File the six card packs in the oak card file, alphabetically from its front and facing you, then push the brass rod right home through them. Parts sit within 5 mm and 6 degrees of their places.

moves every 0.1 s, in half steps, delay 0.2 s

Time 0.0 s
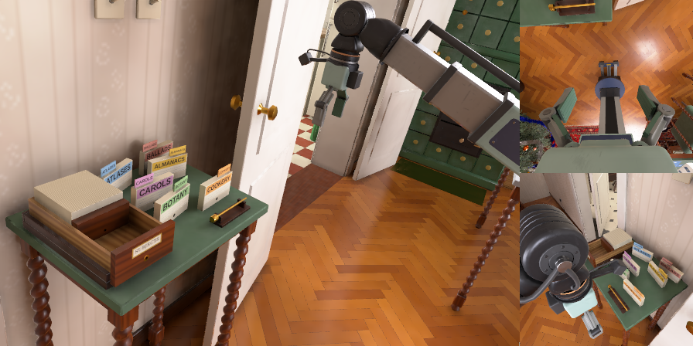C527 R552572474500600500556500583096e572524462

hold
B505500500
B515500500
B524500500
B523500500
B512500500
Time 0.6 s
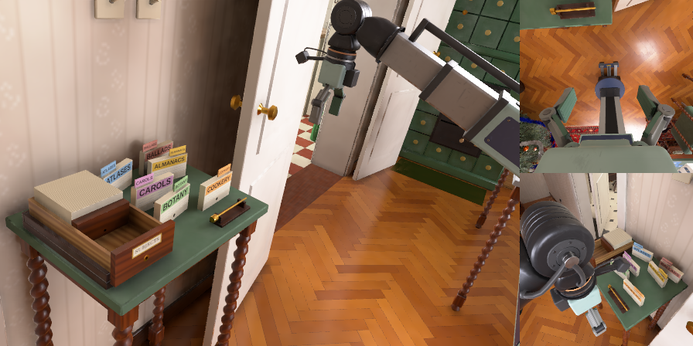C527 R548572478500600500556500583096e568524465

hold
hold
hold
hold
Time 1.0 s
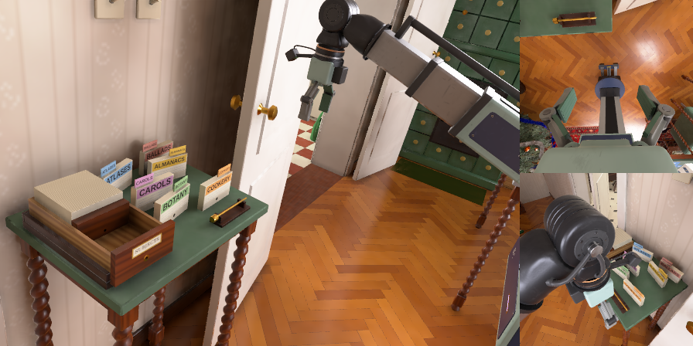C527 R545572479500600500556500583096e565524467

hold
R487504505500508500460
R468510513500518500460
R438518524500536500460
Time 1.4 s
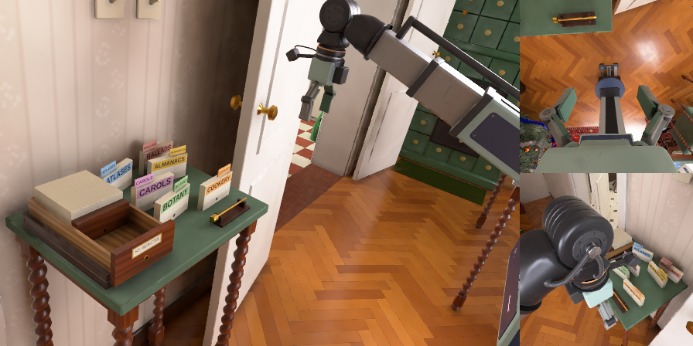C527 R545572479500600500557500582096e565524467

R411526534500550500460
R393532542500562500460
R381534545500568500477
R377536546500572500500
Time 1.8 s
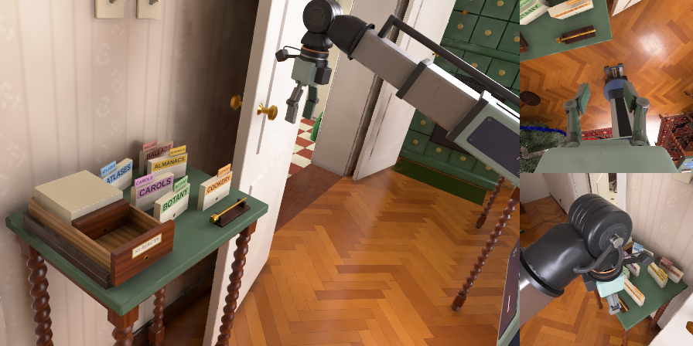C527 R533576484500600500575500566048e553526472

R375536546500574500500
R375538548500574502500
R375538548500572502500
R375538548500572502500
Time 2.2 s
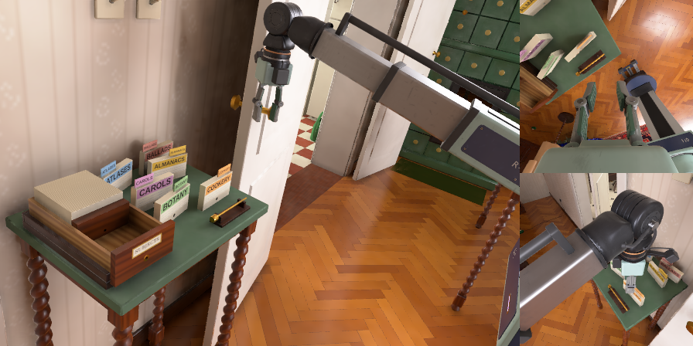C527 R512582492501600500595500530034e533531480

R375538548500572500500
R375542548500574500500
R375544548500574500500
R375550548500572502500
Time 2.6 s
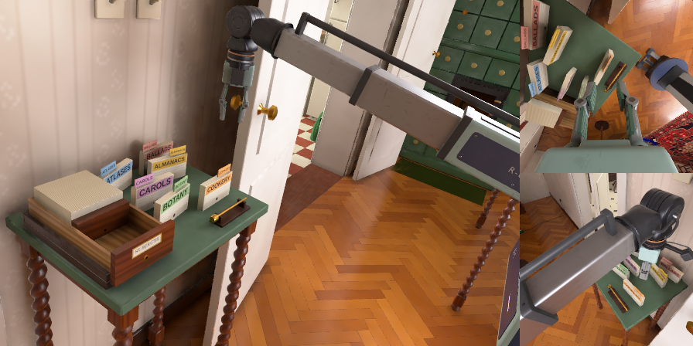C527 R492588500501600500599499490034e513536488

R377554547502572502500
R385562544502568502500
R396568539500562500500
R422564529500544500500
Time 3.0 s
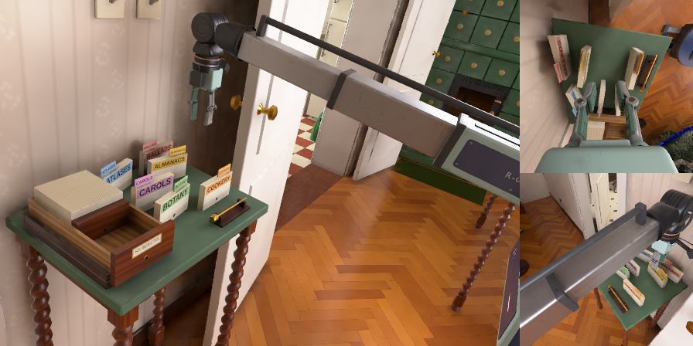C527 R472597508500600500587500451034e494543496

R453554519500528500500
R477534509
R493518504500506502500
hold
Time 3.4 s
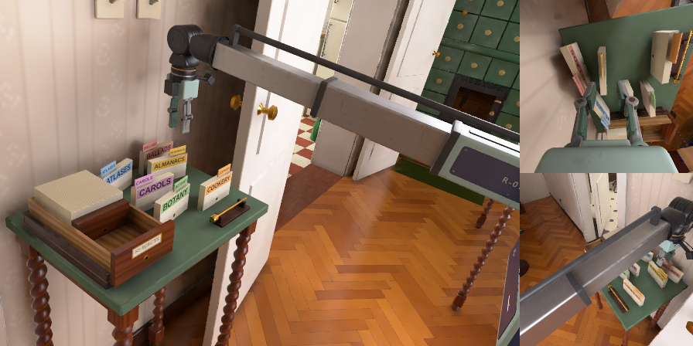C527 R462606512501600500575499434034e483551500

hold
hold
R500508500
R500520502
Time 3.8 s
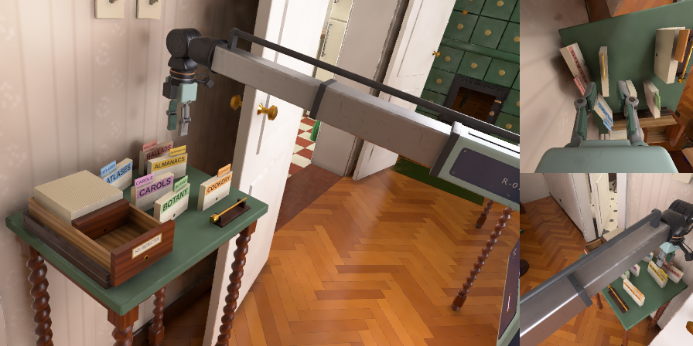C527 R461607512500600500575500433034e484552500

R499542506
R500562510500498500500
R500570508
R499570506
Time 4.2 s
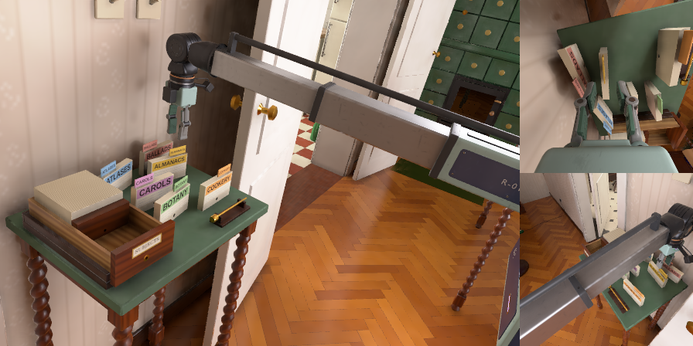C527 R461612512500600500575500434034e484557501

R499556504
R500542502
R500526500
hold
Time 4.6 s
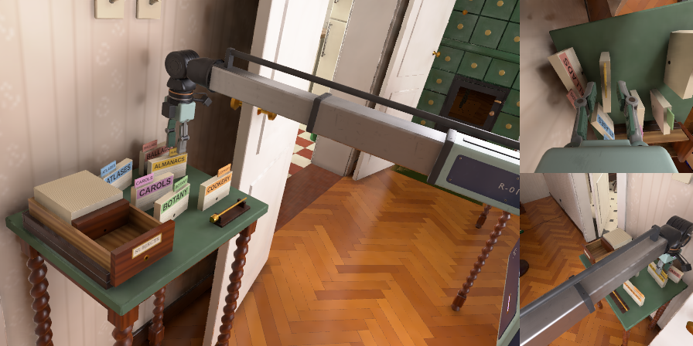C527 R461622513500600500575500434034e483566502

R500504500
R500500500500500500466
hold
R500500500
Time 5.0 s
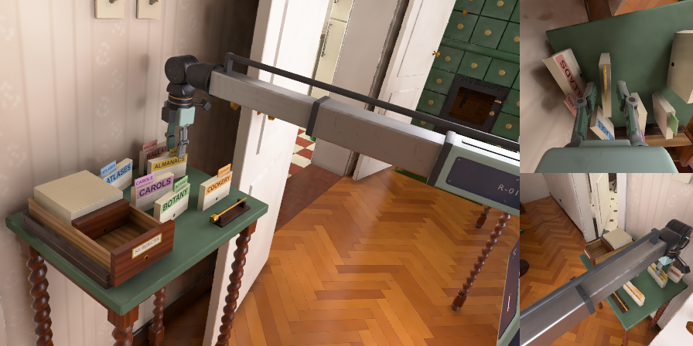C527 R461624513500600500575500434034e484567502

hold
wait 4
R500488500
R500470498
R500436492
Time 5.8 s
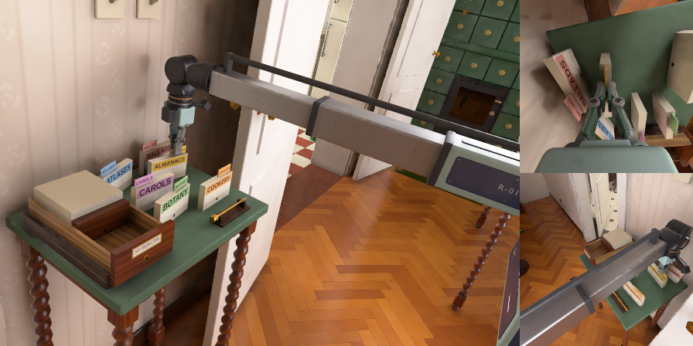C527 R461624513500600500575500434002e484567502

R500410482
R502394461500498502500
R502392436498498502500
R503406411498496500500
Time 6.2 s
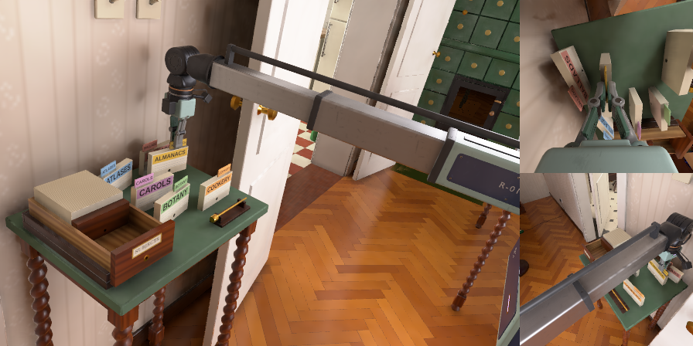C527 R461614512500600500575500434002e484556499

R503422391496496501500
R502442379496494501500
R504456370
R505470366496494501500
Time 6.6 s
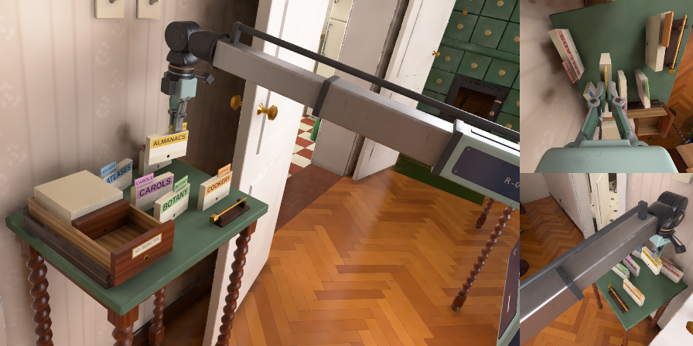C527 R462599497499600499577500436002e485544485

R502482362496494501500
R502488362495494503500
R502494360
R504498360497494503500
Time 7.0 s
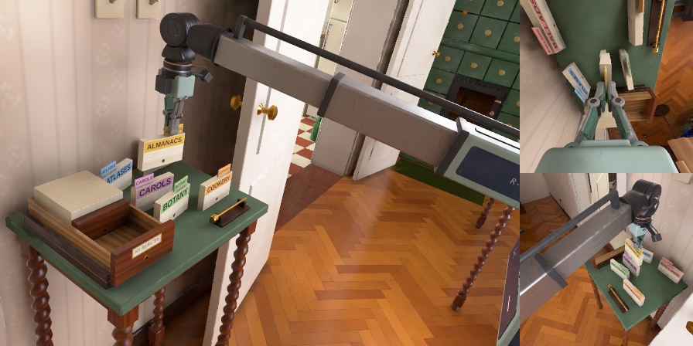C527 R462594475499600497579499438002e487541466

R504500362496494501500
R504500362496494501500
R504498362494494501500
R503500364
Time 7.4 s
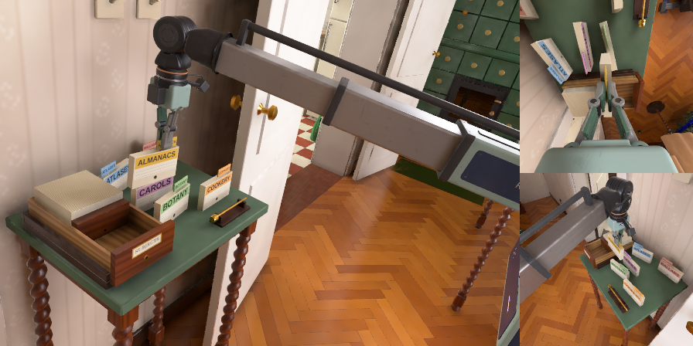C527 R463594452497600495581499441002e488541447

R502504370496496501500
R503510391496496501500
R502518416
R501526449
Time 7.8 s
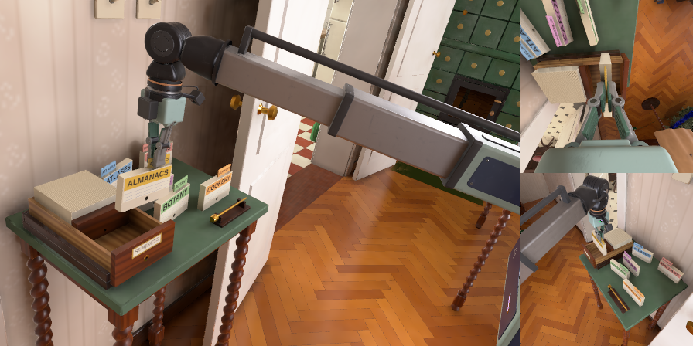C527 R463594430497600493582499443002e489541429

R501530475
R500522492
hold
hold
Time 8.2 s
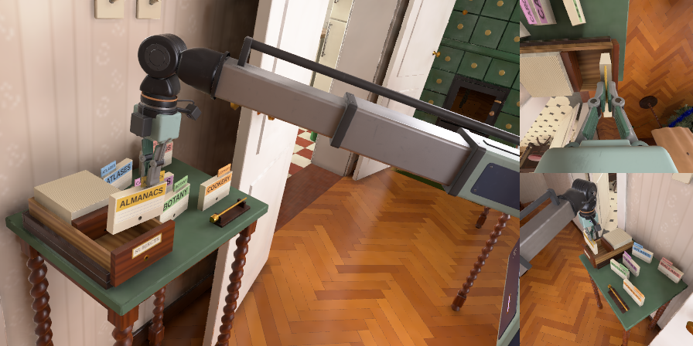C527 R463598422497600492583498444002e490545423

hold
hold
R502512500500498502500
R504526499
R506540499
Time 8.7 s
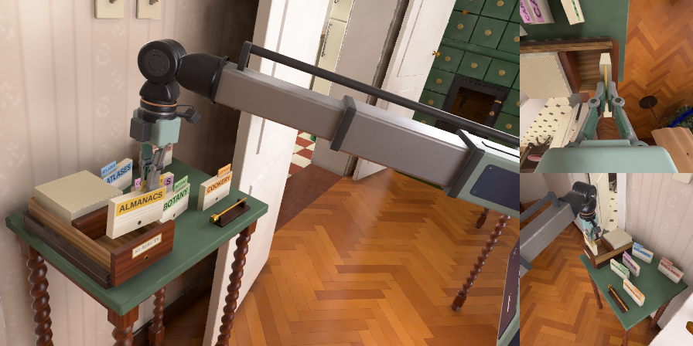C527 R463599422497600492583498444002e490546423

R508546498
R505550495503498497500
R504550491507498494500
R499550488510500492500
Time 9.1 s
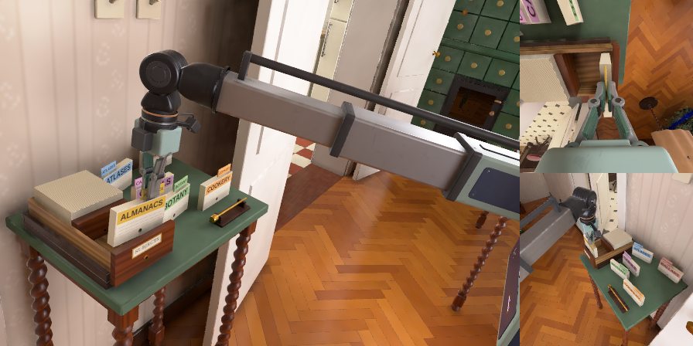C527 R464605422496600492583499445002e491552423

R497548486510500492500
R498540490
R501532494503500497500
R502520498
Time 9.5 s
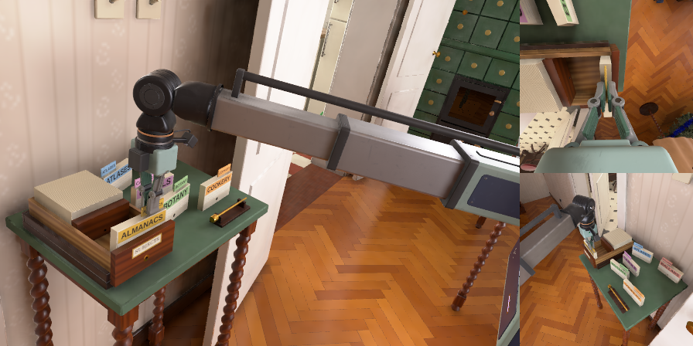C527 R464614420501600498583498445002e488559418

hold
hold
hold
R500502500500500500510
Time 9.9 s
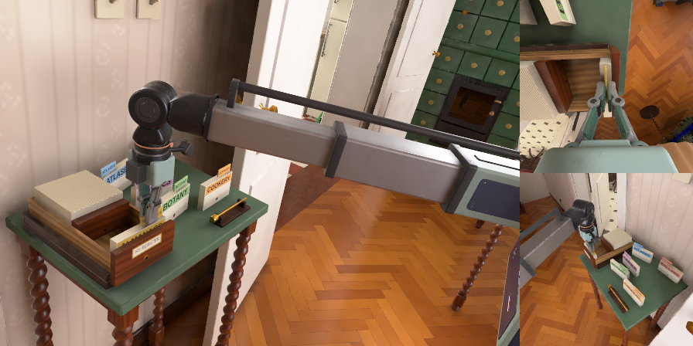C527 R464617419501600499583498445002e488561418

R500502500500500500503
R500496500
R500482500
R498464502
R494450510500498500500
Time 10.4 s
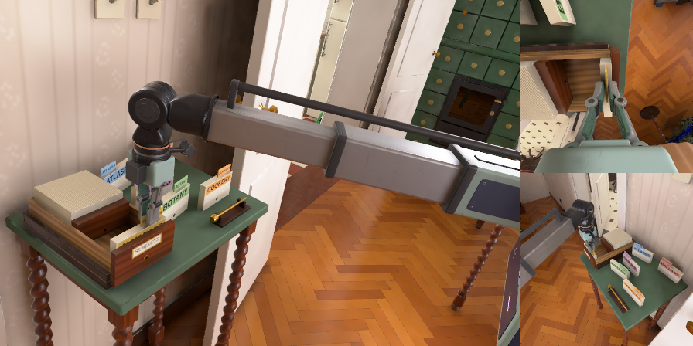C527 R464616419501600499583498445008e488561418

R480450531500496500518
R462458560500492500500
R443470586500488500500
R433482605500486500500
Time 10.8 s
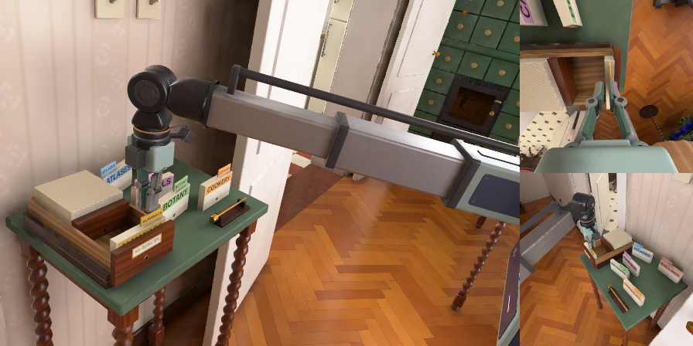C527 R462609423501600499585498447021e486554421

R428492610500484502500
R427496614502484502500
R427500614502484502500
R425502615502484502500
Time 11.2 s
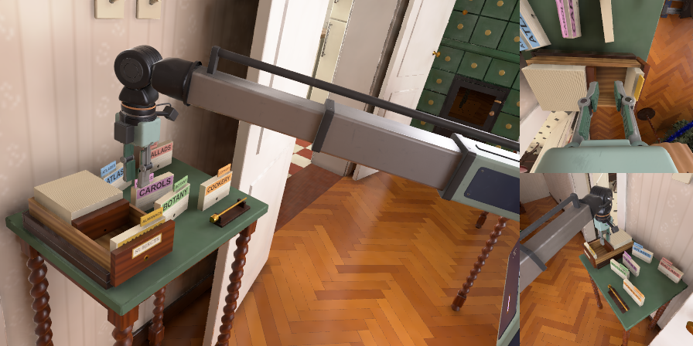C527 R450606441501600499589499454026e474552437

R425504615500484502500
R425508615500484502500
R428514612500484500500
R433522605500484500500
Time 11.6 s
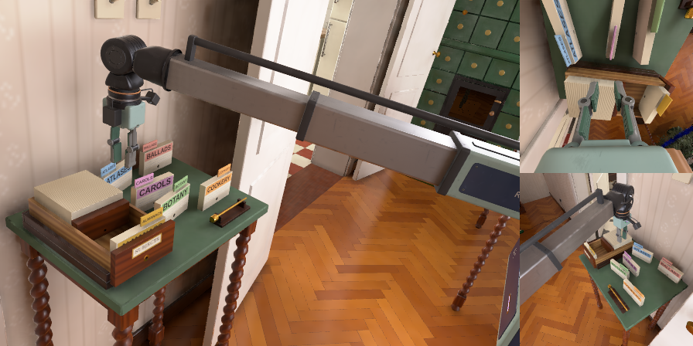C527 R438607460500600500593500462026e462552454

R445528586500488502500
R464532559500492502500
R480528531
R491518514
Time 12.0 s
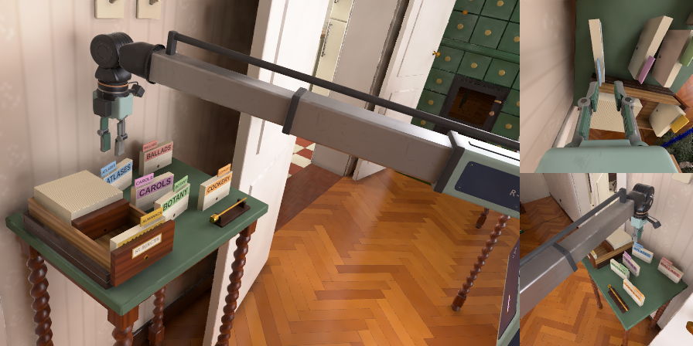C527 R429611475500600499595500469026e453556468

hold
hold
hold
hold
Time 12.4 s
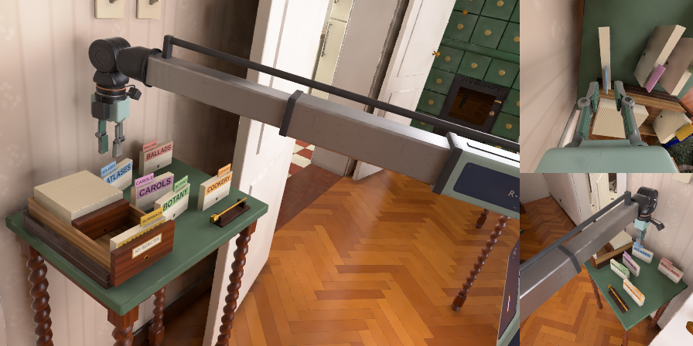C527 R428613476500600500595500470026e451558469

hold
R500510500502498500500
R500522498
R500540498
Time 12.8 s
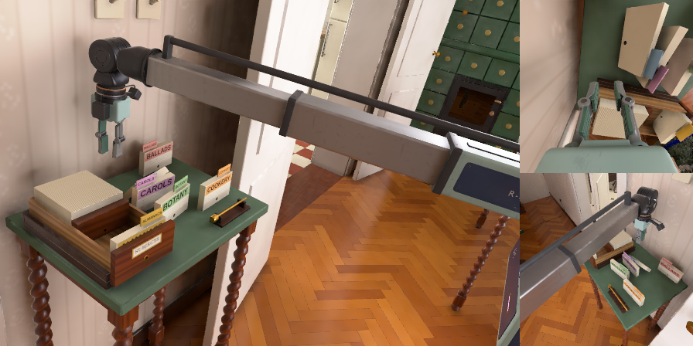C527 R428613476500600500595500470026e451558469

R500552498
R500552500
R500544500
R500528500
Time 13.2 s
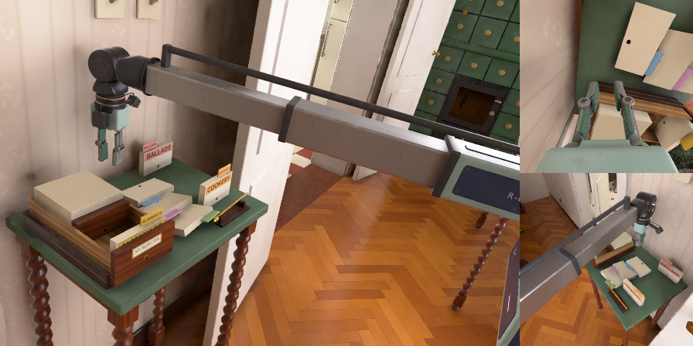C527 R427621476500600500596500471026e451564468

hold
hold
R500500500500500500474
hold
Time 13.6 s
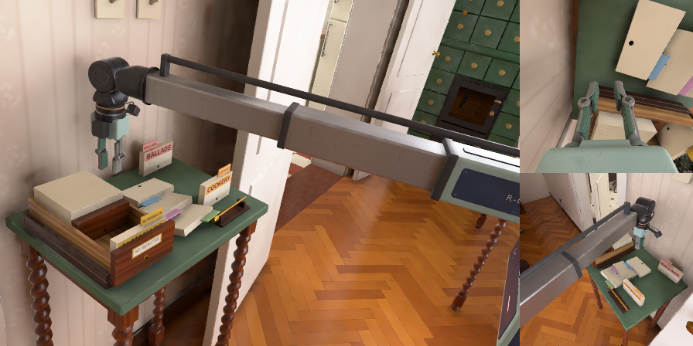C527 R427624476500600500596500471026e451568468

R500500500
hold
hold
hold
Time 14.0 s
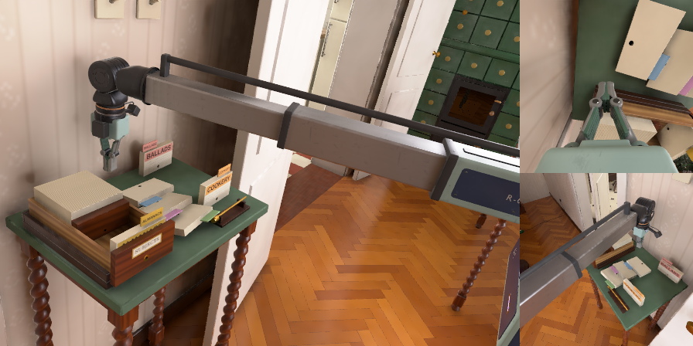C527 R427624476500600500596500471000e451567468

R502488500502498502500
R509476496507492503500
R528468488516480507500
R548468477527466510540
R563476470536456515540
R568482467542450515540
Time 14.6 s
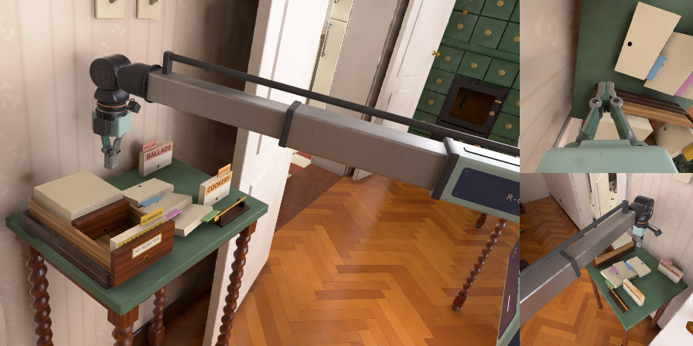C527 R430620475498600505597504477000e457564463

R570488466545448517540
R570492466545446517540
R572494464545446517533
R572496466545448517500
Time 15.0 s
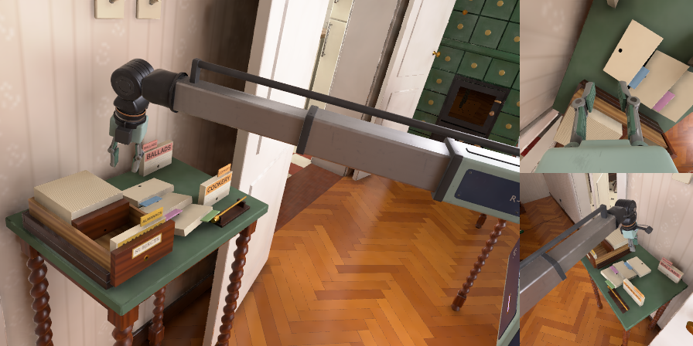C527 R441618470484595526599514507048e477565447

R570498466545448517500
R570498464543448517500
R570502464543448517500
R572506464543448517500
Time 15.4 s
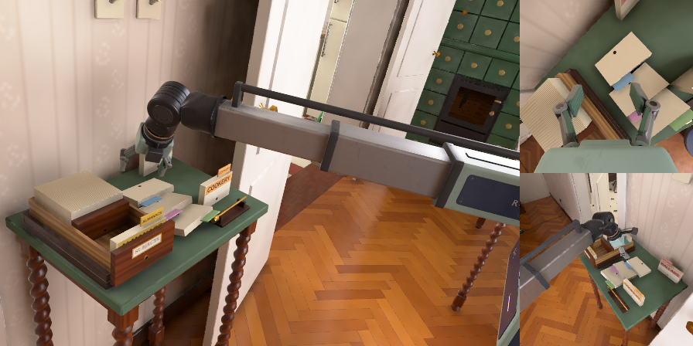C527 R452617464466584541590518540077e499570435

R571512462543448517500
R569518462543448517500
R568532463542450515500
R562546466540452514500
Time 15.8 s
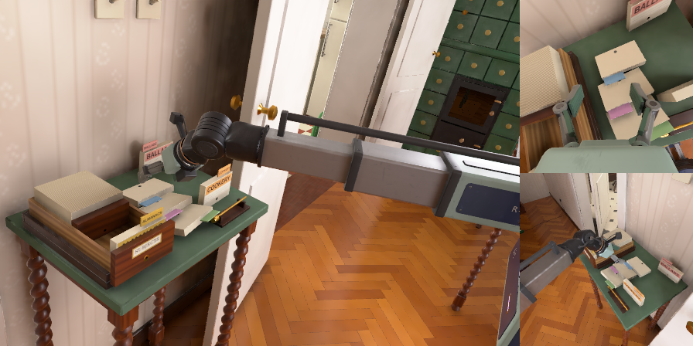C527 R464618458445569546572512568077e523579427

R547550473529464510500
R529546483516478507500
R513532493507490505500
hold
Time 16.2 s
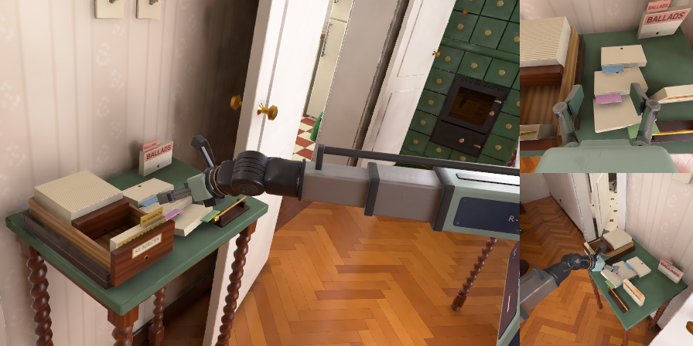C527 R473625453429555544553501585077e539591424

R502508500
hold
hold
R498510502
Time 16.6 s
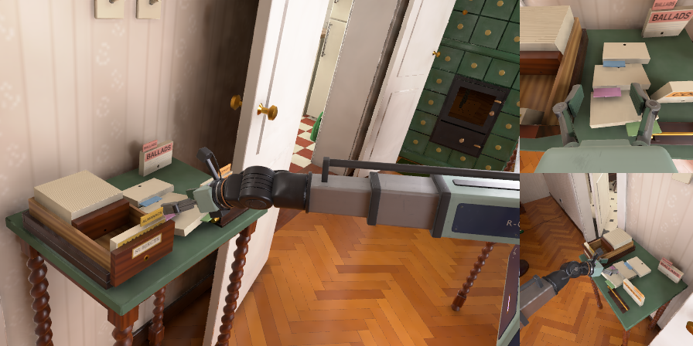C527 R474628452427553543551500586077e540594424

R493520504
R487536507
R484546510
R484544510
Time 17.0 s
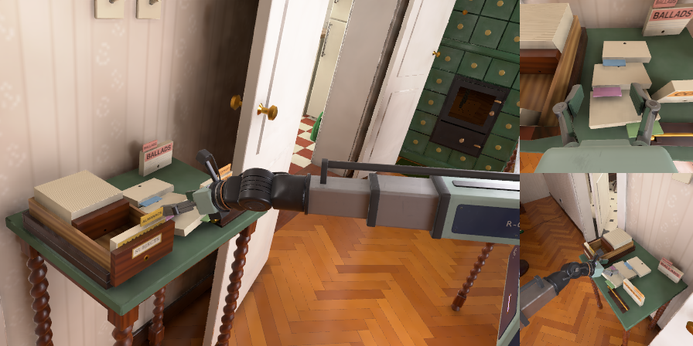C527 R473631453427553543551500586077e539596424

R486534509
R489520506
hold
hold
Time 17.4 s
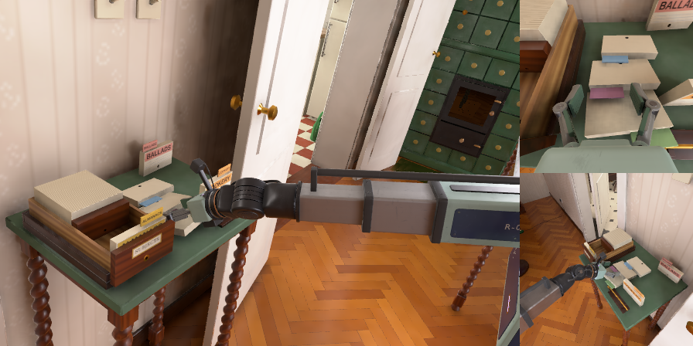C527 R471637455427553543551500586077e536601426

R500502500500500500460
R500500500500500500460
R500500500500500500460
hold
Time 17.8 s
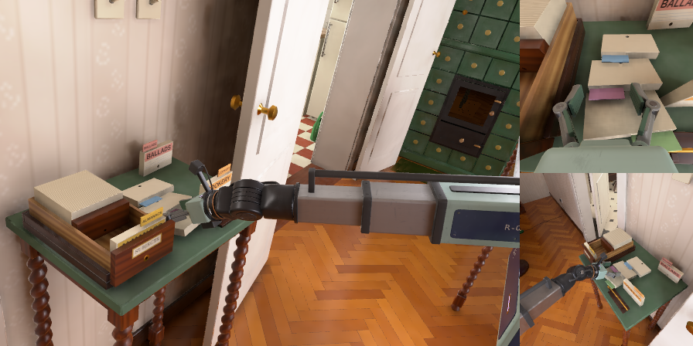C527 R471637455427553543551500586076e536602426

R500500500500500500460
R500500500500500500490
R500500500500500500490
R500500500500500500490
hold
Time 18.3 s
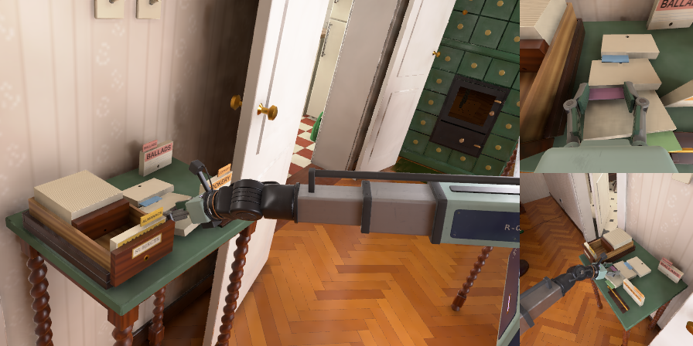C527 R471637455427553543551500586057e536602426

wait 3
R500494500496500493500
R500488500492500483500
R502478500486500472500
R502472500480500465500
R507468494476500458500
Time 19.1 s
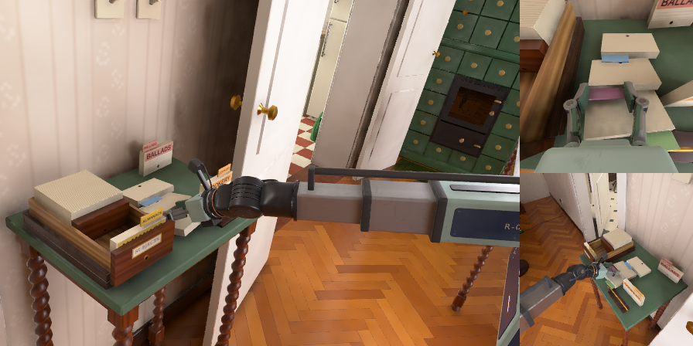C527 R471636455430558541551500586057e534597427

R508464492474500455500
R503460495474498455500
R494454501474498459500
R486450509477500462500
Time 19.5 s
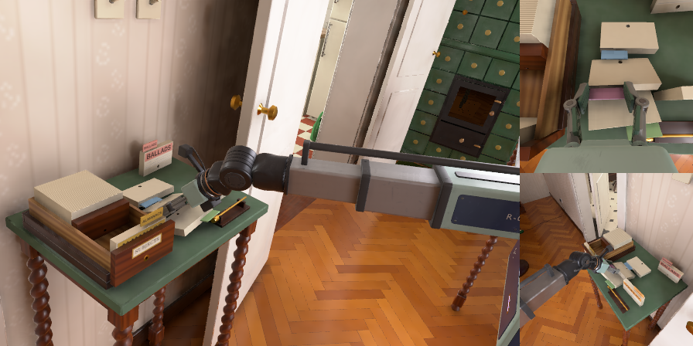C527 R472631454446578532551500586057e525583431

R478448513477500462500
R468450523477500460500
R460456533474502457500
R454462543473502453500
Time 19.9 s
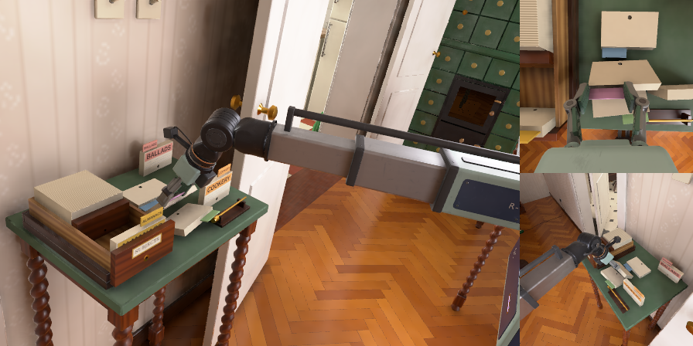C527 R469624455465591521551500586057e512570439

R449466548471504451500
R451470556470504449500
R459472566471504451500
R481478582475504460500
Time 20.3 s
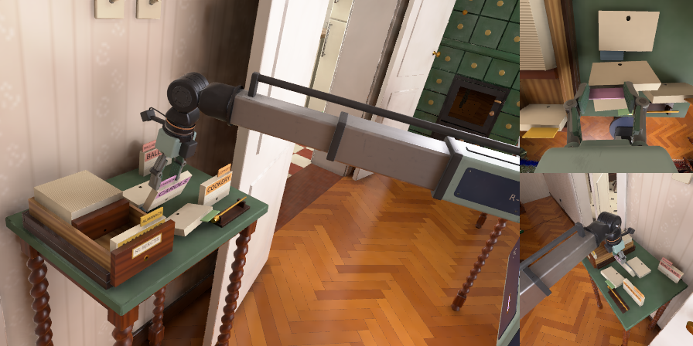C527 R461617463494600504552500585057e489561454

R505486599481504469500
R527494613487504478500
R538500619490504482500
R543502620490504484500
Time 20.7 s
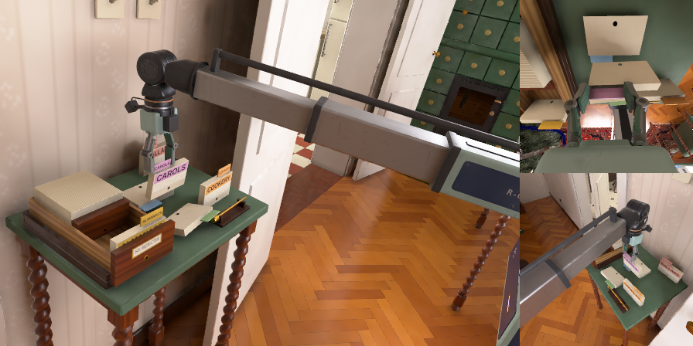C527 R459614476512599492554500584057e476559474

R542504616491504486500
R537516602493502487500
R530530581496502491500
R519540551
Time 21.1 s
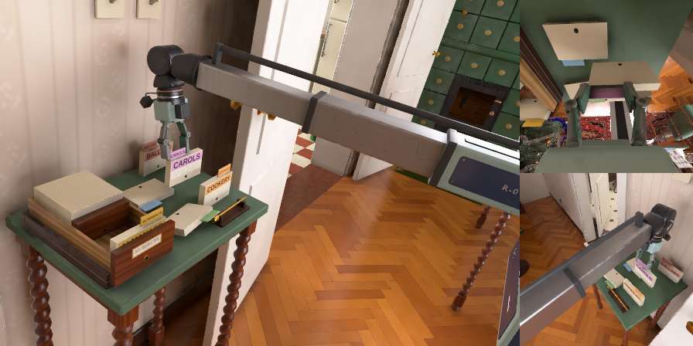C527 R466615495521597486556500583057e477561495

R510540526499500496500
R502528510
hold
R500504500
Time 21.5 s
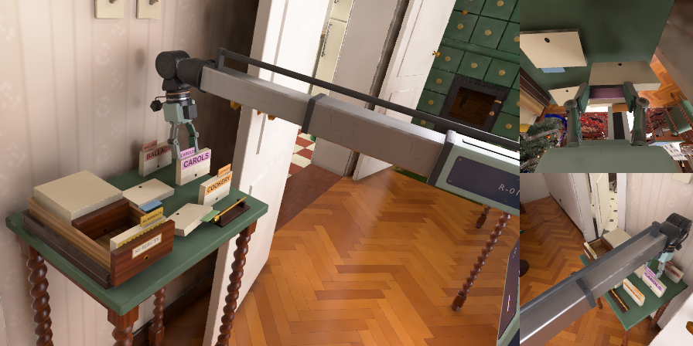C527 R469621503524596484556500583057e478567501

hold
hold
hold
R500504500504500507500
R500510500507500513500
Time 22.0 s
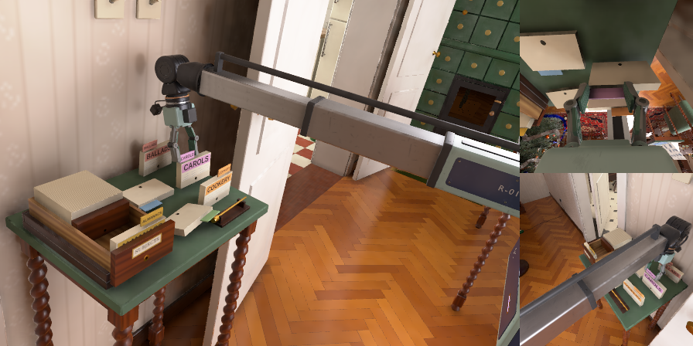C527 R469622503524596484556500583057e478568501

R502514500507500513500
R500514500506500511500
R500510500
R500506500
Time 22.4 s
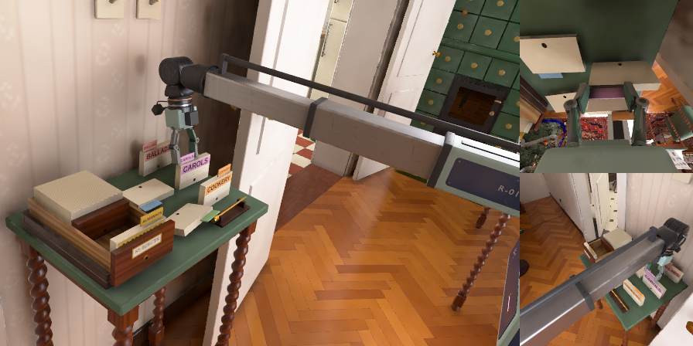C527 R469624503518597487556501583057e481569499

hold
hold
hold
R500500500500500500519
hold
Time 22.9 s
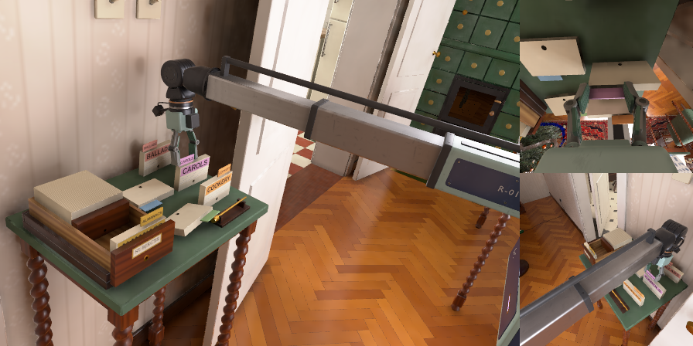C527 R469625503517598488556500583057e482569499

hold
hold
R500492500
R500478500
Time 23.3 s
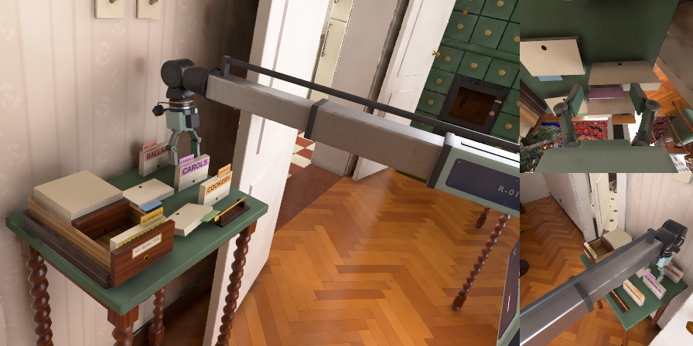C527 R469625503517598488556500583076e482569499

R499458494503500503500
R496436482506500509500
R489434459515500521500
R480450429524500536500
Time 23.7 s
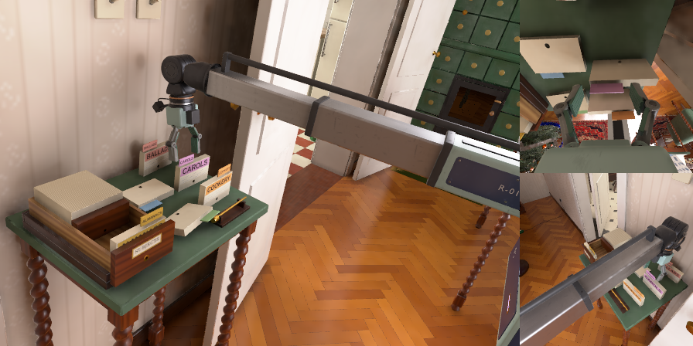C527 R469619503515598489556500583076e483564497

R473476406534500550500
R470496392539500557500
R469516386540500561500
R468534384540500561500
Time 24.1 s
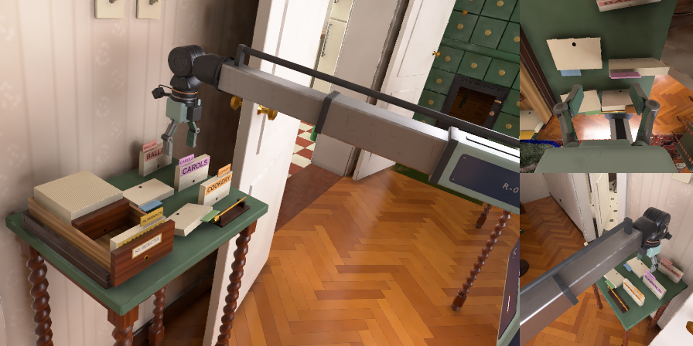C527 R465613487488599509556500583076e493558477

R471556394537500557500
R476580409531500548500
R481588434524498536500
R489578461515498521500
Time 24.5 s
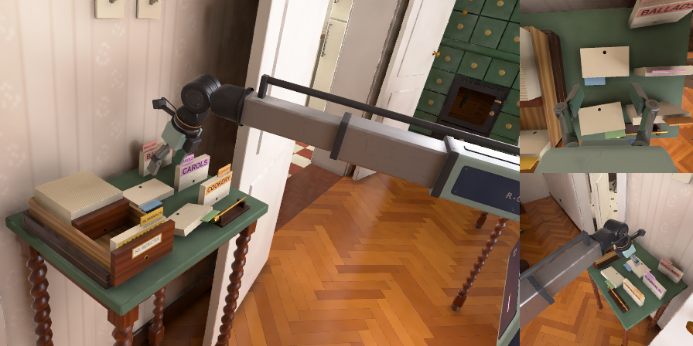C527 R460621472462589526556500583076e506571450

R494554481
R499530494501500506500
hold
hold
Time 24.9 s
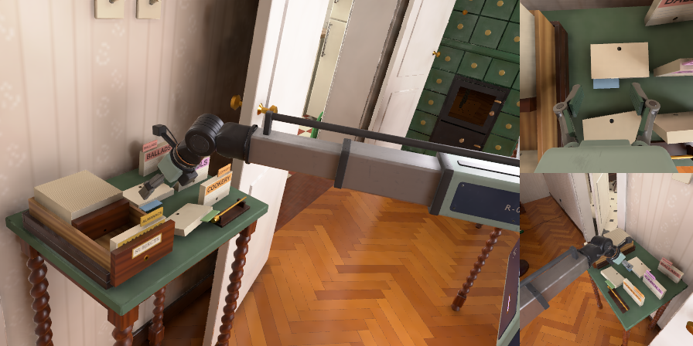C527 R459631467454583531556500583076e509582443

R500500500500500500500
R500500500
R500502500
R498512500
R497524503
R493540506
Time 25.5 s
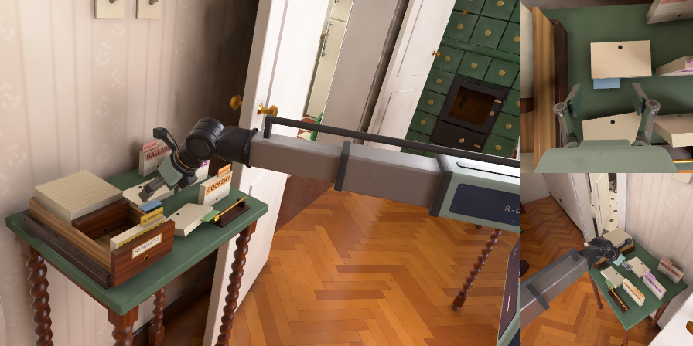C527 R459632467453583531556500583076e510583443

R489552506
R489552506
R489540506
R493524506
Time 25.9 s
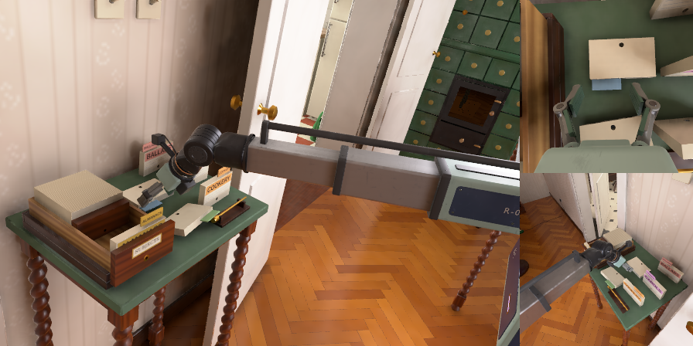C527 R458639468453583531556500583076e508590444

hold
hold
R500500500500500500460
R500500500500500500460
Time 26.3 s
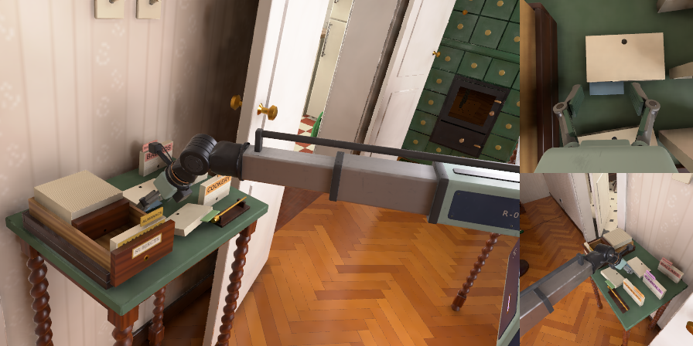C527 R457643469453583531556500583076e507592445

R500500500500500500460
R500500500500500500460
R500500500500500500490
R500500500500500500490
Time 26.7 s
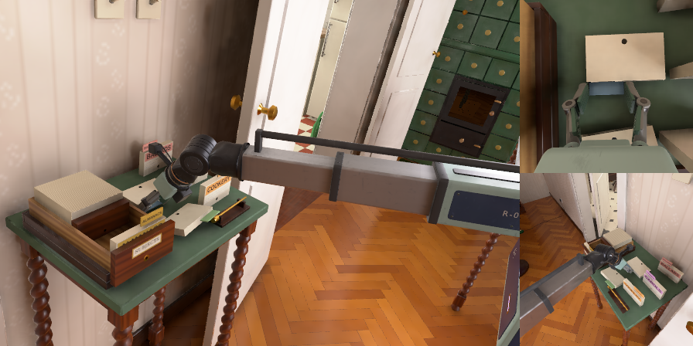C527 R457643469453583531556500583057e507592444

R500500500500500500490
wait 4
R498492500496500493500
R495484503490500482500
R491470506481500467500
R488462509472500457500
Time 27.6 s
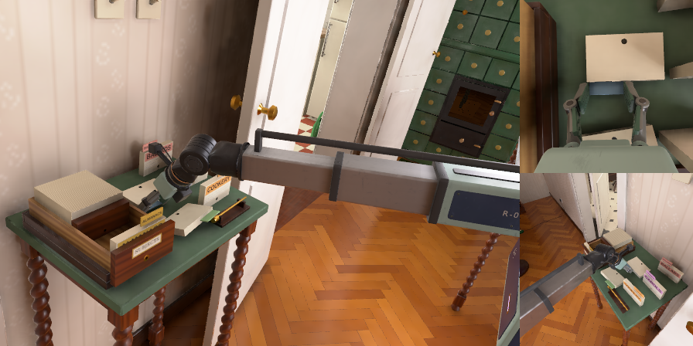C527 R457642469455584530556500583057e505591446

R482456512466500450500
R478454513464502449500
R474452510463508451500
R471454506463518453500
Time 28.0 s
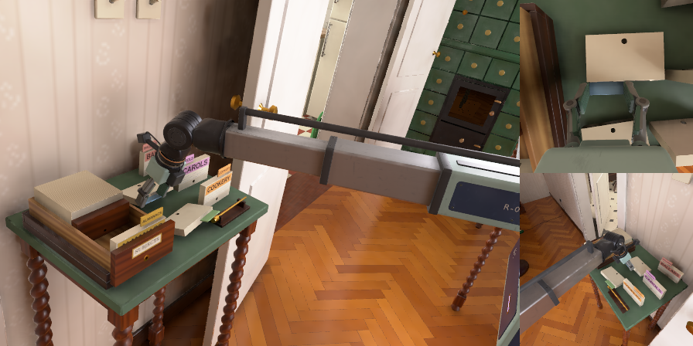C527 R455636470476596516556500583057e489579455

R469456501466530458500
R471460498468540464500
R474464495470548474500
R480468494471552480500
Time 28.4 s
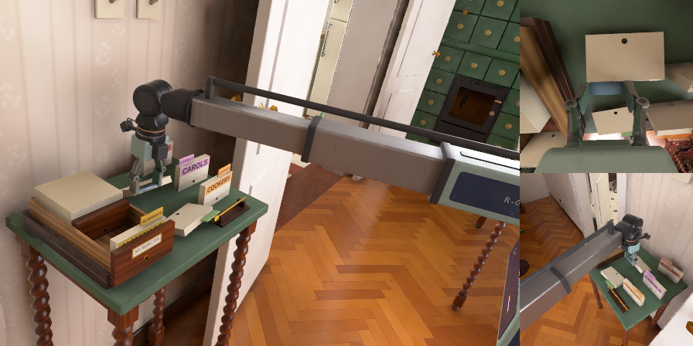C527 R450629471502600497565501576057e471572466

R482472494472554484500
R485474495472556486500
R485474497473558488500
R487474497471556488500
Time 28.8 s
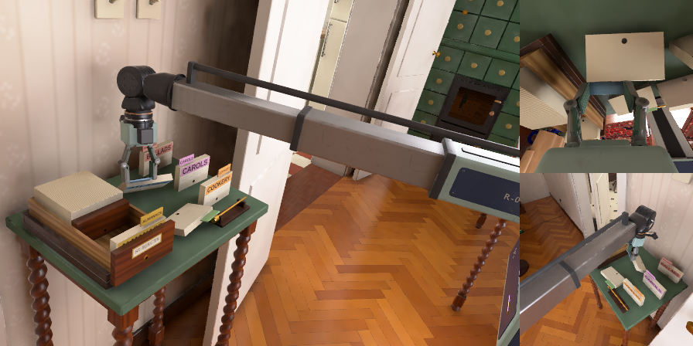C527 R446624470510597479584503554057e464569475

R487476499469556488500
R491480504465554489500
R494484510461550492500
R497486513458546495500
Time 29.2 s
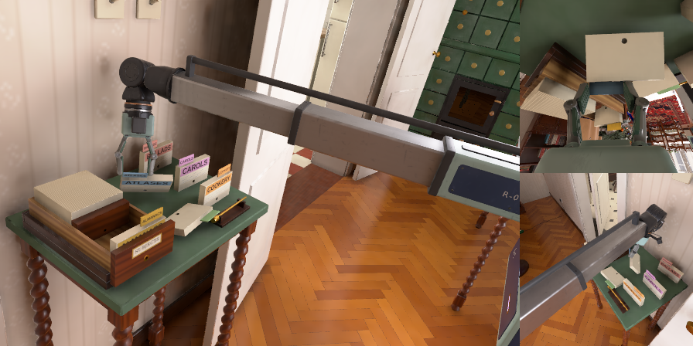C527 R444620470507591460597503523057e464569485

R500490520452542498500
R504494526449538501500
R506498529447536503500
R508502529449534503500
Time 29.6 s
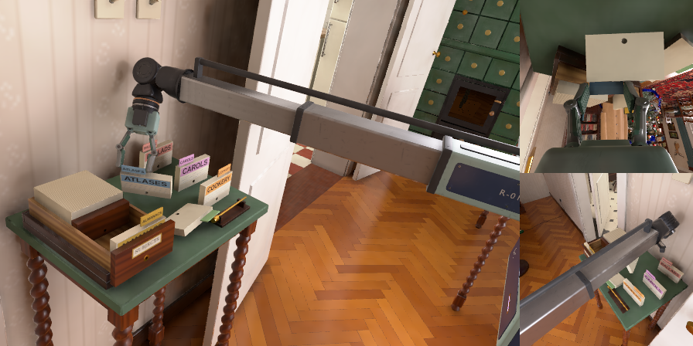C527 R444618472496579438600503497057e470575498

R509512525460526503500
R506518517472518502500
R502516510
hold
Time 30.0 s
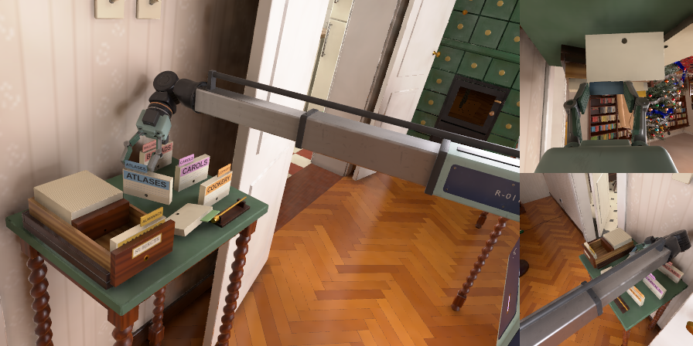C527 R445619476482560422598501478057e478585510

hold
hold
hold
R500508500496500501500
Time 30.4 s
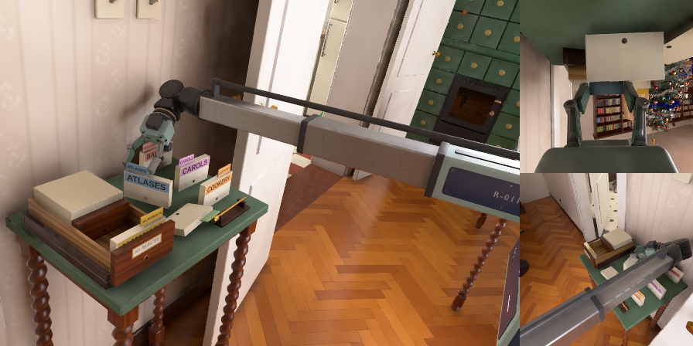C527 R445621477480556420597500476057e478587511

R500514500494500501500
R500518500
R500518500
hold
hold
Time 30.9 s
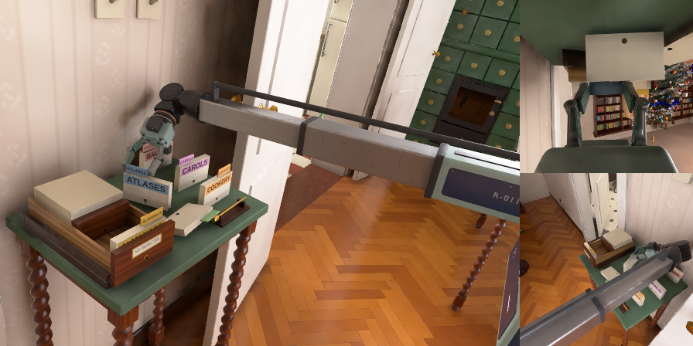C527 R445623477479554418597500476057e478591511

hold
hold
R500500500500500500519
hold
hold
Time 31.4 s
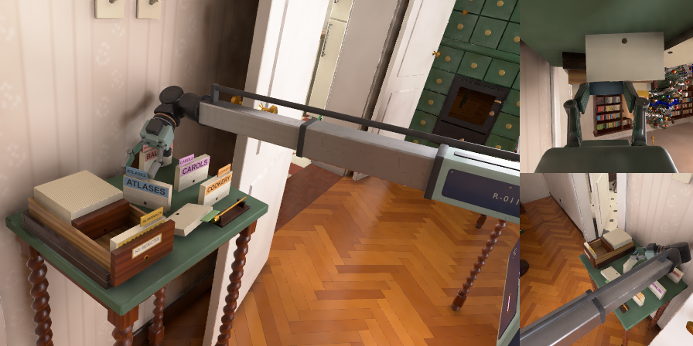C527 R445624477479554418597501476057e478591511

hold
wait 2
R500494502
R503482503
R503464505507496503500
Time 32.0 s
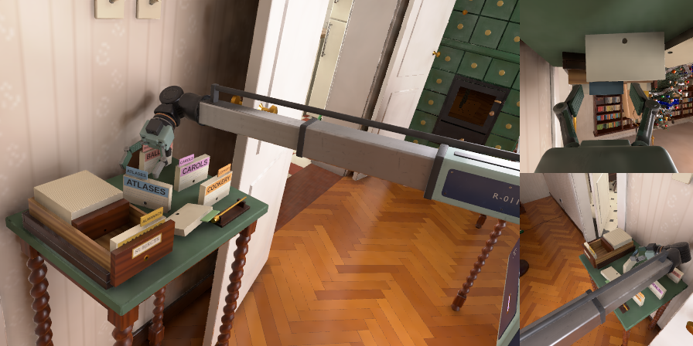C527 R445624477479554418597501476076e478591511

R504448507518490506500
R503446505531480512500
R502456500545472517500
R501470496553466519500
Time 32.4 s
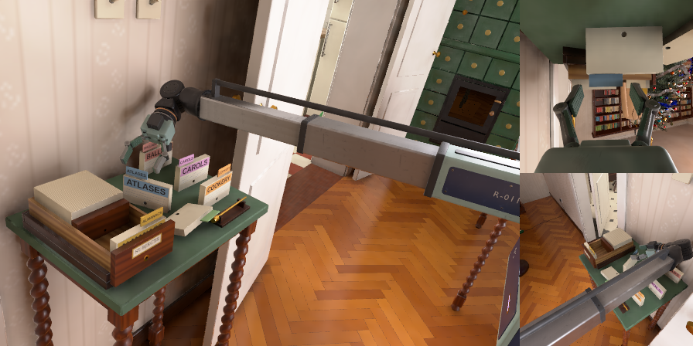C527 R445618478481558421598504479076e478582510

R500480492556462522500
R501486494556458521460
R503488493554454521460
R501492494551450519460
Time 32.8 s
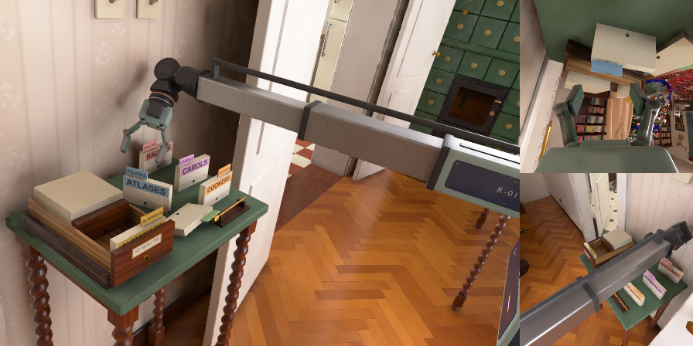C527 R446613477487577437598518501076e475569500

R501494494547448518460
R501496494544444515474
R501498494542442513500
R501498494539440512500
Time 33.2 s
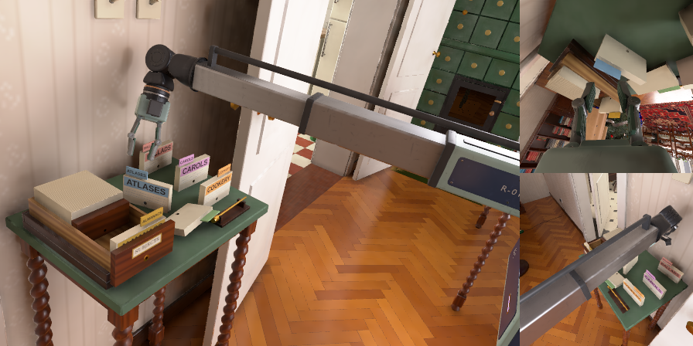C527 R446612476492591458591524534028e473561488

R501500494537438510500
R501502496535436509500
R501502494532434505500
R501504494529434504500
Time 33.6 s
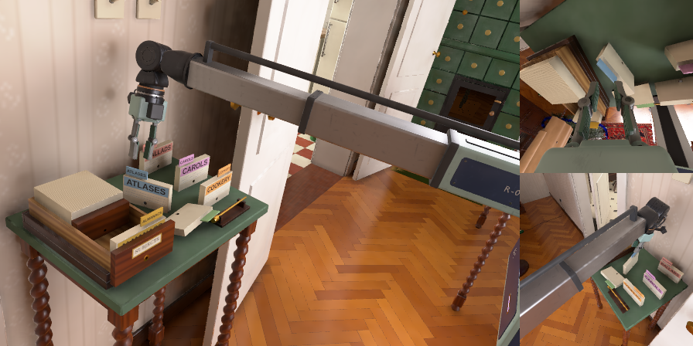C527 R446612475496597478572518567026e471558478

R501504494527434502500
R501504494523442501500
R501504496518454500500
R500502498512468499500
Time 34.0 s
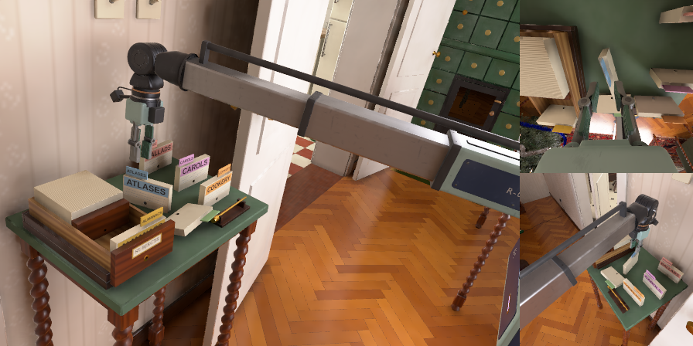C527 R446613474499600493542506591026e470557469

hold
hold
hold
hold
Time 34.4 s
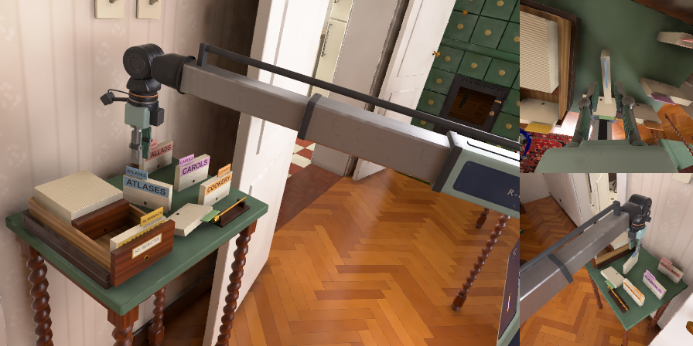C527 R446613474500600500525500597026e470558466

R500512500
R500524500
R500542500
R500552500500498502500
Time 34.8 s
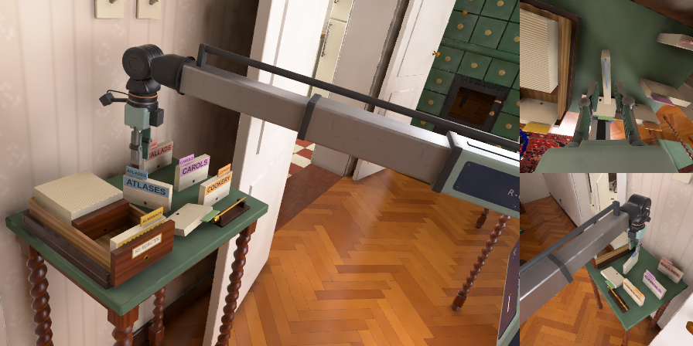C527 R446615474500600500525500597026e470559466

R500552500
R500544500
R502528500500500500500
hold
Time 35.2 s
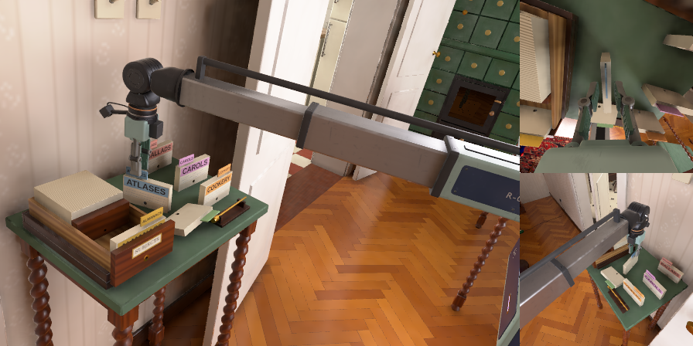C527 R446623474500600500524500597026e470566466

hold
R500500500500500500474
hold
hold
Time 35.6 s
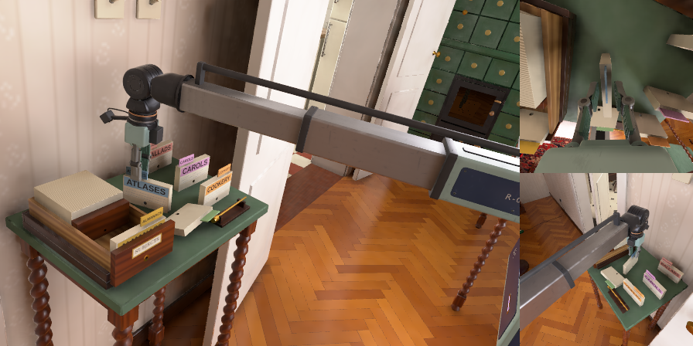C527 R446624474500600500524500597026e470568466

hold
hold
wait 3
R500486500
R500466498
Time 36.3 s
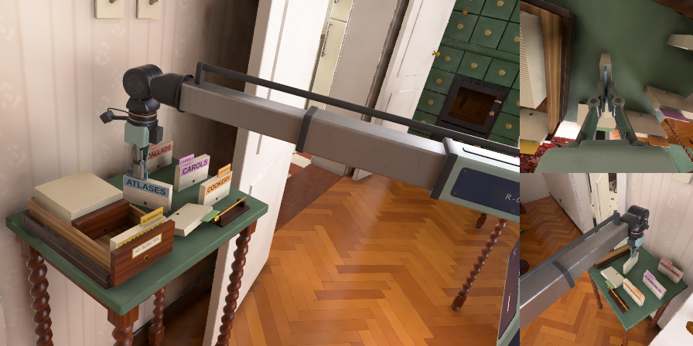C527 R446624474500600500524500597002e470568466

R501432494500498500500
R501402485500492500500
R505384466498480500500
R506380445498468502500
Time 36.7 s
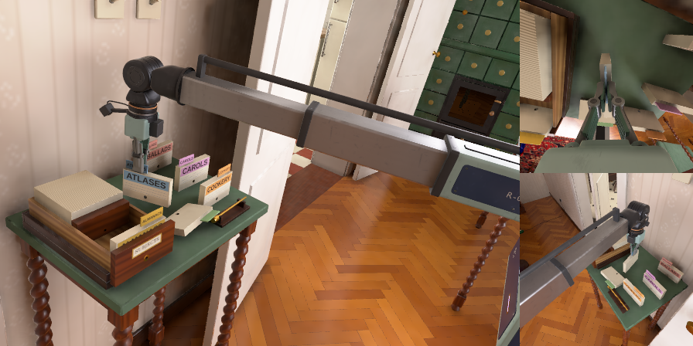C527 R446615473500600500523500597002e470560465

R511394418497452503500
R514414395497438505500
R516442376497426505500
R517464365497420505500
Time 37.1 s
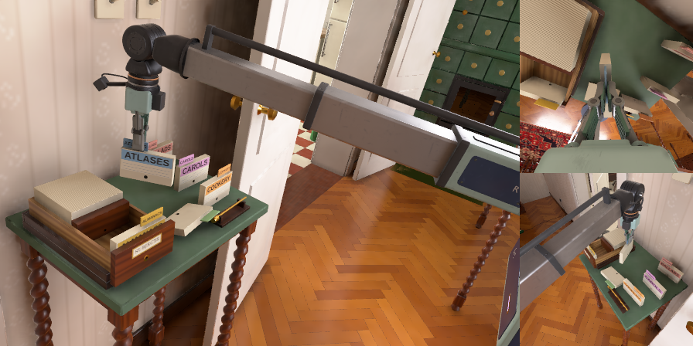C527 R448598462498600499499501600002e473544456

R516480359497416505500
R516490357497416505500
R518496357495414505500
R517500361495418505500
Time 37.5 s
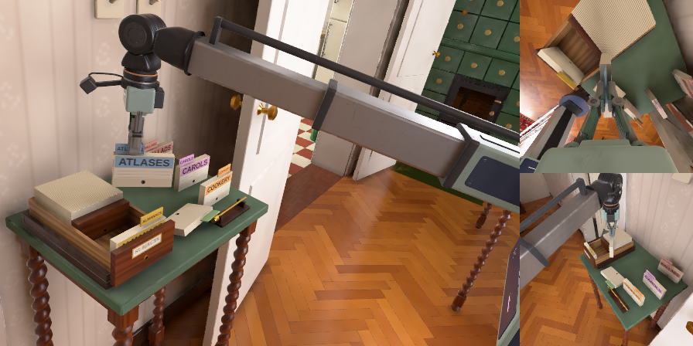C527 R450593439496600496454502589002e477540437

R515508380497428505500
R511518403497442503500
R507528439498464502500
R504532471
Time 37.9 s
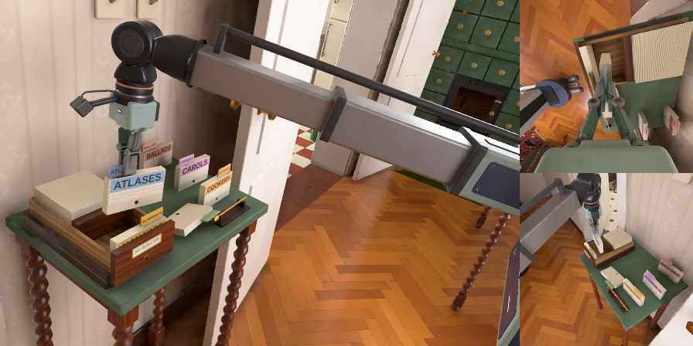C527 R453594418496600493422502562002e479541420

R502524489
R502512498500498500500
hold
R500500500
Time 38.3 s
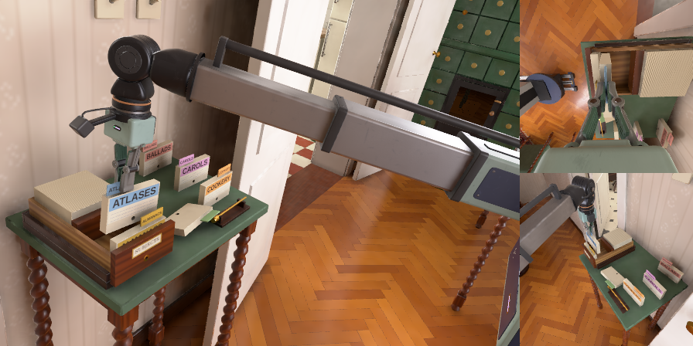C527 R453598415496600492417501556002e480545417

R500500500
hold
R502508500
R504520499
R506534499
R506544501
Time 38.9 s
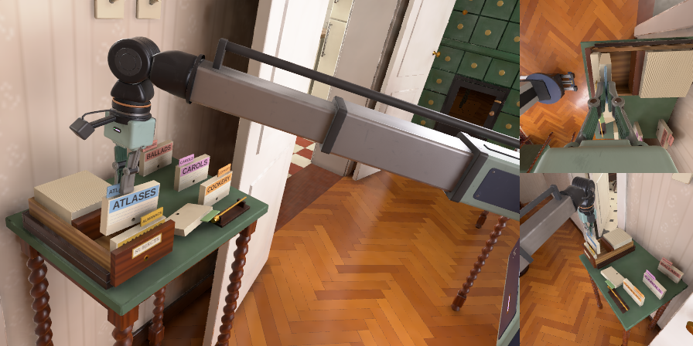C527 R453600415496600492417501556002e480546417

R506550499502500498500
R503552495505500495500
R502552489509500494500
R499552486510500492500
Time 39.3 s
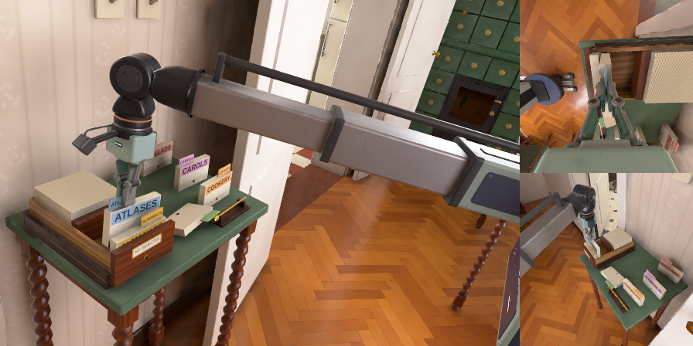C527 R454607414497600493417502556002e481553417

R499546488511500494500
R500540492
R501528494503500497500
R502516498
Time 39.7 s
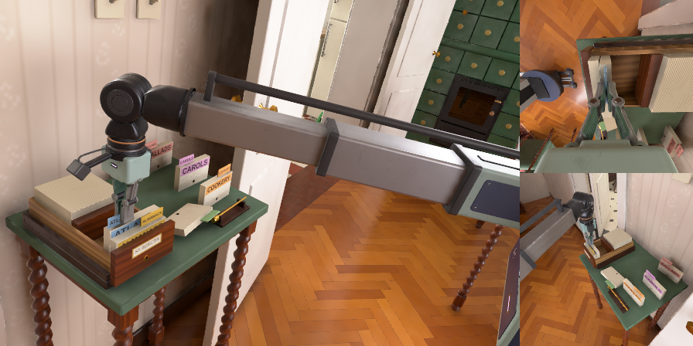C527 R454616413501600498417502556002e478560412

hold
R500502500
hold
hold
R500500500
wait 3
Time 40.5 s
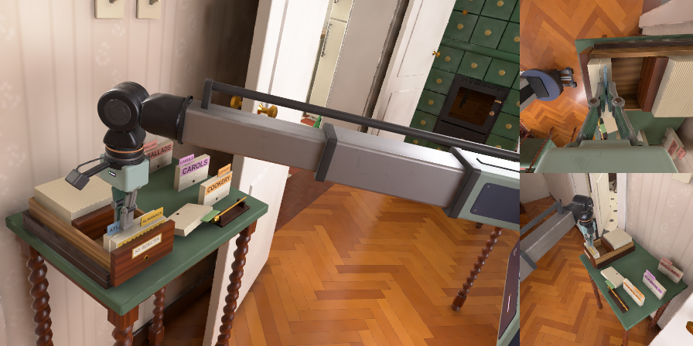C527 R454617412502600499417502556002e478562412

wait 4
R500500500500500500510
R500500500500500500503
R500498500
R500486500
R500472502
R498456511
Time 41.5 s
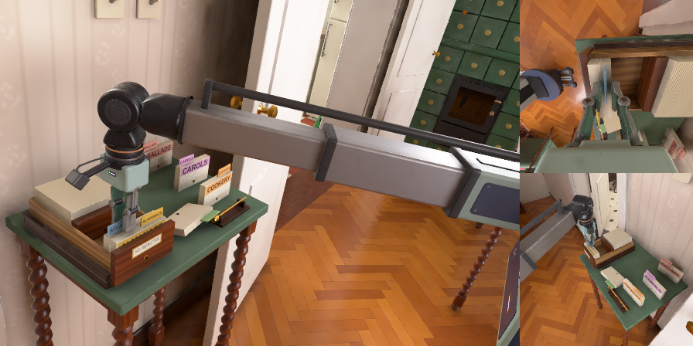C527 R454617412502600499417502556009e478561412

R498446527500500500518
R495452562500498502500
R492464596
R490480621503496503500
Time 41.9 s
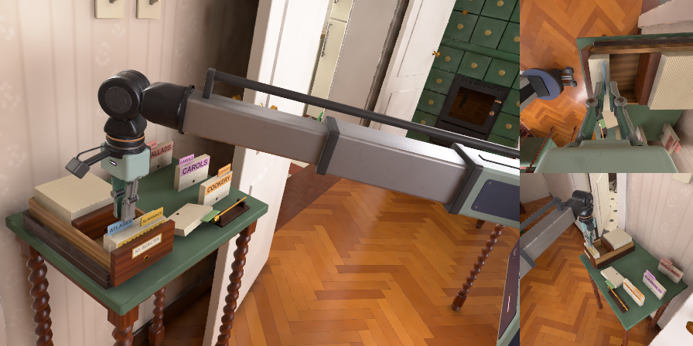C527 R454610415501600499417502556008e478554415

R488492632
R489498636503496503500
R489500638
R490500639503496503500
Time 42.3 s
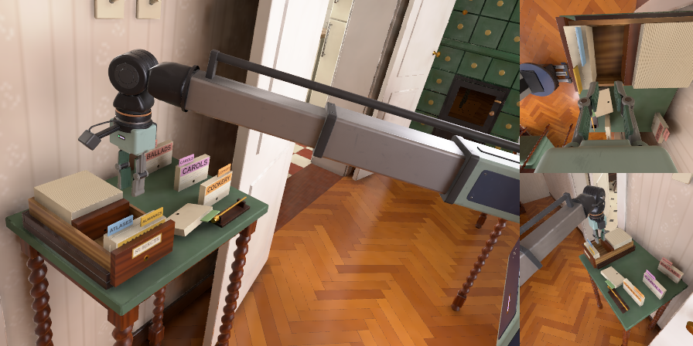C527 R452607434500600500416500554026e477552433

R488500640503498503500
R488500640503498505500
R488500640503498505500
R489500638503496503500
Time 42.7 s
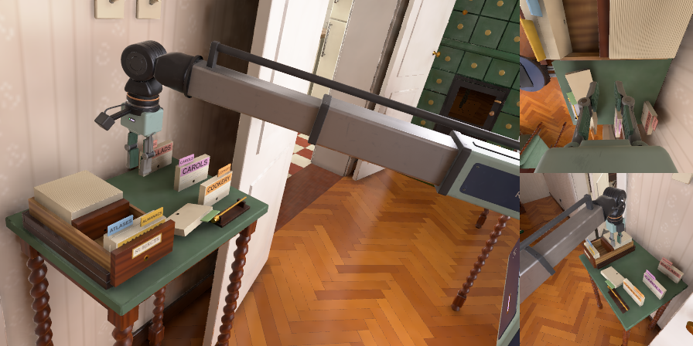C527 R451607456498600501415498553026e476552453

R489502638503496503500
R489504638503496503500
R488506640
R488508640503498503500
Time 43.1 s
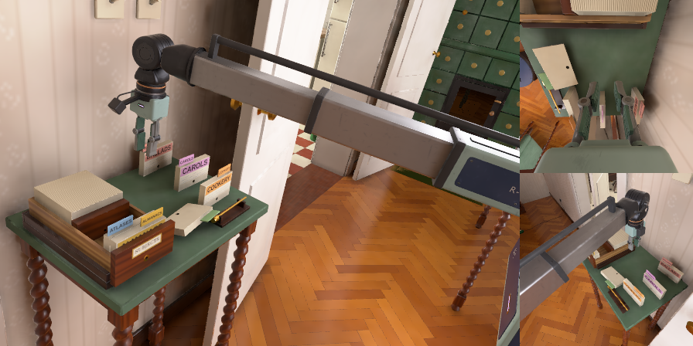C527 R449607479496600502414495551026e474552472

R487512638503498503500
R490518629503496503500
R491522617503496503500
R493526590503498503500
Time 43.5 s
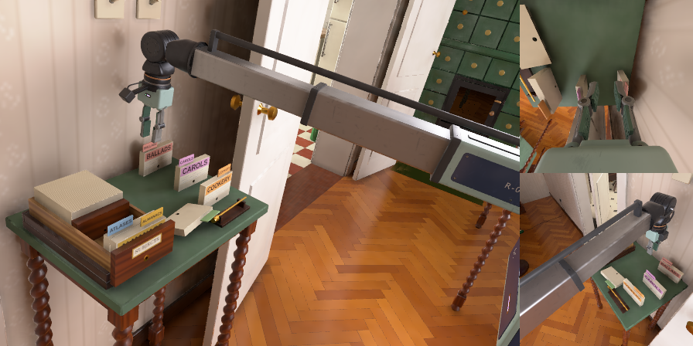C527 R447608502494600503413493550026e473554492

R496526556
R498520529
hold
hold
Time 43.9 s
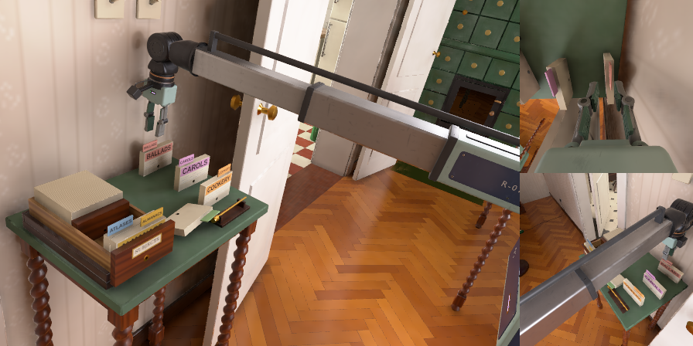C527 R446612516492600504413492548026e472557503

hold
R500502500
R500510500
R500522500500498500500
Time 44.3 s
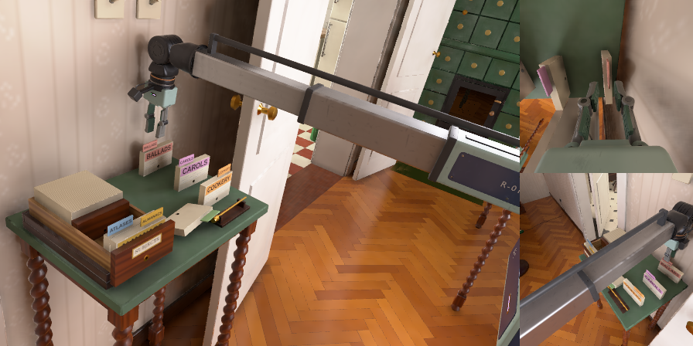C527 R446613517492600504413491548026e472558503

R500538500
R500552502
R500552502
R500544500
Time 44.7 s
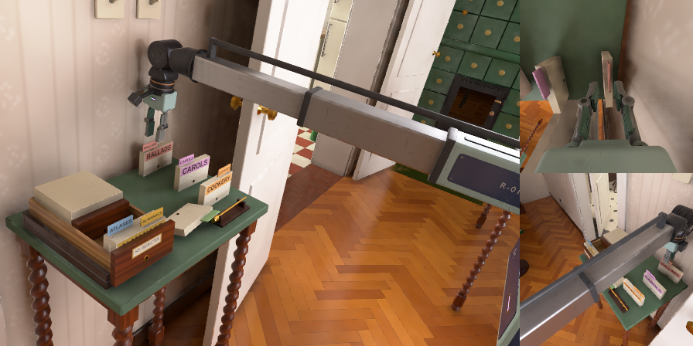C527 R446618517492600504412491548026e472563503

R500526500
hold
hold
R500500500500500500474
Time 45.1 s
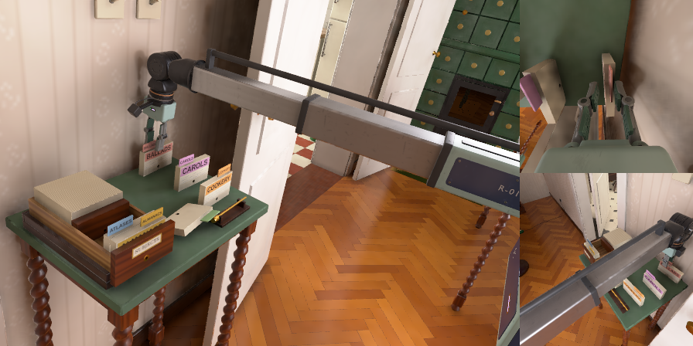C527 R446624517492600504412491548026e472568503

hold
R500500500
hold
hold
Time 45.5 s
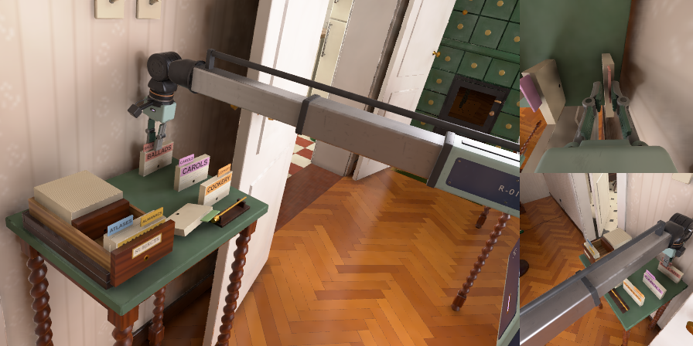C527 R446624517492600504412491548003e472568503

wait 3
R500486500
R500468498
R500438484
R502416463
R503408432498502498500
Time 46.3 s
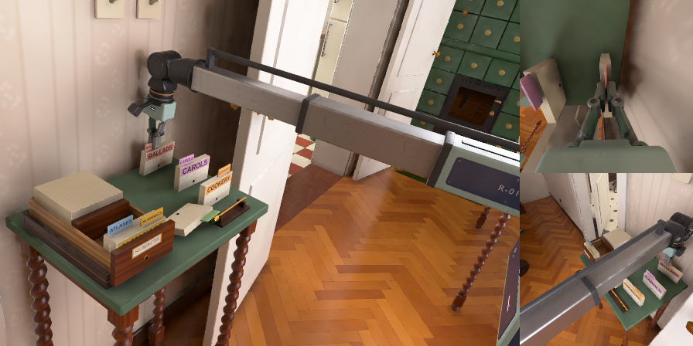C527 R446621517492600504412491548003e472564503

R504412407
R504426389496502499500
R505440374496504499500
R506452368495504497500
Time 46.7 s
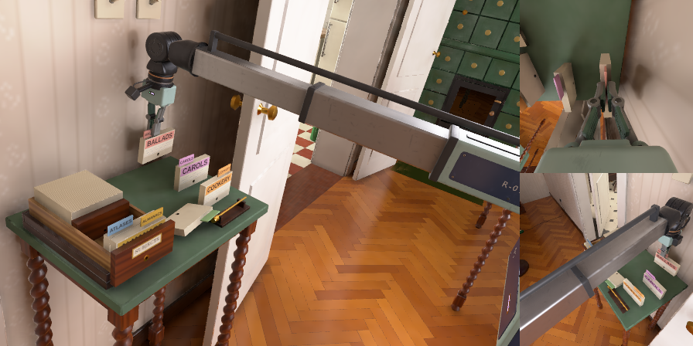C527 R446607506493600503413492548002e473551491

R507462363495504497500
R506468361493504497500
R506472359
R506476359494504499500
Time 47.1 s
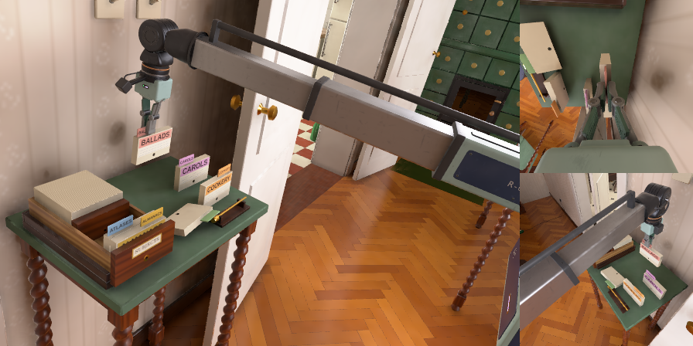C527 R447599484494600501414494550002e474545473

R506480359494504499500
R506482359493504497500
R508482359
R506480359495502497500
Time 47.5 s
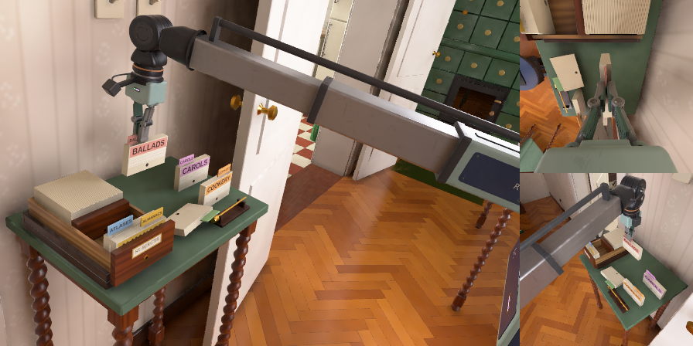C527 R448595461494600497415496552002e475542453

R506480359494502499500
R506484361494504499500
R507490365493504497500
R505506382
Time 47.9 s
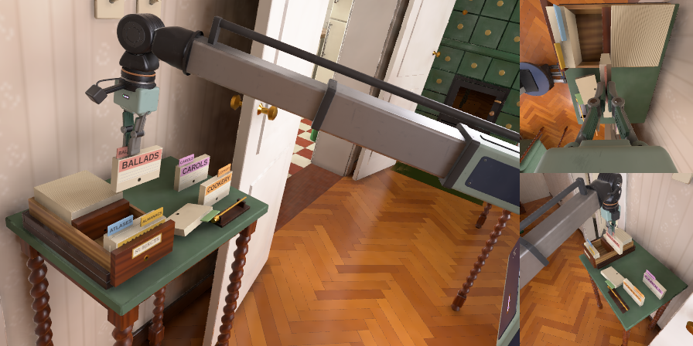C527 R449592438495600495416499554002e476539434

R504522407496502499500
R502536442
R502538471
R502528489
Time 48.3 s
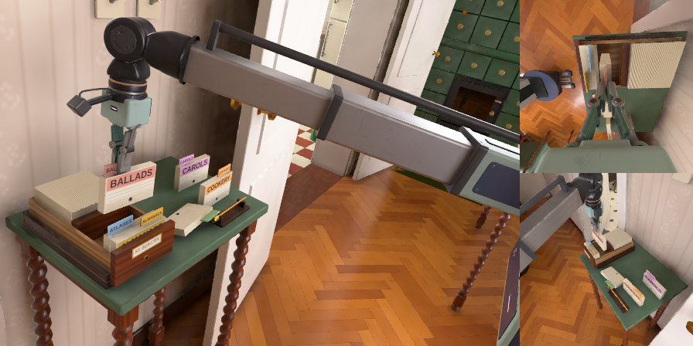C527 R449594419496600492417501555002e476542421

hold
hold
hold
hold
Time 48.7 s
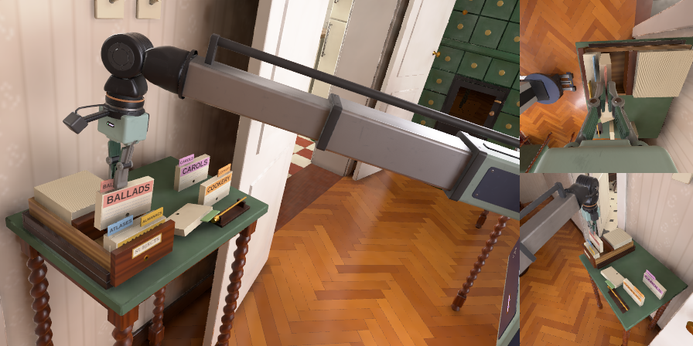C527 R450598417496600492417501555002e477545420

R500512500
R502526500
R504542501500500498500
R506548501
R505552497503500495500
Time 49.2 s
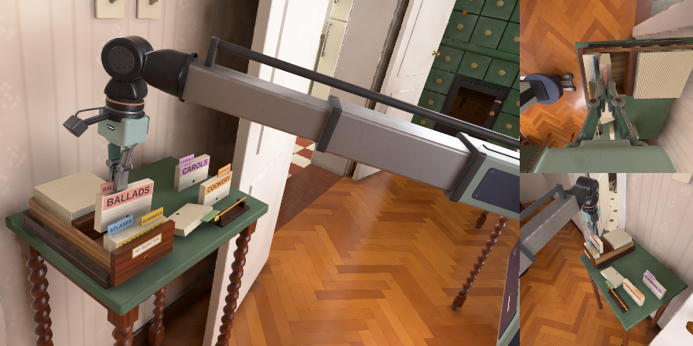C527 R450601417496600492417501555002e477548420

R500552492507500492500
R497554488510500490500
R495550489510500488500
R496542491
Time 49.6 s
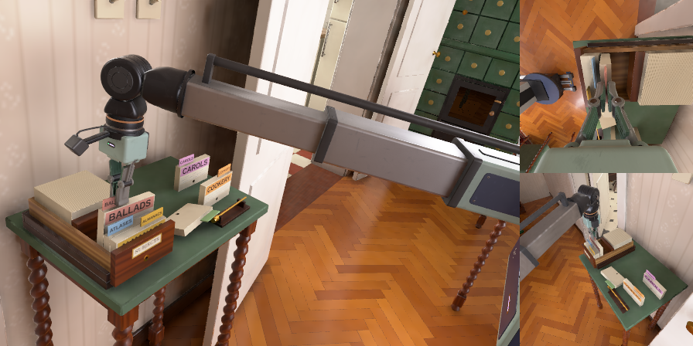C527 R450609416499600493417503555002e475556417

R499534496
R502522498502500498500
hold
hold
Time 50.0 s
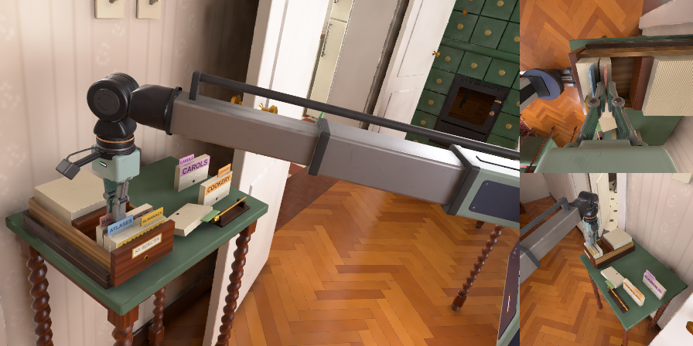C527 R450617415504600497417505556002e473561415

R500502500
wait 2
R500502500500500500510
R500502500500500500503
R500496500
R500482500
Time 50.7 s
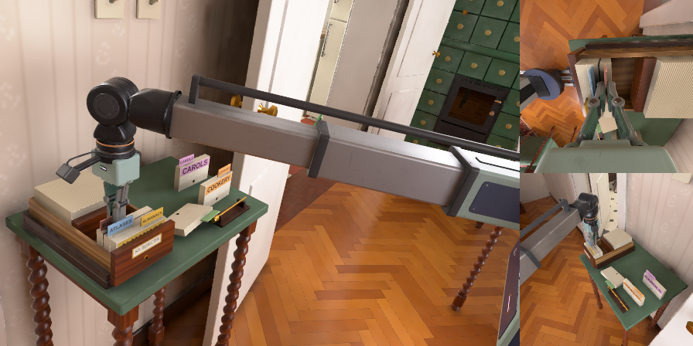C527 R450617415504600497417505556002e473561415

R503458503500502502500
R508434508499508504500
R523426520497518513500
R540436534493532526500
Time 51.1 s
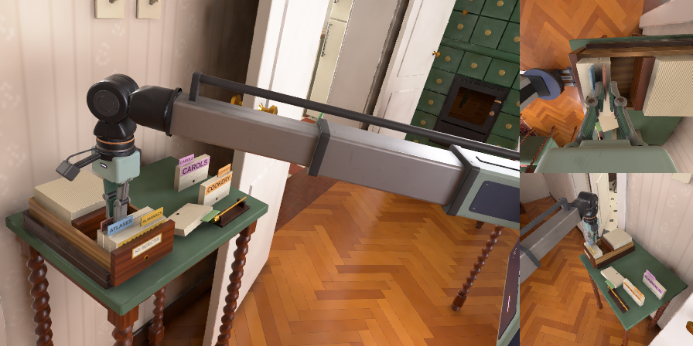C527 R450613415503600497417504556008e474557415

R555454547492544537540
R563472554491550541540
R563484556491552543540
R564494558491552543540
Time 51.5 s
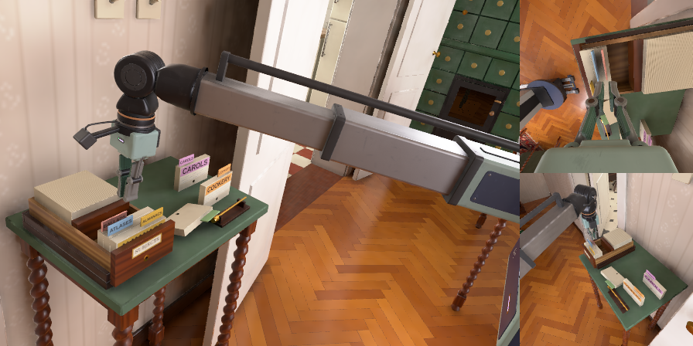C527 R457603421488599495429495570009e491550422

R564500558491552543538
R566504557489552543500
R566506557489552543500
R566508559491554543500
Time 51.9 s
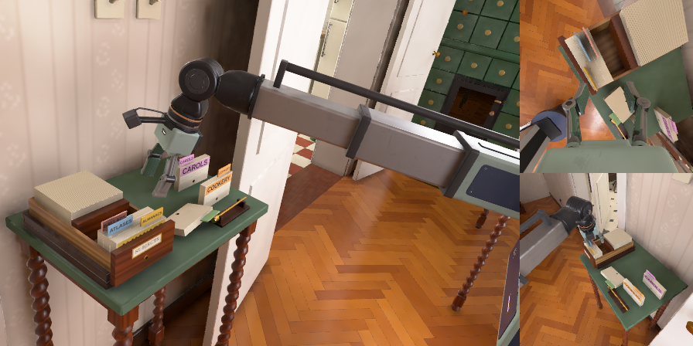C527 R467602430463593497455485588075e515553428

R566512559491554543500
R566518559491554543500
R566524559491552543500
R566530559491552543500
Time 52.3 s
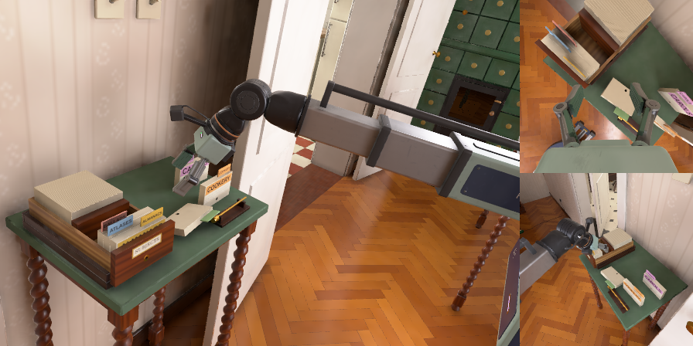C527 R478604440442581506488484598076e537561431

R566542559491552543500
R569556561491552543500
R563572554492548539500
R550588542493540532500
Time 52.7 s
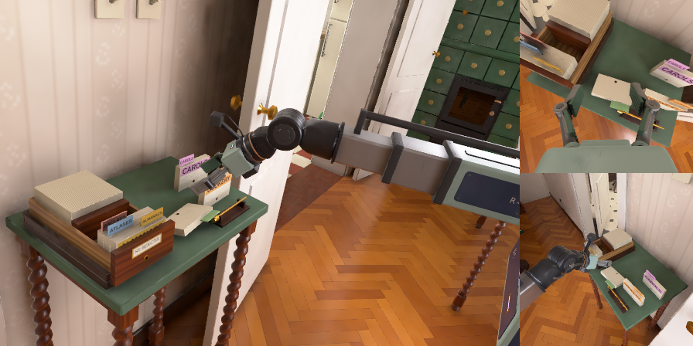C527 R488610450428566522521490597076e555574431

R535588529495528522500
R520576516497516513500
R510550508
R505528503
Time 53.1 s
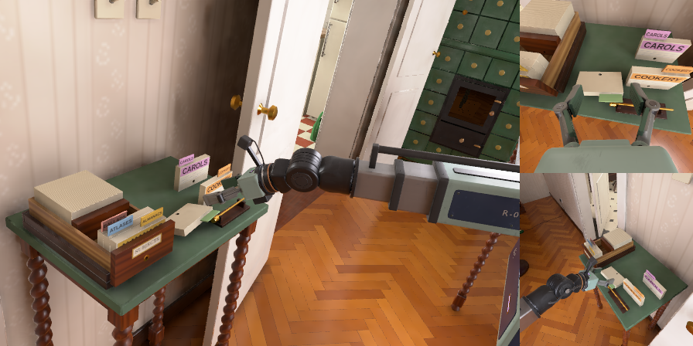C527 R496623457424554536542499591076e564590430

hold
hold
hold
hold
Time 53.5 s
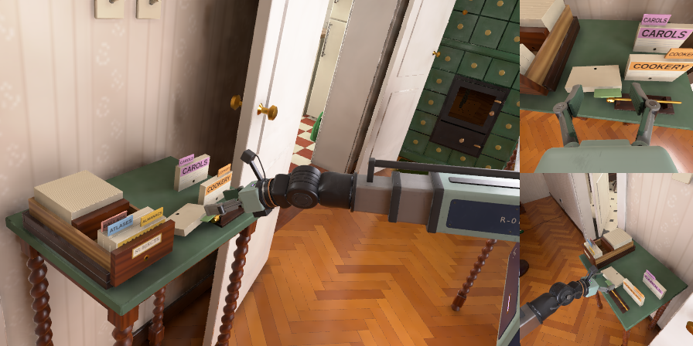C527 R497628457424553537544500590076e564593430

R496510501
R493520504
R487536507
R484546510502500500500
R482544510
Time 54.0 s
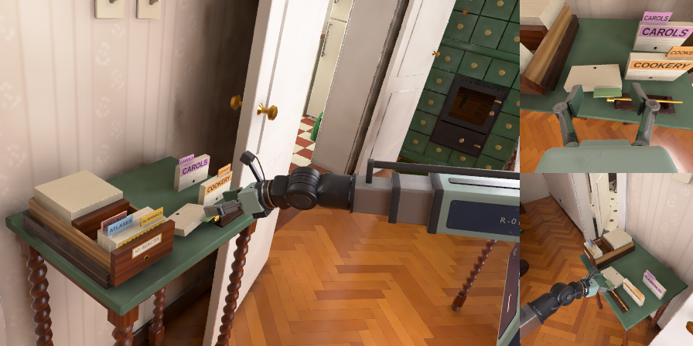C527 R497630458424553537544500590076e563595430

R483534508
R489520505
hold
hold
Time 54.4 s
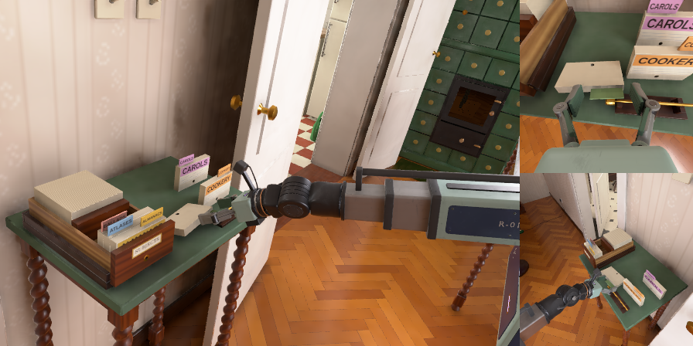C527 R494636459424553537544499590076e560600431

R500500500500500500460
R500500500500500500460
R500500500500500500460
hold
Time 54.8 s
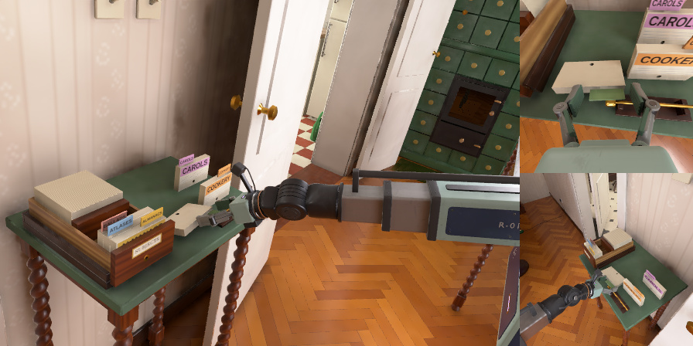C527 R493637459424553537544499590076e560601431

R500500500500500500460
R500500500500500500490
R500500500500500500490
R500500500500500500490
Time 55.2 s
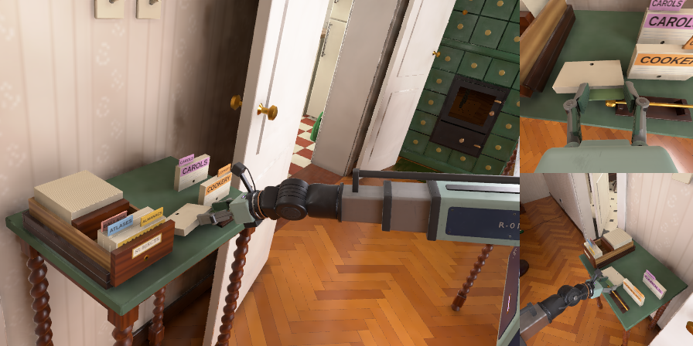C527 R493637459424553537544499590057e560601431

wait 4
R497494503496500491500
R491486506489500480500
R483476508483500467500
R477468507478500456500
R469462501475502450500
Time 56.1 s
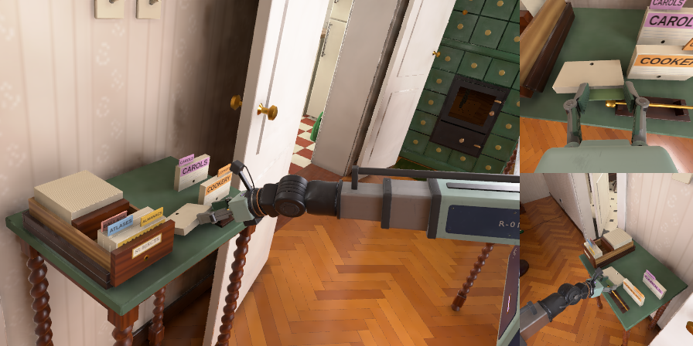C527 R493636460428559536544499590057e556595433

R462460496472504447500
R460456494472506447500
R458452495472506447500
R457446501472508447500
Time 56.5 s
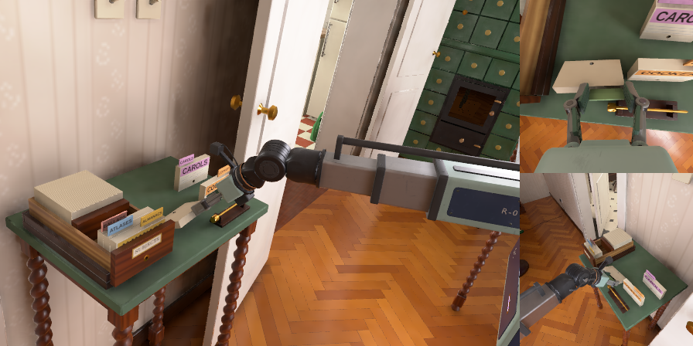C527 R488630460448581527545500589057e538580439

R459440507470508447500
R457436511470510447500
R459430511470510447500
R457416511470510449500
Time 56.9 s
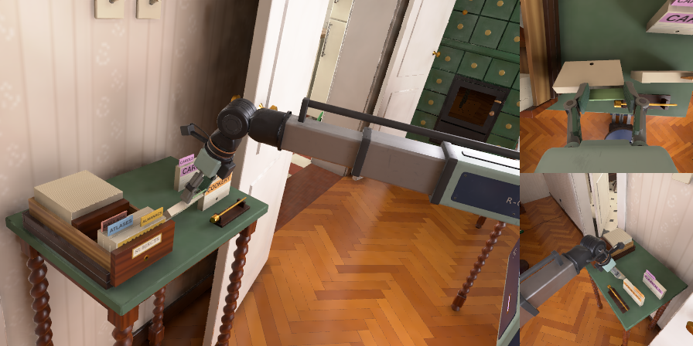C527 R481622460476596513549500587057e516566447

R459404509470508449500
R457392501471508453500
R452390488473506459500
R444410459477506468500
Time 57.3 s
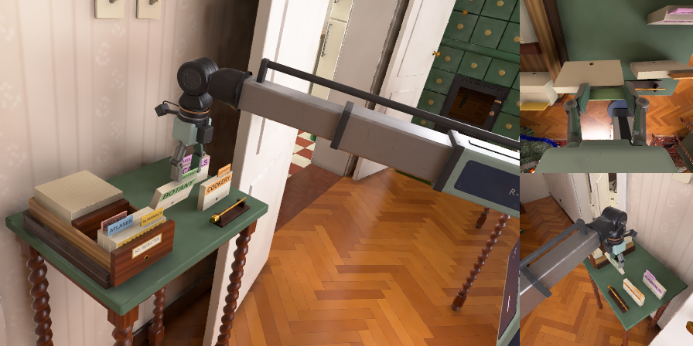C527 R474608462505600497553500585057e493552457

R438440434481504480500
R434476412485502489500
R433498402487500497500
R435510400488500501500
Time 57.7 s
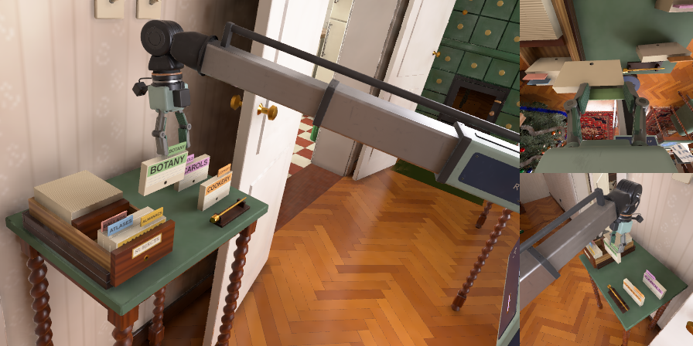C527 R465594455521596484555502583057e475543456

R439512401490500502500
R449512417492500502500
R462508439494500501500
R476504464
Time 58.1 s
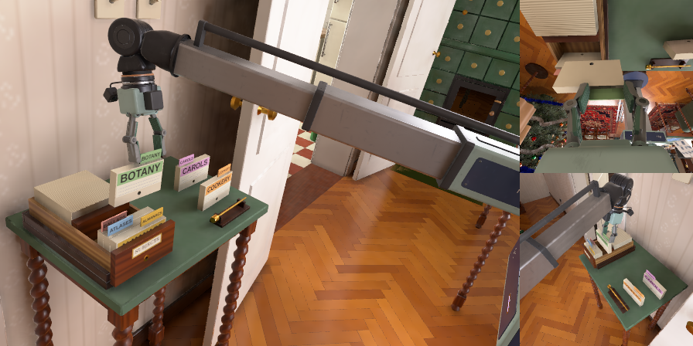C527 R455596439522595478555507583057e466545445

hold
R497500495
R500500498
hold
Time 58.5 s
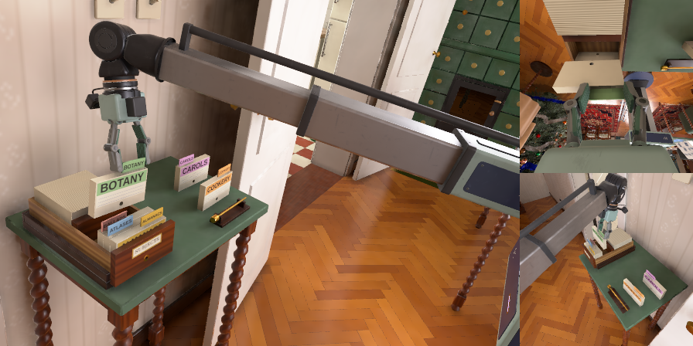C527 R451597433522595476555508583057e463546442

hold
R502510500
R503522497
R505538495502500500500
R507548494
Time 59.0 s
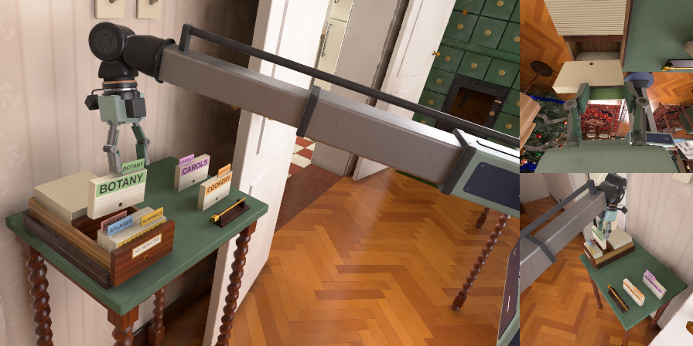C527 R451598433521595476555508583057e463547441

R507552496
R507552496502500500500
R505548495505500497500
R502546489509500494500
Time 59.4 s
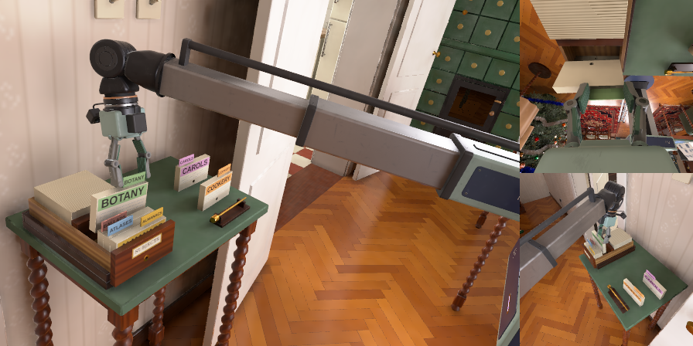C527 R452606432522595477555507583057e464554440

R499546488510500492500
R497544488510500492500
R498536492
R501528494
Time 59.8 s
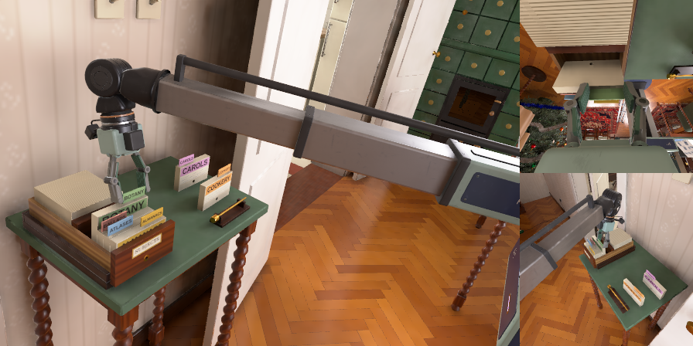C527 R452614430526595482555501583057e462561436

R502518498
hold
hold
hold
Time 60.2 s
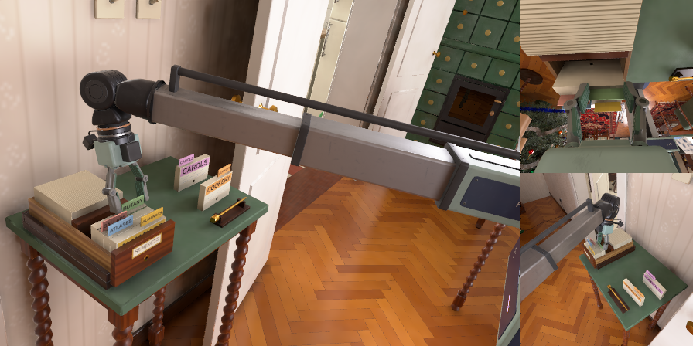C527 R452618429527595484555499583057e462564435

R500500500500500500515
hold
hold
hold
R500498500
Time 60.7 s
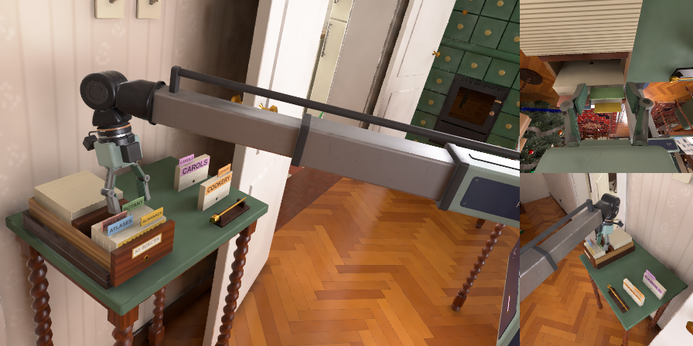C527 R452618429527595484555499583072e462564435

R500486500
R500472500
R500456500500502500500
R501448506500506500500
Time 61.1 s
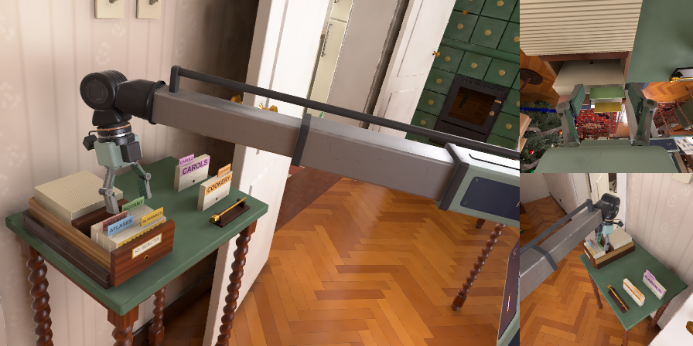C527 R452617429527595484555499583072e462563435

R508454529504518501500
R515464558508534500500
R524480591513554501500
R529492614515568503460
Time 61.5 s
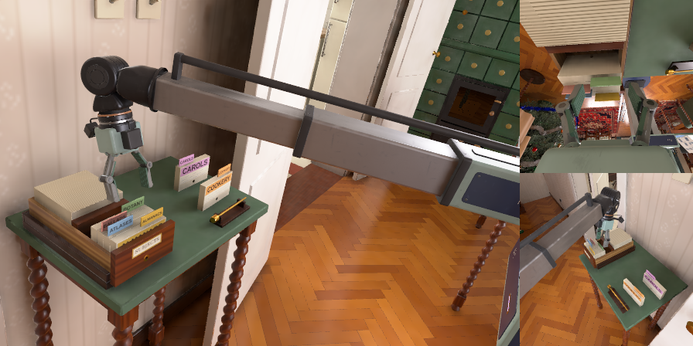C527 R453609432525595484560498580072e464556438

R534498628515576505460
R536498633518580506460
R536498635517582504500
R536500635519582504469
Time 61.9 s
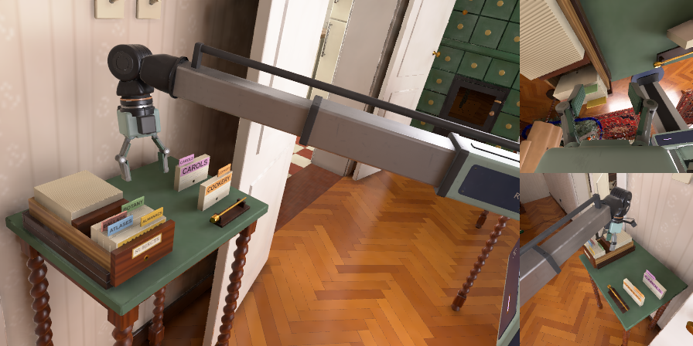C527 R457607450518597483585494552066e473554456

R536502635519582504500
R536504635519580504500
R536504635520580506500
R536508633520580506500
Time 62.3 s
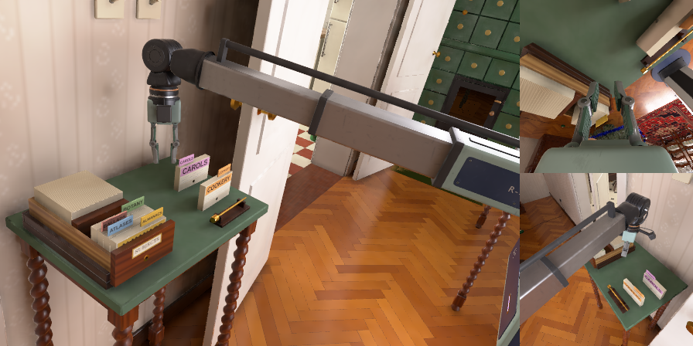C527 R463608472508599487599493507026e483553473

R535514630517578504500
R532522618515572505500
R524526591513554503500
R517528558509534502500
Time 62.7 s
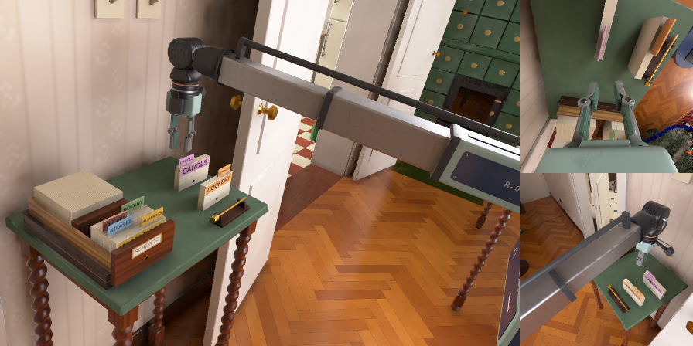C527 R469609494502600495593497463026e492555488

R509520531504518501500
hold
hold
hold
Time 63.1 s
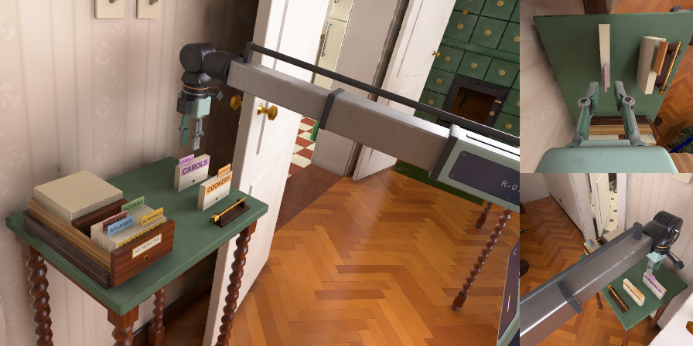C527 R472613504500600500583500445026e494558493

hold
R500510500
R500524498
R500542500
R500552500
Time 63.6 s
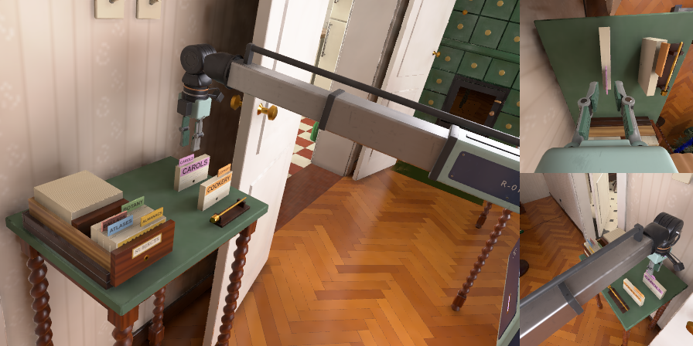C527 R472614504500600500583500444026e494559493

R500550500
R500542500
R500528500
hold
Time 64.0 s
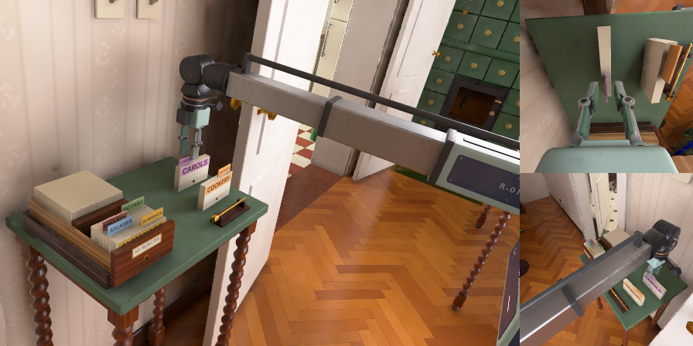C527 R472622504500600500583500444026e494566493

hold
R500500500500500500474
hold
hold
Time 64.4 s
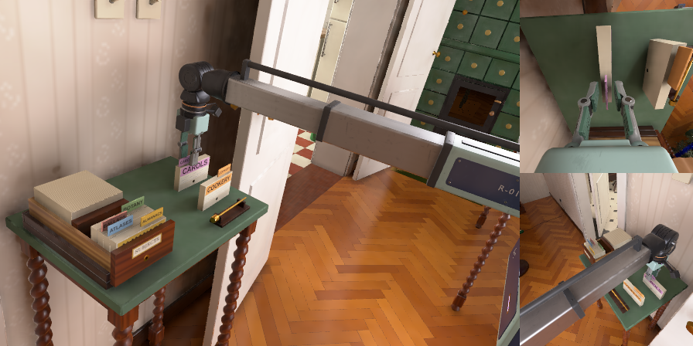C527 R472624504500600500583500444026e494568493

hold
hold
hold
R500486500
R499468496
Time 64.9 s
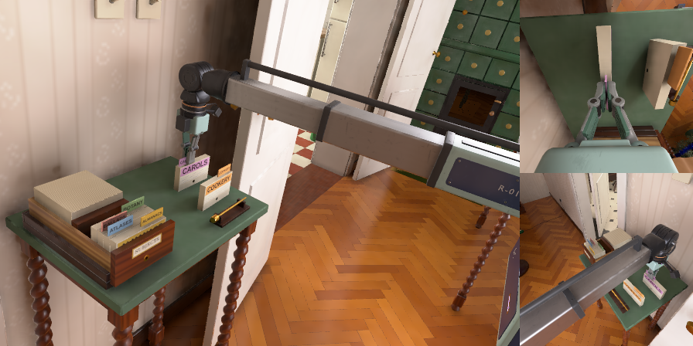C527 R472624504500600500583500444002e494568493

R495438485
R489414468
R479406441
R471408416498500500500
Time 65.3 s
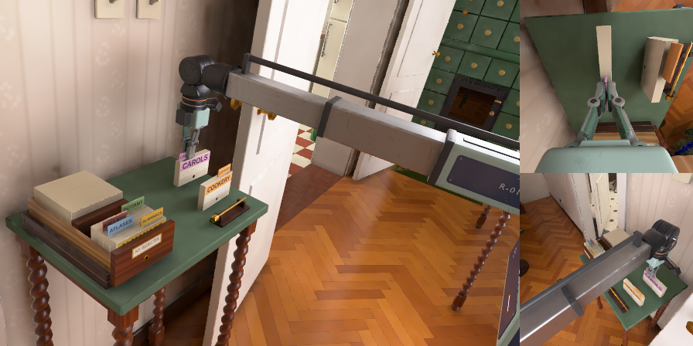C527 R471616502500600500583500444002e494561491

R463424398
R458436384496500501500
R456452376496500501500
R454460373494500501500
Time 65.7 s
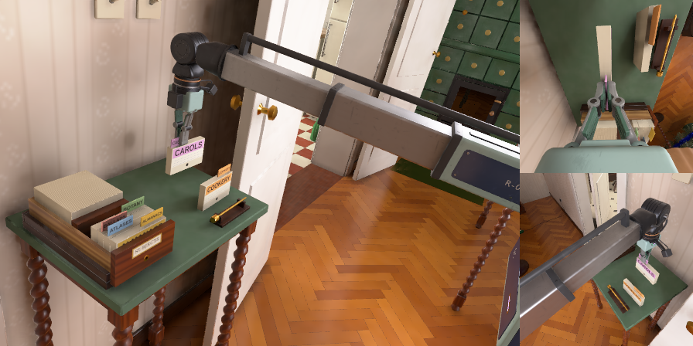C527 R466603487499600499583500444002e489549478

R453468371
R453472369497500503500
R452476367497500503500
R452478367497500503500
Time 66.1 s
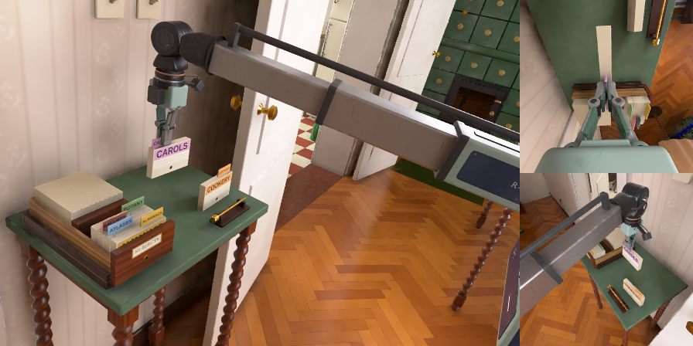C527 R458597466499600496583499444002e482544460

R452478367494500501500
R453478369
R453480369494500501500
R454486373
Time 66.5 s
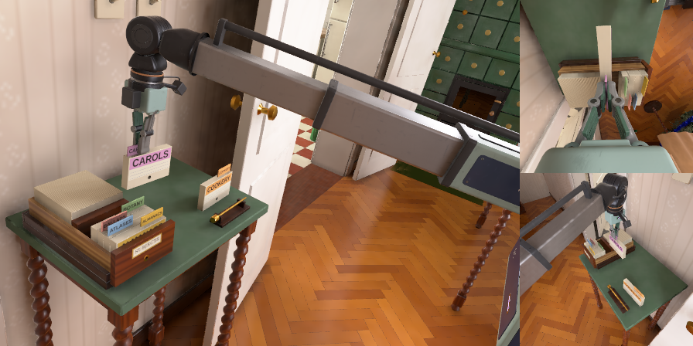C527 R450594444498600494583499444002e476541442

R459504390497500503500
R469522415
R482534447
R492538473
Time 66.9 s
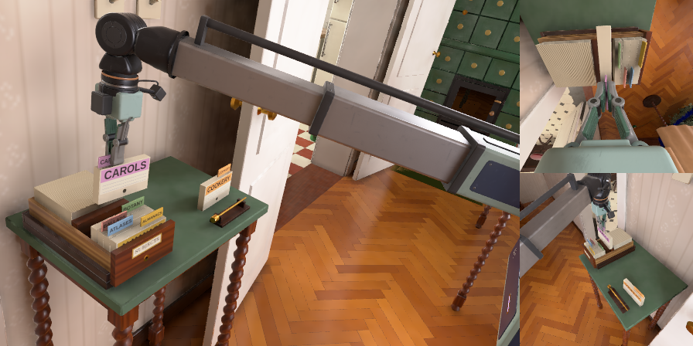C527 R443593425497600492583499444002e470540427

R498528490
hold
hold
R500500500
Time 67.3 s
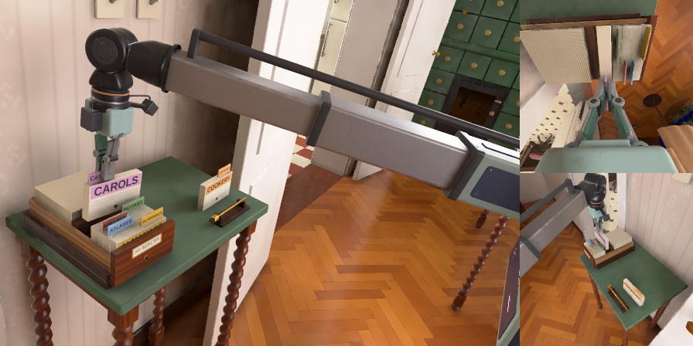C527 R442599422496600492583499444002e469545424

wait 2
R502512500
R504526499500498500500
R506540499
R506548499
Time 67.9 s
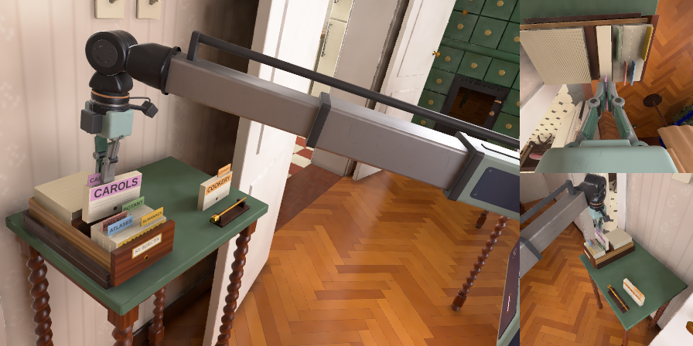C527 R442600422496600492583499444002e469547424

R503550495503500497500
R500554492507500494500
R499552488510500492500
R499550488510500492500
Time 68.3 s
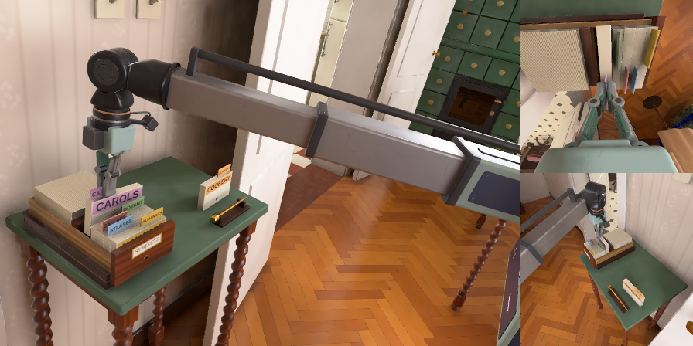C527 R443609421498600493583498445002e469554422

R500542490509500494500
R501534494
R501522496
hold
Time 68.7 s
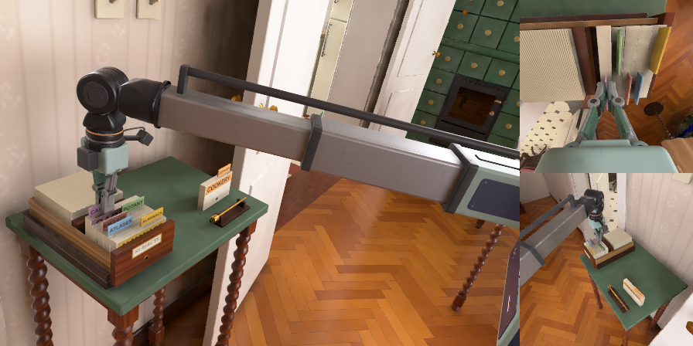C527 R443616420501600498583498445002e467560418

hold
R500500500
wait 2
R500502500500500498510
R500502500500500498503
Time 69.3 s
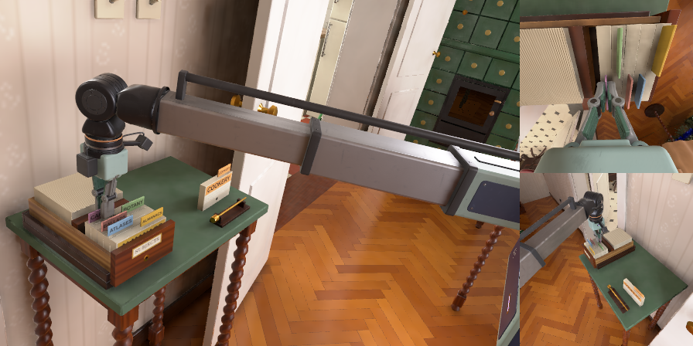C527 R443617420501600499583498445002e467562418

R500494500
R500480500
R503462503
R509446512
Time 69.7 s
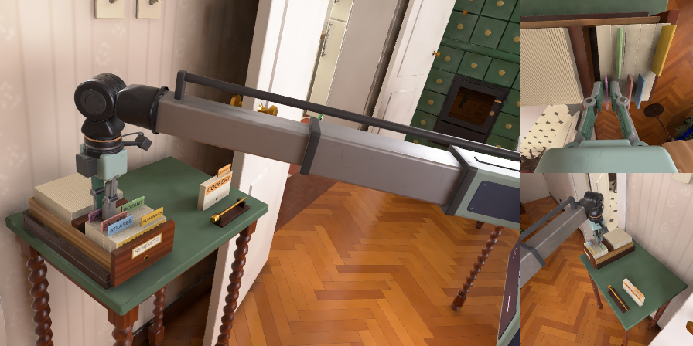C527 R443616419502600498583497445008e466561418

R524446534500498502518
R544456560
R562472585
R572484603
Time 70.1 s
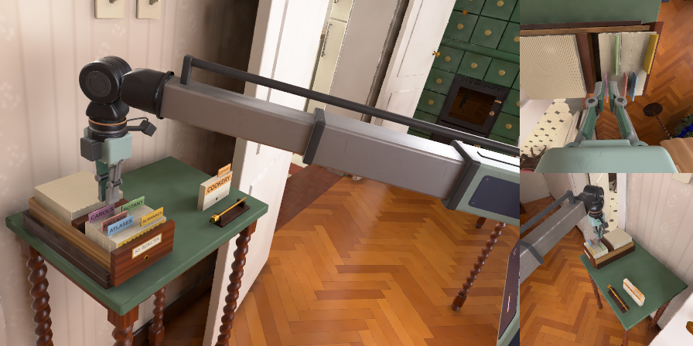C527 R446608424502600499584498445008e470554422

R577494610500498500500
R580498611
R580500611502498500500
R580500611502498500500
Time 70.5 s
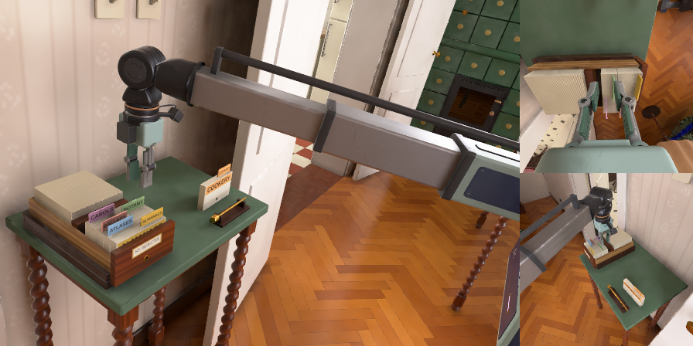C527 R458606441501600498584498446026e482552437

R580500613502498502500
R580502611
R580502611500498502500
R580504611500496500500
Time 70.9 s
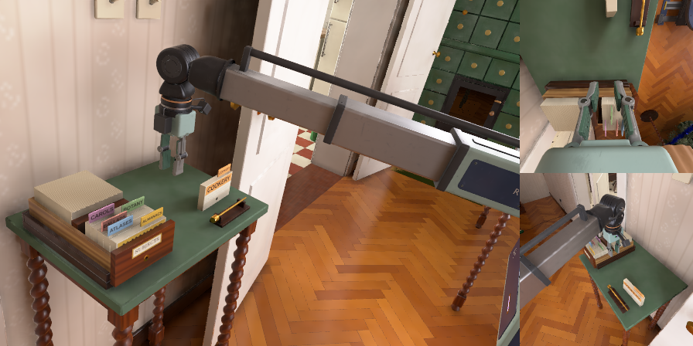C527 R471606459500600499585499447026e495552453

R580506613
R580510613502498500500
R579516608502498500500
R574522603
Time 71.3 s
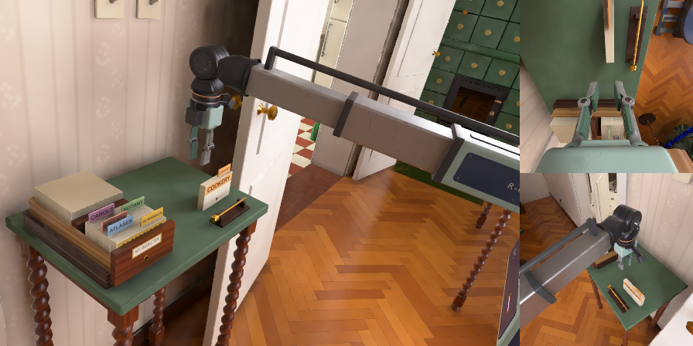C527 R484607478500600499586499448026e507553469

R562528585
R544530560
R526526533
hold
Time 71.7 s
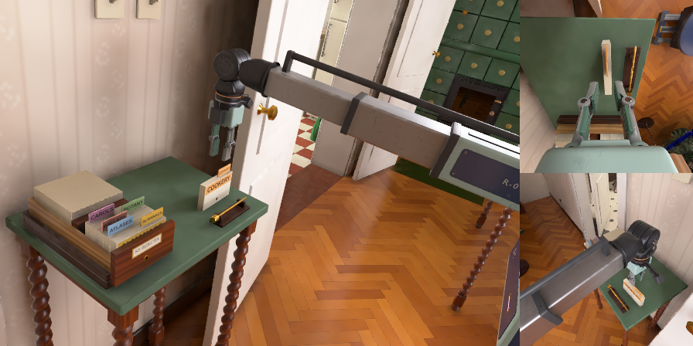C527 R495611493500600500586500449026e517557481

hold
R500502502
hold
hold
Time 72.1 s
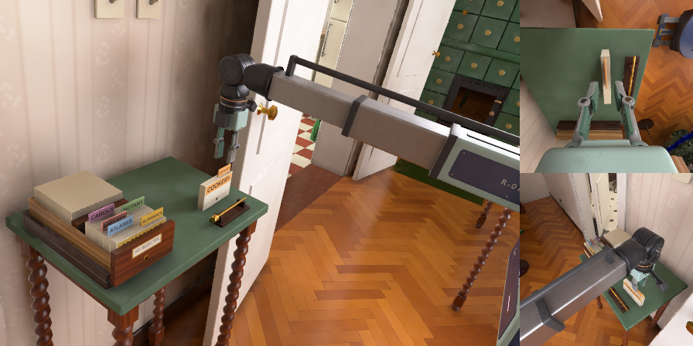C527 R496613494500600500586500449026e518558483

R500510502
R500522502
R500540502
R500552502500498502500
R500552500
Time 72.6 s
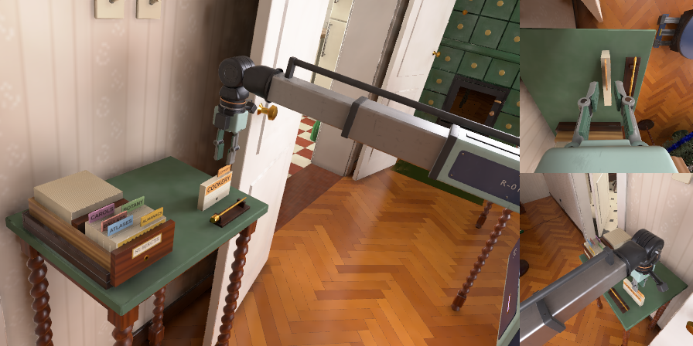C527 R496616495500600500586500449026e518561483

R500542500
R500526500500500500500
hold
hold
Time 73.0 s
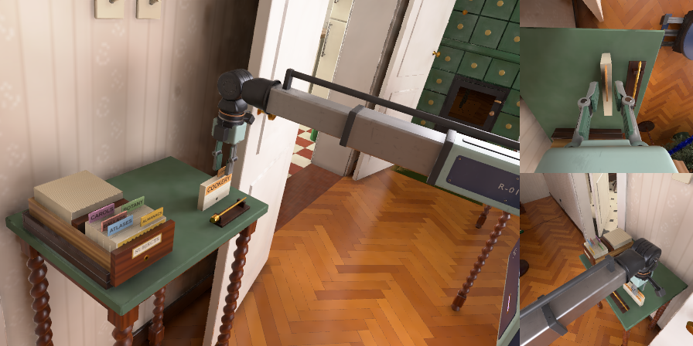C527 R496624495500600500586500450026e519567483

R500500500500500500474
hold
hold
hold
hold
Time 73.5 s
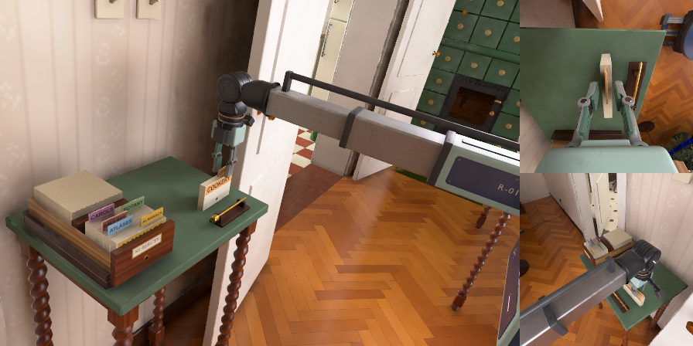C527 R496624495500600500586500450020e519568483

hold
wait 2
R500486500
R498466498
R494432493
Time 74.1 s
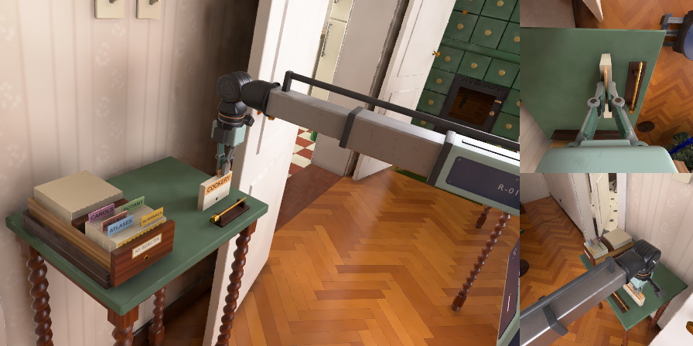C527 R496624495500600500586500450002e519567483

R486404483
R472388465498502500500
R455386446
R439400425496502501500
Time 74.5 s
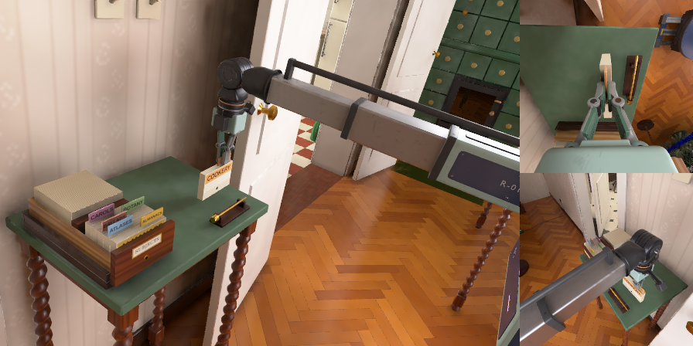C527 R494611492500600500586500449002e517556481

R425416412496502501500
R417434404496502501500
R414446396497504503500
R411458393495504503500
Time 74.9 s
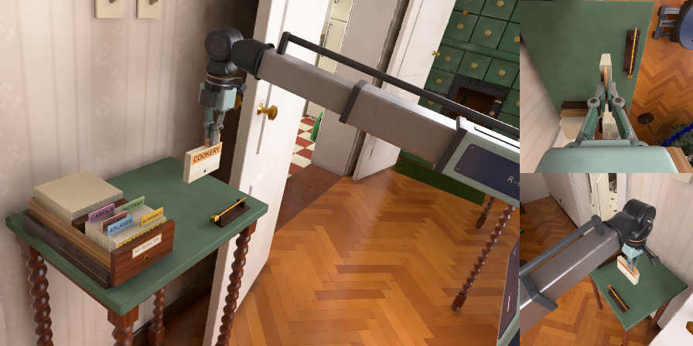C527 R483596479499600498586500448002e506543471

R408468389
R406474390494502501500
R406476388494502501500
R408476389495502503500
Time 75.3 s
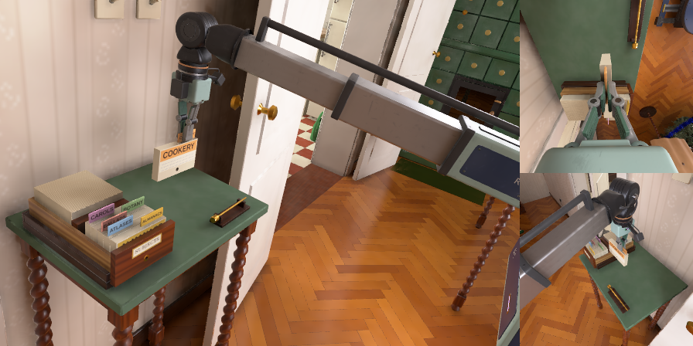C527 R468590462498600496585499447002e493537457

R408478389495504503500
R414492396
R422510407496502501500
R442540431496502501500
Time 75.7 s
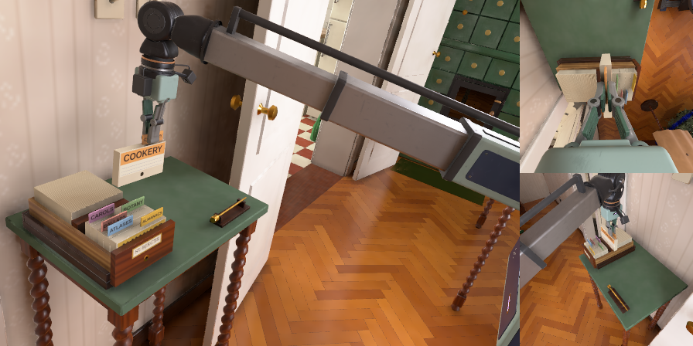C527 R453587444497600493584499445002e479534442

R464564457
R483568477
R494560491
R498536498
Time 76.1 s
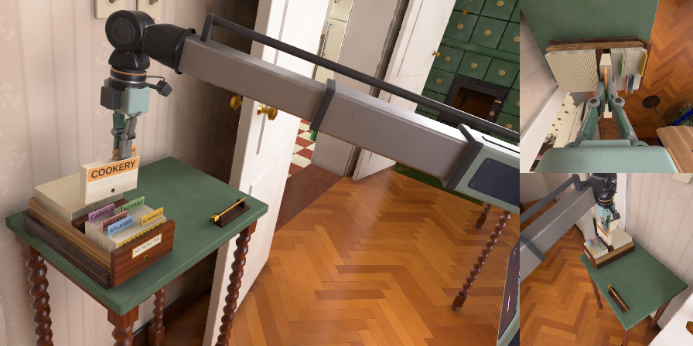C527 R446595435497600492583498445002e472542435

R500518500
hold
hold
hold
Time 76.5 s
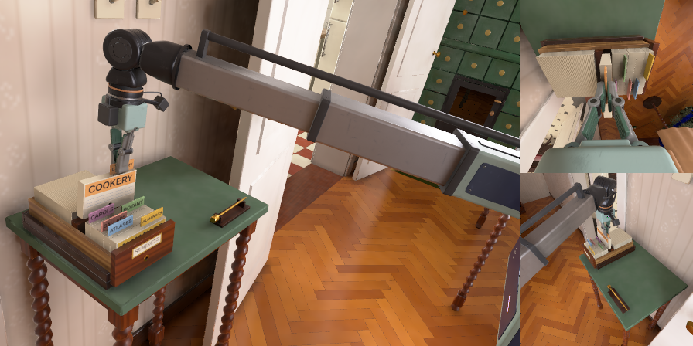C527 R445600434497600492583498445002e472546435

R505504497
R509510494
R509520494
R505526497
R502534502
R502538502
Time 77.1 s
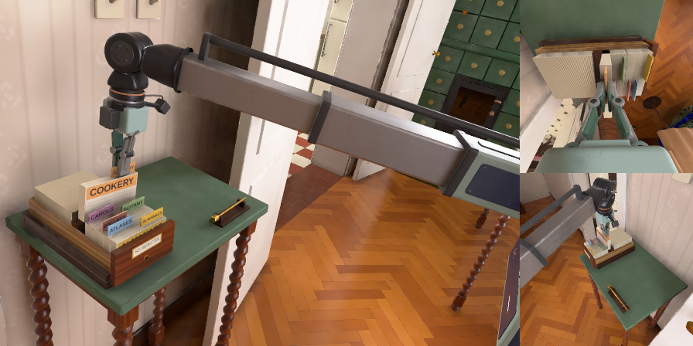C527 R446602433497600492583498445002e473548434

R500544500504500499500
R497546495509500496500
R494546491513500493500
R494544489513500493500
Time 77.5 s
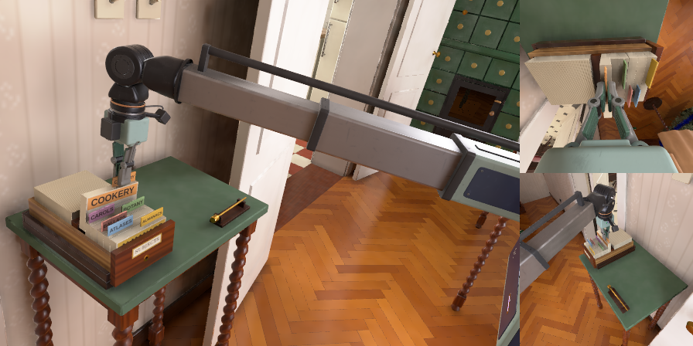C527 R447608434497600493583499445002e473555433

R494538493
R497532497
hold
R500508500
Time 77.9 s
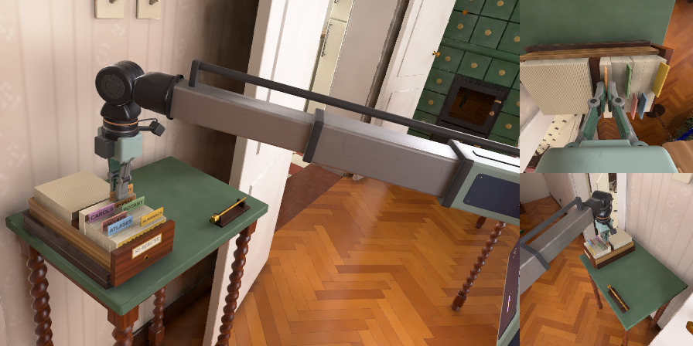C527 R446615432500600499583499444002e470560429

hold
hold
hold
R500500500500500500510
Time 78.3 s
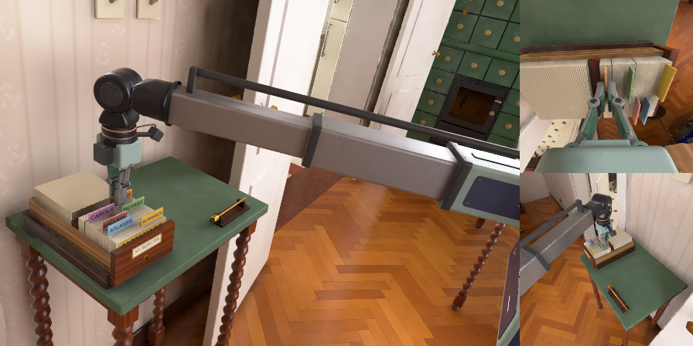C527 R445617432500600499583499444002e470561429

R500500500500500500503
R500492500
R500478500
R507462503502500500500
R516450509
R542454522505498497532
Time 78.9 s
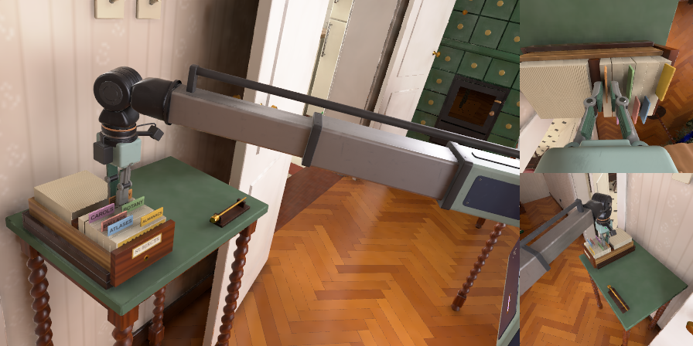C527 R445615432500600499583499444008e470559429

R574472539509498494500
R601490551514498491500
R618506560516500490500
R624516563516498490500
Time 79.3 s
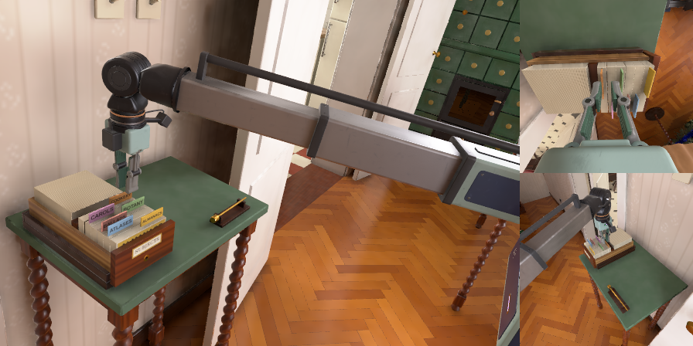C527 R453609436502600503584500445037e478554431

R627524566516498490500
R625532567516498490500
R622544563516500490500
R611560558516500490500
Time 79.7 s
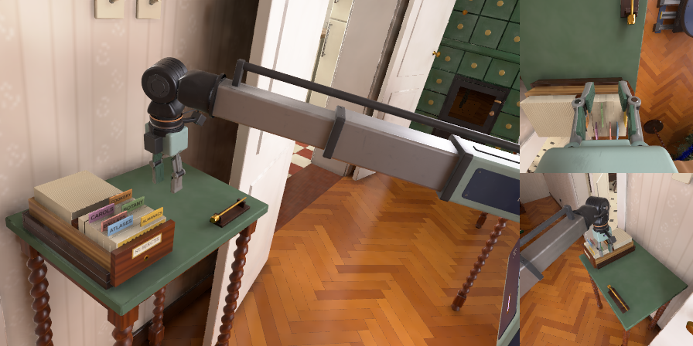C527 R473611447507599512584500446040e496558436

R595576549514500491500
R569580536
R542570522505498495500
R519548512
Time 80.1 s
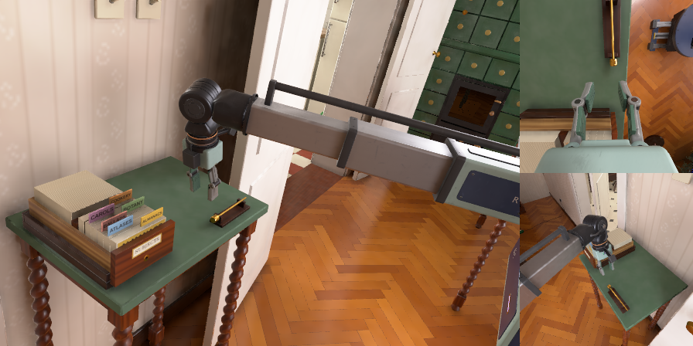C527 R491621456512597520584501446040e509568439

R507528505
hold
hold
R500500500
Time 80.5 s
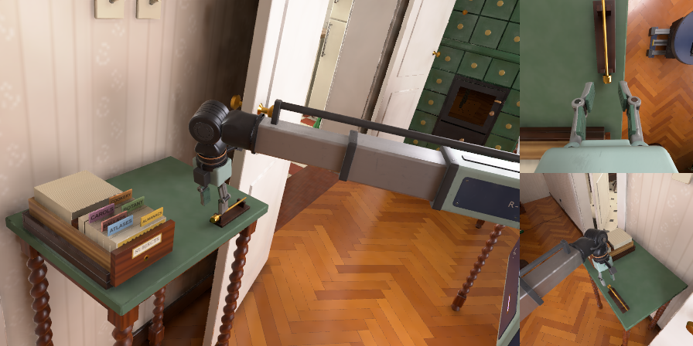C527 R495629458514597522585500447040e511574439

hold
R500500500
R500508500
R502520500
R502538500
R502550500
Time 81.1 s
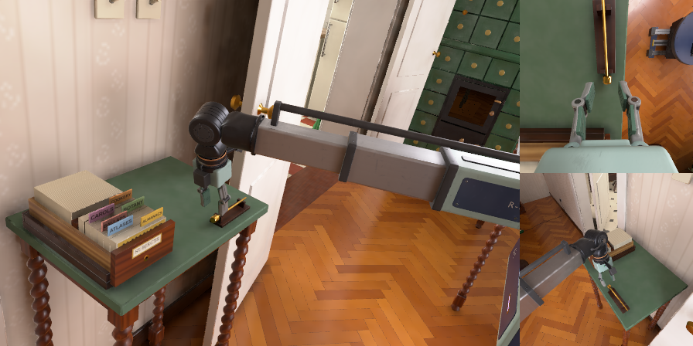C527 R495630458514597522585500447040e511575439

R502550500
R500540500
R500524500
hold
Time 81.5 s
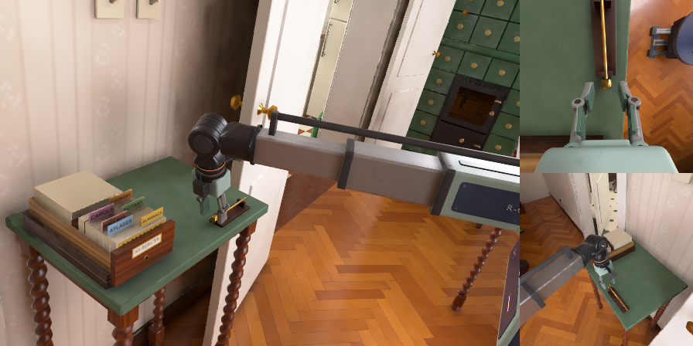C527 R495638458514597522585500447040e511582439

hold
R500500498500500500460
hold
hold
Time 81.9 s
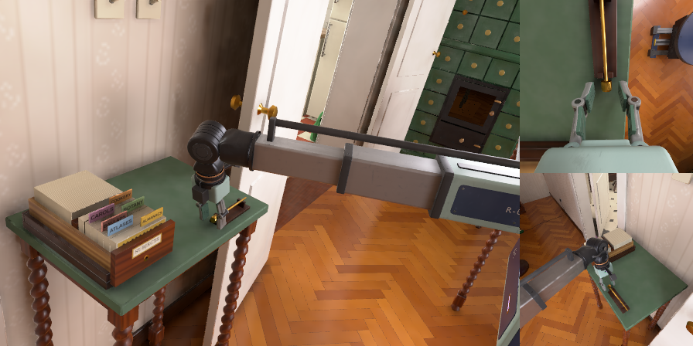C527 R495640458514597522585500447040e511583439

R500500500
hold
hold
hold
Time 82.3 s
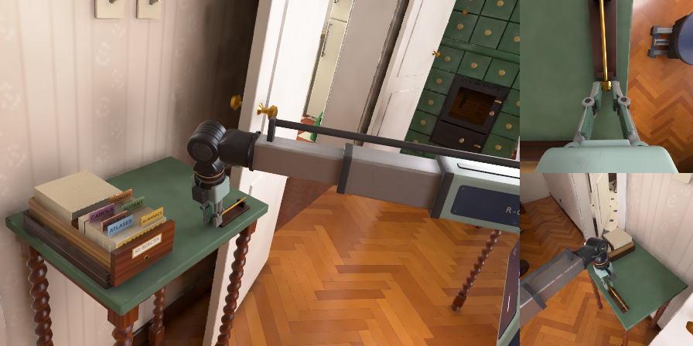C527 R495640457514597522585500447016e511583439

hold
R500488500
R500470500
R502438491500494500500
R503414477500486500500
R507402449500468500500
R509406422502452500500
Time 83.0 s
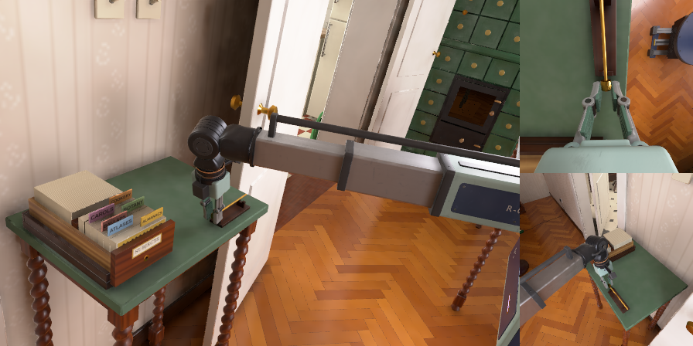C527 R495634457514597522585500448016e512576438

R512422397502436500500
R515442380500426500500
R515462372500420500500
R515478366500416500500
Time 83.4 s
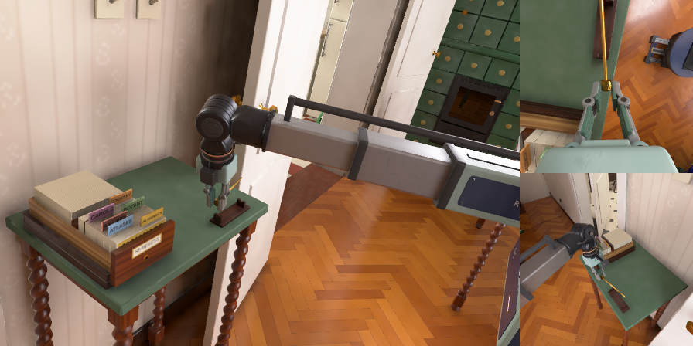C527 R496619444507597525596500473016e518564423

R515488364500414500500
R515494364500414500500
R515498364500414500500
R515500364500414500500
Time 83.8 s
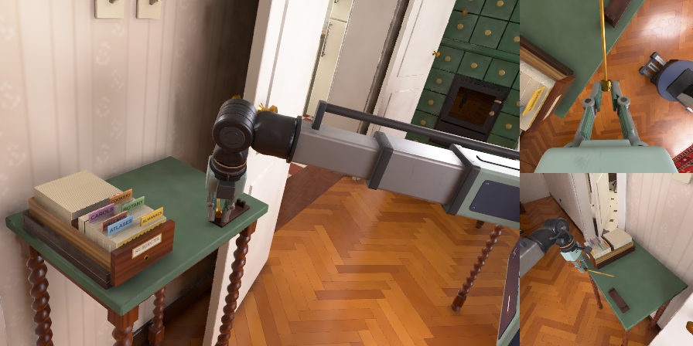C527 R499615422495596526598500521016e528562404

R517506363498416498500
R516514369498420500500
R513538391498432500500
R509564418500450500500
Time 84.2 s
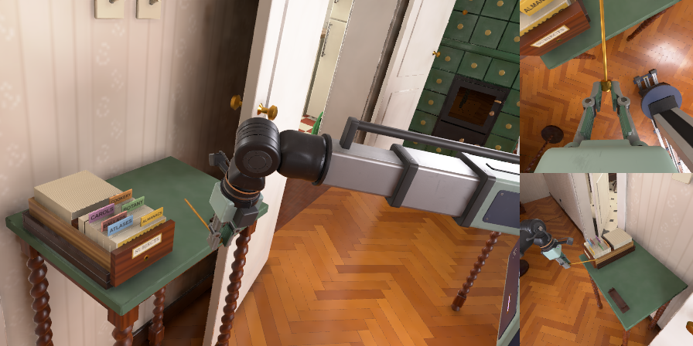C527 R501615400484596521577500564016e537562388

R506586452500470500500
R503596477
R502584491
R500562498
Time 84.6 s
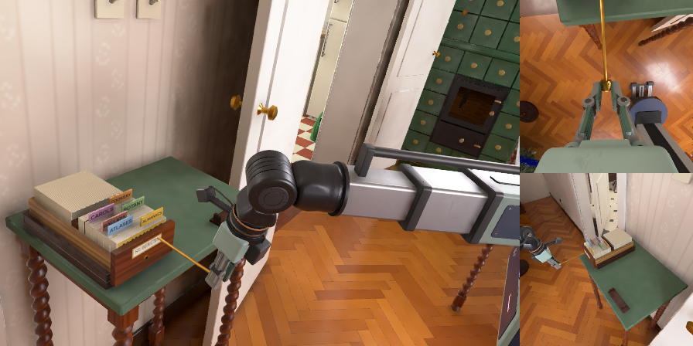C527 R503626387478596515557500582016e540573381

R500536500
hold
hold
hold
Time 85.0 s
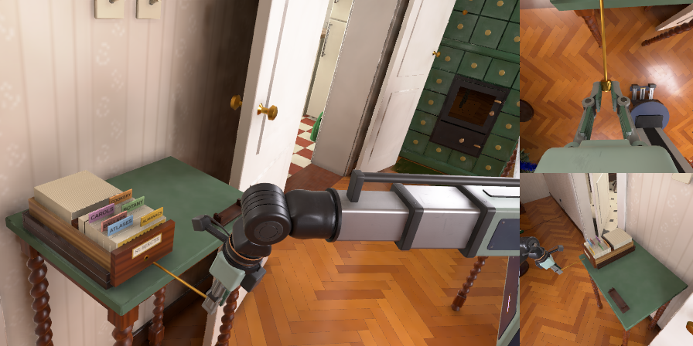C527 R503636386478596515556500583016e540580381

hold
R498500502
R495500505
R493498508
R490498508
R489498506
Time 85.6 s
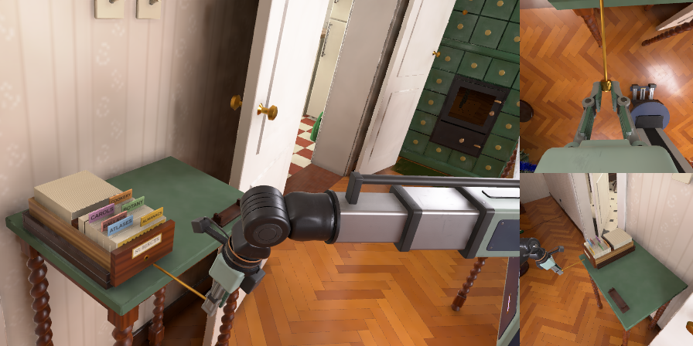C527 R502636387478597515556500583016e539580382

R487500507
R487500507
R488500509
R490500508
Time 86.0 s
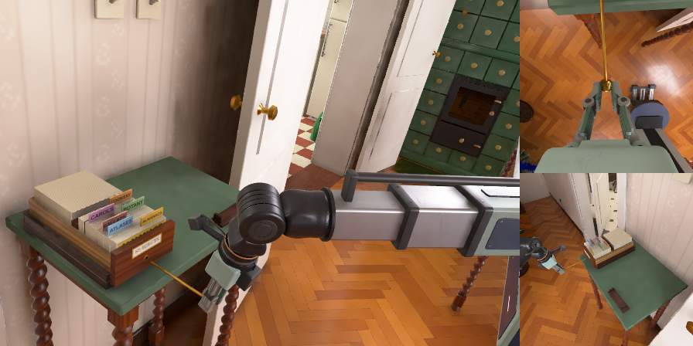C527 R501636388478597515556500583016e537580383

R490500508
R488500509
R488500509
R489498506
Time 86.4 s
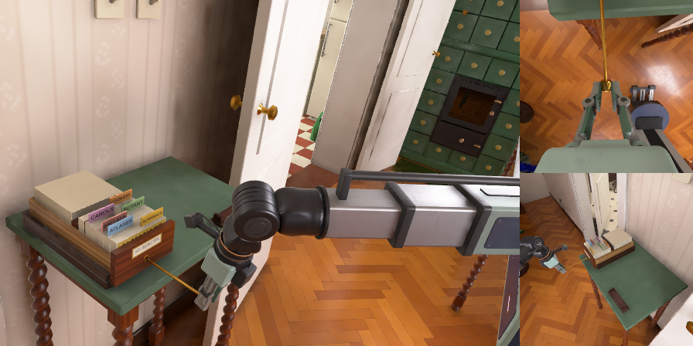C527 R499636389478597515556500583016e536580384

hold
hold
hold
hold
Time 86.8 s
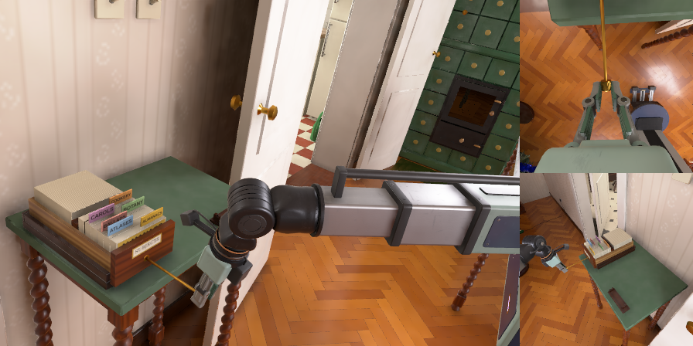C527 R497636390478597515556500583016e534579385

R491500506
R479500515
R461500527
R446500534
R439500540
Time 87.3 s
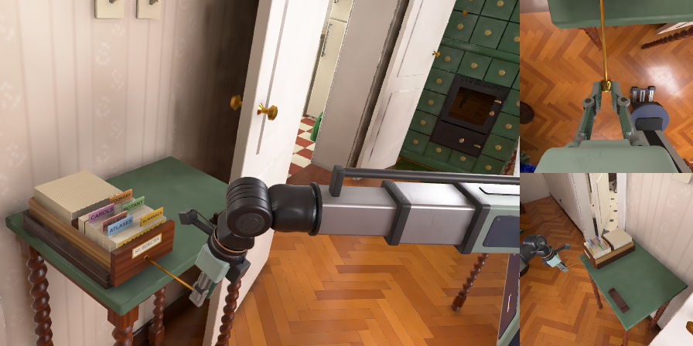C527 R495636392478597515556500583016e531580386

R436500543
R434500545
R434500543
R436500543
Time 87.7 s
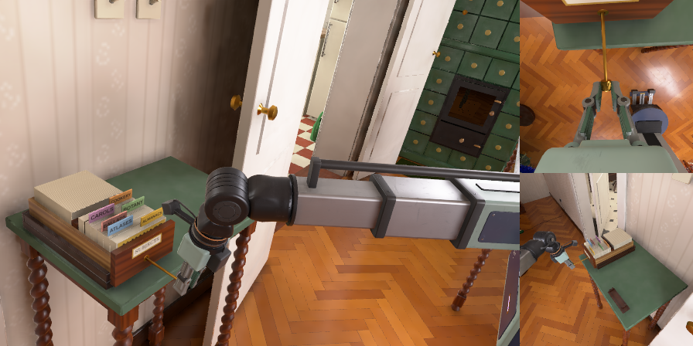C527 R485636398479597515556500583016e521580392

R439500540
R448500534
R459500527498500500500
R470500521
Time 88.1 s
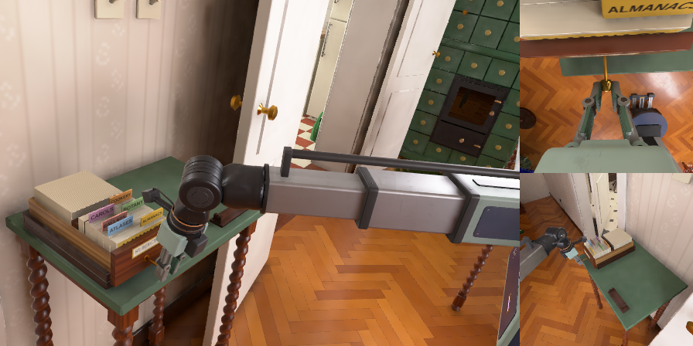C527 R474636406478597515556500583016e511580398

R477500515
R484500510
hold
hold
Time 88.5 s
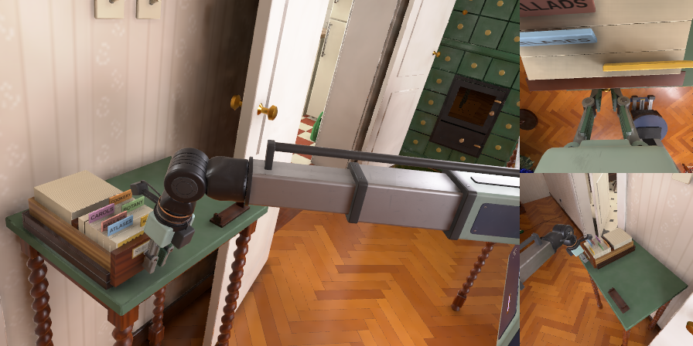C527 R470636409478597514556501583016e507580401

R500500500500500500500
hold
hold
hold
R500500500500500500524
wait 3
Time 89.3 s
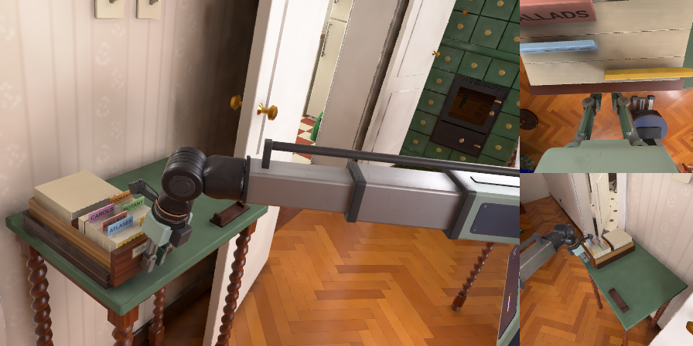C527 R470636409479597514556501583016e507580401

hold
hold
R500500500500500500520
R507496494
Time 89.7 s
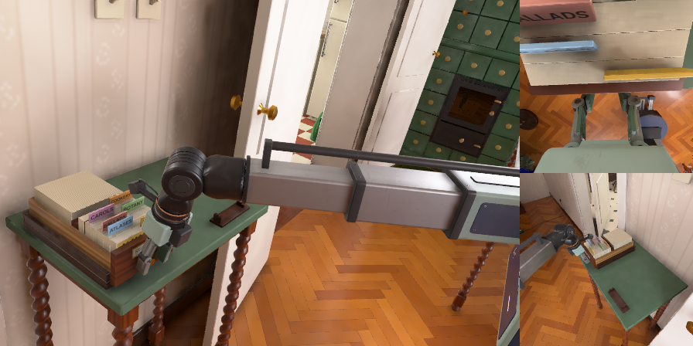C527 R470636409479597514556501583040e507580401

R520490487
R540470475
R559446462
R568422454
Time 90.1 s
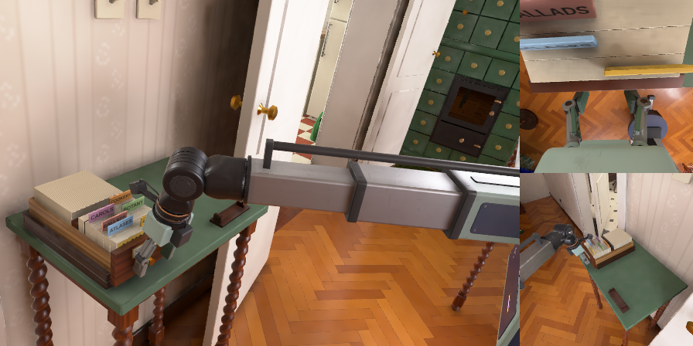C527 R471635408479597514556501583060e510578399

R568408454
R555418463
R541436473
R523462485
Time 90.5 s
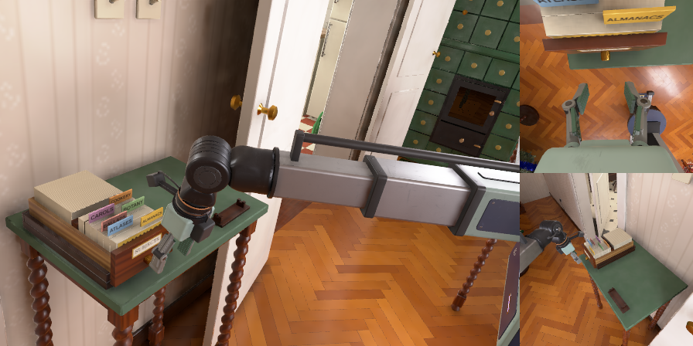C527 R482623401478597514556501583060e520567393

R511482494
hold
hold
hold
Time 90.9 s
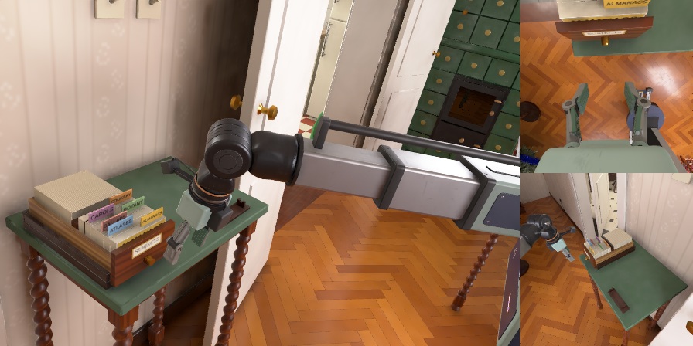C527 R486616398478597514556501583060e523563392

hold
hold
hold
hold
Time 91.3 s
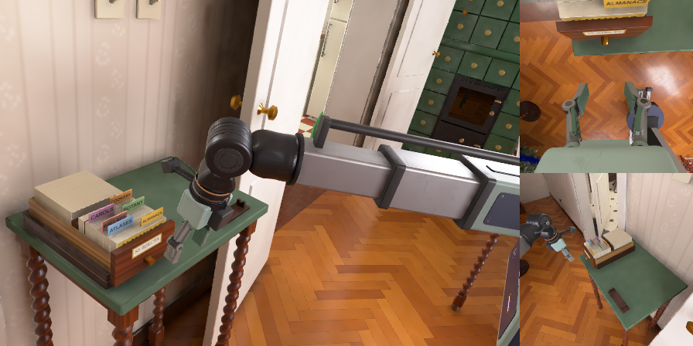C527 R486616398479597514556501583060e523562392

hold
hold
hold
hold
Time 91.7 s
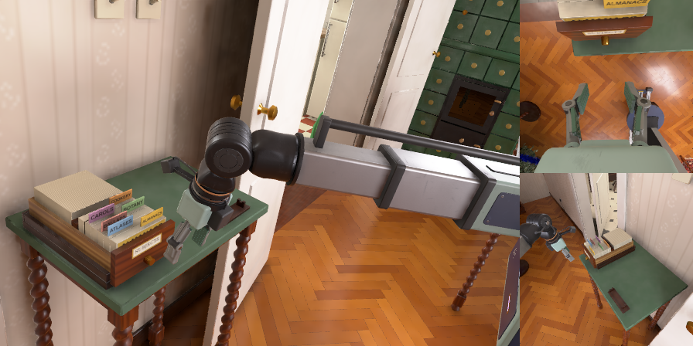C527 R486616398479597514556501583060e523562392

done
